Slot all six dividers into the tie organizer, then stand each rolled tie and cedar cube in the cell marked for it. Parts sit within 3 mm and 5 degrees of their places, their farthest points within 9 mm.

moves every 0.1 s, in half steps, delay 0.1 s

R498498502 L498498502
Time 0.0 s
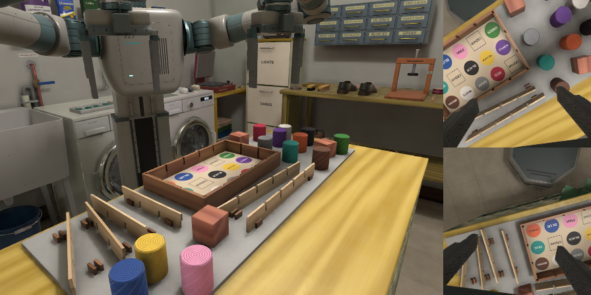C520 R445527419500600500588500547128e366480397 L535527445500600500588500547128e577471518

B501499505
B502497517
B504493534
B506490549
B508487561
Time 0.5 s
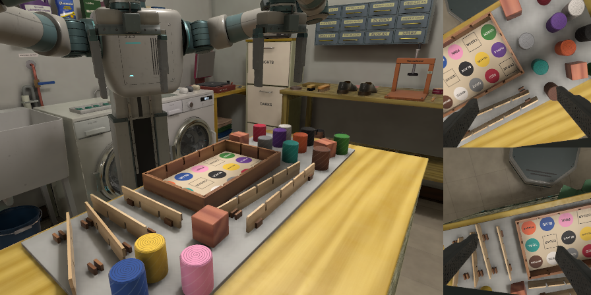C520 R452527419500600500585500553128e372480393 L540526451500600500585500553128e578471524

B510486570
B510485574
B510486572
B509487566
B508489556
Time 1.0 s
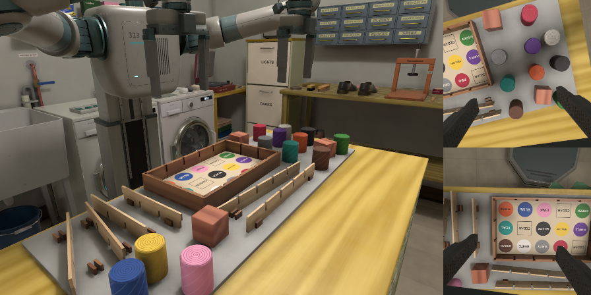C520 R479527423500600500570500572128e407480379 L557527475500600500570500572128e575471555

B505492543
B503495526
hold
hold
hold
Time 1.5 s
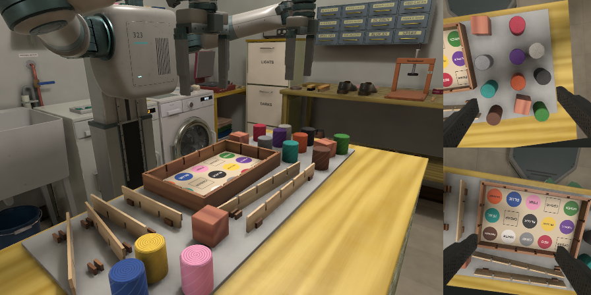C520 R490527427500600500562500579128e427480374 L562527487500600500562500579128e570471571

hold
hold
R489502492500500500460e483494495 L493506479500488500460
R475508482500500500460e462482490 L485512458500476500460
R458514468500500500460e441486483 L477520431500464500460
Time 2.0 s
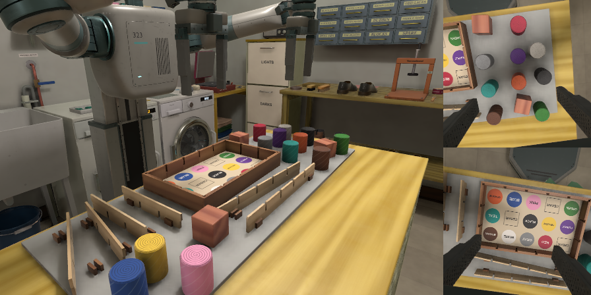C520 R490527426500600500562500579101e427480374 L562527486500600500560500580128e571471571

R447520460500500500460 L470524416500456500500
R438524453500502500460 L469528408500452500500
R435526448500502500474 L468530406500450498460
R433530448 L470532406498448498460
R432530446 L470532406498448498460
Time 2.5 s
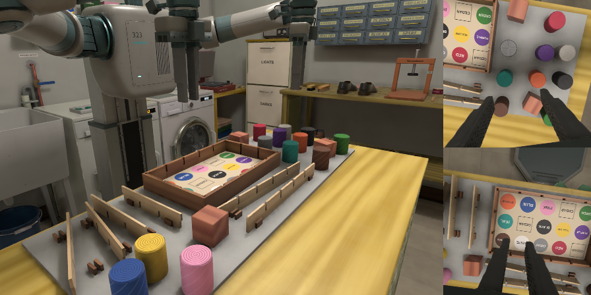C520 R479531417500600500562500578026e413480371 L556532469500600501533499594061e570471555

R433532448 L471534407498448500477
R433532448 L471536407498450500500
R435534448 L471538407498450500500
R435534450500502500500 L471538407500450498500e468514404
R435536450 L471540407500448498500e464514405
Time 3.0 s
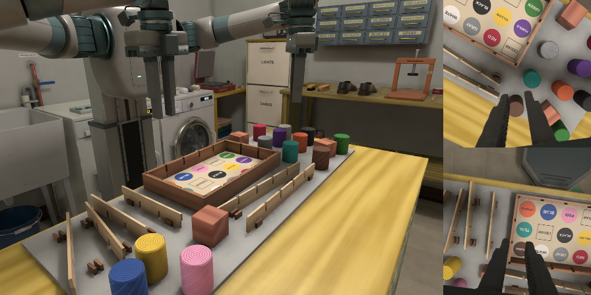C520 R467538407500600500562500578026e395486368 L551539451499600500499500600025e566473537

R435538452 L471542407500448498500
R437540451 L471544407498448500500
R438542453 L471546407498450500500
R440542453498502500500e419516513 L471550409498450500500
R440546453e419512515 L471552409498450498500
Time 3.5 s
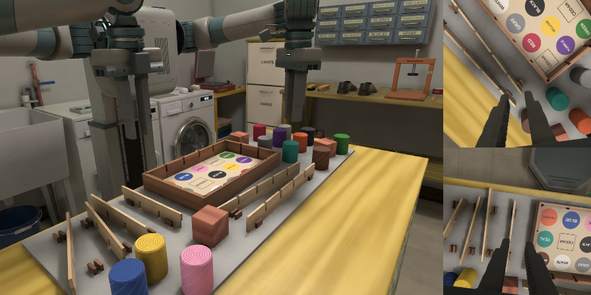C520 R454546396500600501563499578026e377491369 L545548432499600501464499593025e558477518

R442548455 L471556409498450498500
R444550456 L471560409498450498500
R449548462 L473566409498450498500
R456544469 L473568411498450498500
R466536475 L478566425498458498500
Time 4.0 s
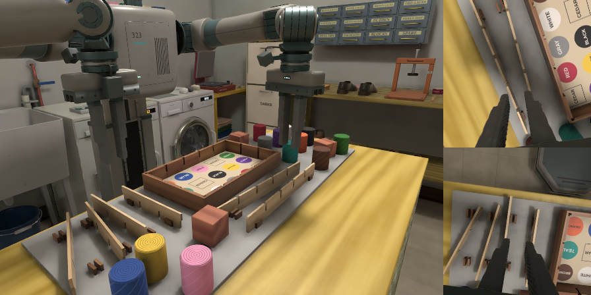C520 R443556387500600500564500577026e361494372 L540560414500600501435499576025e547484500

R475530484 L480554440498466498500
R484518490 L488536465
L493518483498488500500
hold
hold
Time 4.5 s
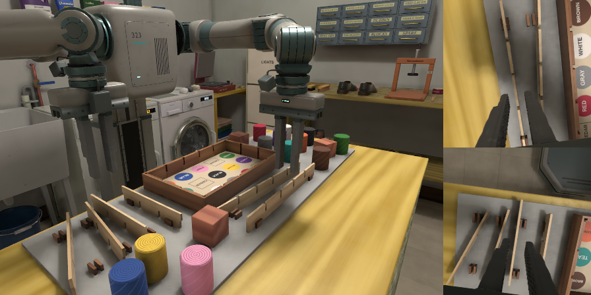C520 R439561384500600500564500577026e355495374 L537569404500600500422500562025e537492489

L501498504500500500500
hold
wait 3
R501496504 L499496504
R501494506 L499494506
hold
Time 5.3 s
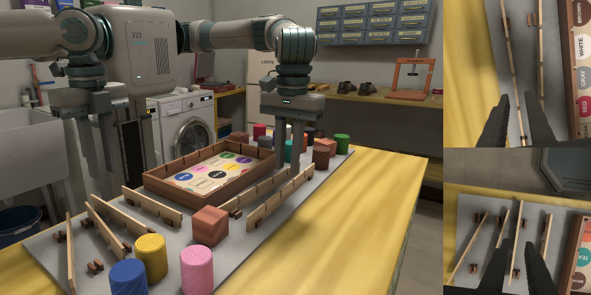C520 R439561384500600500564500577026e355495374 L537569404500600500422500562025e536492489

hold
hold
hold
L500520502
L502542502
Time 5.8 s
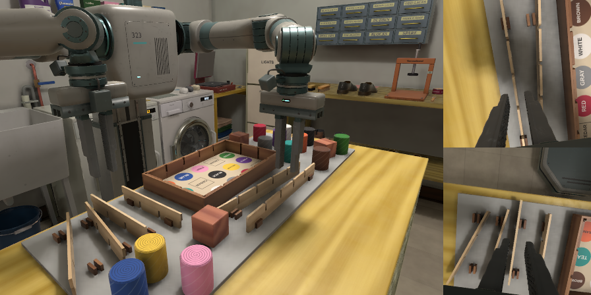C520 R440561384500600500564500577026e355495374 L537569404500600500422500562025e537492489

L500566502
L500574502
L498564500
L500546502
L498524502
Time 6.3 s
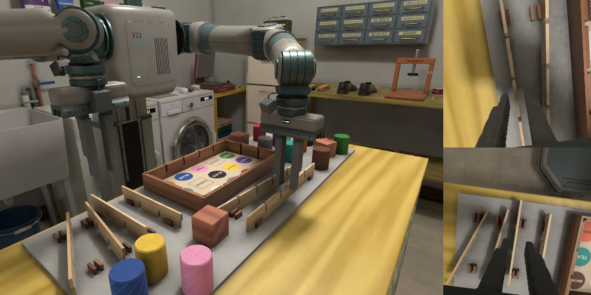C520 R440561384500600500564500577026e355495374 L537581403500600500422499562025e535499488

hold
hold
L499500504500500500475
hold
hold
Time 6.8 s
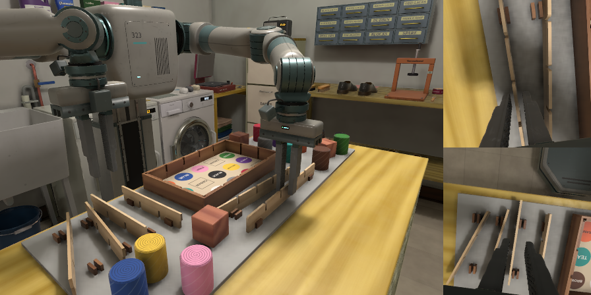C520 R440561384500600500564500577026e355495374 L537583403500600500422500562006e535501488

hold
L499498504
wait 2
L499480504
L497460507
L483428517
L465410532
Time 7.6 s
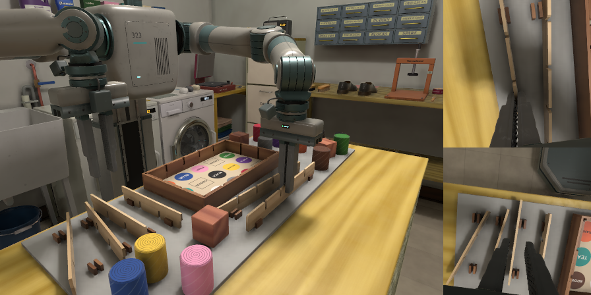C520 R440561384500600500564500577026e355495374 L538582403500600500422500562003e535500488

L438412553
L418428570500500500500
L400452583e542450546
L393468588
L390482593
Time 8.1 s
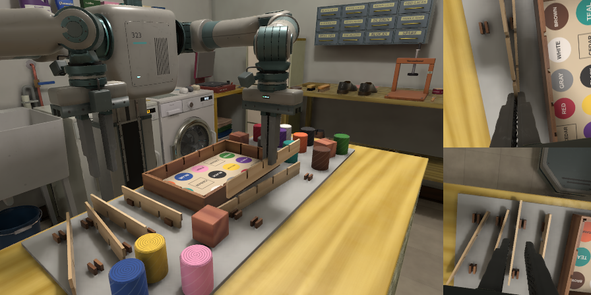C520 R439561385500600500564500577026e355495374 L526567412501600499422501562003e543488496

L388490593
L388496593
L388502593
L391510591
L398516585
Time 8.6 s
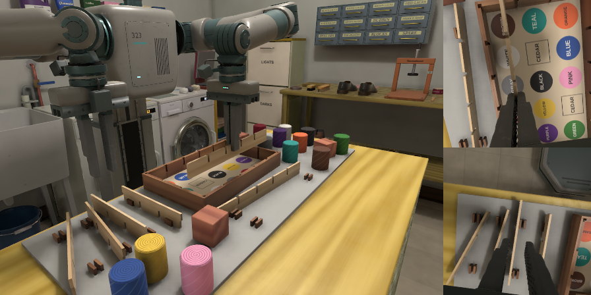C520 R440561384500600500564500577026e355495374 L505565429501600500422501562003e548483501

L420522568
L443526548
L468520527
hold
L495504507
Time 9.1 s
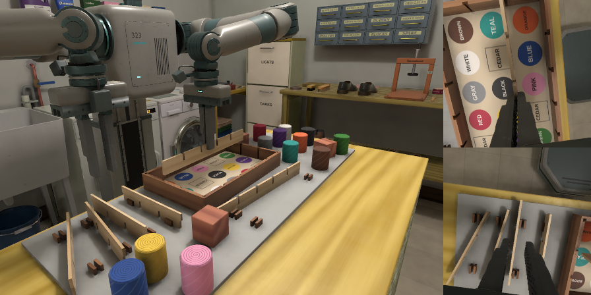C520 R440561384500600500564500577026e355495374 L490569442500600500422500562003e548484501

hold
hold
hold
L500502500
L500508500
L500512500
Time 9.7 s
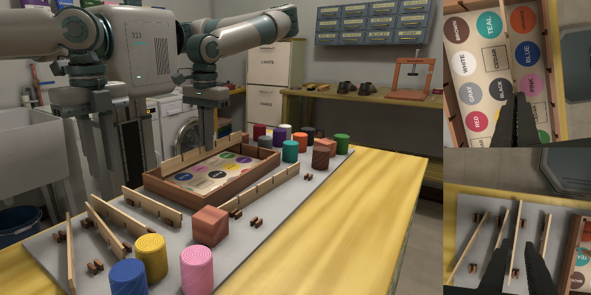C520 R440561384500600500564500577026e355495374 L489570442500600500422500562003e548485501

L498514500
L498512502
L498510502
L500506502
hold
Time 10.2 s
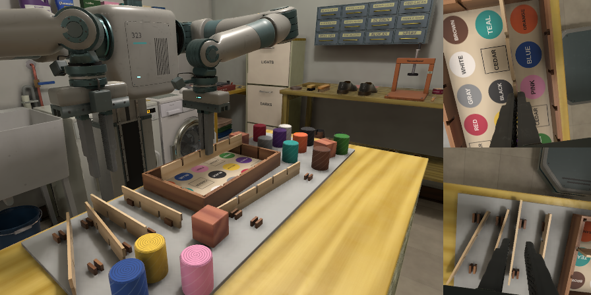C520 R440561384500600500564500577026e355495374 L489573442500600500422500562003e547486500

hold
hold
L501512504
L499526504
L499540504
L498544502
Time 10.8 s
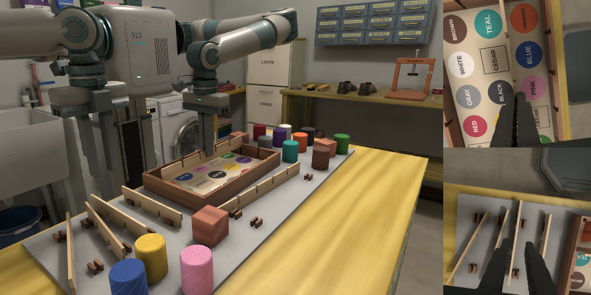C520 R440561384500600500564500577026e355495374 L489575442500600500422500562003e548488500

L498538502
L498528502
hold
L501502504
hold
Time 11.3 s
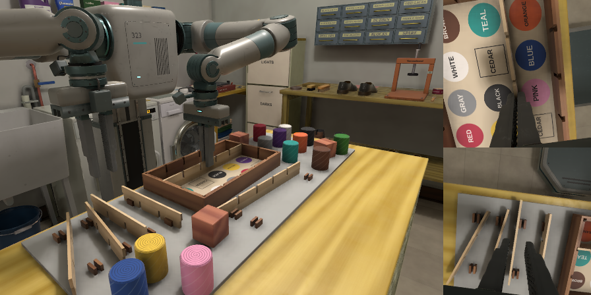C520 R440561384500600500564500577026e355495374 L489582441500600500422500562003e547492500

hold
L500498502500500500522
hold
L498498502
hold
L499488504
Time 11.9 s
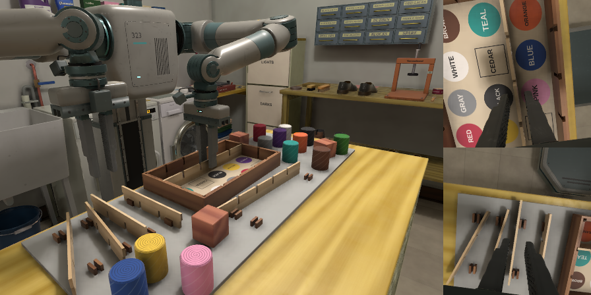C520 R440561384500600500564500577026e355495374 L489582441500600500422500562025e547492500

L501470504e498476498
L504442499
L511416492
L530414475500502500500
L558434448500504500500
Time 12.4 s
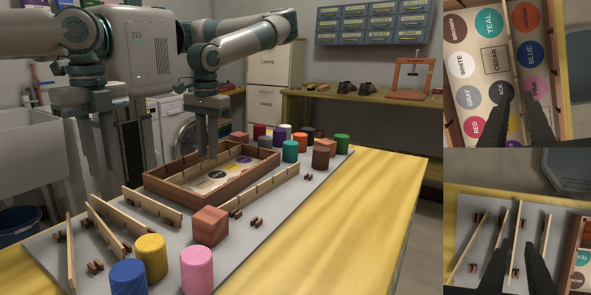C520 R440561384500600500564500577026e355495374 L490575441500600500422500562025e547487500

L583464428500506500500
L598484415500508500500
L601496411498508500500
L603498410498508498500
L601500411498508498500
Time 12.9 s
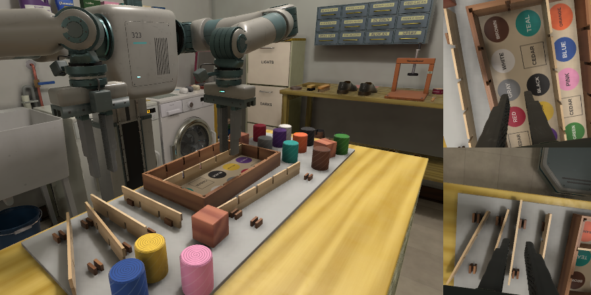C520 R440561384500600500564500577026e355495374 L506567426499600501424499566025e547485500

L598502415
L585508427498506498500
L564514445
L541514465498504498500
L521508482
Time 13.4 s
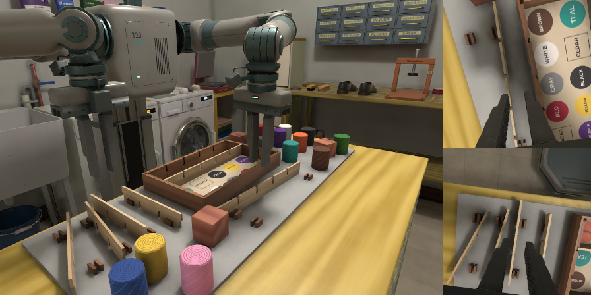C520 R440561384500600500564500577026e355495374 L523569411499600500427499568025e542489494

hold
hold
hold
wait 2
L500520502
L500542500
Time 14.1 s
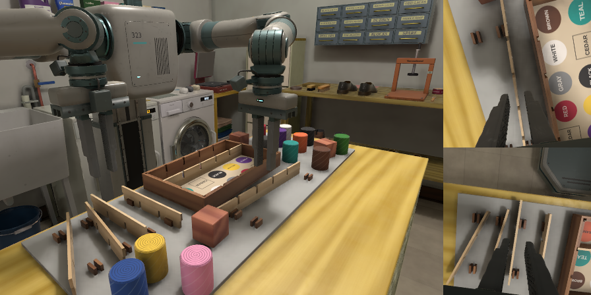C520 R440561384500600500564500577026e355495374 L525570409500600500428500569025e541490493

L502566500
L502574500
L500564502
L501548504
hold
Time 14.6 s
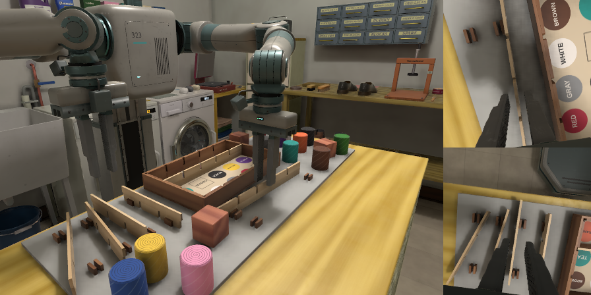C520 R440561384500600500564500577026e355495374 L525581409500600500428500569025e539497492

hold
hold
L500500502500500500475
hold
L498498502
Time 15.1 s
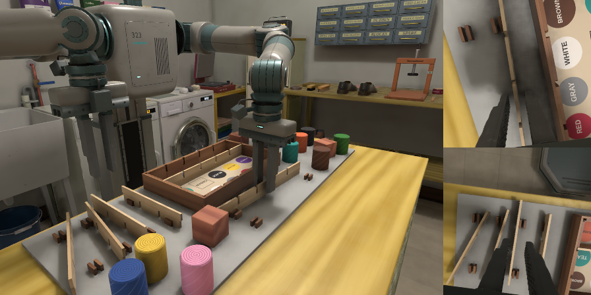C520 R440561384500600500564500577026e355495374 L525584409500600500428500569013e539499492

hold
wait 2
L501480504
L501456504
L501420504
L495398507
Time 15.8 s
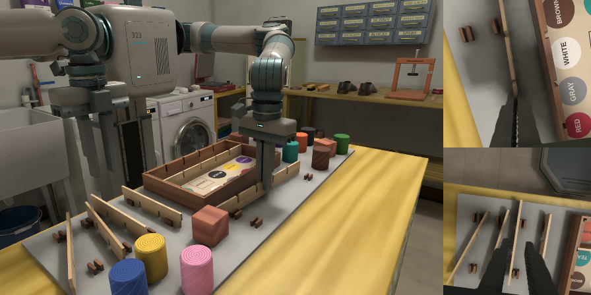C520 R440561384500600500564500577026e355495374 L525582409500600500428500569004e539498492

L471404531500496500500
L445428558500494500500
L420458582500490500500e532456535
L408480594500490502500
L406498596502490502500
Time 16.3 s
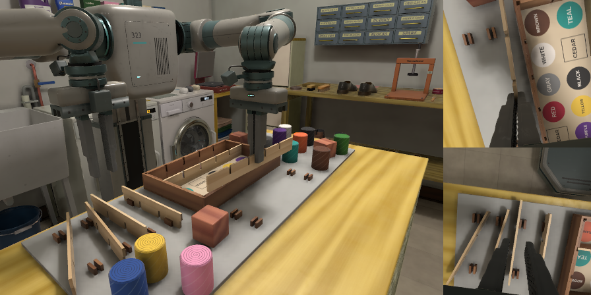C520 R440561384500600500564500577026e355495374 L519567415501600499426501567004e544487496

L411512589502490502500
L432524570502492502500
L453530548
L476526526
L488514514
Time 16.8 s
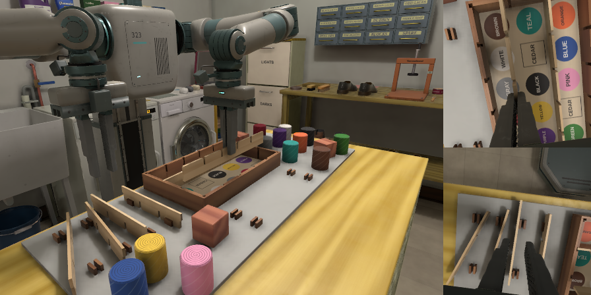C520 R439561385500600500564500577026e355495374 L504569430501600500422501563004e548485501

hold
hold
hold
hold
L500504502
L500508502
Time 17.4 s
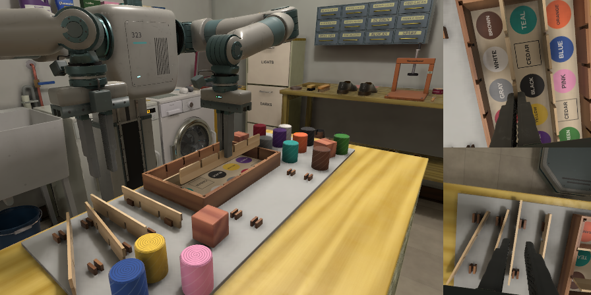C520 R440561384500600500564500577026e355495374 L502571431500600500422500562004e548486501

L500514502
L500516502
L500514502
L500510502
hold
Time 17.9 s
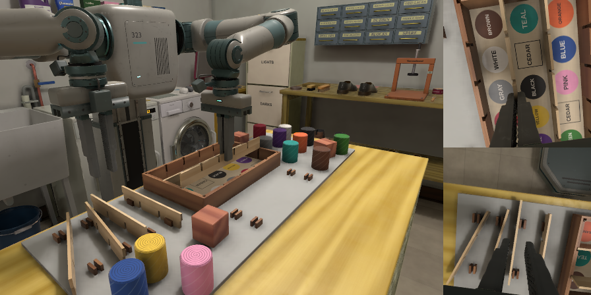C520 R440561384500600500564500577026e355495374 L502574431500600500422500562004e548488501

hold
hold
hold
R507522495 L499512504
R516548487 L499526504
R523572482 L499540504
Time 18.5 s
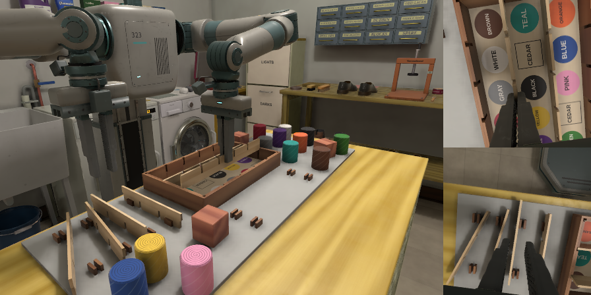C520 R440561384500600500564500577026e355495374 L502575431500600500422500562004e548488501

R525584480 L500546502
R520588485 L500540502
R513588490 L498528502
R508570497 L498512502498500500500
R502550500 L498502502
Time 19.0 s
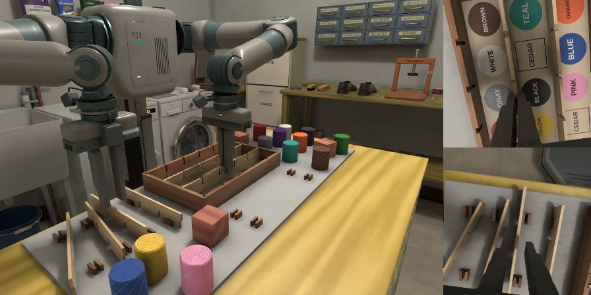C520 R444577380500600500564500577026e360501373 L502583431500600500422500562004e548494500

R500528502
hold
hold
R500498502500500500475
hold
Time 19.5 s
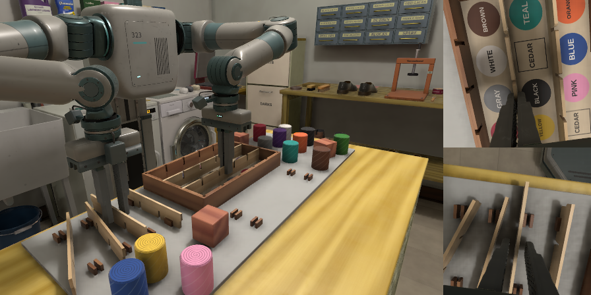C520 R444584380500600500564500577026e361503373 L502583431500600500422500562004e548494500

hold
hold
hold
hold
R498478502 L501498504500500500521
R503456506 L501496504
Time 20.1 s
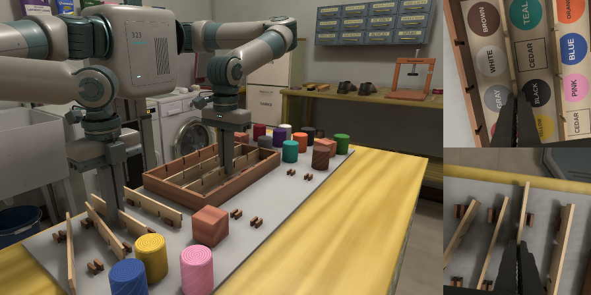C520 R444584380500600500564500577004e361503373 L502583431500600500422500562004e548494500

R518430523 L501476504
R538416547 L503454506
R561422575 L522428521
R580436594500498500500 L545418541498500500536
R590456605 L578430566
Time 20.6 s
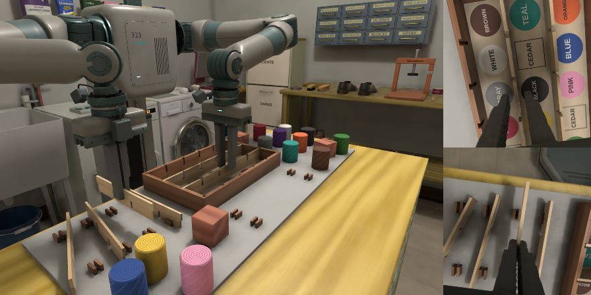C520 R449573385500600500564500577004e365501371 L503578432500600500422500562025e548491501

R595470610e639504481 L597454586e567464601
R596480614 L611476597
R598484614 L614488601
R596490614 L616494601502502500500
R598492614 L616498601
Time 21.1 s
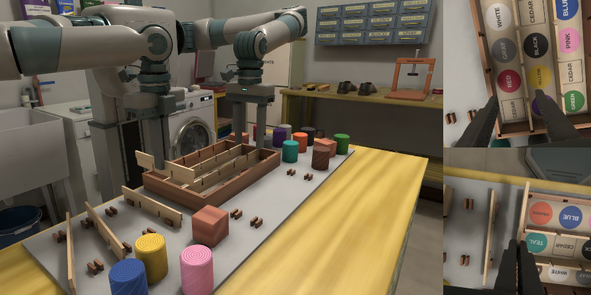C520 R467567406500600500563500578004e391502368 L521569447500600499422501562061e561484521

R598494614 L618500602
R598496614e657506533 L616500603e539500625
R598498614500498500500 L616500603e533500626
R596498614 L616498601500502500500e524496620
R596500614 L613498599e519504616
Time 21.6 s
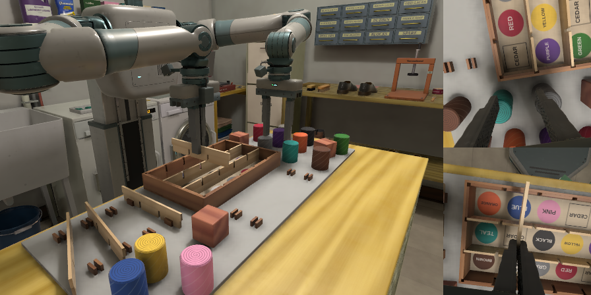C520 R486566427500600500563500578004e422503373 L544569466500600500422500563061e570484546

R595504612 L607498594e513506603
R593508609 L586498577e508504584
R587514601 L562498557e503502558
R568522582 L536498533e501502532
R548524557 Le500502512
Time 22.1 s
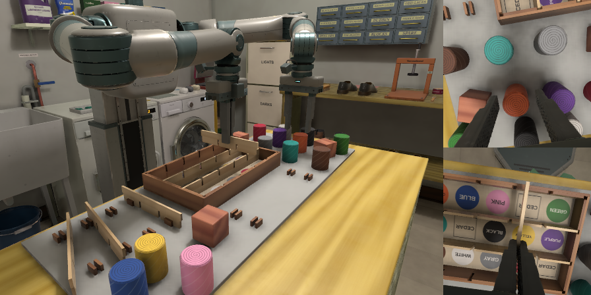C520 R505567449499600500562501578004e450505386 L564569483499600499423500564061e572484566

R524520533
hold
hold
hold
hold
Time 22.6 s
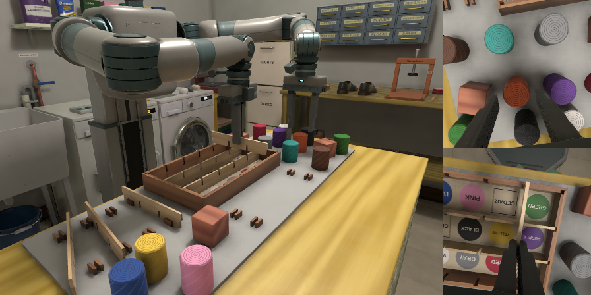C520 R512571456500600500562500578004e458507392 L566569485500600500423500564061e572484568

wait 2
R496500499 L496498499
R495500497 L495498495
hold
R495498497
hold
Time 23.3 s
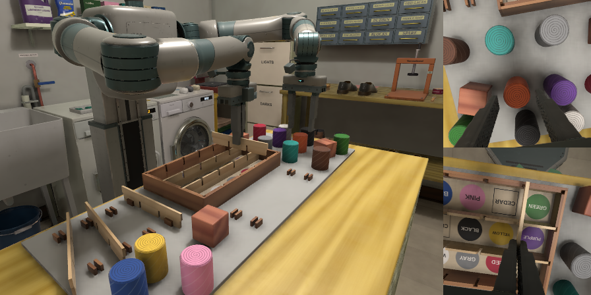C520 R511571456500600500562500578004e457507391 L566569484500600500423500564061e572484568

hold
hold
R496504501
R496512501
R496532501500498500500
R498548500
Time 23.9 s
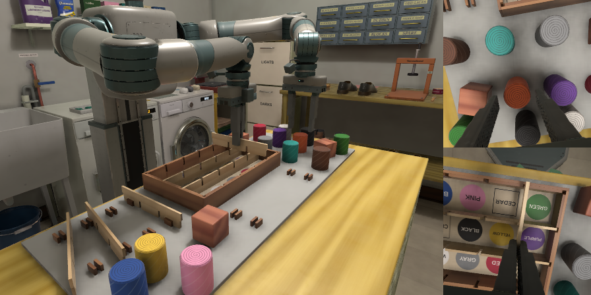C520 R511572456500600500562500578004e457508391 L566569484500600500423500564061e572484567

R498548500
R498534500
R498518500
hold
hold
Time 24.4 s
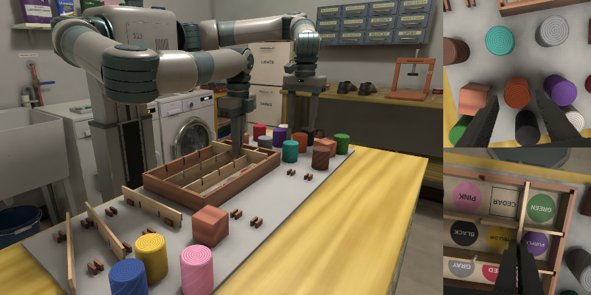C520 R511579456499600500562500579004e457512392 L566569484500600500423500564061e572484567

hold
hold
R496510501
R496520501
R496524501
R498520500
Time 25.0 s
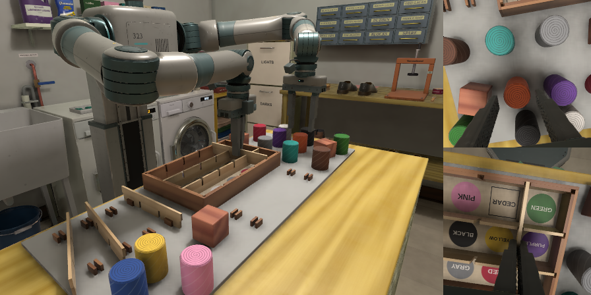C520 R511580456499600500562500579004e456513392 L566569484500600500423500564061e572484567

hold
R498502500
hold
hold
R498498500500500500521
hold
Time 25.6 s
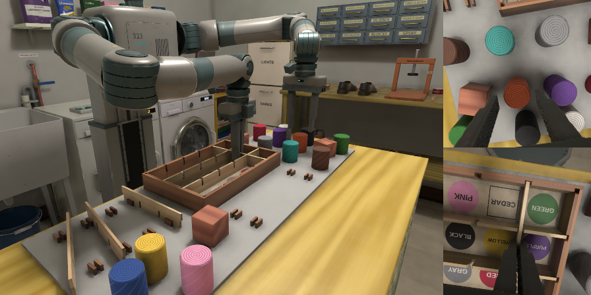C520 R511583456500600500562500579004e456515392 L566569484500600500423500564061e572484567

hold
hold
R496486499
R496468499
R493438497
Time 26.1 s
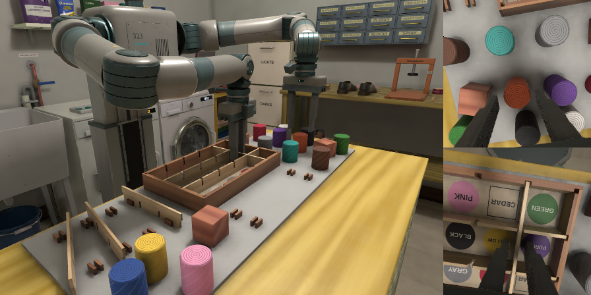C520 R511582456499600500562501579025e456515392 L566569484500600500423500564061e572484567

R489406492
R473394472
R449402446
R424430421
R407458404
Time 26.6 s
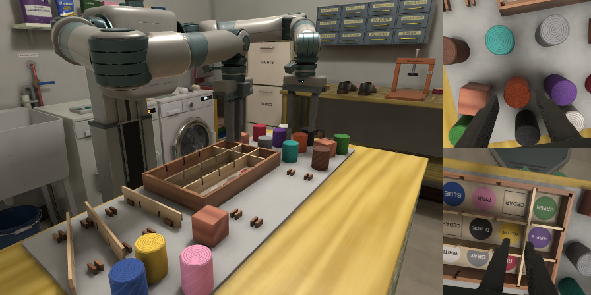C520 R507565451500600500562500579025e454505388 L566569484500600500423500564061e572484567

R400478395
R397490393
R397496393500500500500
R398500395e348496450
R400500395e350490460
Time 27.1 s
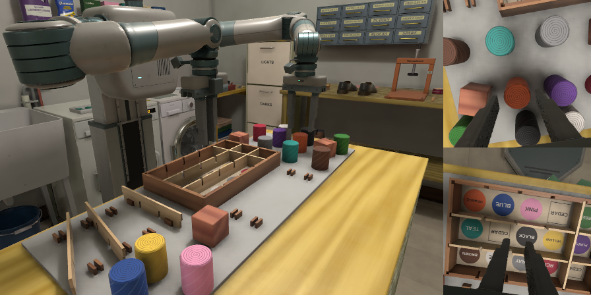C520 R488562431500600500562500579025e429502375 L566569484500600500423500564061e572484568

R399498393
R399498393
R399498393
R400498397
R403498400
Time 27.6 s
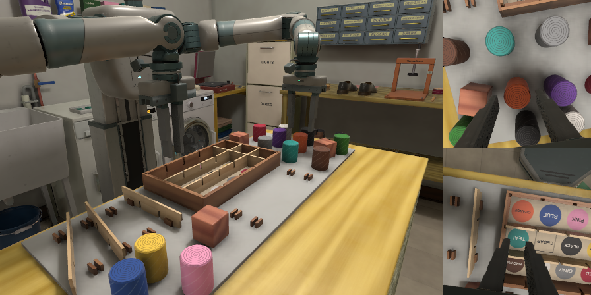C520 R469562410501600500562499579025e398500368 L566569484500600500423500564061e572484567

R415498413
R434498432
R456498456
R478498477
R490498491
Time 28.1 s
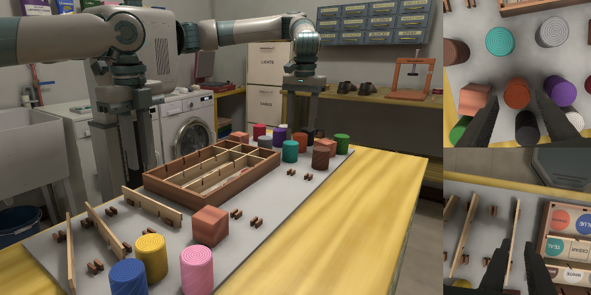C520 R455562395500600500562499579025e374499369 L565569484500600500423500564061e572484567

hold
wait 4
R501498504
hold
R501498504
R501498504
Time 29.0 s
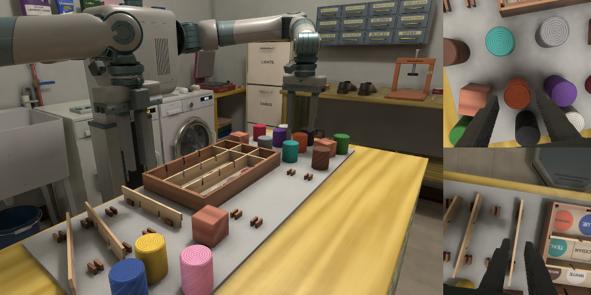C520 R454562394500600500562500579025e373499370 L565569484500600500423500564061e572484567

hold
hold
hold
R507520495e508504499
R516544487e514510498
R521570482e520524499
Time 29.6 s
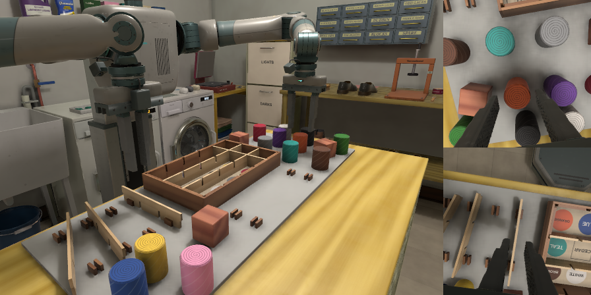C520 R455563394500600500562500579025e373499369 L565569484500600500423500564061e572484567

R523582480
R518586485
R513584490
R505568495
R502550500
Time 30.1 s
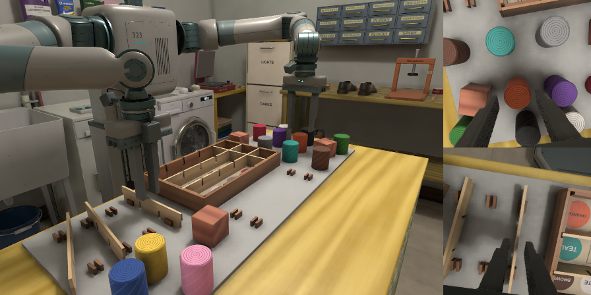C520 R459579390500600500562500579025e377505369 L566569484500600500423500564061e572483567

R500528502
hold
hold
R500498502500500500475
hold
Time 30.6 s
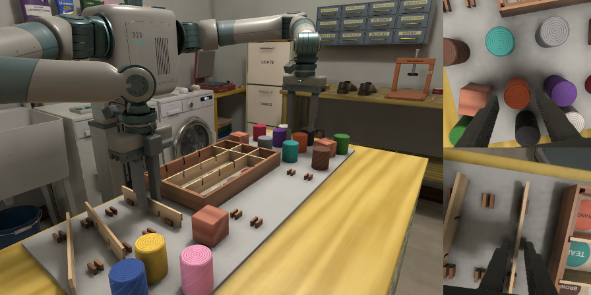C520 R459584390500600500562500579025e377508370 L566569484500600500423500564061e572483567

hold
hold
R498498502
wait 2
R498478502
R503454506
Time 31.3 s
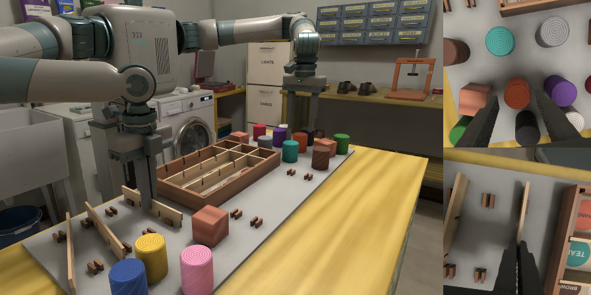C520 R459584390500600500562500579004e377508370 L566569484500600500423500564061e572483567

R516426522
R534410545
R557416574e587472490
R574432595
R585456610
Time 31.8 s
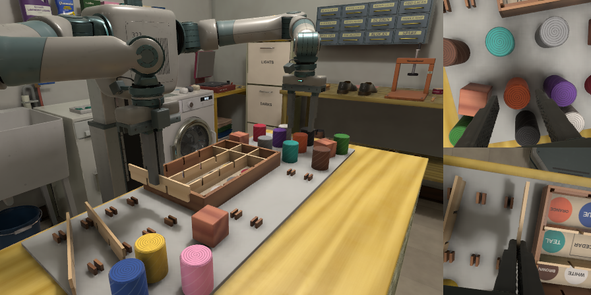C520 R465571397500600500562500579004e382504369 L565569484500600500423500564061e572483567

R590472617
R590484619
R591490621
R591496621
R593500621
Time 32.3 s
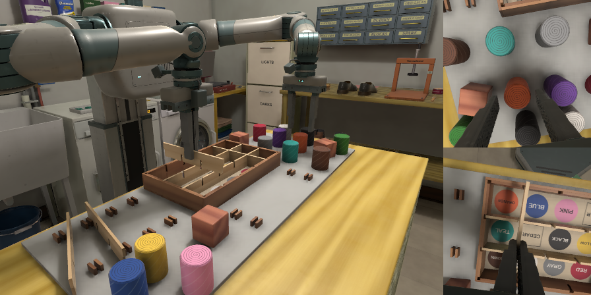C520 R482566419499600500562501579004e411504370 L566569484500600500423500564061e572483567

R590508617e646512551
R585514610
R567522588
R547526563
R524522535
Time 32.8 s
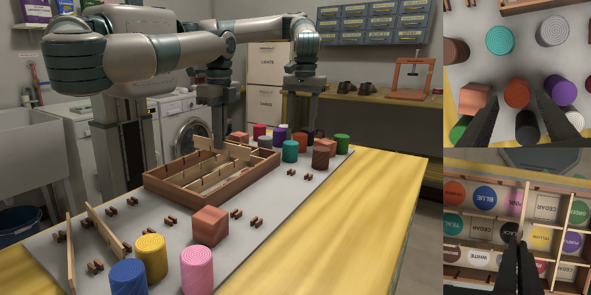C520 R499569440499600500562501579004e439506379 L566569484500600500423500564061e572483567

hold
hold
hold
hold
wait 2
R496498501
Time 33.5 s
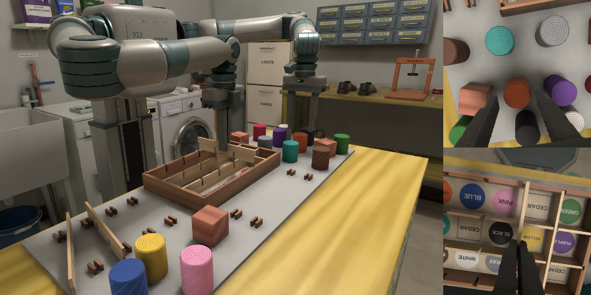C520 R501571443500600500562500579004e443508382 L566569484500600500423500564061e572483567

R496498499
hold
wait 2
R496502501
R496510501500502500500
R496532501
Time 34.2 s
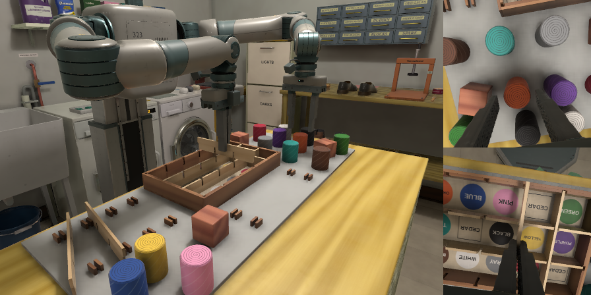C520 R501571443500600500562500579004e443508382 L566569484500600500423500564061e572483567

R498548500
R498548500
R498536500
hold
hold
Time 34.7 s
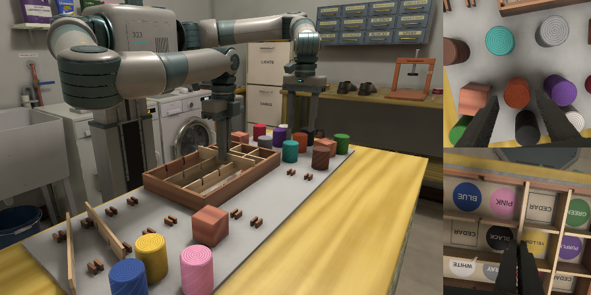C520 R501579443500600500562500578004e442513382 L566569484500600500423500564061e572483567

hold
hold
hold
hold
R498510500
R498520500
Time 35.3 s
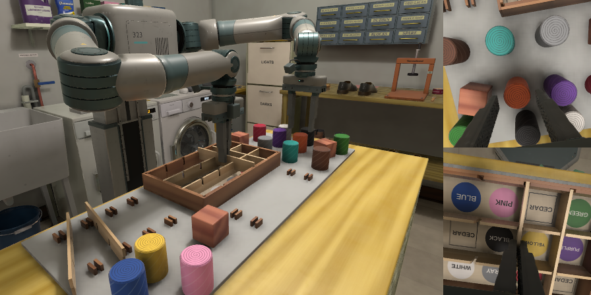C520 R501579443499600500562500578004e442513382 L566569484500600500423500564061e572483567

R498524500
R498522500
R498510500
R498502500
hold
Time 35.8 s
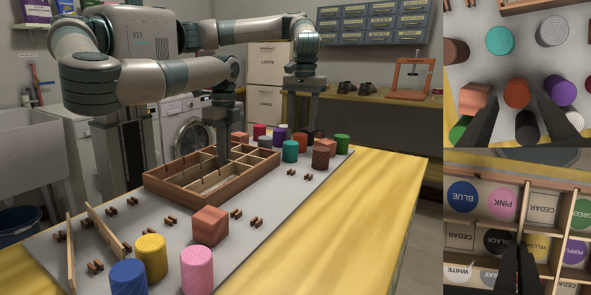C520 R501583443500600500563500578004e441515383 L566569484500600500423500564061e572483567

hold
R498498500500500500540
R498498500500500500540
R498498500500500500537
hold
hold
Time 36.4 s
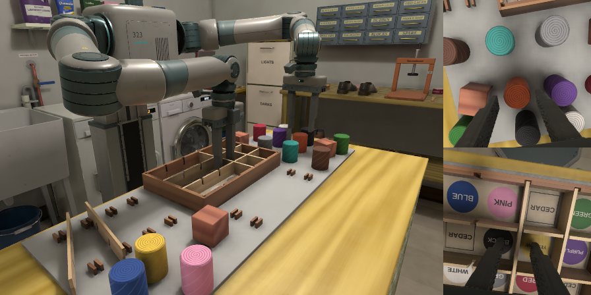C520 R501583443500600500563500578053e441515383 L566569484500600500423500564061e572483567

hold
R499484504
R503460508
R511440518
R523436531
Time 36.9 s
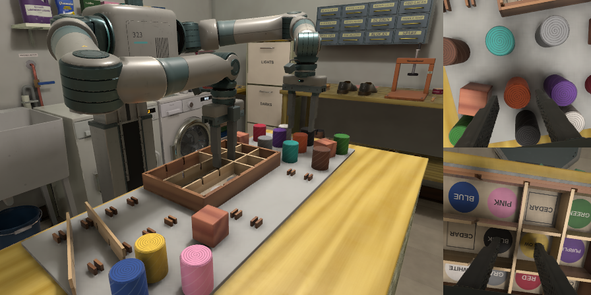C520 R501580443500600500563500578056e442514383 L566569484500600500423500564061e572483567

R526456538
R524486533
R516512524
R508526511
R501532506
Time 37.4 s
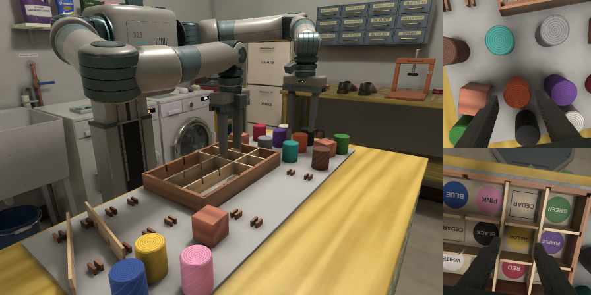C520 R506575449499600500562500578056e449511386 L566569484500600500423500564061e572483567

R498532502
R496526501
hold
hold
R496520499500498500500
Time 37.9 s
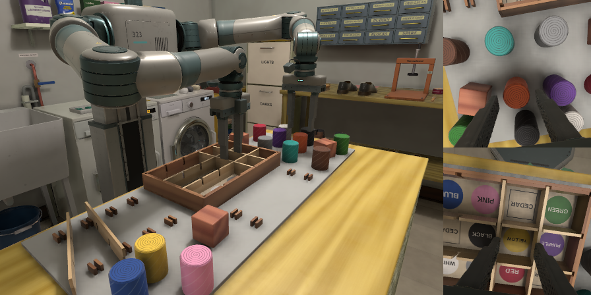C520 R506578450500600500563500578056e449513387 L565569484500600499423500564061e572483567

hold
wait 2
R496498499
R493476497500500500469
R481446481
R463416461500502500500
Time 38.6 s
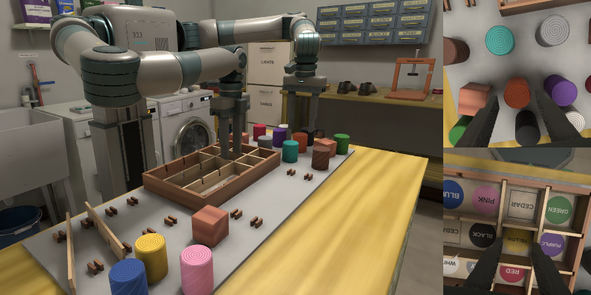C520 R506577449500600500563500578032e449513387 L566569484500600500423500564061e572483567

R439416435500504500500
R419434414500506500500
R406460398500508500500
R401474390500508500500
R401482388500508500500e352480447
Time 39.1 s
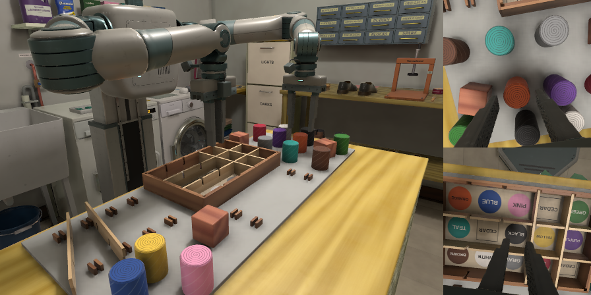C520 R494564435500600500565500576025e435505378 L566569484500600500423500564061e572483567

R399486389500508500500
R399490389500508502500
R399494389500508502500
R399496389498508502500
R399498389498508500500
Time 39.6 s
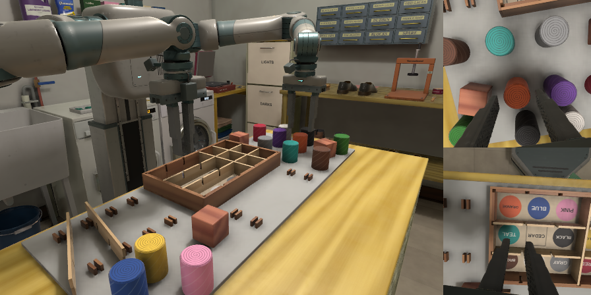C520 R474562413500600501569499572025e405502369 L566569484500600500423500564061e572483567

R399498389498508500500
R399498389498508500500e354484510
R399498389500508500500
R399500391500508502500
R401498392500508502500
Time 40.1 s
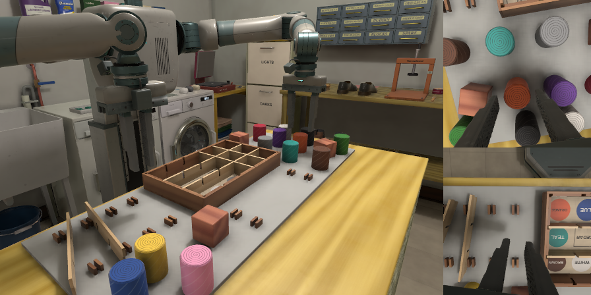C520 R457562393501600500572499569025e375499369 L565569484500600500423500564061e572483567

R409498399498508500500
R424498417498506500500
R444498440498504500500
R466498465
R485498484498502500500
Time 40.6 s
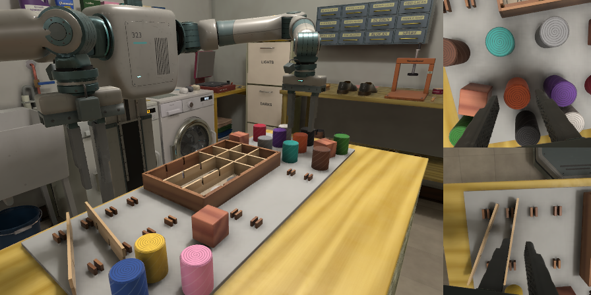C520 R439562373500600501576499565025e355497374 L565569484500600500423500564061e572483567

hold
hold
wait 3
R501498504
R501498506
hold
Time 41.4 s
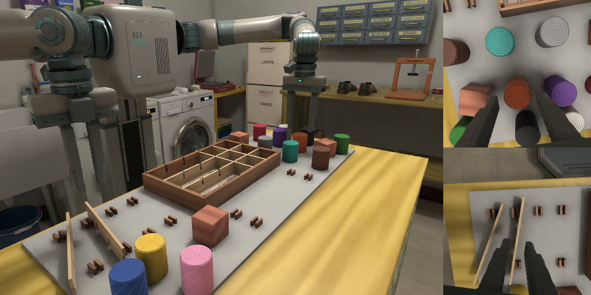C520 R438562372500600500576500565025e353497375 L565569484500600500423500564061e572483567

hold
hold
hold
R507520495
R512544488
R517568483
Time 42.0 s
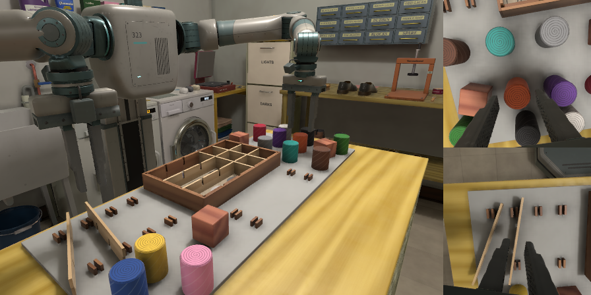C520 R439563372500600500576500565025e353497375 L565569484500600500423500564061e572483567

R517580483
R512586486
R509584490e519520495
R503568495
R502548500
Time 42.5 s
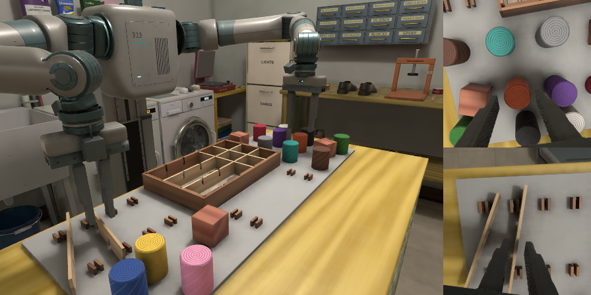C520 R442579369500600500576500565025e357502374 L565569484500600500423500564061e572483567

R500526502
hold
hold
R498498502500500500475
hold
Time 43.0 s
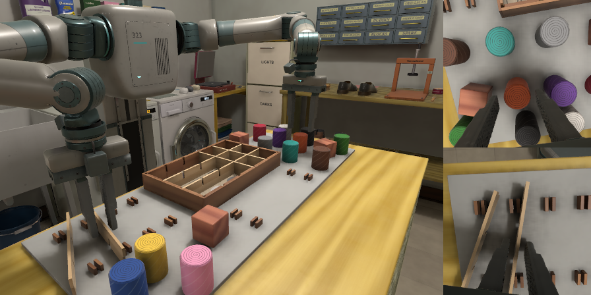C520 R442584368500600500576500565025e358503374 L565569484500600500423500564061e572483567

hold
R500498502
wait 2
R500478502
R503456506
R516428524500498500500
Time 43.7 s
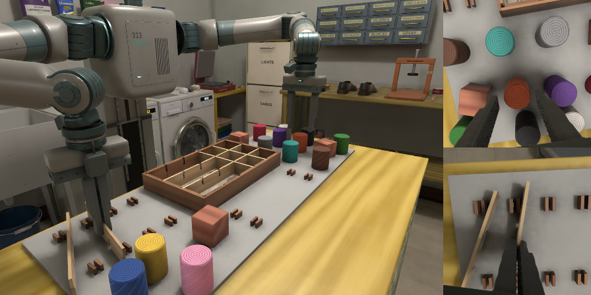C520 R442584368500600500576500565004e358503374 L565569484500600500423500564061e572483567

R534412547500496500500
R557416576500492500500
R572434596500492500500
R583456610500490500500
R588470615500490500500e616502477
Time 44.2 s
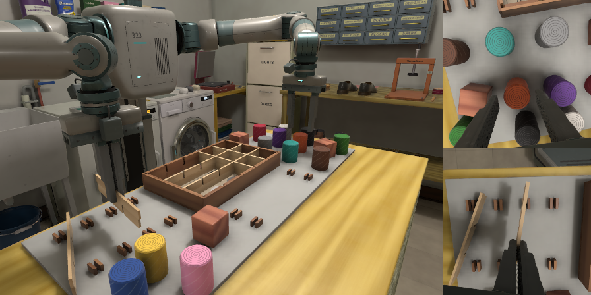C520 R449570377500600500574500567004e364501372 L565569484500600500423500564061e572483567

R590480619500490500500
R590488619500490500500
R591494621502488500500
R593496621502488500500
R592498619502488500500
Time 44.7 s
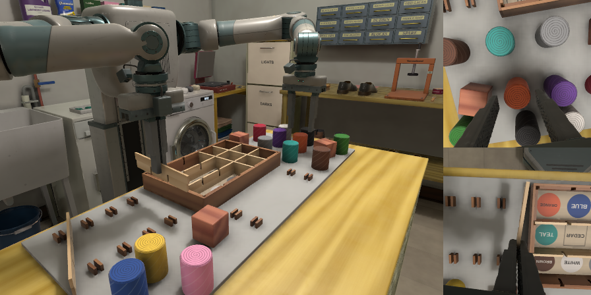C520 R467566400500600499570500572004e388502368 L566569484500600500423500564061e572483567

R590502619500490500500
R588508615500490500500e650512526
R583516610500490500500
R565522587
R545526564502494498500
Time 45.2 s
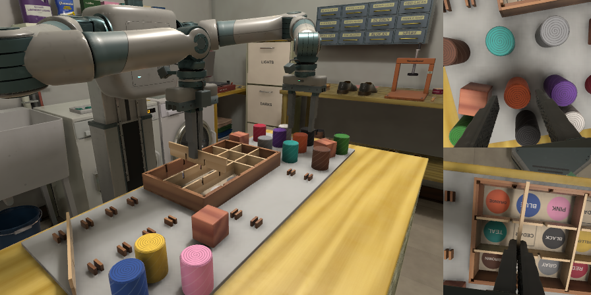C520 R484567422499600500564501577004e417505372 L566569484500600500423500564061e572483567

R524520535
hold
hold
hold
hold
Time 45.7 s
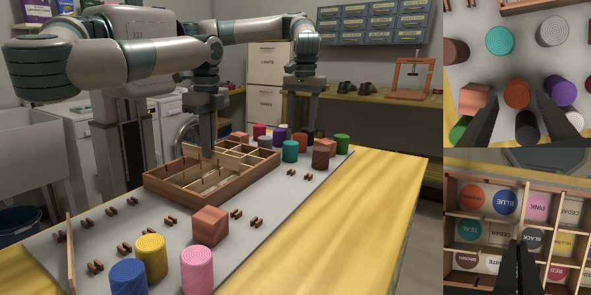C520 R491571430500600500562500578004e426508375 L566569484500600500423500564061e572483567

hold
hold
hold
R496498499
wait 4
R498504502
R498512502
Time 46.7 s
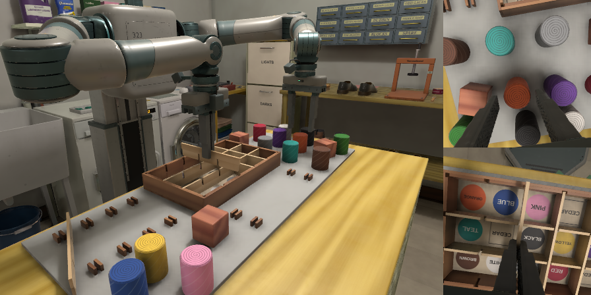C520 R490571430500600500562500578004e426508374 L566569484500600500423500564061e572483567

R498532502
R498550500
R498548500
R498536500
hold
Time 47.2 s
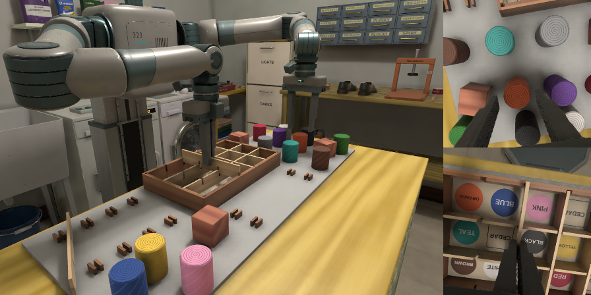C520 R490577430500600500562500578004e426511375 L566569484500600500423500564061e572483567

hold
hold
hold
R498510500
R498520500
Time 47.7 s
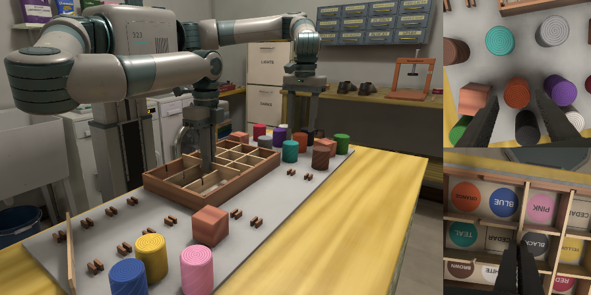C520 R490579430500600500562500578004e425513375 L566569484500600500423500564061e572483567

R498526500
R498522500
hold
R498504502
hold
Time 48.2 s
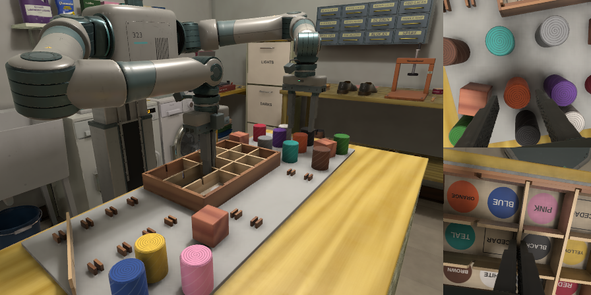C520 R490583430500600500562500578004e425515375 L566569484500600500423500564061e572483567

hold
R498498500
hold
hold
hold
R498498500500500500521
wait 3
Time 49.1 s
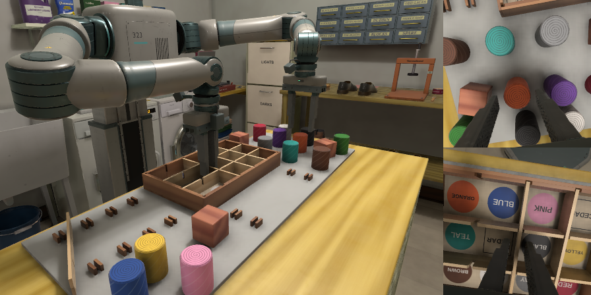C520 R490583430500600500562500578025e425515375 L566569484500600500423500564061e572483567

R498490502
R498470502
R494440499
R486406490498502500500
R471390470498506500500
R446400442500510500500
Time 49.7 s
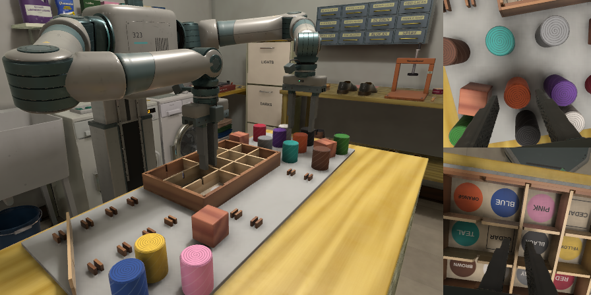C520 R490576429500600500562500578025e425511375 L566569484500600500423500564061e572483567

R421426416500514500500
R404458396500518502500
R395480387500520502500
R394492386500520502500
R394496386500520500500e343484495
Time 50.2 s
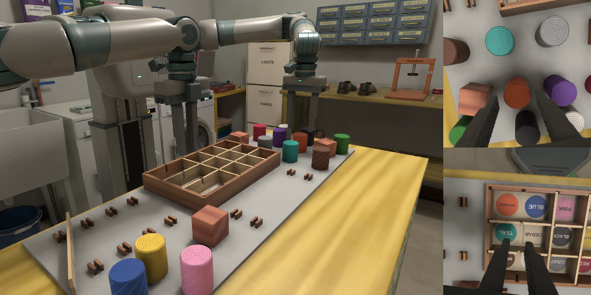C520 R476562414500600500569500572025e405502369 L565569484500600500423500564061e572483567

R394498386500520500500e342482503
R392498386498520500500
R392498386498520500500
R392498386498520500500
R394498384500522500500
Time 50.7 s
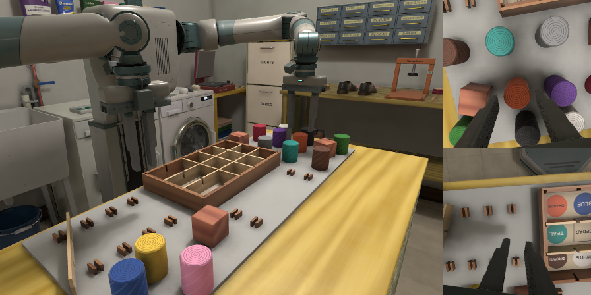C520 R456562391500600500578500562025e373499370 L565569484500600500423500564061e572483567

R394498386500520500500
R397498389498520500500
R407498400498518500500
R424498419498514502500
R446496444498510502500
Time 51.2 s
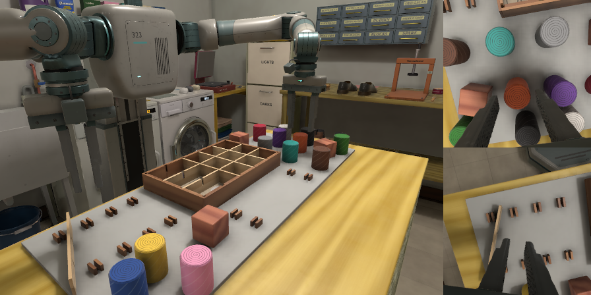C520 R436562369501600501586499551025e350497376 L565569484500600500423500564061e572483567

R471496470
hold
hold
hold
R498498502
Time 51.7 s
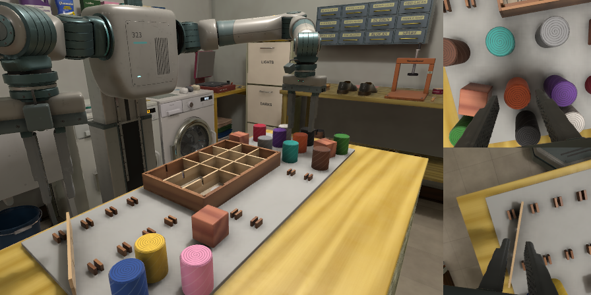C520 R429562361500600500588500547025e346496378 L565569484500600500423500564061e572483567

hold
R502506498
R508528489
R515552477
R518572471
R516582471
R513586478e525518490
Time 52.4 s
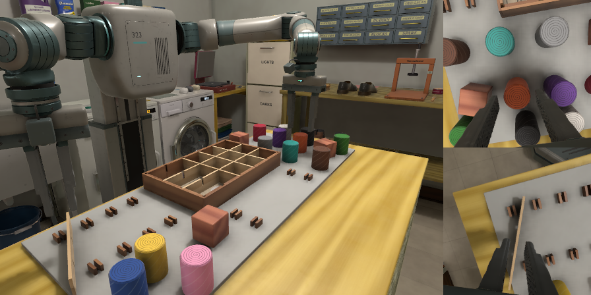C520 R431568358499600500588500547025e348498377 L565569484500600500423500564061e572483567

R508578489
R503562495
R500542500
R498522502500502498500
hold
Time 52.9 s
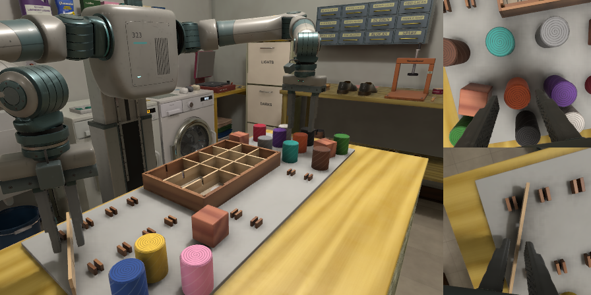C520 R432583355499600500588500547025e351501376 L565569484500600500423500564061e572483567

R500500502
R500498502500500500475
hold
hold
hold
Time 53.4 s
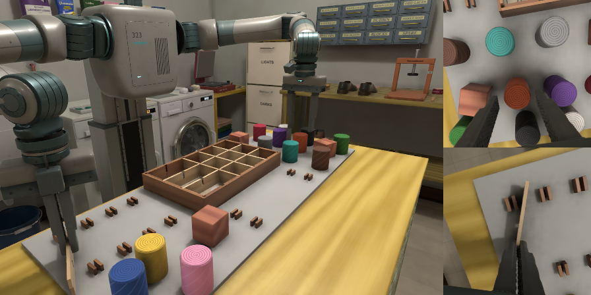C520 R432584355500600500588500547004e351501376 L565569484500600500423500564061e572483567

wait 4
R501496504
hold
hold
hold
R501478504
R503456506
R516428524498496500500
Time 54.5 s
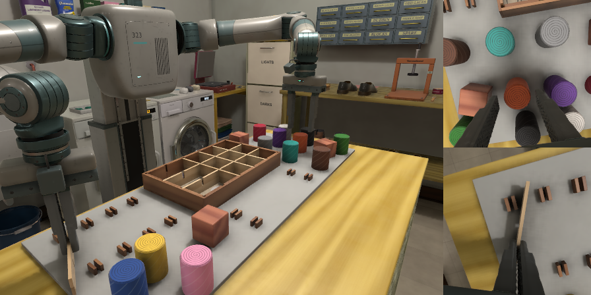C520 R432584355500600500588500547004e351501376 L565569484500600500423500564061e572483567

R532412545500492500500
R555418576500486500500
R572434596500482500500
R583456610500478500500
R588470615500478500500e593506473
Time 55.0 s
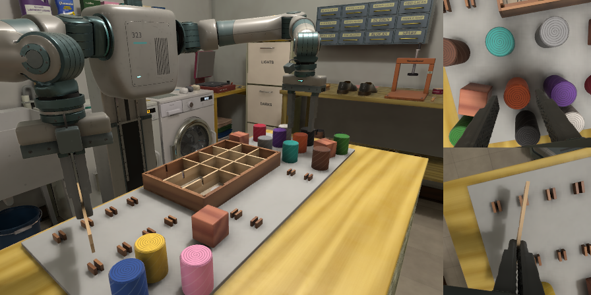C520 R439570364500600500586500552004e355499375 L565569484500600500423500564061e572483567

R588480619500478500500e603504473
R588488619502478500500
R591492621502478500500
R589496621502478500500
R591500621500476500500
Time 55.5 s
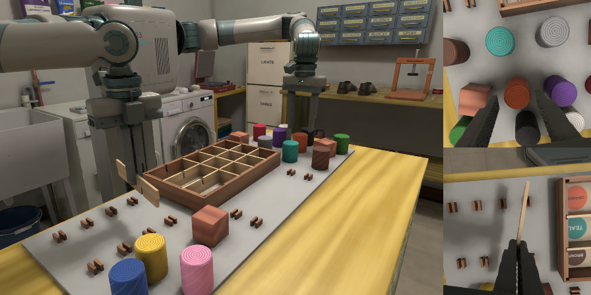C520 R457566386500600500577500564004e373500370 L565569484500600500423500564061e572483567

R590502619500476500500
R588508615500478500500
R580514608500480500500e633518509
R565522589502484500500
R545526564502488498500
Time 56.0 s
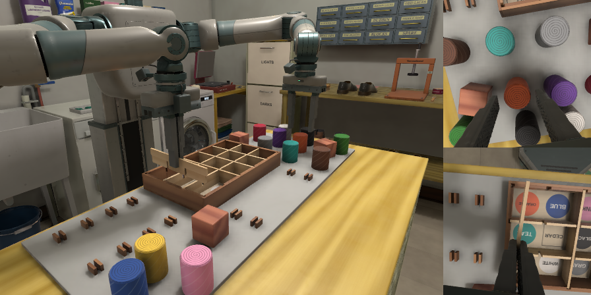C520 R474567409499600499566501575004e400504369 L566569484500600500423500564061e572483567

R524520537
hold
hold
R498500502500500500500
hold
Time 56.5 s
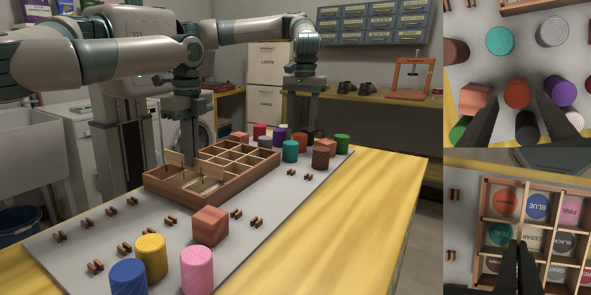C520 R480571417500600500562500578004e409507370 L565569484500600500423500564061e572483567

hold
hold
R498498500
R498498498
hold
hold
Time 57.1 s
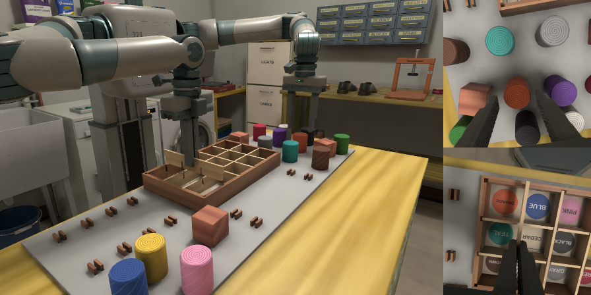C520 R480571417500600500562500578004e410507370 L566569484500600500423500564061e572483567

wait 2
R496504503
R496512503
R496532503
R498548502
R498548500
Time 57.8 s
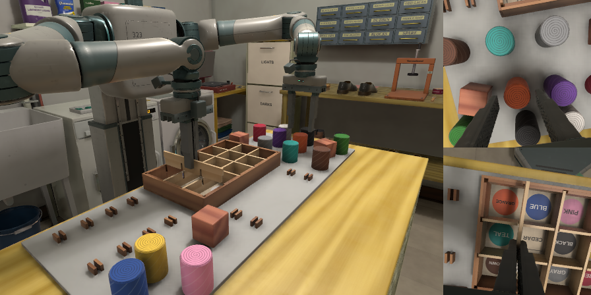C520 R480573417500600500562500578004e409508370 L566569484500600500423500564061e572483567

R498534502
R498518500
hold
hold
hold
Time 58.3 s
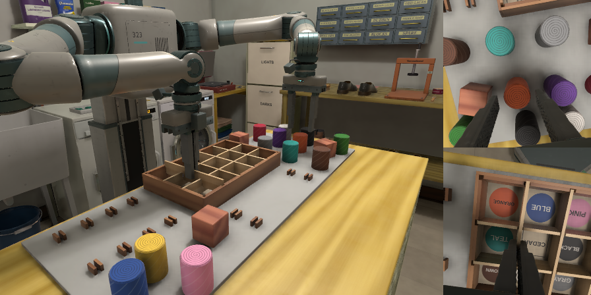C520 R480579417500600500562500578004e409511371 L566569484500600500423500564061e572483567

hold
R498512500 L498514502
R498522502 L498528502
R498526502 L498546502
R498520502 L500550502
L500544500
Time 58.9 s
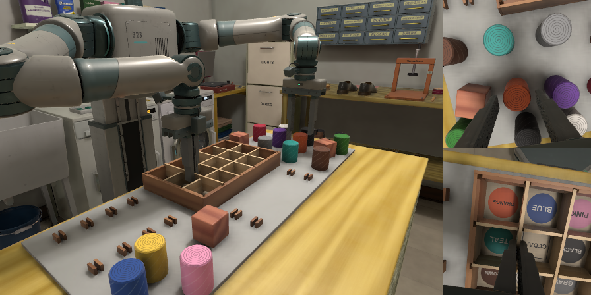C520 R480582417500600500562500578004e409513371 L566572484500600500423500564061e573485567

R498500500 L498530502
L498516500
hold
hold
L498500500500500500477
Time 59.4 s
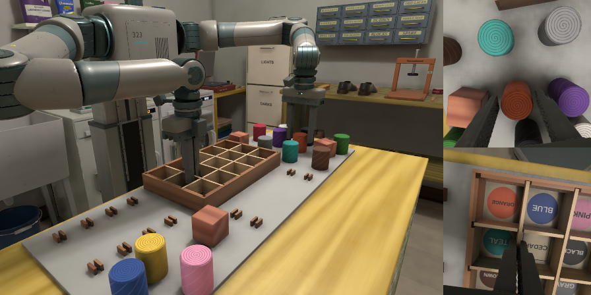C520 R480583417500600500562500578004e408513371 L566579484500600500423500564061e573489566

L498498502
hold
hold
hold
hold
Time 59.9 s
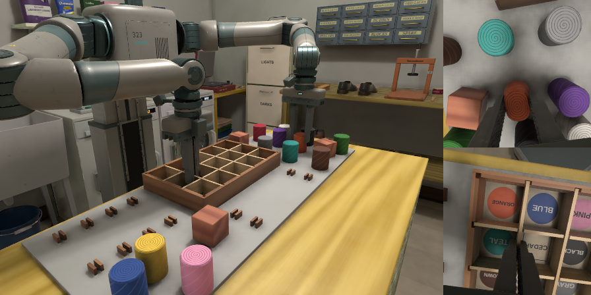C520 R480583417500600500562500578004e408513371 L566579484500600500423500564038e573489566

R498498502500500500540
R498498502500500500540
R498498502500500500540
hold
hold
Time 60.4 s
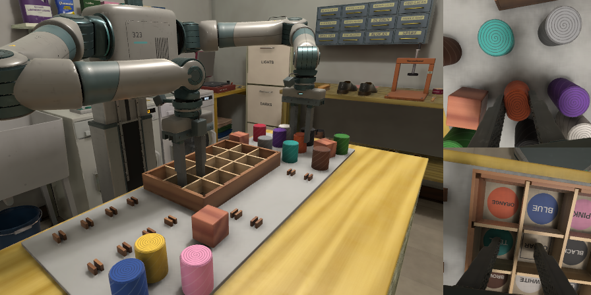C520 R480583417500600500562500578056e408513371 L566579484500600500423500564038e573489566

hold
R501484504
R505458507
R513440518
R523436531
R526456538
R526484534
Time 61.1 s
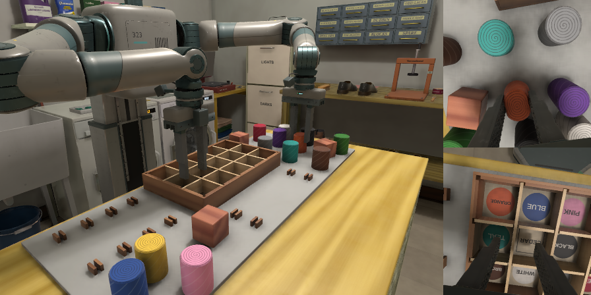C520 R482576419500600500562500578056e411510371 L566579484500600500423500564038e573489566

R516512524
R508528513
R501532506
R498532502
R498526502
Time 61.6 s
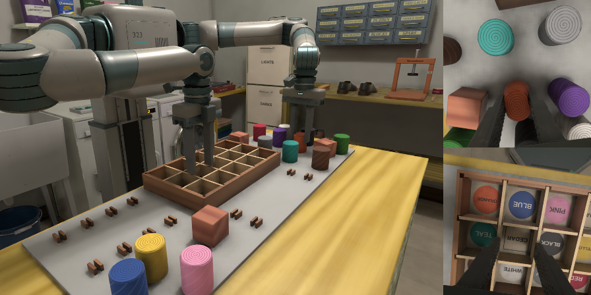C520 R485577423500600500562500578056e417512373 L566579484500600500423500564038e573489566

hold
hold
hold
L500500498
hold
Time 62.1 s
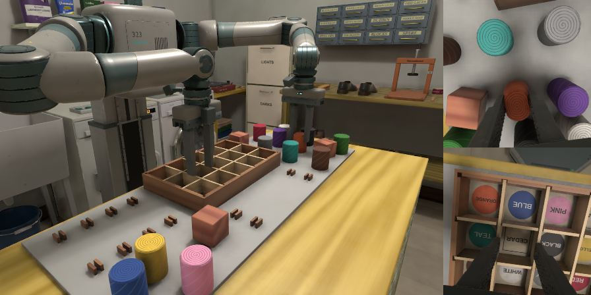C520 R485578423500600500562500578056e417512373 L566579484500600500423500564038e573489566

hold
R498510500 L500478500
R498496500e502488498 L498452498
R499474494e499480496 L486416490
R499452482500500500505e495466493 L467392481500502500500
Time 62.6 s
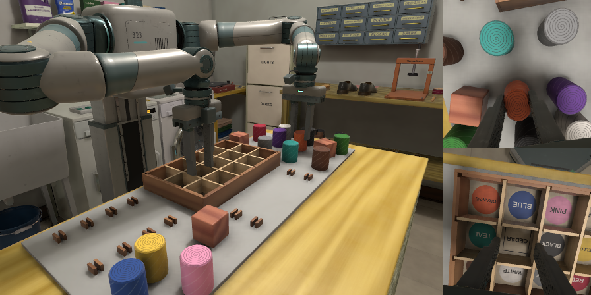C520 R485578423500600500562500578056e417512373 L566575484500600500423500564038e573488566

R499444458 L435396464
R499454431 L405414449500504500500e489446431
R499472409 L384446434
R501484396 L372472426502504500500
R503490392 L369488420
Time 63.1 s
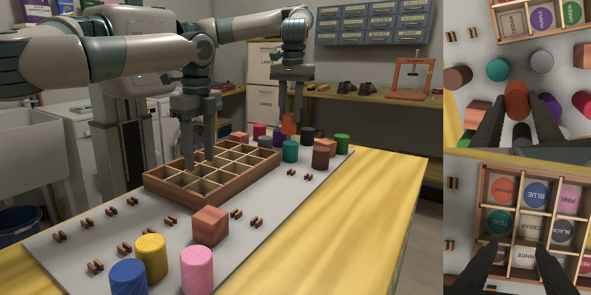C520 R486570413500600500562500578061e413506371 L551559475500600500424500565038e571478559

R503492392 L367496420500504500500
R503494394498502498500 L368498422
R501494396 L366500425498504500500e460492377
R501496396 L366498425498504500500
R503496396 L366498423
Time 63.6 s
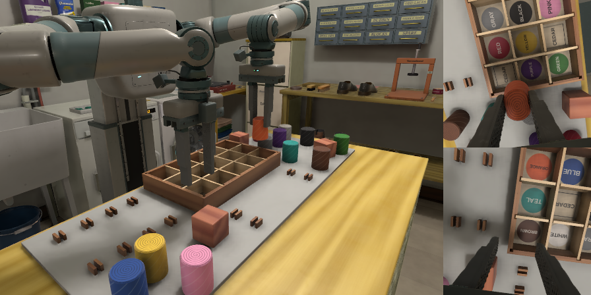C520 R487569391500600500563500578061e405504369 L526558459500600500425500567038e566476536

R503498394 L368498422500504502500
R503498394 L368498422500504502500
R503498396498502500500 L368498422500504502500
R503496396 L368498424498504500500
R503496396 L368498424498504500500
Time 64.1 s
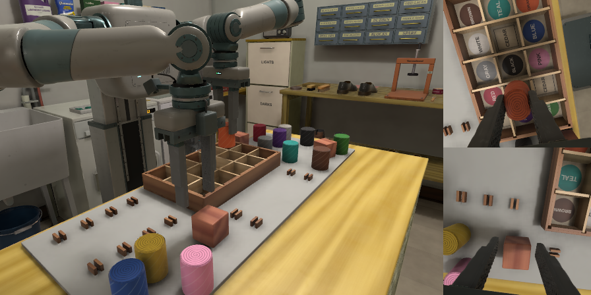C520 R487569370500600501563500577061e402503369 L500558444500600501427500569038e554475511

R503496396 L368500424498504500500e405506392
R503498396 L368502424498504500500e398508395
R503498396 L368506424498504500500e393512400
R503498396 L372518426498504500500e392522408
R504496402 L384530432498504500500
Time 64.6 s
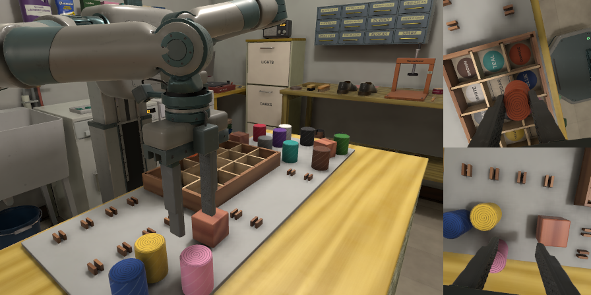C520 R488569349500600501564500577061e405502369 L474559428500600501429500570038e535476489

R503496431 L417528453
R502496461498502500500 L453518475
hold
hold
hold
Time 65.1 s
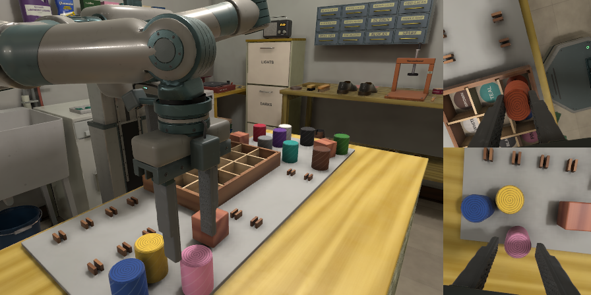C520 R489569338500600500564500577061e409502370 L461563420500600500430500571038e521479479

hold
hold
hold
L501498504
L501498506
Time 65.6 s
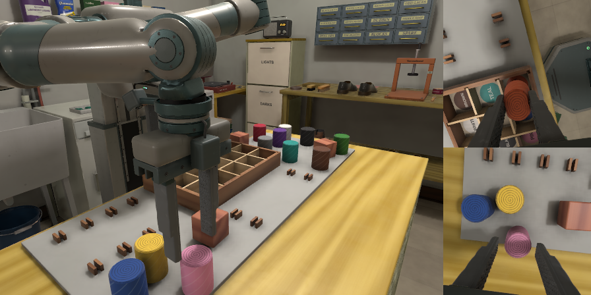C520 R489569338500600500564500577061e409502370 L461563420500600500430500572038e521479479

hold
hold
hold
R502512502 L501518504
R506528499 L503540504
R506544499 L503560504
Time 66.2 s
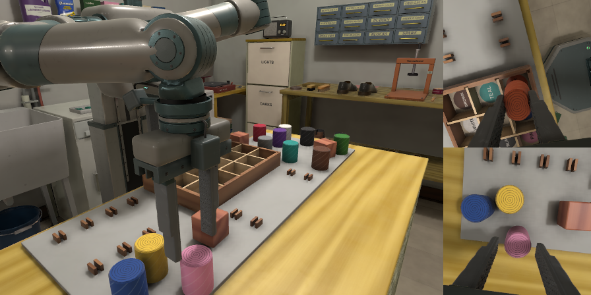C520 R489569338500600500564500577061e409502370 L462564420500600500430500572038e521480479

R506550499 L500568502
R502542502 L500560502
R501530504 L498544502
R499516504
L501510504
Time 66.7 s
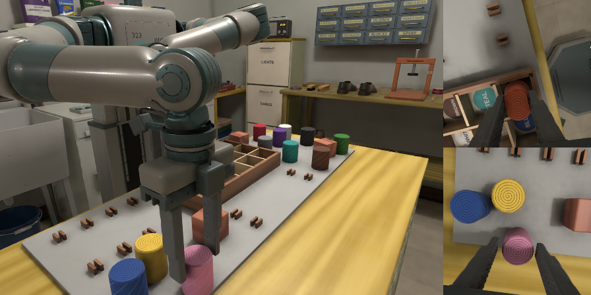C520 R490578337499600500564500577061e411506370 L462575420500600500430500572038e521487478

hold
R498498502500500500477 L501500504500500500514
hold
hold
R501496504
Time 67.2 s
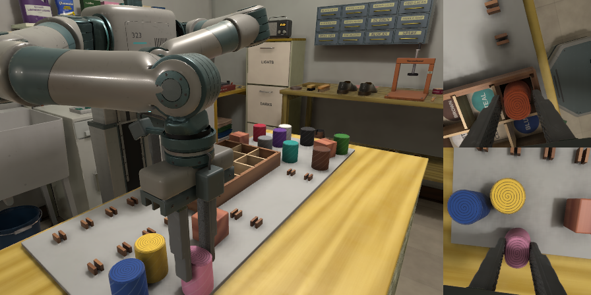C520 R490579337500600500564500577038e411506370 L462577420500600500430500572052e521488478

hold
hold
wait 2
R501496504
hold
hold
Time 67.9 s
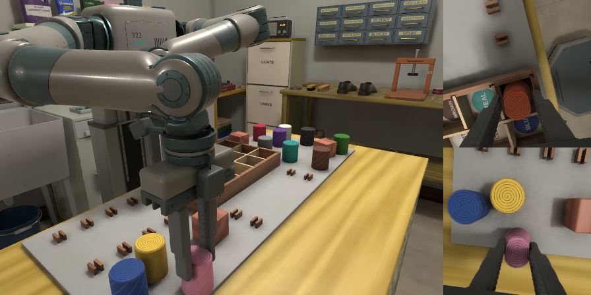C520 R490579337500600500564500577038e411506370 L462577420500600500430500572052e521488478

R499476504 L498476502
R499454508 L503454504
R498420525 L525428514
R498400547 L553420528500502500509
R493406582500502500500 L586434545
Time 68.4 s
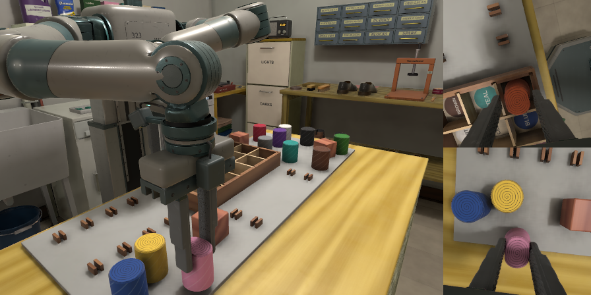C520 R490574338500600500564500577038e411504370 L463572420500600500430500572052e522485478

R492428613e466468493 L613458557
R492458635500504500500e469484495 L628482564
R489478646 L634492565
R488492652502504500500 L637496567
R489496654502504500500 L637498567
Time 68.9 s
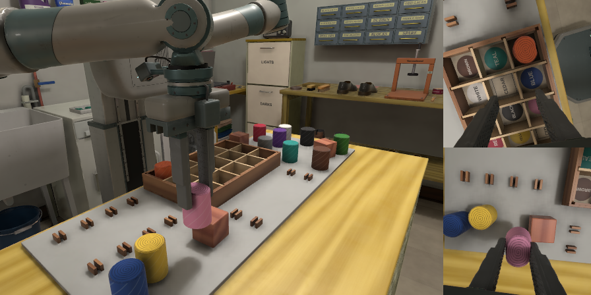C520 R489561358500600499565501576038e404498369 L483564430500600500431500572061e539479492

R489498656502506502500 L637500569500502500500
R489500656 L637500569e576500603
R489500656502504502500 L637500569
R489500656502504500500 L637498567
R489500654502504500500 L635498567
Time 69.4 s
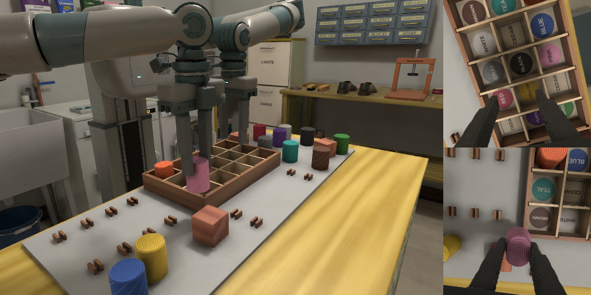C520 R487560384500600499568501574038e404500369 L507564442500600499431500573061e556479513

R489500654502504500500 L635500567
R491500654502504502500 L635502569
R491500654502504502500e578504516 L637508569e538508597
R491500654502504502500 L632520566500502498500
R489502654502504500500 L621530559
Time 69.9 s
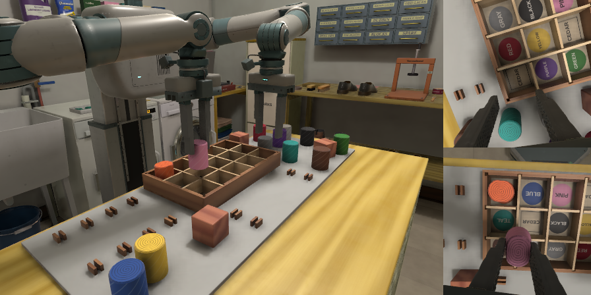C520 R485561416500600499570500572038e415501371 L537564455499600500431500573061e566480534

R488508652502504500500 L586528543
R489514642502504500500
R492514603 L516506512502500500500
R493508558 L503500504
hold
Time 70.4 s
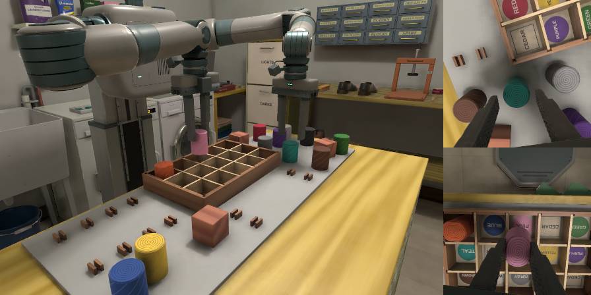C520 R483562444500600499572500570038e434503377 L553569463500600499432500574061e570483545

hold
hold
hold
hold
hold
R498500500
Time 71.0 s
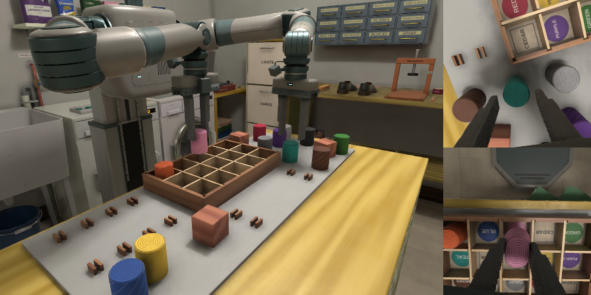C520 R483563447500600500572500570038e436504378 L553569463500600500432500573061e570483545

hold
hold
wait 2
R498518502 L498514500
R498540502 L498530498
R498562502 L498546500
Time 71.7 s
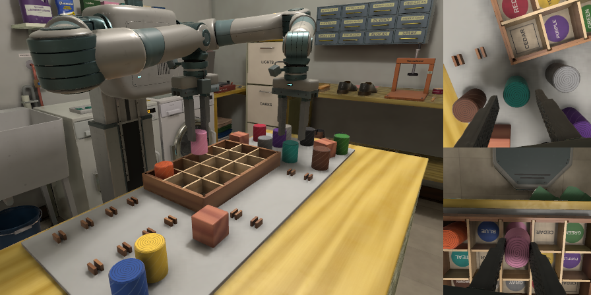C520 R483564447500600500572500570038e435505378 L553569463500600500432500573061e570483545

R498570500 L498550500
R498560500 L498542500
R498544502 L498532502
R498524502
L498508502
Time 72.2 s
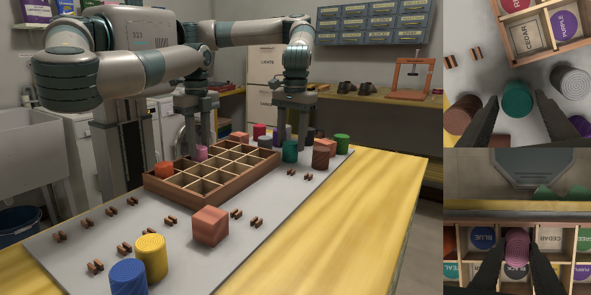C520 R483576447500600500572500570038e434513378 L553578463500600500432499573061e570488544

hold
R498500502500500500514 L500500500498500500477
hold
hold
L498498502
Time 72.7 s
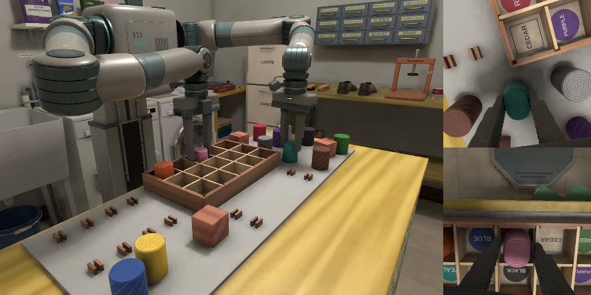C520 R483577447500600500572500570052e434514378 L553579463500600500432500573038e570489544

R498498500
hold
hold
hold
hold
L496498501
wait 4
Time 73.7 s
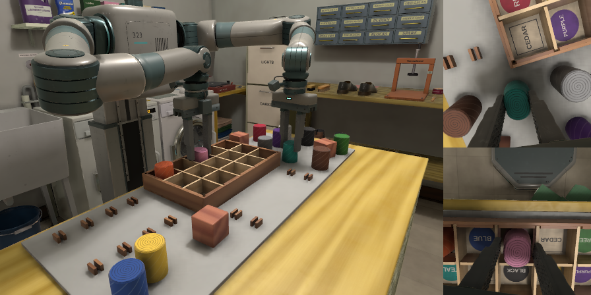C520 R483577447500600500572500570052e434514378 L553579463499600500432500573038e570489544

R498476502 L498480500
R498452498 L496456501
R496426478500502500500 L489420494
R492418453500506500509 L473398486e492442485
R488436413500510500500 L444404465e483444456
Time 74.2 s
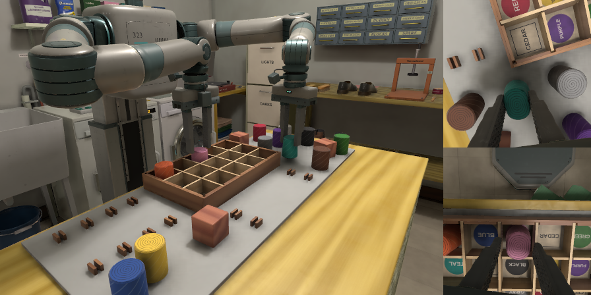C520 R483570445500600500572500569057e434510378 L552572463499600499432500573038e570486544

R483462381500514500500 L414428445e474456429
R479484358500518500500 L393460430e464474401
R477494348500518500500e375484468 L382480420502498500500
R477496346500520500500e385484476 L377492419
R477498348498518500500e392486481 L376496421
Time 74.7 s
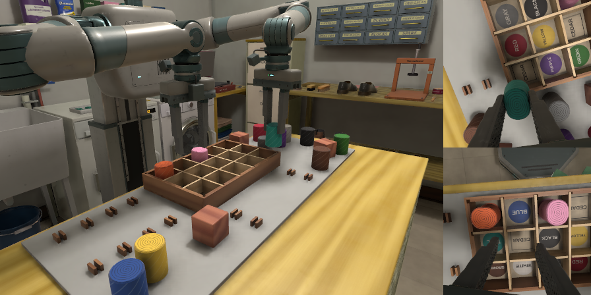C520 R480564421500600501579500562061e415504371 L535561451500600500432500573038e565477532

R479498347498518500500e405486487 L376498423
R480498349498518500500e420492493 L378498423
R481498347498518500500e428494495 L378498421
R480498349498518498500e443496499 L378498421498498500500
R479498347498518498500e453494499 L378498421
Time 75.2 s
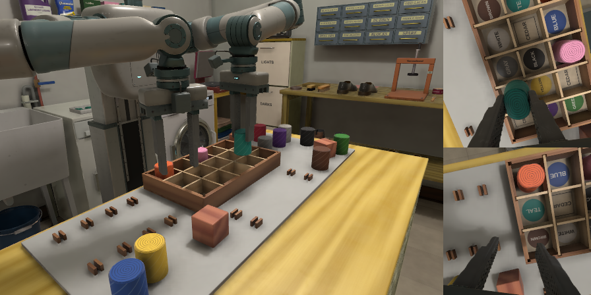C520 R476564391500600501586500552061e396501368 L511561435500600501431499573038e553477510

R479498347498518498500 L378498421
R480500349498520500500 L376500423
R480504349498518500500 L378502423
R480518355498518500500 L378508425
R482530367496516501500 L387514427
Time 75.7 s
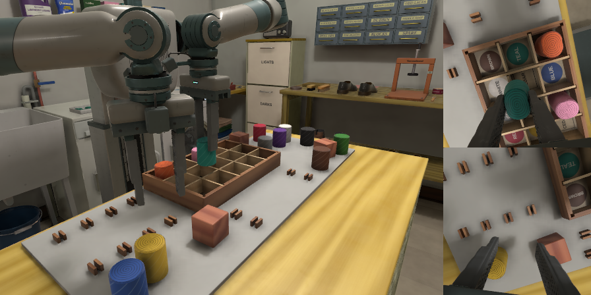C520 R472564361500600501591500541061e388500368 L487561419500600501431500572038e536478490

R487528405496512501500 L417512449
hold
hold
L496498503
hold
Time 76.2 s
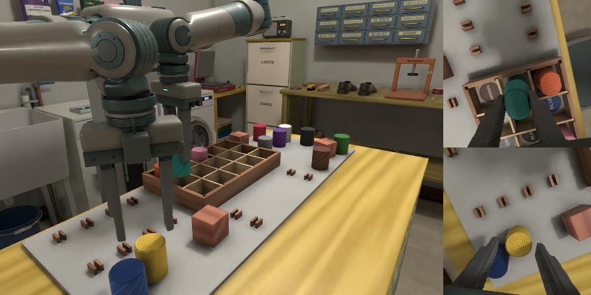C520 R470569346500600500594500535061e388501368 L475563410500600500431500572038e523481479

hold
hold
hold
hold
hold
R504512501 L503518504
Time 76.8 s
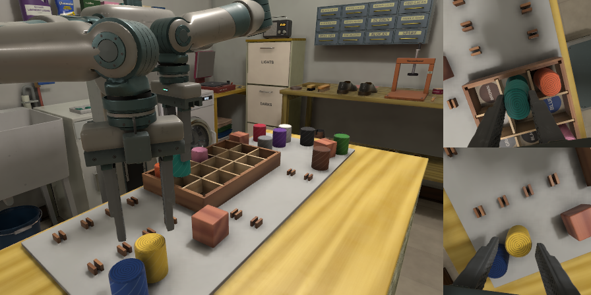C520 R470569346500600500594500535061e388501368 L475563410500600500431500572038e523481479

R506528499 L502540502
R506546497 L502562502500498500500
R506552499 L502570502
R502544502500500498500 L500560502
R500530502 L501544504
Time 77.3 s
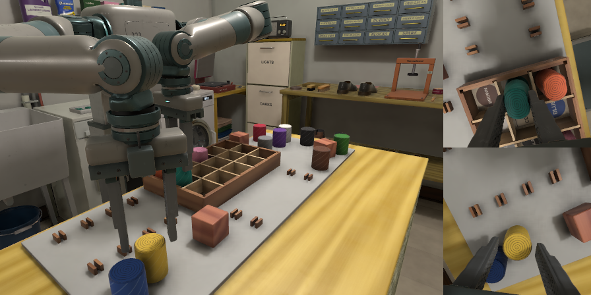C520 R471574345500600500594500535061e389504368 L475571410500600500430500572038e523486479

R498514502
hold
hold
R501500504500500500477 L500500502500500500514
hold
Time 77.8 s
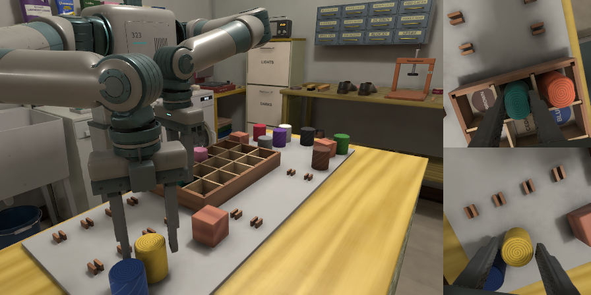C520 R471579345500600500594500535061e389506369 L475577410500600500430500572038e523489479

L498498502
hold
hold
R498496502
hold
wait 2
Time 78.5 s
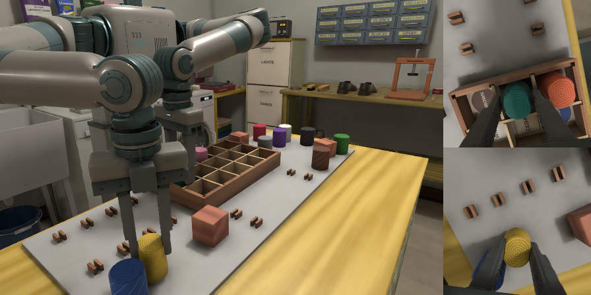C520 R471579345500600500594500535038e389506369 L475577410500600500430500572052e522489478

L501498504
R501496504
hold
L501498504
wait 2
R499480504 L501474504
R501460506 L505452505
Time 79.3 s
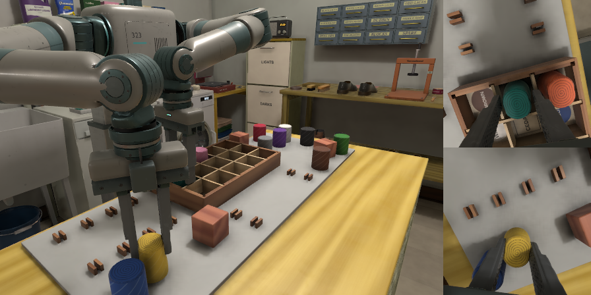C520 R471579345500600500594500535038e389506369 L475577410500600500430500572052e523489478

R506432521 L527430514
R513414542 L553426526500500500509
R524414573e518468497 L592440540500502500500
R533426600e526474498 L618462550
R539446617e534482498 L637480557
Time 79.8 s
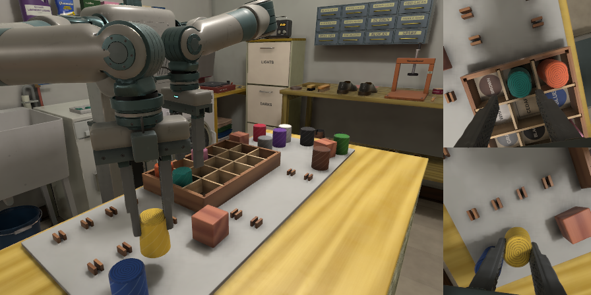C520 R473568350501600500594500534038e389502368 L482566413500600500430500572061e528482483

R541462625e542488499 L643492560
R541472629 L643494560
R542478631 L643496560
R542482633502498500500 L644496562
R542486633 L644498562500502498500
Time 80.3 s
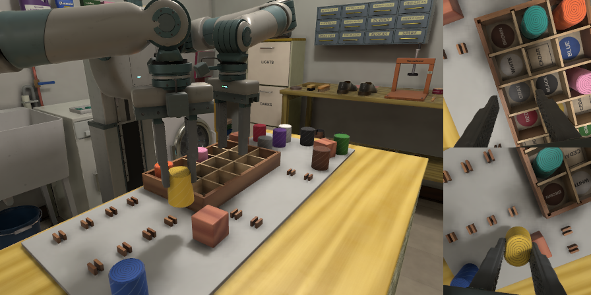C520 R481560373500600499594500535038e396499368 L509564423500600500431500572061e546481499

R544490633 L646498561
R544492633 L646498561
R544496633 L646498561
R542496633500498500500 L644500562e542506574
R542498635 L643502560500502500500e536504569
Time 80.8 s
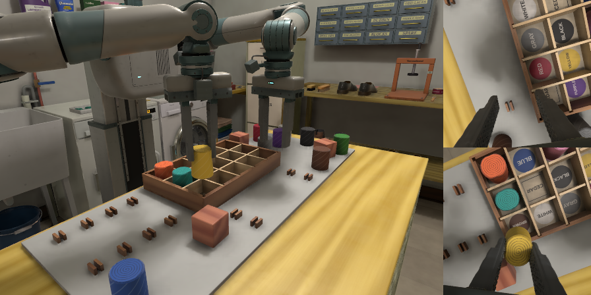C520 R489558398500600500594500535038e410499369 L538564435500600500431500573061e558482517

R542498633e604500528 L643506560e533512564
R542498633 L639518558e528520558
R544498633 L628530554
R542502633 L592528540
R544508631 L551518524
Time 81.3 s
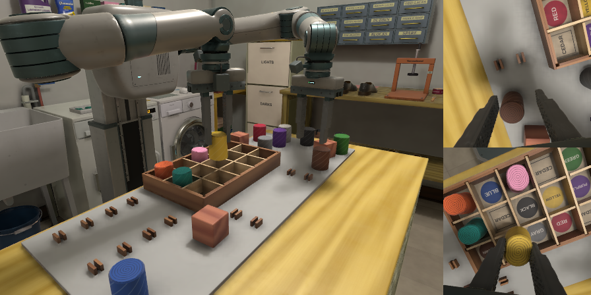C520 R498558424500600499593500536038e430500375 L565566446499600500432500573061e565484530

R541520627502498500500
R535530616 L503500504
R524528583
hold
R505506517
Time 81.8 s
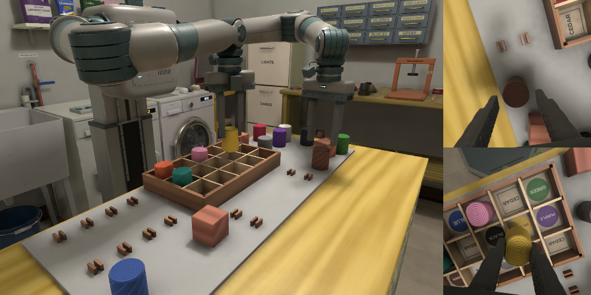C520 R506562448500600500593500537038e450503385 L572569449500600500432500573061e566485533

hold
R498498502
hold
hold
hold
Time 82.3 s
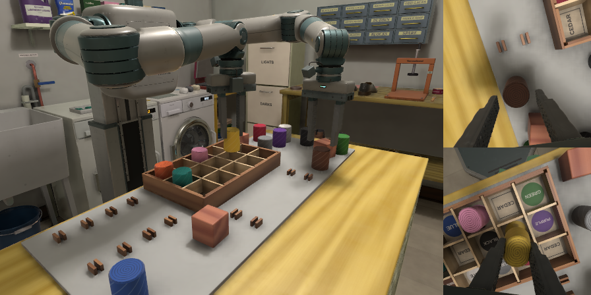C520 R507563450500600500593500537038e451504386 L572569449500600500432500573061e566485533

R498498500 L498498500
L496498499
hold
hold
hold
R496498501
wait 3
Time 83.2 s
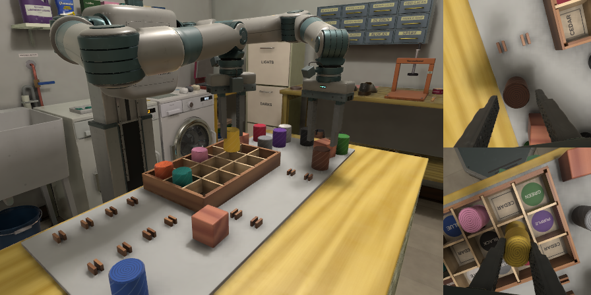C520 R507563450500600500593500537038e451504386 L572569448500600500432500573061e566485532

hold
R498520500 L500512500
R498542500 L502528500
R498562500 L502546500
R498570500 L500550500
R498560500 L498544500
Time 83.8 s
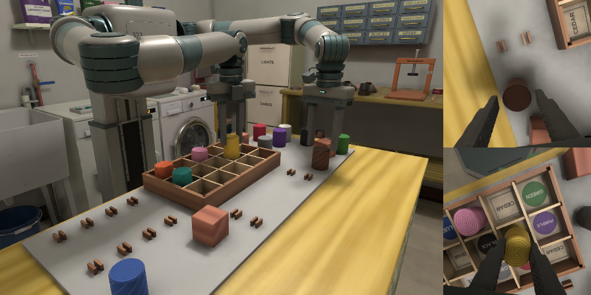C520 R507569449500600500593500537038e450507386 L572573448500600500432500573061e566488532

R496544503 L498532502
R498522502
hold
hold
R498500500500500500514 L498500500500500500477
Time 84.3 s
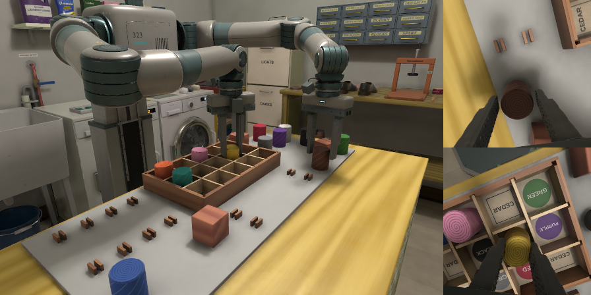C520 R506577450500600500593500537038e450512387 L572579448500600500432500573061e566491531

hold
hold
hold
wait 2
R498476502 L498486502
R498452498 L496472501
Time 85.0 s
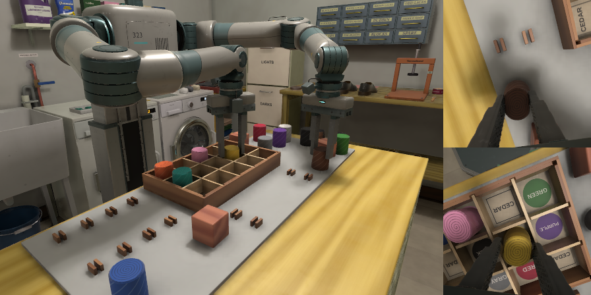C520 R506577449500600500593500537052e449512387 L572579448500600500432500573038e566491531

R491426481 L487450496
R483418456500500500509 L476436490
R468436418 L454434477
R457462387 L433444464
R450484366 L415458453
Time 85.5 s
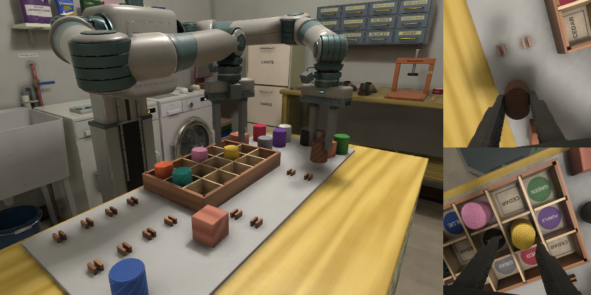C520 R505565444500600500593500537061e446505383 L570571447500600499432500573038e566487531

R448494356 L408468448
R448498354498502500500e383486454 L404478447
R446498357 L403484449500498500500
R446498357498502500500 L403488449
R446498357 L403490449
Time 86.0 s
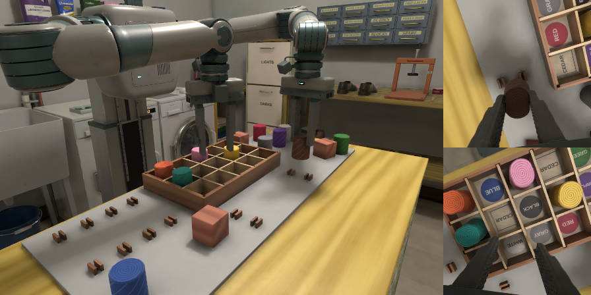C520 R495564417500600500593500536061e423502373 L553565437500600500432500573038e561483521

R448498356 L402492447e456492428
R448498356 L404492447e454496428
R448498356 L405494449e452496431
R448496356498502500500 L405496449
R449496358 L405498451
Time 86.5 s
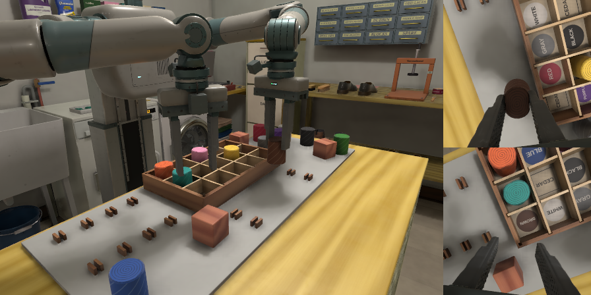C520 R485564388500600501593500536061e402501369 L534563426500600500431500573038e553481508

R449496358 L405498449500498500500
R448498356 L405498449
R448500356 L405496449
R448502356 L403496449
R449504358 L405496449
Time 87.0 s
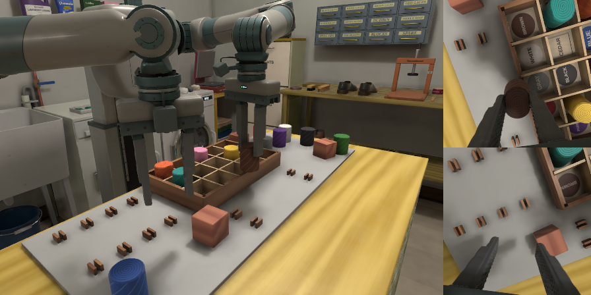C520 R475564360500600501594500535061e391500368 L515563415500600501431500572038e542482495

R452516364498502500500 L403498449
R455528374 L405498449
R467528410 L405498449
L409498452498498500500
L434498466
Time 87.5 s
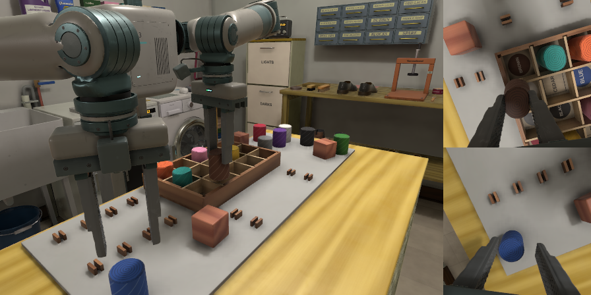C520 R466568333500600501594500534061e388501368 L496563404500600501431500572038e528483483

hold
hold
L496498501
L498498502
hold
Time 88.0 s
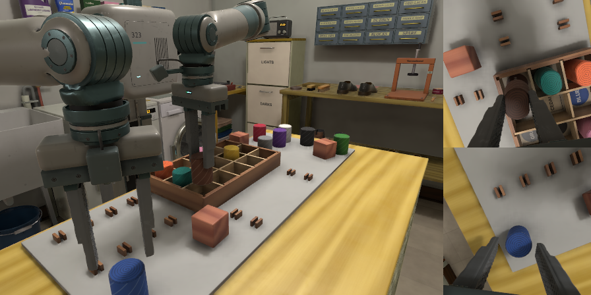C520 R465569331500600500594500534061e388501368 L488563400500600500430500572038e521484478

hold
hold
hold
R501496504 L501496506
hold
hold
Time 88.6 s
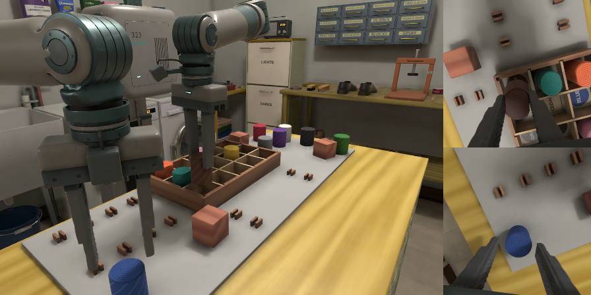C520 R465569331500600500594500534061e388501368 L488563400500600500430500572038e521484478

hold
R502512502 L501518504
R506528499 L501540504
R506544499e514514502 L501562504
R504550499 L501570504
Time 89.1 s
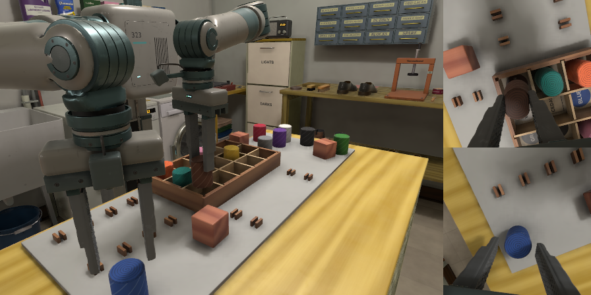C520 R466571331500600500594500534061e389502368 L488567400500600500430500572038e521485478

R502542502 L500560502
R500530502 L499542504
L499522504
L499510504
hold
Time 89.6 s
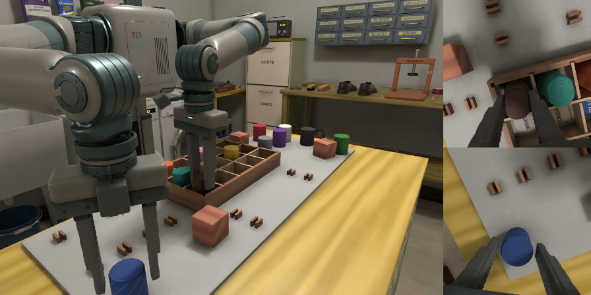C520 R466578330500600500594500534061e390504368 L488577400500600500430500572038e521492477

R499498504500500500477 L500498502500500500514
hold
hold
hold
hold
hold
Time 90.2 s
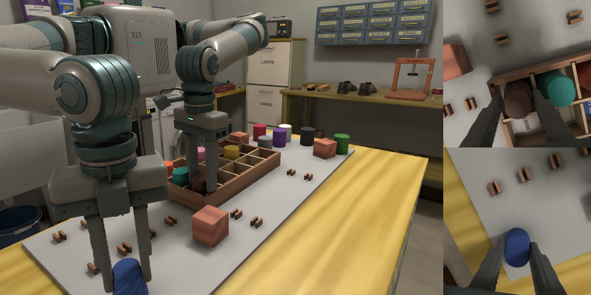C520 R466578331500600500594500534038e390504368 L488577400500600500430500572052e521492477

hold
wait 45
R500478502 L499478504
R499454506 L501456506
R502422522 L503426516
R502400548 L507412533500500500513
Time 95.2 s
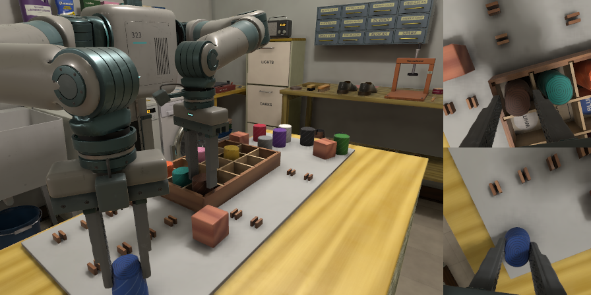C520 R466575331500600500594500534038e390503368 L488573400500600500430500572052e521491478

R505400582 L517422566
R506414610 L527446601
R505436631500498500500 L535472626e594460578
R507452643 L539486638
R508466649 L539492642
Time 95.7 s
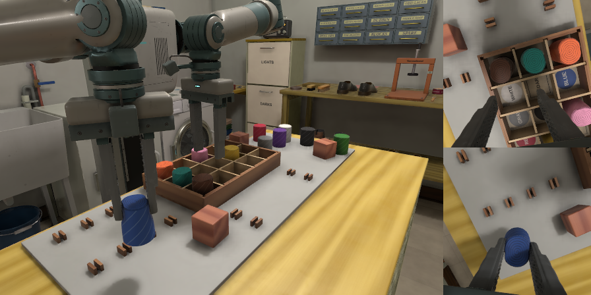C520 R467559348500600499594500535038e385498368 L493562415501600499430501572065e533480487

R506476651 L537496642
R506484651 L537496642
R509488653e522498498 L537498642
R509492655e534500498 L538498644
R509496655502498502500e542498497 L540500644
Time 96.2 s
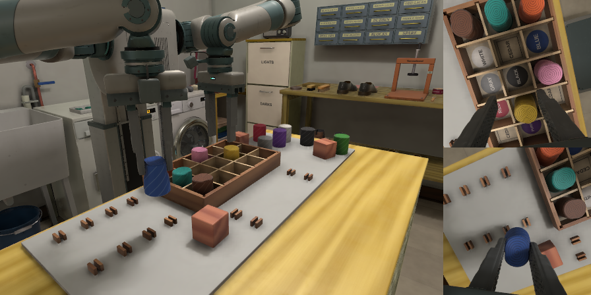C520 R469555376501600499594500535038e384497368 L500561442500600499430501572065e550475505

R507498655 L539500642
R507500653 L537500642
R507498653 L537500642502502500500e551494615
R509498653 L537502642e548494622
R509498653 L537508642e545502626
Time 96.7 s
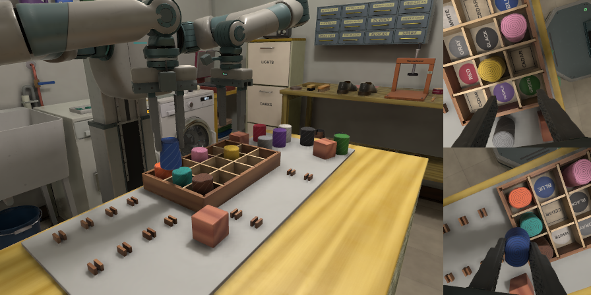C520 R471555406500600499593500536038e394496368 L508561469500600499431501572065e562474528

R508504651502498500500 L537514640e539510629
R505530633 L535534630e534526620
R504554609 L529550615e527538605
R501554571 L519546580
hold
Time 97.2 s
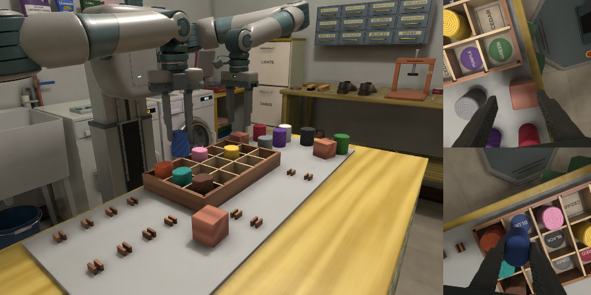C520 R472559431500600499593500537038e413499370 L515567494500600499431501572065e570476552

hold
hold
hold
hold
hold
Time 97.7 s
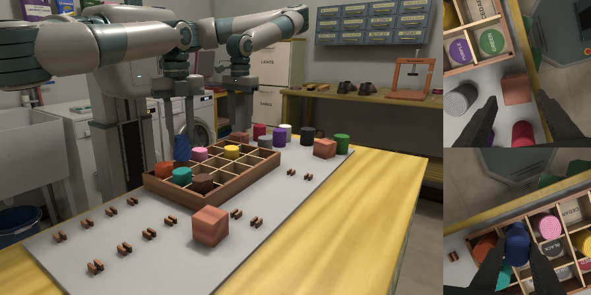C520 R472563434500600500593500537038e417502371 L515569497500600500431500572065e571479557

hold
R498500500
L500500498
hold
R500500500
hold
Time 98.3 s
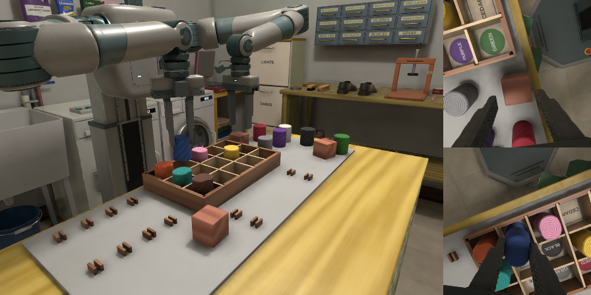C520 R472563434500600500593500537038e416502371 L516569497500600500431500572065e571479556

hold
hold
hold
R498518502 L494512501500498500500
R498540500 L491526497
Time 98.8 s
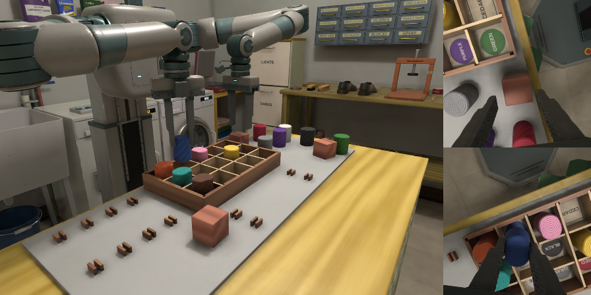C520 R473563434500600500593500537038e416502371 L516569497500600500431500572065e571479556

R498560500 L491540497500496500500
R498568500 L493546497
R498560502 L496540499
R498544502 L496530501
R498524502
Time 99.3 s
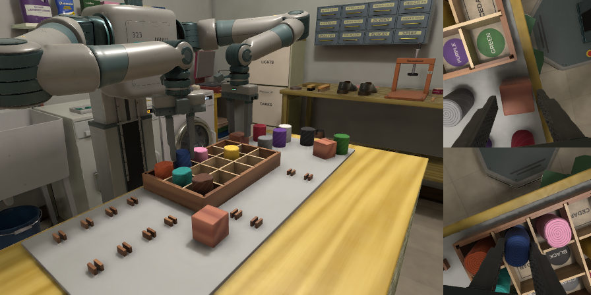C520 R472574434500600500593500537038e415509372 L515577496500600500430500571065e571484554

hold
hold
R498500502500500500514 L500500502500500500460
L500500502500500500460
L500498502500500500460
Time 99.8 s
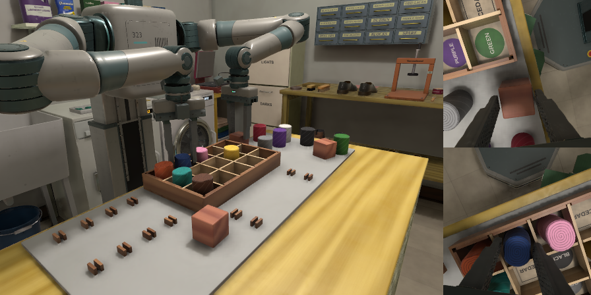C520 R472577434500600500593500537052e415511372 L515578496500600500429500571051e571486553

L498498502500500500490
L498498500500500500490
L498498500500500500490
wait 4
R500478502 L498488502
R500454500 L498474502e501476506
R504426489500498500500 L500450500e500460510
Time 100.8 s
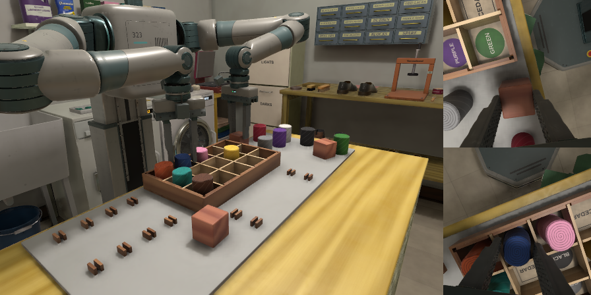C520 R472576434500600500593500537052e415511372 L515578496500600500429500571051e571486553

R508410472500494500513e492436491 L501430494e497446509
R518424438500486500500 L506418477500498500500e494444501
R529446404500478500500 L513418457500496500500e490442489
R537474378500472500500 L522432434500494500500e487456470
R541488366500470500500 L527448417500494500500e487468460
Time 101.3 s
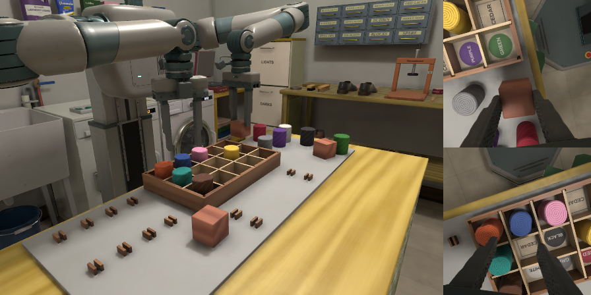C520 R476562424500600500590500544065e412501370 L516565492500600500429500570051e570476554

R543492363498468500500 L531466406500492500500e487482447
R543494363498468498500 L533482403500492500500e486494441
R543496363498468498500 L533490401498492500500e486500439
R543500365498468498500 L535496401498492498500
R543506363498468498500 L534500399498492498500
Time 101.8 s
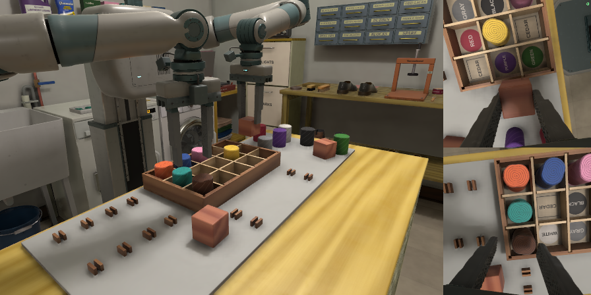C520 R484561397500600501578500562065e405499369 L522559474499600501425499566051e568472544

R543514365498470498500 L535508401498492498500
R540534374498472498500 L531522406
R535550391498474500500 L529532418498494500500
R524546425 L521528444
L511518470
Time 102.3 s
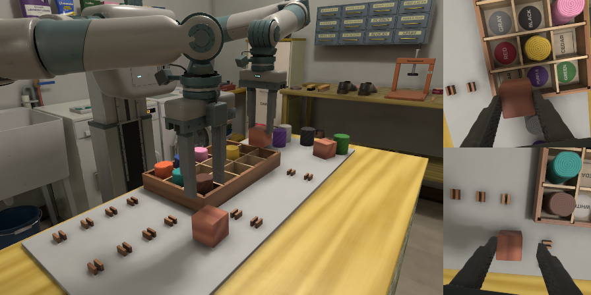C520 R492566372500600501565499576065e407500369 L529562455499600501422499563051e564475531

R504512487496496499500
hold
hold
hold
R502512500500496500500 L500518502
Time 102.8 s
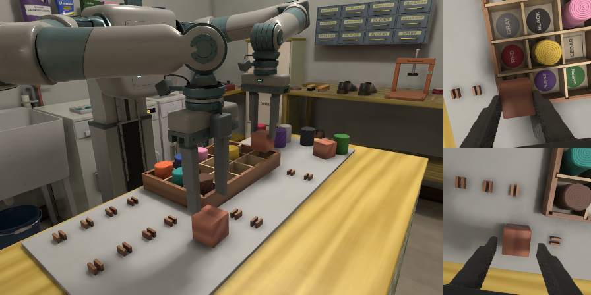C520 R493569369500600500563500578065e408502369 L530564452500600500422500562051e564478528

R502526500500492500500 L498538502502500498500
R502540500500490500500 L498558502
R502544500500492500500 L498564502
R500538500 L498554502
R500528502 L499540504
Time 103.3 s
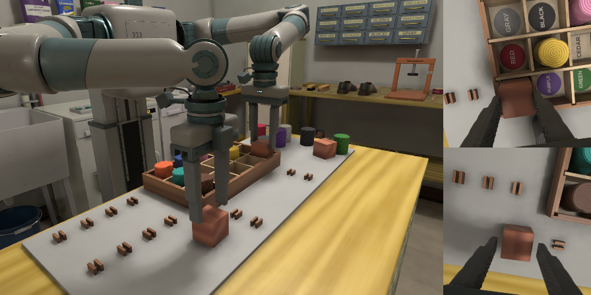C520 R494575368500600500559500581065e408504370 L530573452500600501422500562051e563482527

L501522504498500500500
hold
L498502502
R498498502500500500460 L498498502500500500510
R498498502500500500460 L498498502500500500506
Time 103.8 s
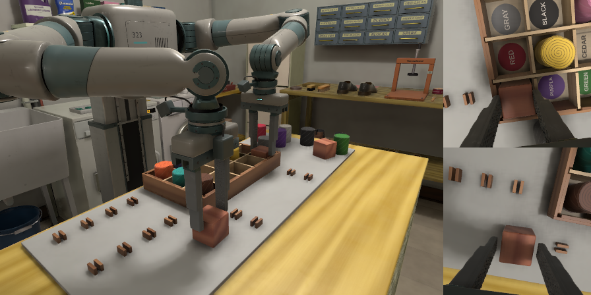C520 R494578368500600500559500581065e408506370 L530577452500600500422500562051e564485527

R498498502500500500460
R498498502500500500490
R500498502500500500490
R500498502500500500490
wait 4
R499476504 L500494502
R499452506 L500488502e497490496
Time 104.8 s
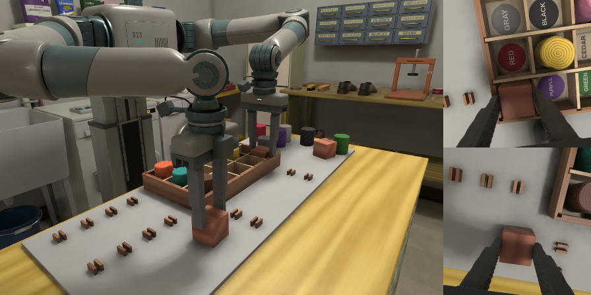C520 R494578368500600500559500581051e408506370 L530577452500600500422500562057e564485526

R497412519 L500478502
R496386535 L499468506
R489382567 L501464518
R484396598500502500500e502454498 L505462534
R480422625e510466500 L510470549
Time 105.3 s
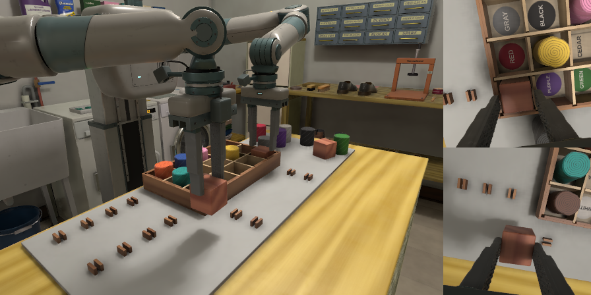C520 R493561374500600500559500581051e408500369 L530572453500600500422500562057e564482527

R478448641500504502500e516474501 L512478561500502500504
R478470651 L513486567
R477486656502504502500 L515492568
R477498658502504502500 L515494568
R476512654502504500500 L513498569500502502500
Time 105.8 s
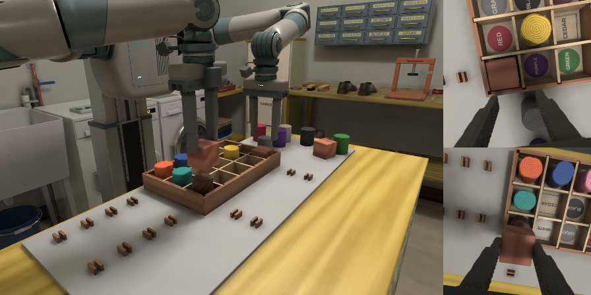C520 R489553401500600499561500580051e410495369 L532569464500600500422500563061e567479537

R479548633 L513498569
R483576606 L513500567
R489572567502502502500 L510498549500502500500
R494546535
hold
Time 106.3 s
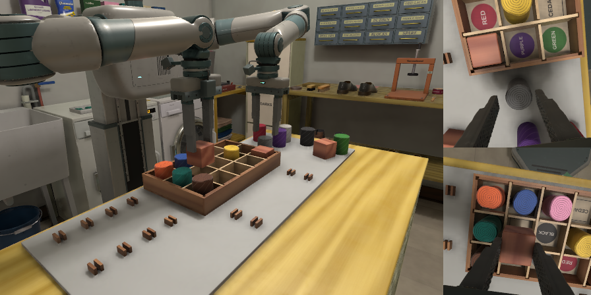C520 R486563422500600500562500579051e418500371 L535569476500600500423500564061e570479550

hold
hold
hold
R499516504 L498514502e498502490
R499536504 L498530502e501514492
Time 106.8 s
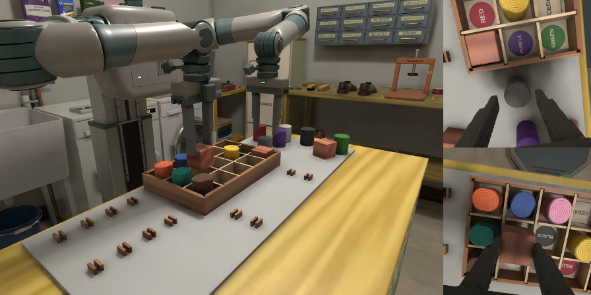C520 R486564423500600500562500578051e419502372 L535569477500600500423500564061e570479551

R499558504 L498546502
R498564502 L498552502
R498556500 L498544502
R498540502 L498532502
R498522502
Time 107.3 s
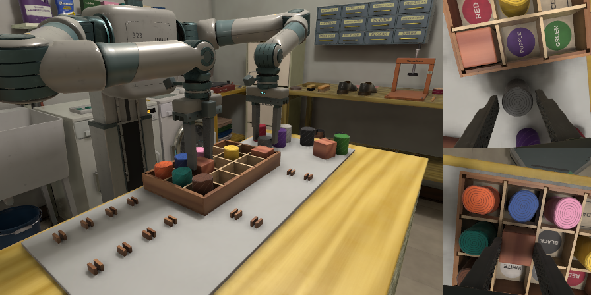C520 R486575423499600500562500578051e418507372 L535577477500600500423500564061e571483550

L498508502
hold
R498500500500500500510 L500500502500500500477
R498498500500500500505
L498498502
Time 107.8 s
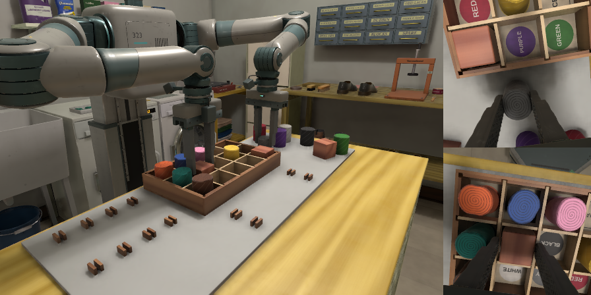C520 R486577423500600500562500578061e418509372 L535579477500600500423500564038e571485550

R498498502
hold
hold
R500478502 L498478500
R498454500 L498456498
R493418495 L492420487
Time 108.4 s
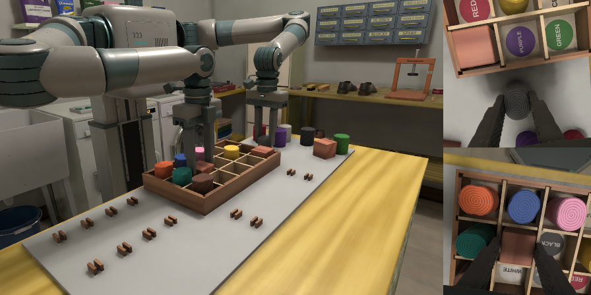C520 R485576423500600500562500578056e418509372 L535579477500600500423500564038e571485550

R483396484500500500540e484436488 L484396474500502500500e489438480
R463396457500500500540 L469392444500504500500e479436447
R442412430500500500540 L454404418500506500500e470442418
R424440407500500500533 L442430394500506500500
R414462392 L434452379500506500500
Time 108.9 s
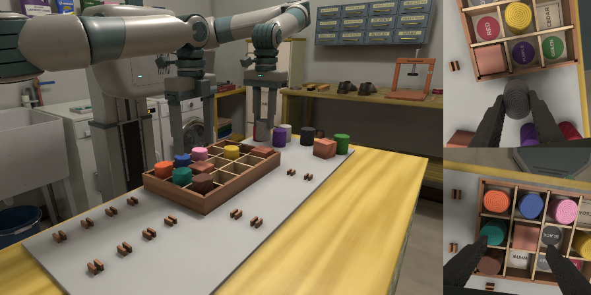C520 R482559418500600500562500578104e412498370 L532561470500600500424500565038e568474544

R409478387 L430474372500508500500
R409486387 L430488372500508500500
R409494389 L430500372500508500500
R409496389 L433510373498508500500e428516372
R409496389 L436532383498508498500
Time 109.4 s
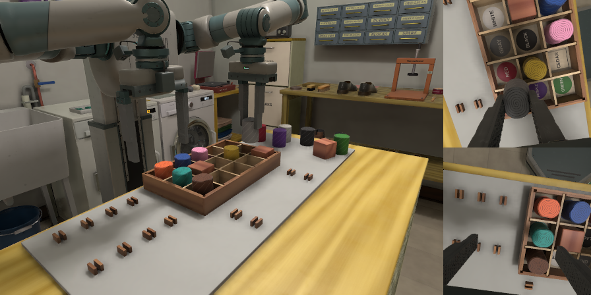C520 R465555396500600501562499578128e385496368 L519556445500600501427499569038e558472519

R414496394 L445550398
R435498423 L460548431498504498500
L480530463
hold
hold
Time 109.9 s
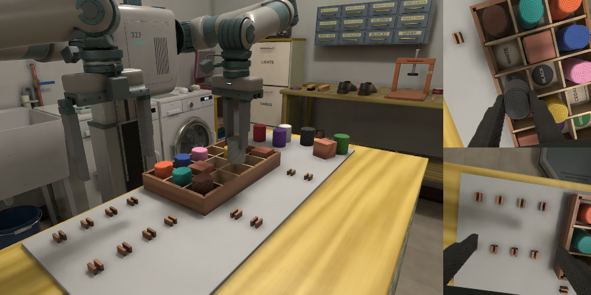C520 R450555378500600501562499578128e366495371 L509563426500600501430500571038e547478501

hold
hold
hold
hold
hold
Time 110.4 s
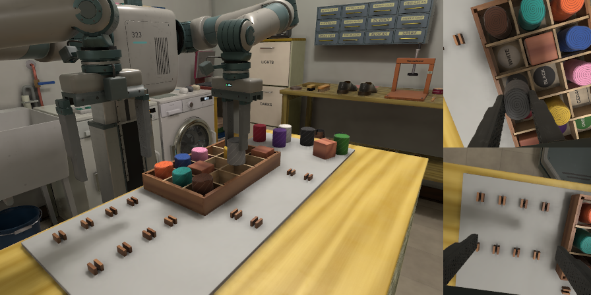C520 R449555377500600500562500578128e365495371 L509563426500600500430500572038e547478501

hold
L503518504
L503540504
L503562504
L500568502
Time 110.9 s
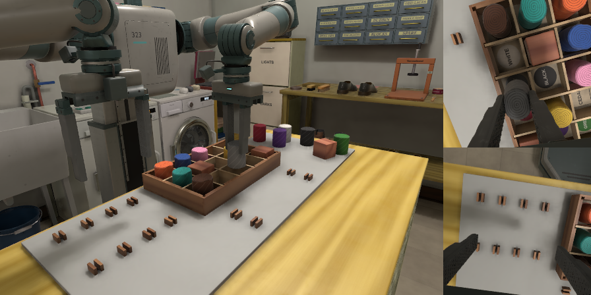C520 R449555378500600500562500578128e365495371 L509567426500600500430500572038e547479500

L500560502
L501544504500500500514
L499524504
hold
hold
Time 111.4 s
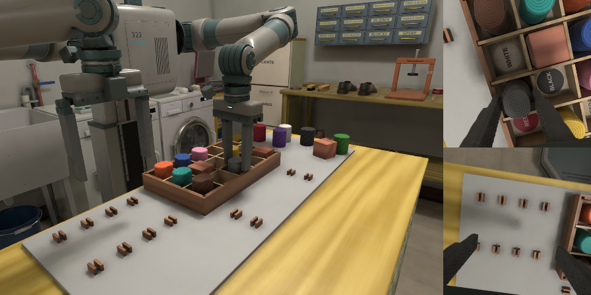C520 R449555377500600500562500578128e365495371 L509577426500600501430500572052e547486499

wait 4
L501498504
hold
hold
L501476504
L501454506
L512432522498504500500
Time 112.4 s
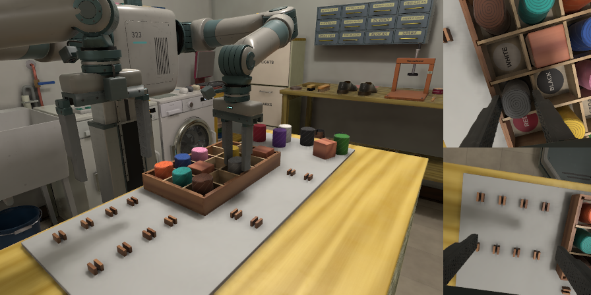C520 R449555377500600500562500578128e365495371 L509576426500600500430500572052e547486499

L524424547498506500509
L543440580500512500500
L560460608500514500500
L569480625500516502500
L574488630500518502500e567486623
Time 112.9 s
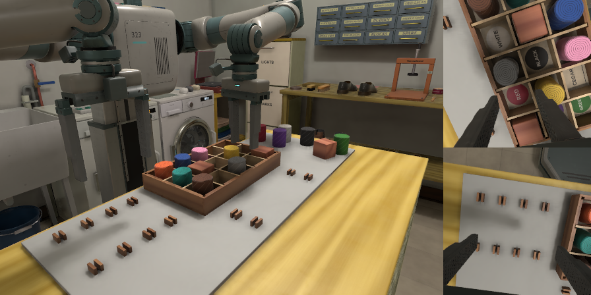C520 R449555378500600500562500578128e365495371 L516565438500600500435501576061e554479510

Re500494498 L574494632502518500500
L574496634502518500500
L572498634502518500500
L574496634502518500500
L574498634502518500500e535498640
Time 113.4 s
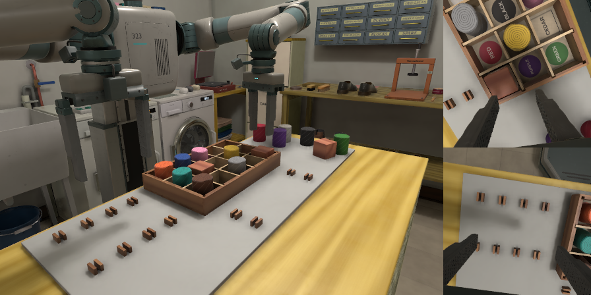C520 R449555377500600500562500578128e365495371 L531564463500600499444501583061e566477536

L574498634502518500500
L574500634500518500500
L572500634500518500500
L574502634500518500500
L574506632502518500500e495514645
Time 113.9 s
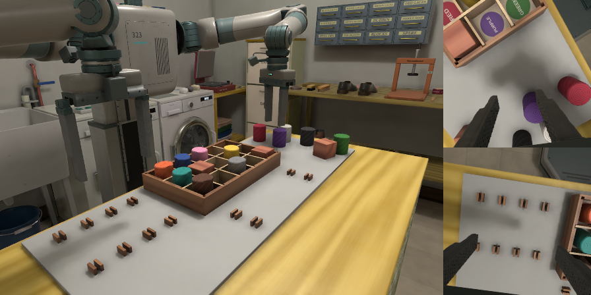C520 R449555378500600500562500578128e365494371 L546564489500600499455501589061e572477565

L572520628502518500500e488516640
L564532617502516500500
L546530584
L526518548502506500500
L509506519
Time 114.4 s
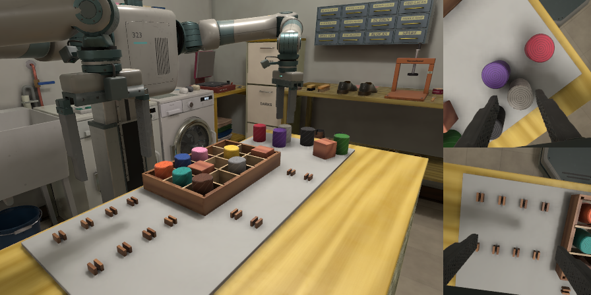C520 R449554378500600500562500578128e365494371 L557568510500600499464500593061e570481593

hold
hold
hold
hold
hold
L498514502
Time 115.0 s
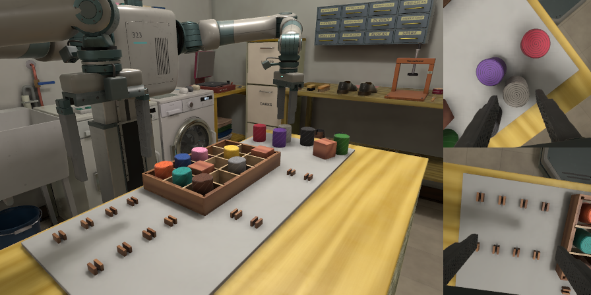C520 R450554378500600500562500578128e365494371 L559569512500600500465500594061e569482594

L498530500
L498546500
L498550500
L498544502
L498532502
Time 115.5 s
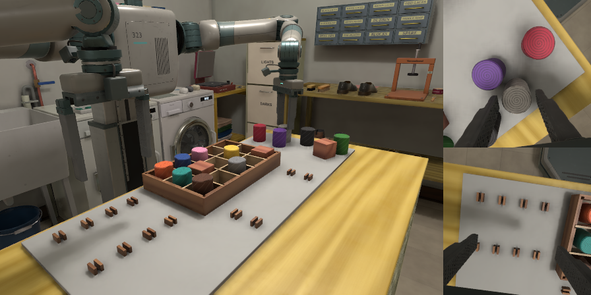C520 R450554378500600500562500578128e365494371 L559575512500600500465500594061e570485593

L498518502
hold
hold
L498500502500500500477
hold
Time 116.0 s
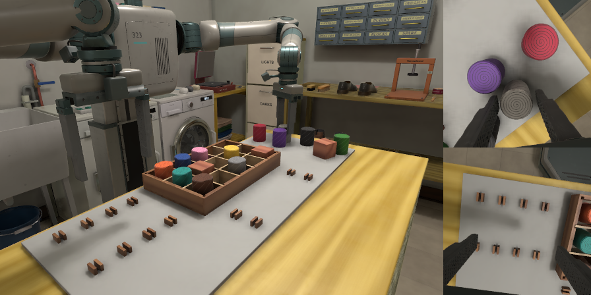C520 R450554378500600500562500578128e365494371 L559579512500600500465500594061e570487593

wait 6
L498498500
hold
hold
R488498486 L498476500
R478498475 L498450500
R477498473 L500410500e494452513
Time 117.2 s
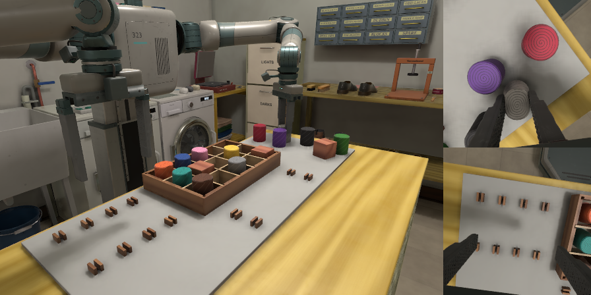C520 R449554377500600500562500578128e365494371 L559578512500600500465499594038e570487593

L498380502
L498360500
L493358495500500500500
L476386465500502500500e498440464
R498498502 L456422430500506500500e507448420
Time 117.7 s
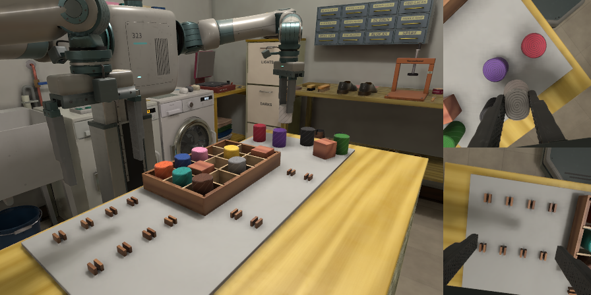C520 R447554374500600500562500578128e362494372 L558557512500600500465500594038e568476595

L437458399500508500500e513460378
L426480380500508500500e511470356
L421492375500508500500e506478349
L421496375500508500500e497480344
L421498375498508500500e489486346
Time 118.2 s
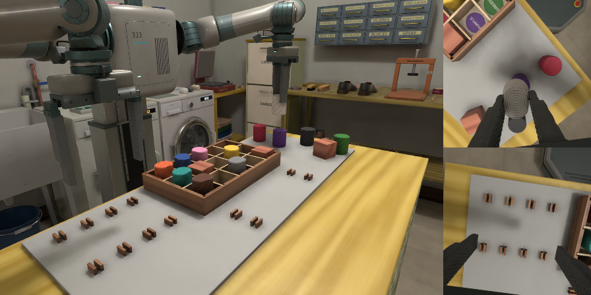C520 R447555374500600500562500578128e362494372 L548547494500600500469500595038e570468575

L419498375498510500500e484492351
L421500375498510500500e476494352
L421500375498510500500e468498351
L421498375498508500500e460500356
L421498375498508500500e453502360
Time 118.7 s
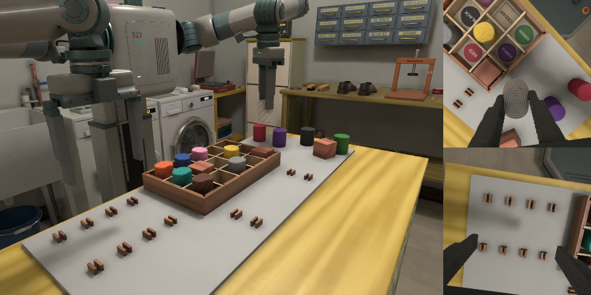C520 R446554374500600500562500578128e362494372 L533547469500600501475499597038e566465545

L421498375498508500500e445504363
L421498375498510500500e437506364
L421498375498510500500
L421498375498510500500
L421498375498508500500
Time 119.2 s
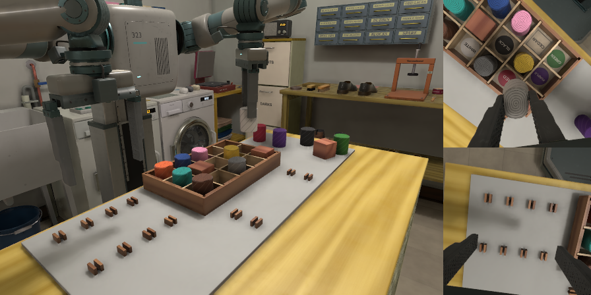C520 R446555374500600500562500578128e362494372 L517547443500600501481499598038e556466518

L421500377498508500500
L426516384498508500500
L435538397498508500500
L451576425
L470602454
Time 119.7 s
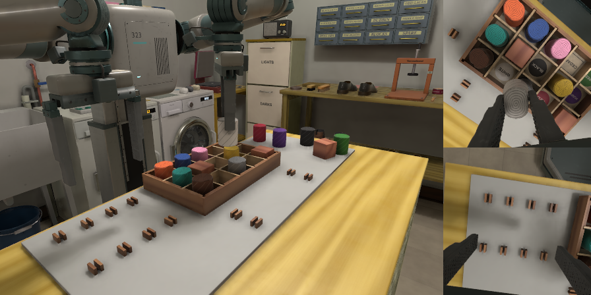C520 R446555374500600500562500578128e362494372 L503549419500600501487499599038e540470495

L487588480
hold
hold
hold
hold
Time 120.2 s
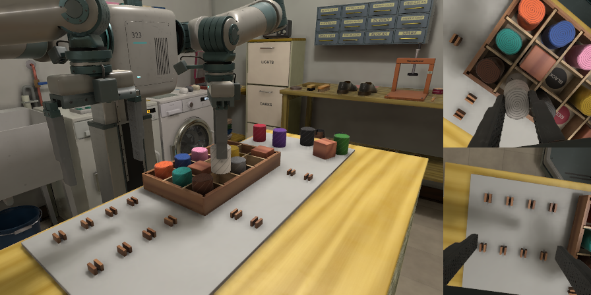C520 R447555374500600500562500578128e362494372 L499563413500600500488500599038e535480489

hold
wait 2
R501496504 L501498504
hold
L501498504
hold
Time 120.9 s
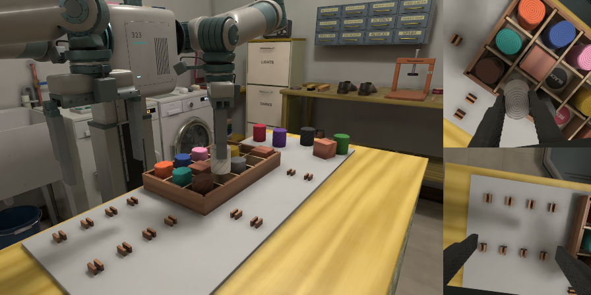C520 R447554374500600500562500578128e362494372 L499563413500600500488500599038e535480489

hold
L500518502e495510495
L498538502e492522489
L498560502
L498568502
L500560502
L500544502500500500514
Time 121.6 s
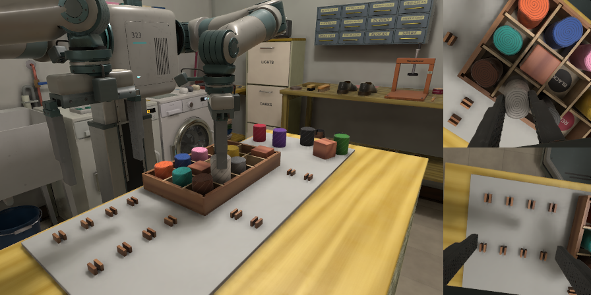C520 R447554374500600500562500578128e362494372 L499571413500600500488500599038e535484488

L499524504
hold
hold
hold
hold
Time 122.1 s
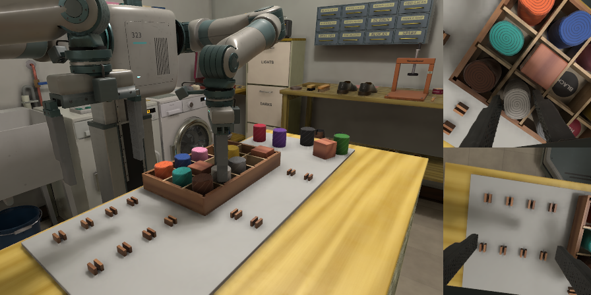C520 R447554374500600500562500578128e362494372 L499577413500600501488499599052e535487487

L500476502
L503452506
L521428517498498500500
L544422533498494500513
L576440557500488500500
L601464575500484500500
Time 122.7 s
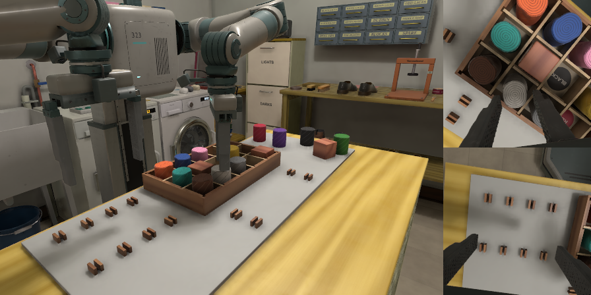C520 R446554374500600500562500578128e362494372 L501568415500600500487500599061e537482490

L619484586500482500500
L626494591500482500500e579488599
L627496593500480500500
L625498593502480500500
L625498593502480500500
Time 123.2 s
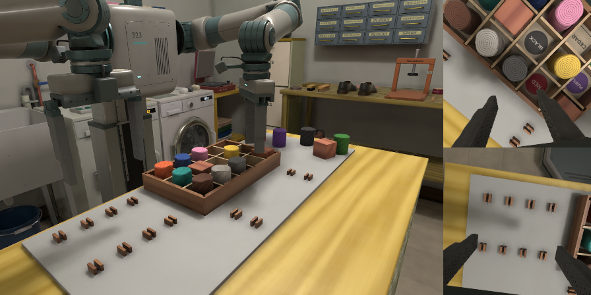C520 R447554374500600500562500578128e362494372 L523564430500600499476501597065e553478508

L627500593502480500500
L629500593500480500500
L629500593500480500500e545504602
L627498593500480500500e538502597
L627498593500480500500e531500592
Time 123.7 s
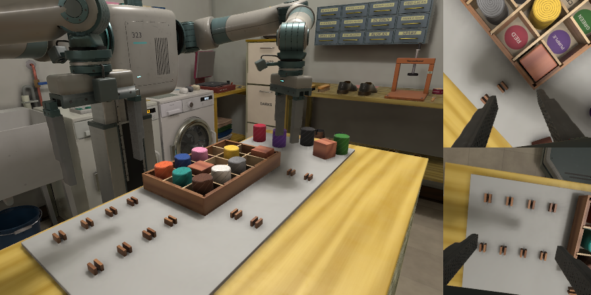C520 R447554374500600500562500578128e362494372 L548564447500600500463500593065e564478530

L626500591500480500500
L626506591502480498500
L622520590502482498500
L613532583502484498500
L581530560500488500500
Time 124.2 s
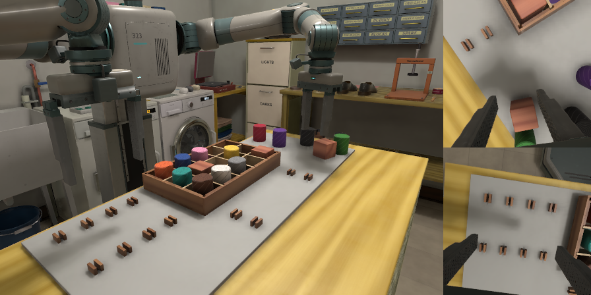C520 R447554374500600500562500578128e362494372 L573565465500600500451500587065e570479548

hold
hold
L503500506
hold
hold
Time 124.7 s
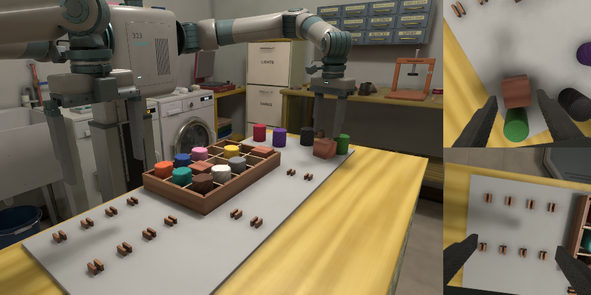C520 R447554374500600500562500578128e362494372 L583569472500600500446500584065e571482554

L500512502
L500526502500498500500
L500540502
L500544502
L500540502
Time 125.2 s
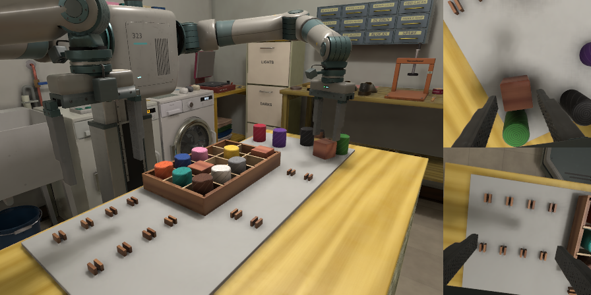C520 R447554374500600500562500578128e362494372 L583573472500600500446500584065e571484554

L498530502
hold
hold
hold
L500500502500500498460
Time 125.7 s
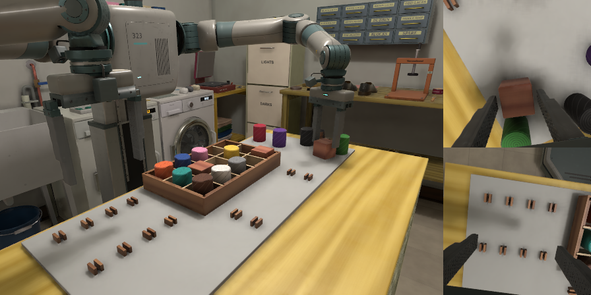C520 R447554374500600500562500578128e362494372 L583578472500600500446500584065e571487553

L500500502500500498460
L500498502500500500460
L500500502500500500490
L500500502500500500490
L498498502500500500490
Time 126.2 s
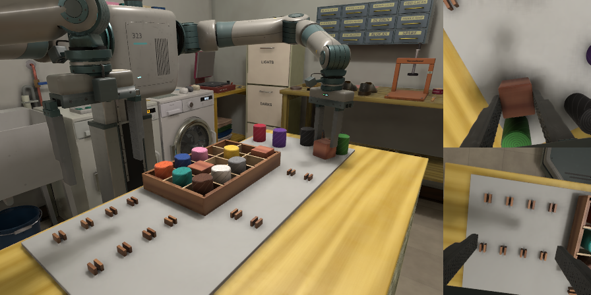C520 R447554374500600500562500578128e362494372 L583578472500600500446500584051e571487553

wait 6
L498500502
hold
hold
L498480502
L494456503e498472500
L482418501500498500500
L461394498500496500500
L428392493500492500500
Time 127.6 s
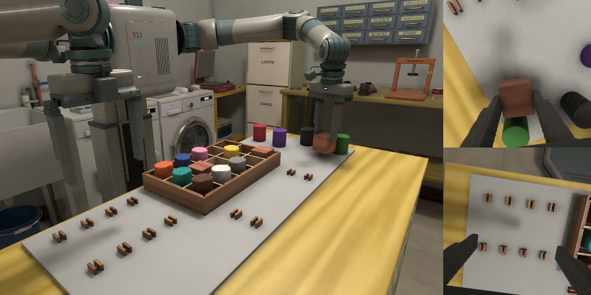C520 R447554374500600500562500578128e362494372 L582571471500600500445500584051e571484553

L399406490500490500500
L374428486500488500500
L362446484500486500500
L356464485500486502500e486462462
L351474484500484502500
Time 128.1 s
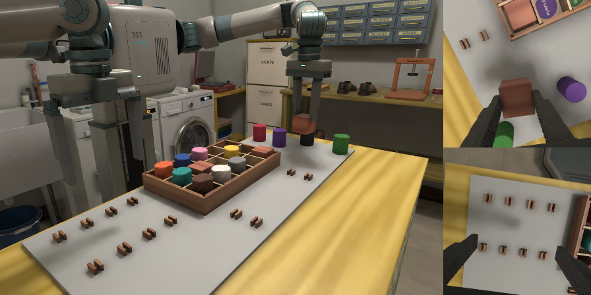C520 R447554374500600500562500578128e362494372 L561555469501600500439500579051e570472553

L349484484500484502500
L349490484500484502500
L350494486500484502500
L350496486498484502500e469478422
L349498484498484500500
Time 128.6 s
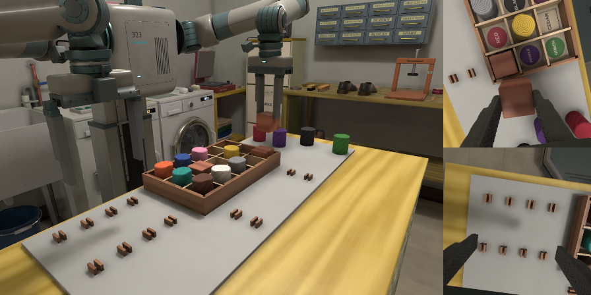C520 R447554374500600500562500578128e362494372 L532553465500600500431500572051e566466542

L349498484500486500500
L349504484500486500500
L354514485500486502500
L376548488500486502500
L403574491498490502500e464540415
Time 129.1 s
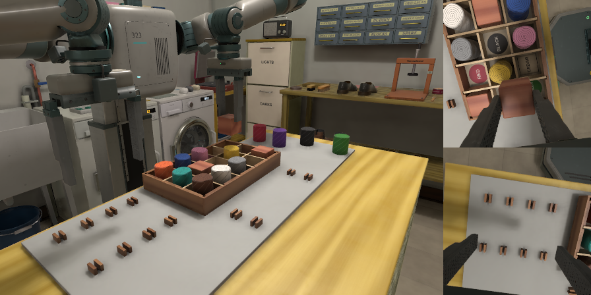C520 R446554374500600500562500578128e362494372 L503554461501600500424500565051e557462524

L441570497e479540443
hold
hold
hold
L498500502
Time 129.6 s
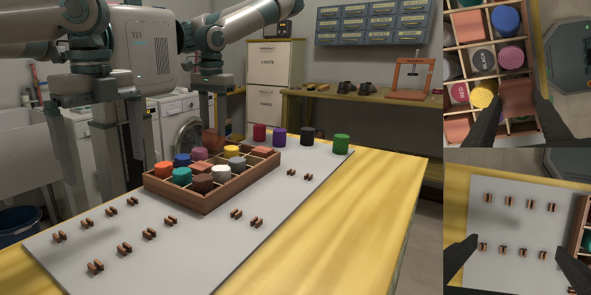C520 R447554374500600500562500578128e362494372 L493564460500600500422500562051e553467513

hold
hold
L500498502
hold
L502498502
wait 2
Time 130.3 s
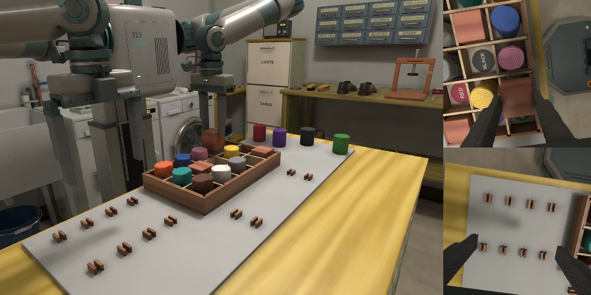C520 R447554374500600500562500578128e362494372 L493564460500600500422500562051e553467513

hold
hold
L499516504
L499536504500498500500
L499558504
L498564502
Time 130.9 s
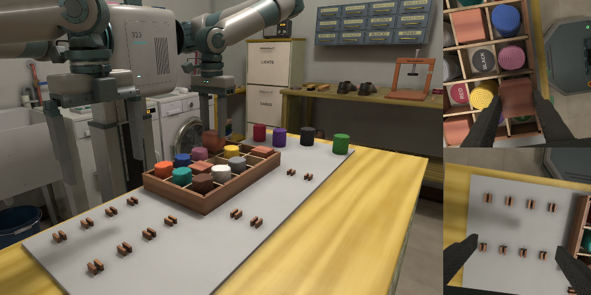C520 R447554374500600500562500578128e362494372 L493566460500600500422500562051e553469512

L500556502
L500540502500500500510
L500522502500500500506
hold
hold
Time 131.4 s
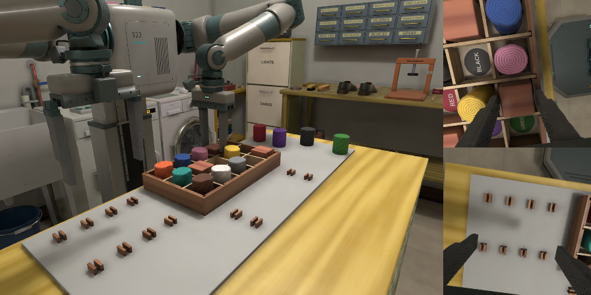C520 R447554374500600500562500578128e362494372 L493576460500600500421500562057e553476510

hold
hold
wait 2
L499476504
L503456508
L524438533e517452544
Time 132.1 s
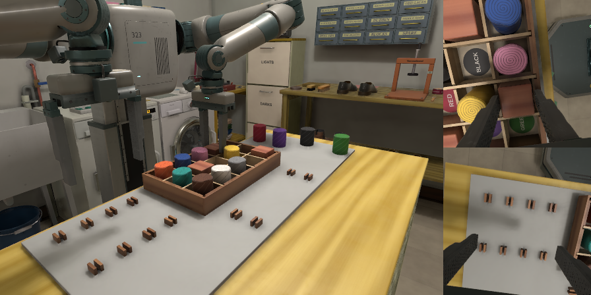C520 R447554374500600500562500578128e362494372 L493576460500600500421500562057e553476510

L547438565500502500504e535450579
L570452596e553460613
L586472616500502500500e561478636
L591488623e560494646
L593496625e556500657
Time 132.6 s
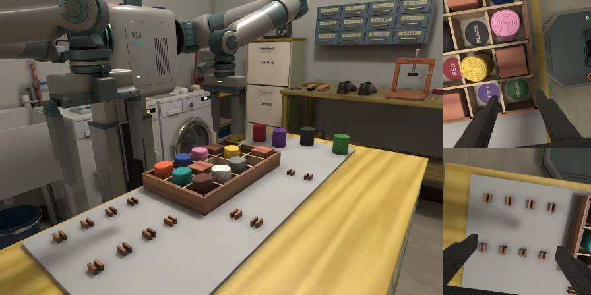C520 R447554374500600500562500578128e362494372 L504566474500600500422500562061e560468525

L593498625e547502663
L594500627500502500500e536504672
L594500627
L594500627
L591508623
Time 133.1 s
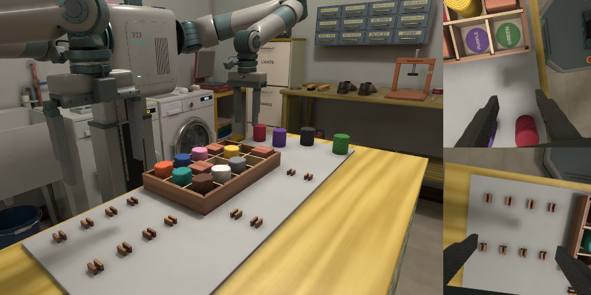C520 R447554374500600500562500578128e362494372 L523566498500600499423500563061e569468559

L583516614502502498500e495524657
L558518584
hold
L511502518
L503500506502500500500
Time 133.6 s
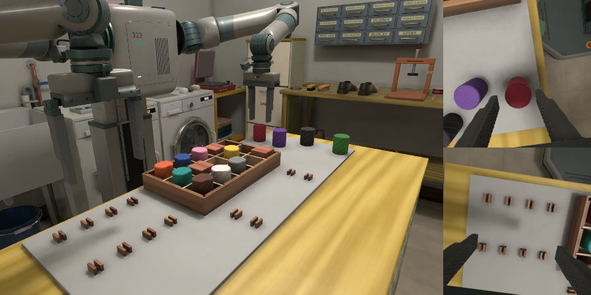C520 R447554374500600500562500578128e362494372 L536569515500600499423501564061e569472587

hold
hold
hold
L496514503
L496528503
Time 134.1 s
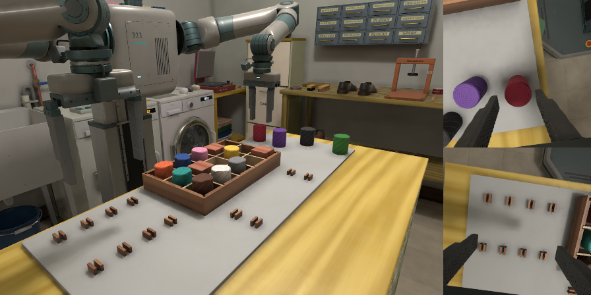C520 R447554374500600500562500578128e362494372 L536569515500600500423500564061e569472588

L494544503
L496550503
L498544502
L500534502
hold
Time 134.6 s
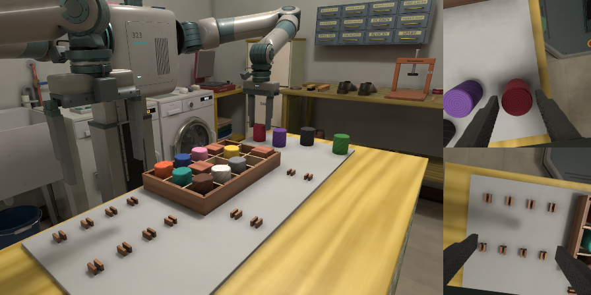C520 R447554374500600500562500578128e362494372 L535577515500600500423500564061e570477586

L498508502
hold
L498500502500500500477
hold
hold
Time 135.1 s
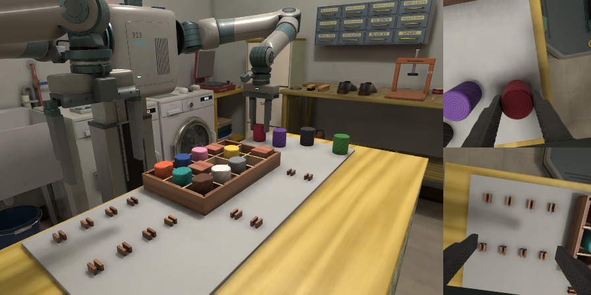C520 R447554374500600500562500578128e362494372 L535579515500600500423500564038e571479585

hold
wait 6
L498480502
L498458500e494470501
L494424487e493448495
L491402467e493434479
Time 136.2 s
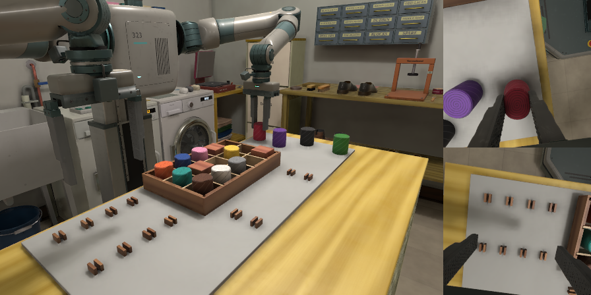C520 R447554374500600500562500578128e362494372 L535576515500600500423500564038e571478586

L483398436500502500500e492430440
L479412406500504500500e495436408
L473434383500506500500e494448375
L471452369500506500500e492460362
L470468365500506500500e487474356
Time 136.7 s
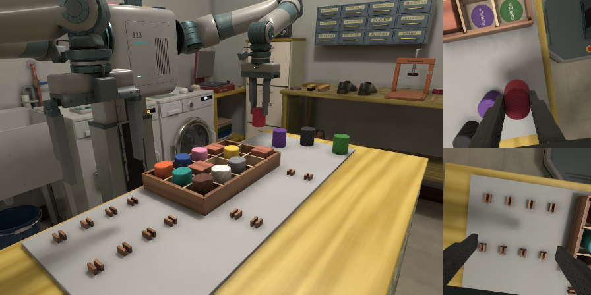C520 R447554374500600500562500578128e362494372 L532559500500600500424500565038e569465574

L468478363498506500500e481484357
L467486361498506500500
L467492361498506500500
L469496359498506500500
L469498359
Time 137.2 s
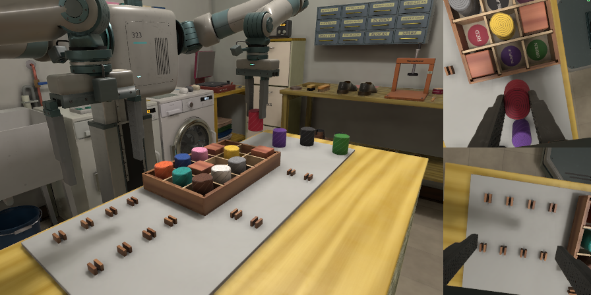C520 R447554374500600500562500578128e362494372 L526555473500600501427500568038e565461546

L469500361498506500500e455514372
L470506363
L474530377498506498500
L477554396
L485552434
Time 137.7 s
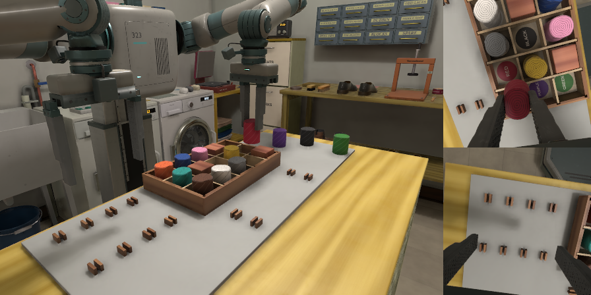C520 R446554374500600500562500578128e362494372 L521557446500600501429499571038e557464521

L493534467
hold
hold
hold
hold
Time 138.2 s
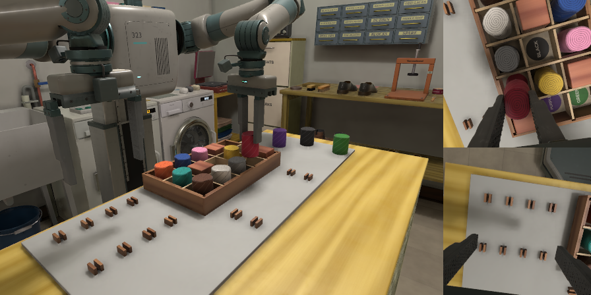C520 R447554374500600500562500578128e362494372 L519563439500600500430500571038e554470513

L500520502
L500540502
L501562504
L501568504
L501560504
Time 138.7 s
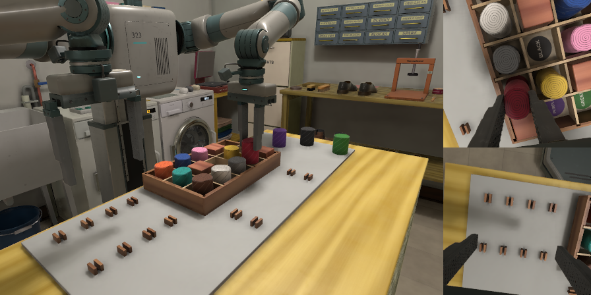C520 R447554374500600500562500578128e362494372 L519570439500600500430500571038e554473512

L498544502498500500514
L498526502
hold
hold
hold
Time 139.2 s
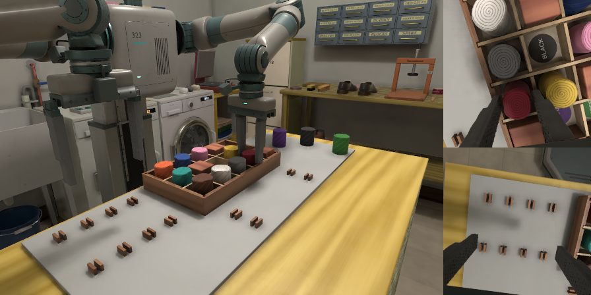C520 R447554374500600500562500578128e362494372 L519577439500600500430501571052e554478511

hold
L501476504
L503452508e499470506
L518426521500502500500e508454527
L535418543500502500509e521448551
L560436567e535460577
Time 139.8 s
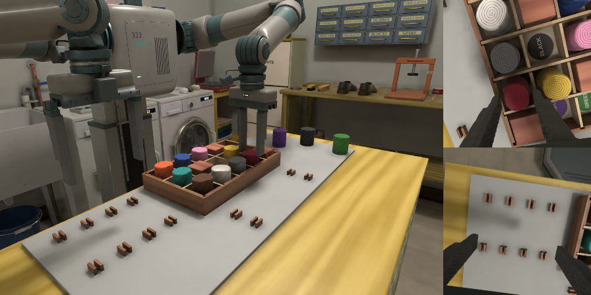C520 R447554374500600500562500578128e362494372 L521570440501600500430501572052e555475512

L579460588e547476600
L592484603e551492611
L597494608e550502618
L597498610e544504619
L597500610502502500500e538504619
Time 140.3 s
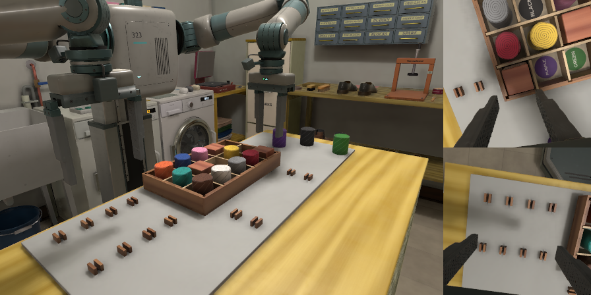C520 R447554374500600500562500578128e362494372 L536564457500600499431501572061e563469532

L597498610e531506618
L597498610e526508619
L599500610e519508618
L599500608
L599502608
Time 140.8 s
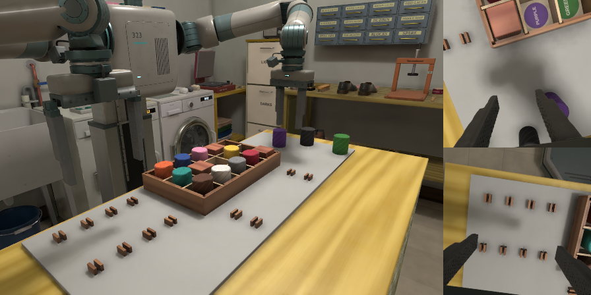C520 R447554374500600500562500578128e362494372 L556564478500600500431500573061e570470556

L597508608500502500500
L594520604
L585532598e500528589
L560530571
hold
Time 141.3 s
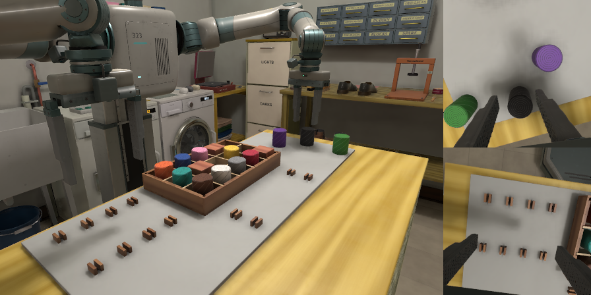C520 R447554374500600500562500578128e362494372 L574567498500600499432500573061e571474579

hold
hold
hold
hold
L500512502
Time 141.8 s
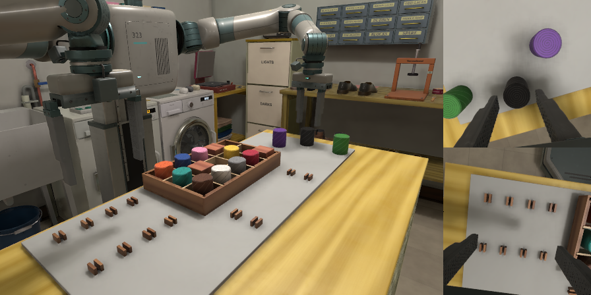C520 R447554374500600500562500578128e362494372 L577569501500600500432500573061e571475583

L502528502
L502544502
L500550502
L500544502
L498532502
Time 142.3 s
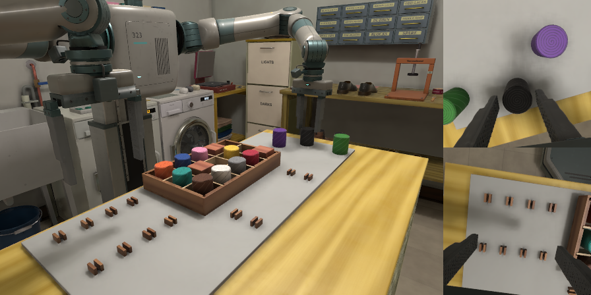C520 R447554374500600500562500578128e362494372 L577575501500600500432500573061e571478582

L498518502500500500500
hold
hold
L498500502500500500477
hold
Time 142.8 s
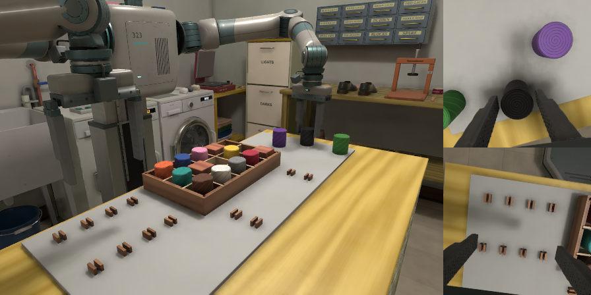C520 R447554374500600500562500578128e362494372 L577579501500600500432500573061e572481581

hold
hold
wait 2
L500478502
L498452498
L486418488e495458493
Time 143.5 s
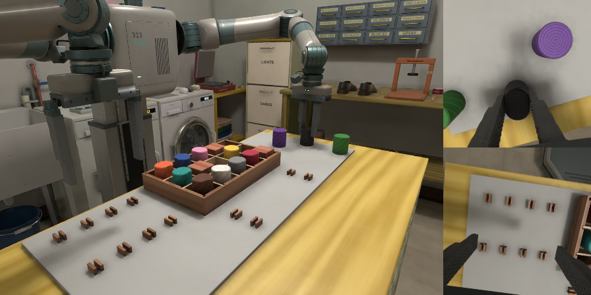C520 R447554374500600500562500578128e362494372 L577579501500600500432500573038e572481581

L466394477e492440487
L440392457
L417404439
L398426423
L391444414
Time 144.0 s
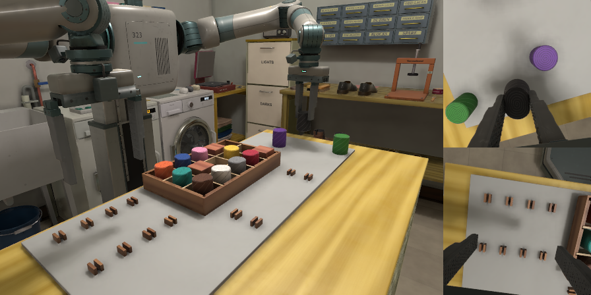C520 R447554374500600500562500578128e362494372 L570561496500600500432500573038e570471578

L384460411500498500500e488462390
L382472410e485466383
L380480408e480472376
L380486408e475480374
L380492408e469484371
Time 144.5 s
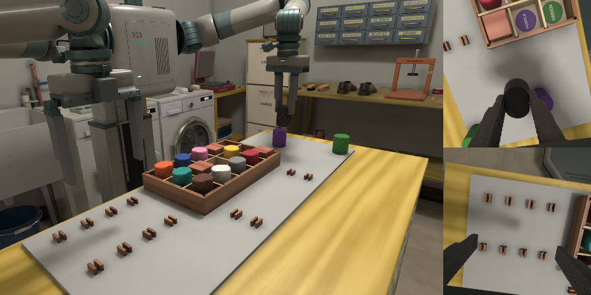C520 R447554374500600500562500578128e362494372 L548553478501600500431500573038e568463558

L378496408e463488370
L378496408e456492369
L378498408498498502500e448492369
L380498408e445498373
L380500408
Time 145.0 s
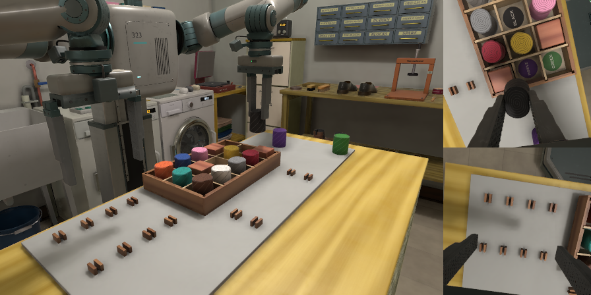C520 R447554374500600500562500578128e362494372 L525552459500600500431500573038e560460532

L380504408
L382514412
L401546425
L422574444
L452570465498498500500
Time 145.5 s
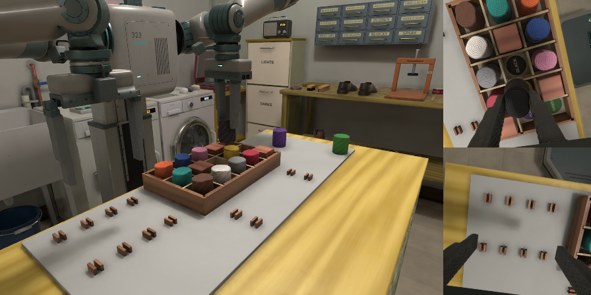C520 R447554374500600500562500578128e362494372 L504553443500600501431500572038e548461508

hold
hold
hold
hold
hold
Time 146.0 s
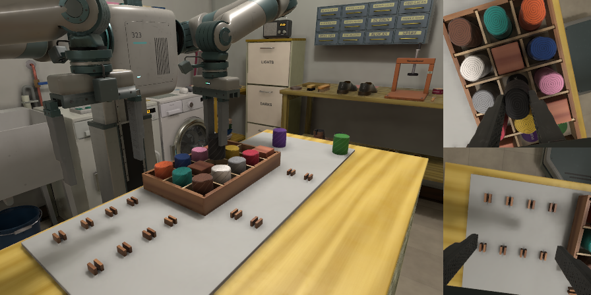C520 R447554374500600500562500578128e362494372 L496563436500600500430500572038e544467501

L500518502e494508491
L500540502
L501562504
L501570504
L499560504
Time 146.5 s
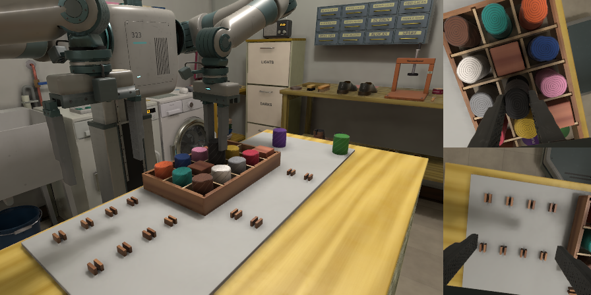C520 R447554374500600500562500578128e362494372 L496568436500600500430500572038e544469500

L500544502500500498514
L498524502
hold
L499502504500500500500
hold
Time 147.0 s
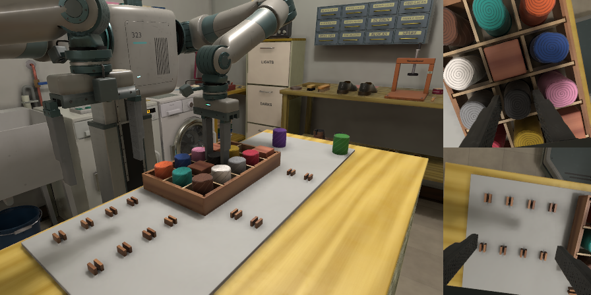C520 R447554374500600500562500578128e362494372 L496577436500600500430500572052e543475498

L501498504
hold
hold
hold
L498478502
L501456504
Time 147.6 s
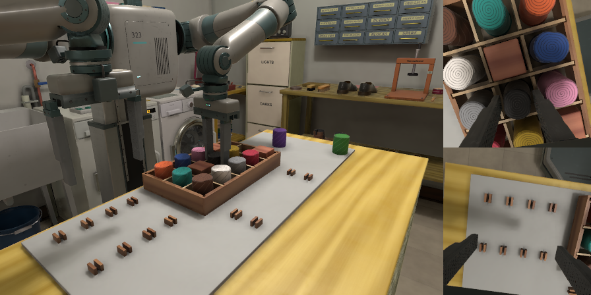C520 R447554374500600500562500578128e362494372 L496577436500600500430500572052e543475498

L513430516500504500500
L528418534500506500509
L551434563500512500500
L573458585500516500500e559470592
L588482603500520500500e568484606
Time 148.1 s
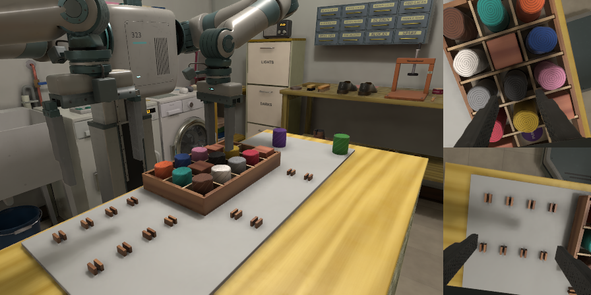C520 R446554374500600500562500578128e362494372 L498567439500600500431500573061e547468504

L595492610500520500500e570490618
L595496612500520500500e567498623
L595498612502520500500e561502626
L595500612502522500500e555504629
L595498612502522500500e548506632
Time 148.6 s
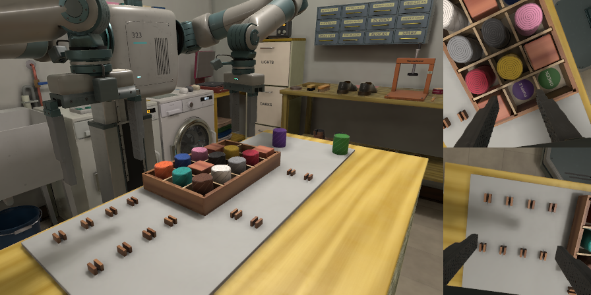C520 R447554374500600500562500578128e362494372 L517564460500600499443501582061e560465527

L595500612502520500500e543506637
L595500612500520500500e535512640
L595502612500520500500e527512640
L595508612502520500500e520516635
L593520609502520500500e515526627
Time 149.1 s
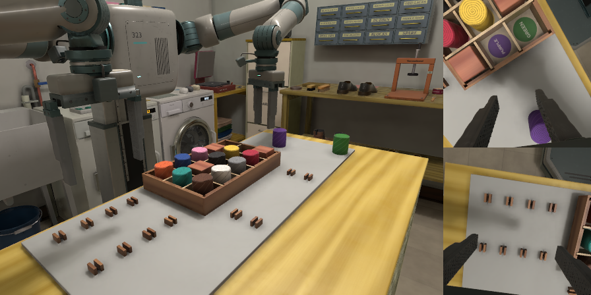C520 R447554374500600500562500578128e362494372 L536564481500600499455501589061e569466555

L585532600502518500500e510534614
L560528571500514500500e505528578
L533518541
hold
hold
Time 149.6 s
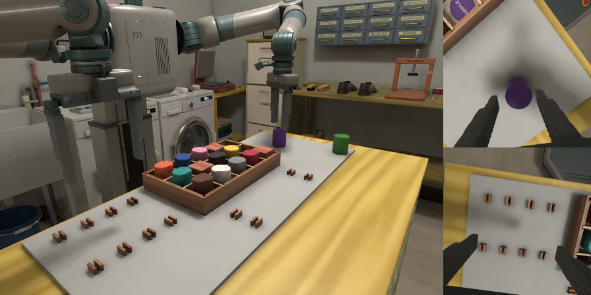C520 R447554374500600500562500578128e362494372 L551568498499600500465500594061e570471576

hold
hold
L500514502
L500530502
L498546502
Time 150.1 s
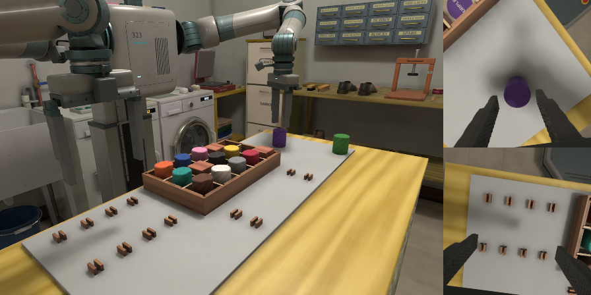C520 R447554374500600500562500578128e362494372 L551569499500600500466500594061e570471576

L498552502
L498544502
L500532502
L500518502
hold
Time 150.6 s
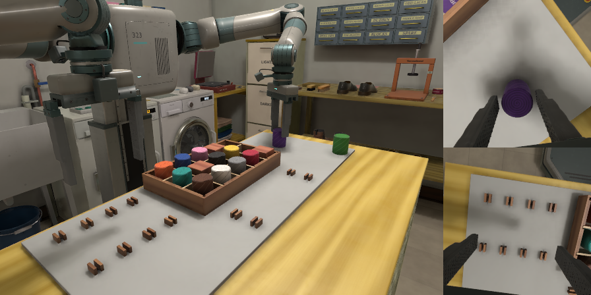C520 R447554374500600500562500578128e362494372 L551578499500600500465500594061e571476574

hold
L498498502500500500477
hold
hold
L498498502500500498497
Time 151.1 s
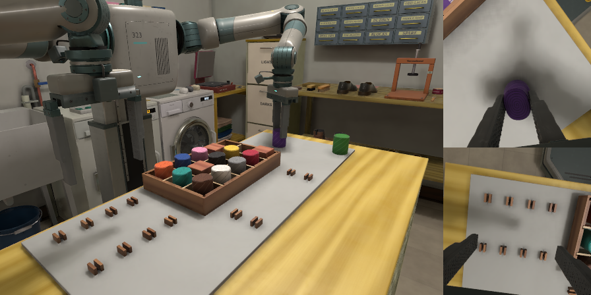C520 R447554374500600500562500578128e362494372 L551579499500600500465500594038e572477574

L500498502500500498490
hold
L500500502500500500508
hold
hold
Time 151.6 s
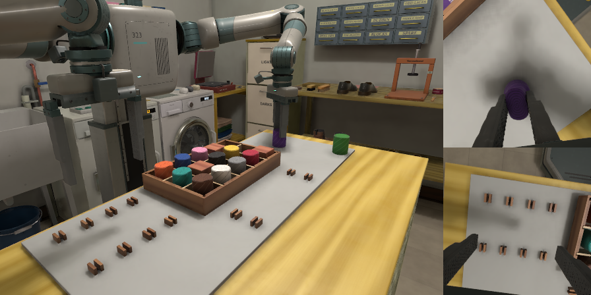C520 R447554374500600500562500578128e362494372 L551579499500600500466500594037e572477574

hold
L498498502
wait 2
L498480502
L498458500
L486426486500502500500e492456491
L469408471500506500500e489442471
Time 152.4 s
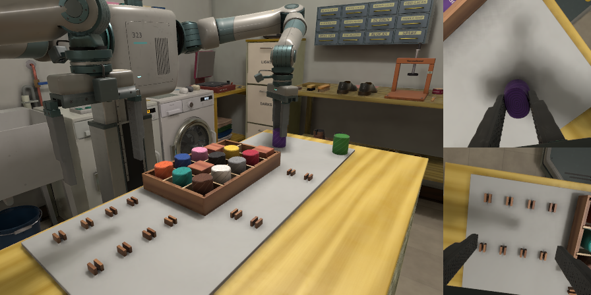C520 R447554374500600500562500578128e362494372 L551577499500600500466500594037e571476574

L442412445500512500500e487440433
L423430423500516500500
L408456408500518500500
L403474400500518500500
L398490399500520500500e475488358
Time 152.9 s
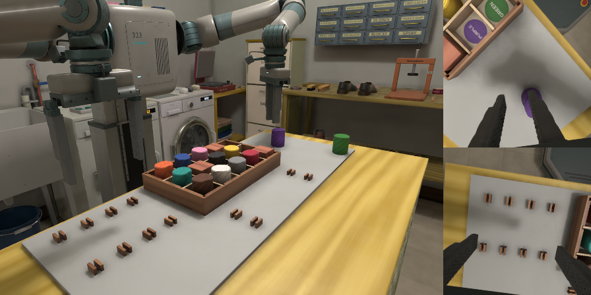C520 R447554374500600500562500578128e362494372 L541562488501600500472500596037e569466563

L398498399500520500500e469494357
L398508399500520502500e462502356
L406516406498518502500
L430516432
R501498504 L459510462498508500500
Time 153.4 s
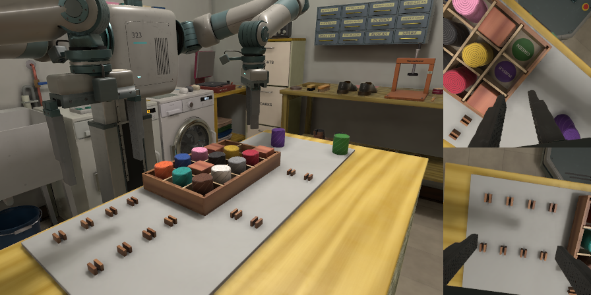C520 R447554374500600500562500578128e362494372 L522562467501600501485499599037e563464535

hold
hold
hold
hold
L513498516500500500523
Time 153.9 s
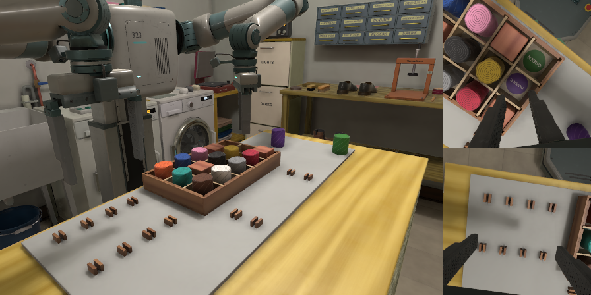C520 R447554374500600500562500578128e362494372 L517563462500600500489500599037e561466528

L528498534
L555498564
L577498589e536500608
L592498605498502500500e538504632
L597500612e533506642
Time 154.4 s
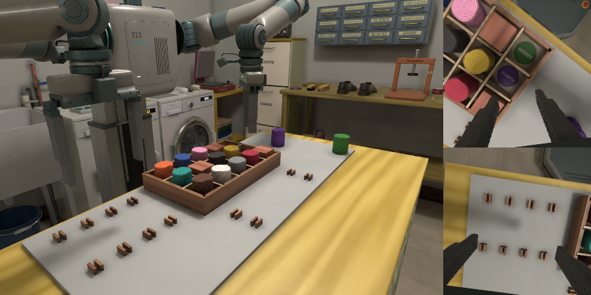C520 R447554374500600500562500578128e362494372 L523563469500600500489500599060e564466538

L600502613e528512645
L598506614500502500500e519516643
L595522610502502500500
L585536600
L560534571
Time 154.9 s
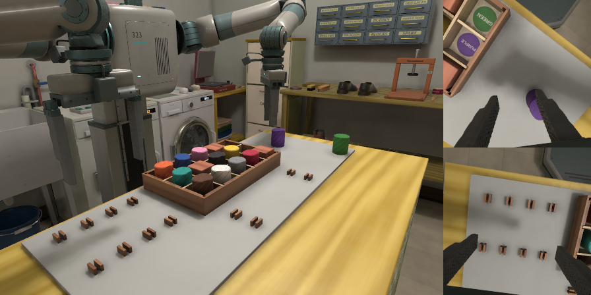C520 R447554374500600500562500578128e362494372 L542564491500600499490501600060e570468567

L533522541
L513508516
hold
hold
hold
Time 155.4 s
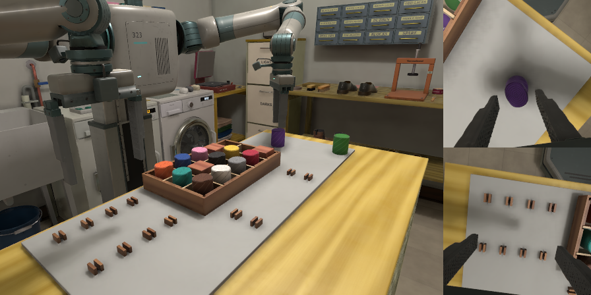C520 R447554374500600500562500578128e362494372 L550569500500600500491500600060e571472577

L498514502
L498528502
L496544503
L498550500
L498544502e504520485
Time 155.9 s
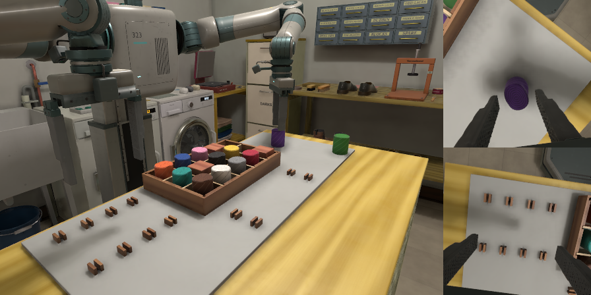C520 R447554374500600500562500578128e362494372 L550572500500600500490500600060e571474576

L498532502e502514488
L498518502
hold
hold
L500500502500500500476
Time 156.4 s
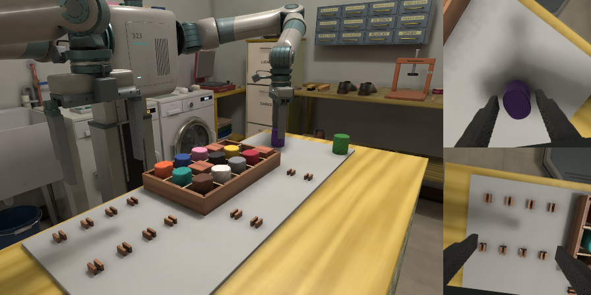C520 R447554374500600500562500578128e362494372 L550579499500600500491500600060e571477574

hold
hold
L498498502500500500497
hold
hold
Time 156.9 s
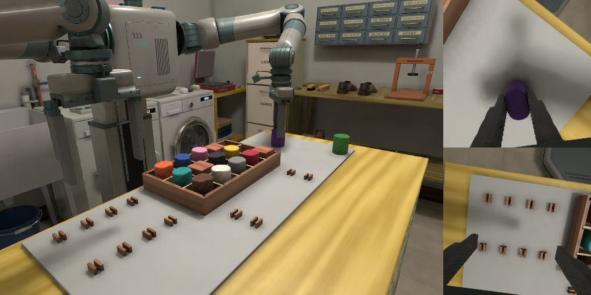C520 R447554374500600500562500578128e362494372 L550579499500600500491500600034e571477574

hold
hold
L498480502
L498458500
L486428486498502500500
L471408468498504500500
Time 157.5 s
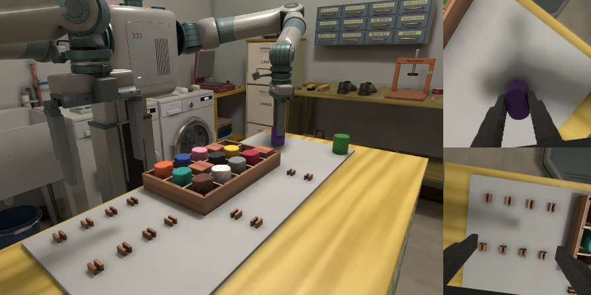C520 R447554374500600500562500578128e362494372 L550576499500600500490500600034e571476575

L446412444500506500500e489444435
L427430423500508500500e488450401
L412456407500508500500e486464375
L404474398500508500500e479476360
L402488394500508500500e474488354
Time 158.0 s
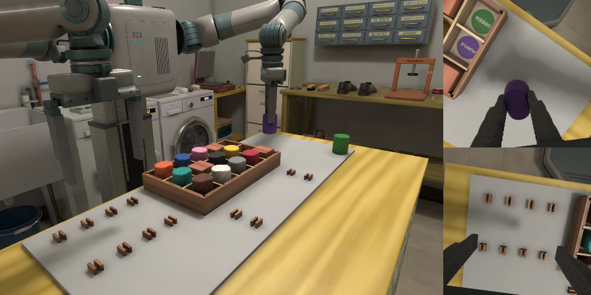C520 R447554374500600500562500578128e362494372 L538562486500600500495500600034e569466563

L402496394500510500500e468494355
L402506396498510502500e463504358
L407514404498508502500
L432514432
L460510464498504500500
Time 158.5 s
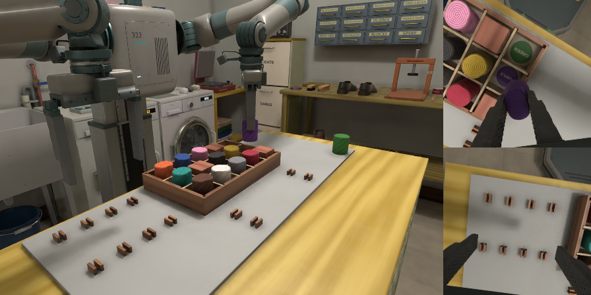C520 R447554374500600500562500578128e362494372 L520562466500600501501499600034e563464535

L486502488
hold
hold
hold
hold
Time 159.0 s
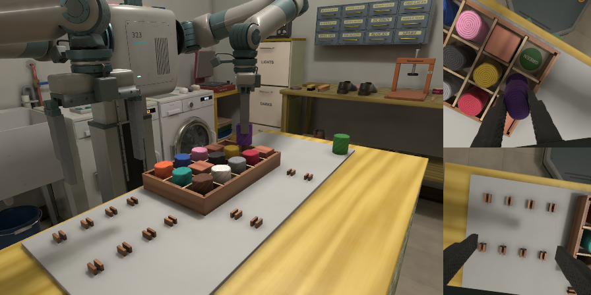C520 R447554374500600500562500578128e362494372 L517563463500600500502500600034e561465529

L498520502
L498540502
L499562504
L498568502
L498560502
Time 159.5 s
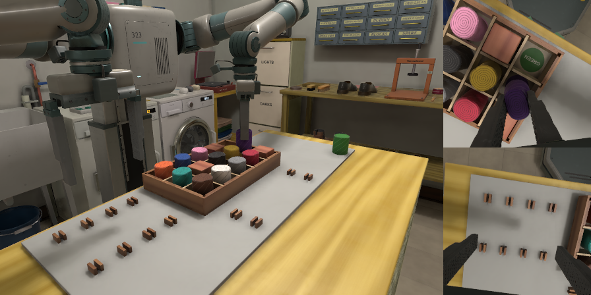C520 R447554374500600500562500578128e362494372 L517569462500600500502500600034e561469528

L498544502500500500518
L500524502
hold
hold
hold
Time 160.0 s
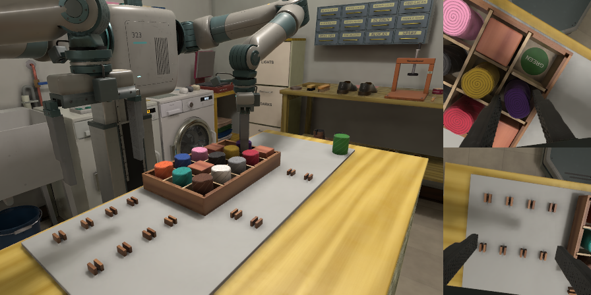C520 R447554374500600500562500578128e362494372 L517577462500600500502500600052e562475526

hold
L499480504
L503458504
L519430507500498500500e503452528
L542418511500498500509
L578432518500496500500
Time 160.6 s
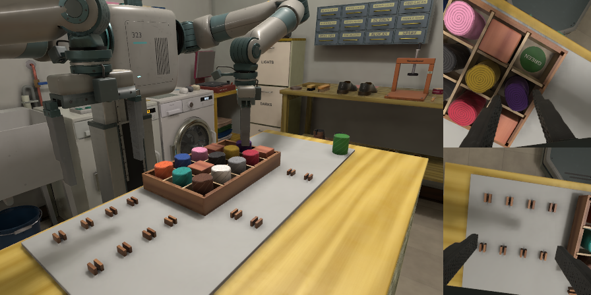C520 R447554374500600500562500578128e362494372 L518570463500600500501500600052e562472527

L609460525500496500500
L630482529500494500500
L641496530
L643498531500494500500e521514569
L643498531
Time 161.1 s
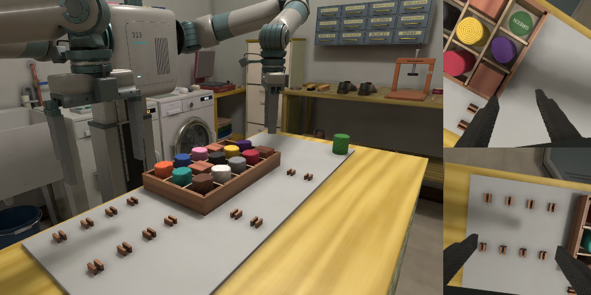C520 R447554374500600500562500578128e362494372 L540564467500600500499500600061e566468542

L641498532500494498500
L643498529
L643500531500494498500
L643500531500494498500
L643502531500494498500
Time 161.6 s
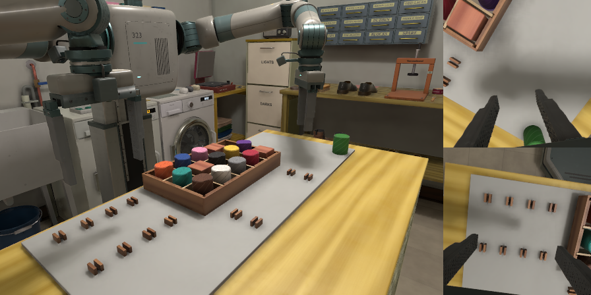C520 R447554374500600500562500578128e362494372 L568564472500600500495500600061e570472553

L641508532500494498500e506524513
L637520530e506530499
L626530528500496498500
L588528520
L551518512
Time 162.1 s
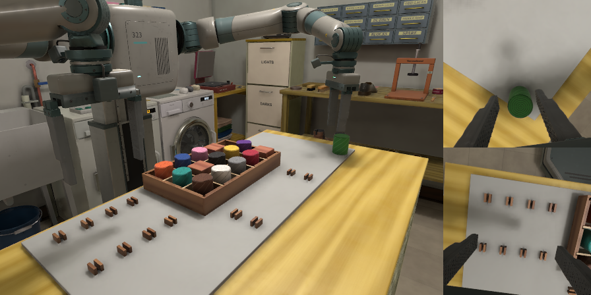C520 R447554374500600500562500578128e362494372 L592566477499600500492500600061e571477557

hold
hold
hold
hold
L500514502
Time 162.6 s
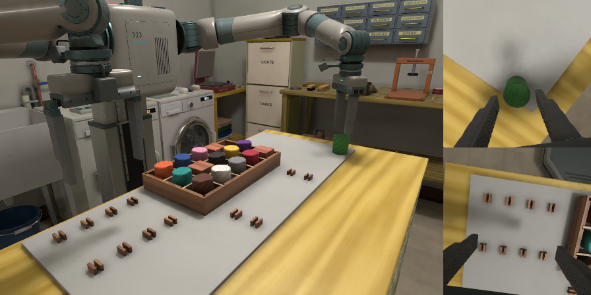C520 R447554374500600500562500578128e362494372 L599569479500600500491500600061e571479557

L500530502
L498546502
L498550502
L498544502
L498532502
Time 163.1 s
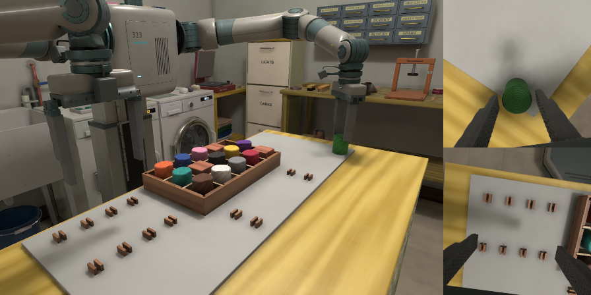C520 R447554374500600500562500578128e362494372 L599576478500600500491500600061e572482556

L498518502
hold
hold
L498498502500498500477
hold
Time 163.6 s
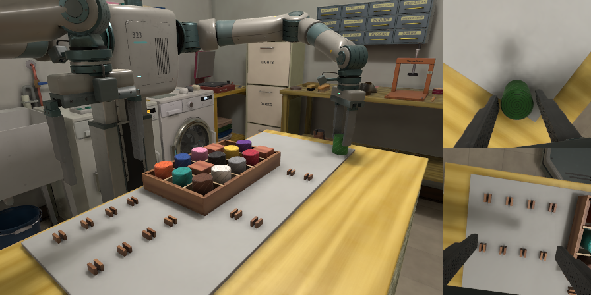C520 R447554374500600500562500578128e362494372 L599579478500600500491500600061e572485555

hold
hold
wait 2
L500478502
L496454501
L478420500
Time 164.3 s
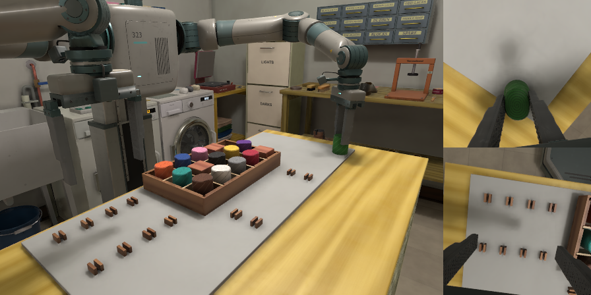C520 R447554374500600500562500578128e362494372 L599578478500600501490499600038e572485555

L451400500e494440513
L416398497e493434517
L388414498e490434516
L366436496
L355456495
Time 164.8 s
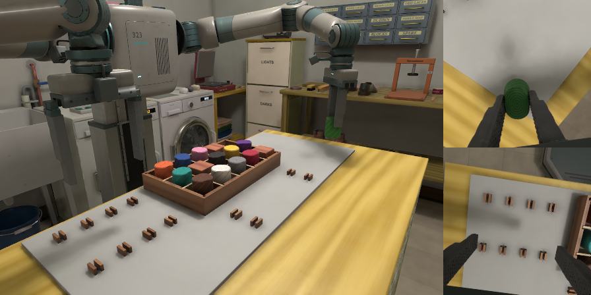C520 R447554374500600500562500578128e362494372 L589562478501600500490500600038e571474559

L349470494
L345480495500498502500
L345486495e489472471
L343492495e487472460
L343494493e486474450
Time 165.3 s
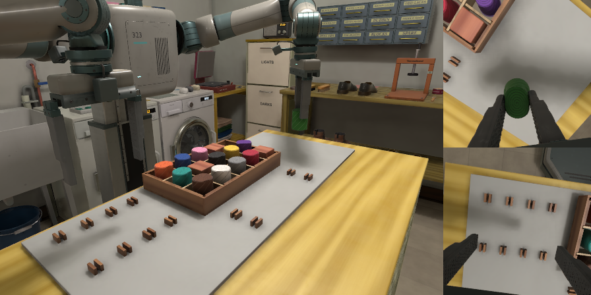C520 R447554374500600500562500578128e362494372 L560556476501600500490500599038e569466558

L343496493e484476440
L345498493e481480430
L345500495e477480423
L345500495500498502500e472480413
L347504494e466482406
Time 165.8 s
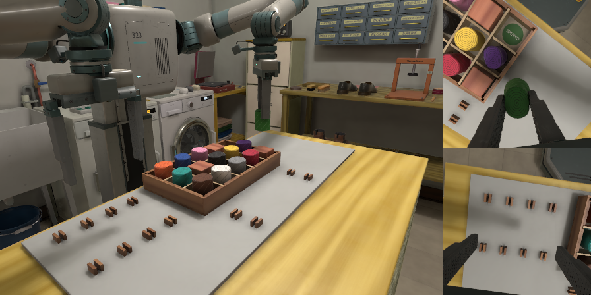C520 R447554374500600500562500578128e362494372 L530555474501600500489500599038e565460546

L366530496
L390554498
L429554501
L464534502498500502500
L486514502
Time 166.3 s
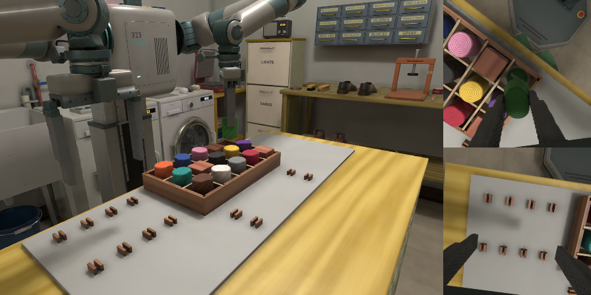C520 R446554374500600500562500578128e362494372 L505561473501600501489499599038e559461528

hold
hold
hold
L500518502
L501540504
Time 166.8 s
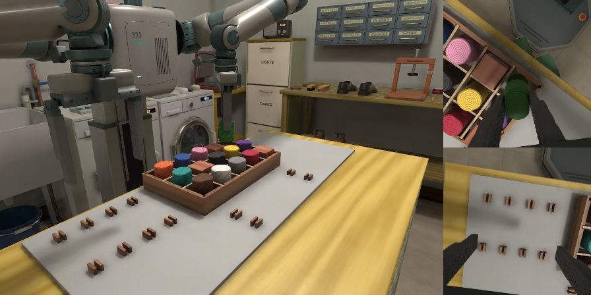C520 R447554374500600500562500578128e362494372 L503563473500600500488500599038e559462527

L501562504
L501570504e503548479
L500560502
L500544502500500500514
hold
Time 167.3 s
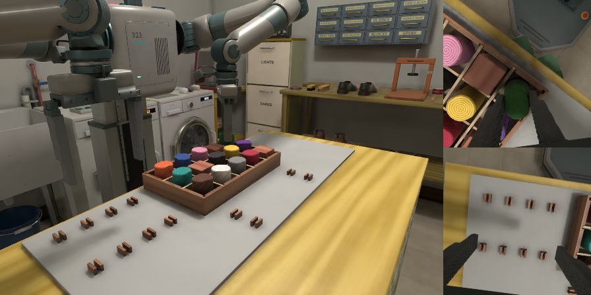C520 R447554374500600500562500578128e362494372 L503574473500600500489500599038e560469524

L499510504
hold
hold
hold
L500478502
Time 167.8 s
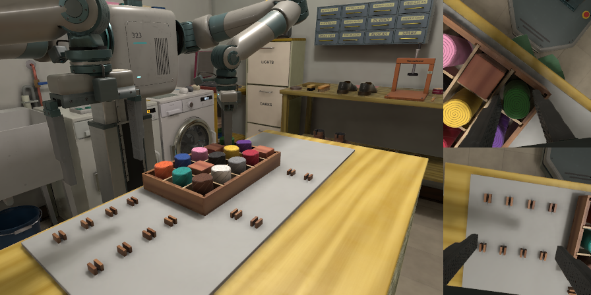C520 R447554374500600500562500578128e362494372 L503577473500600500489500599052e560471523

L500454502
L500416502
L498388502500500500540e490424528
L496366501500500500540e485410533
L493358495500500500540e481408531
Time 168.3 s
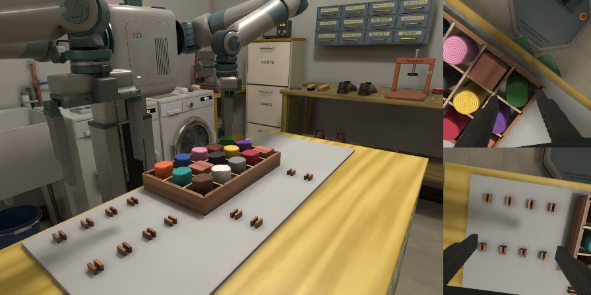C520 R447554374500600500562500578128e362494372 L504564473500600500488500599076e560465526

L490354489500500500537e478414528
L487358480e472420517
L475368461
L462386441
L446420416
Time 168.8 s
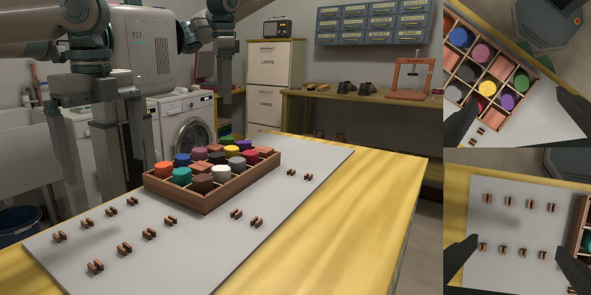C520 R447554374500600500562500578128e362494372 L501537468500600500488500599128e555447531

L440456402
L451482423e451494423
hold
hold
hold
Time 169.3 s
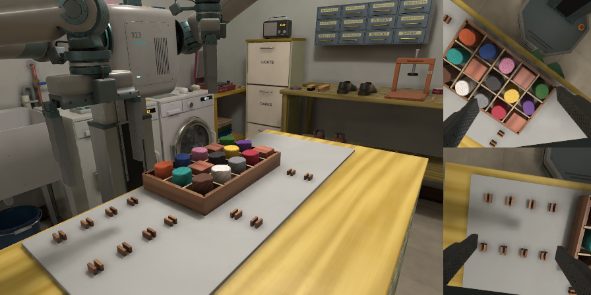C520 R446555373500600500562500578128e362494372 L492530453500600501488499599128e545442518

hold
hold
hold
hold
hold
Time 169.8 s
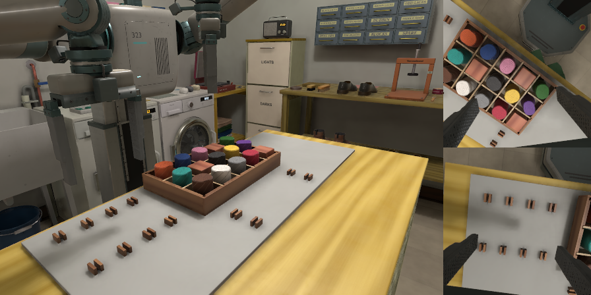C520 R447554374500600500562500578128e362494372 L492530454500600500488500599128e545442518

hold
hold
hold
hold
L498498502
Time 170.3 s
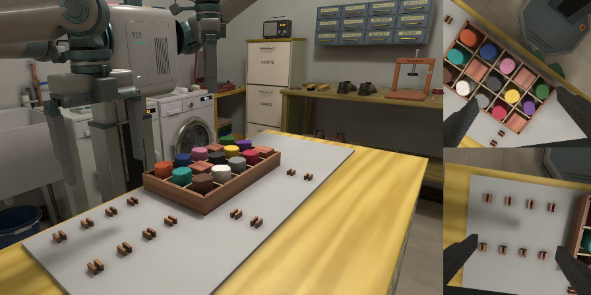C520 R447554374500600500562500578128e362494372 L492530454500600500488500599128e545442518

hold
hold
hold
hold
hold
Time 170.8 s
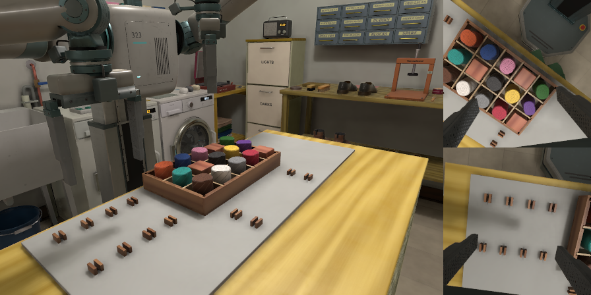C520 R447554374500600500562500578128e362494372 L492529454500600500488500599128e545442518

done
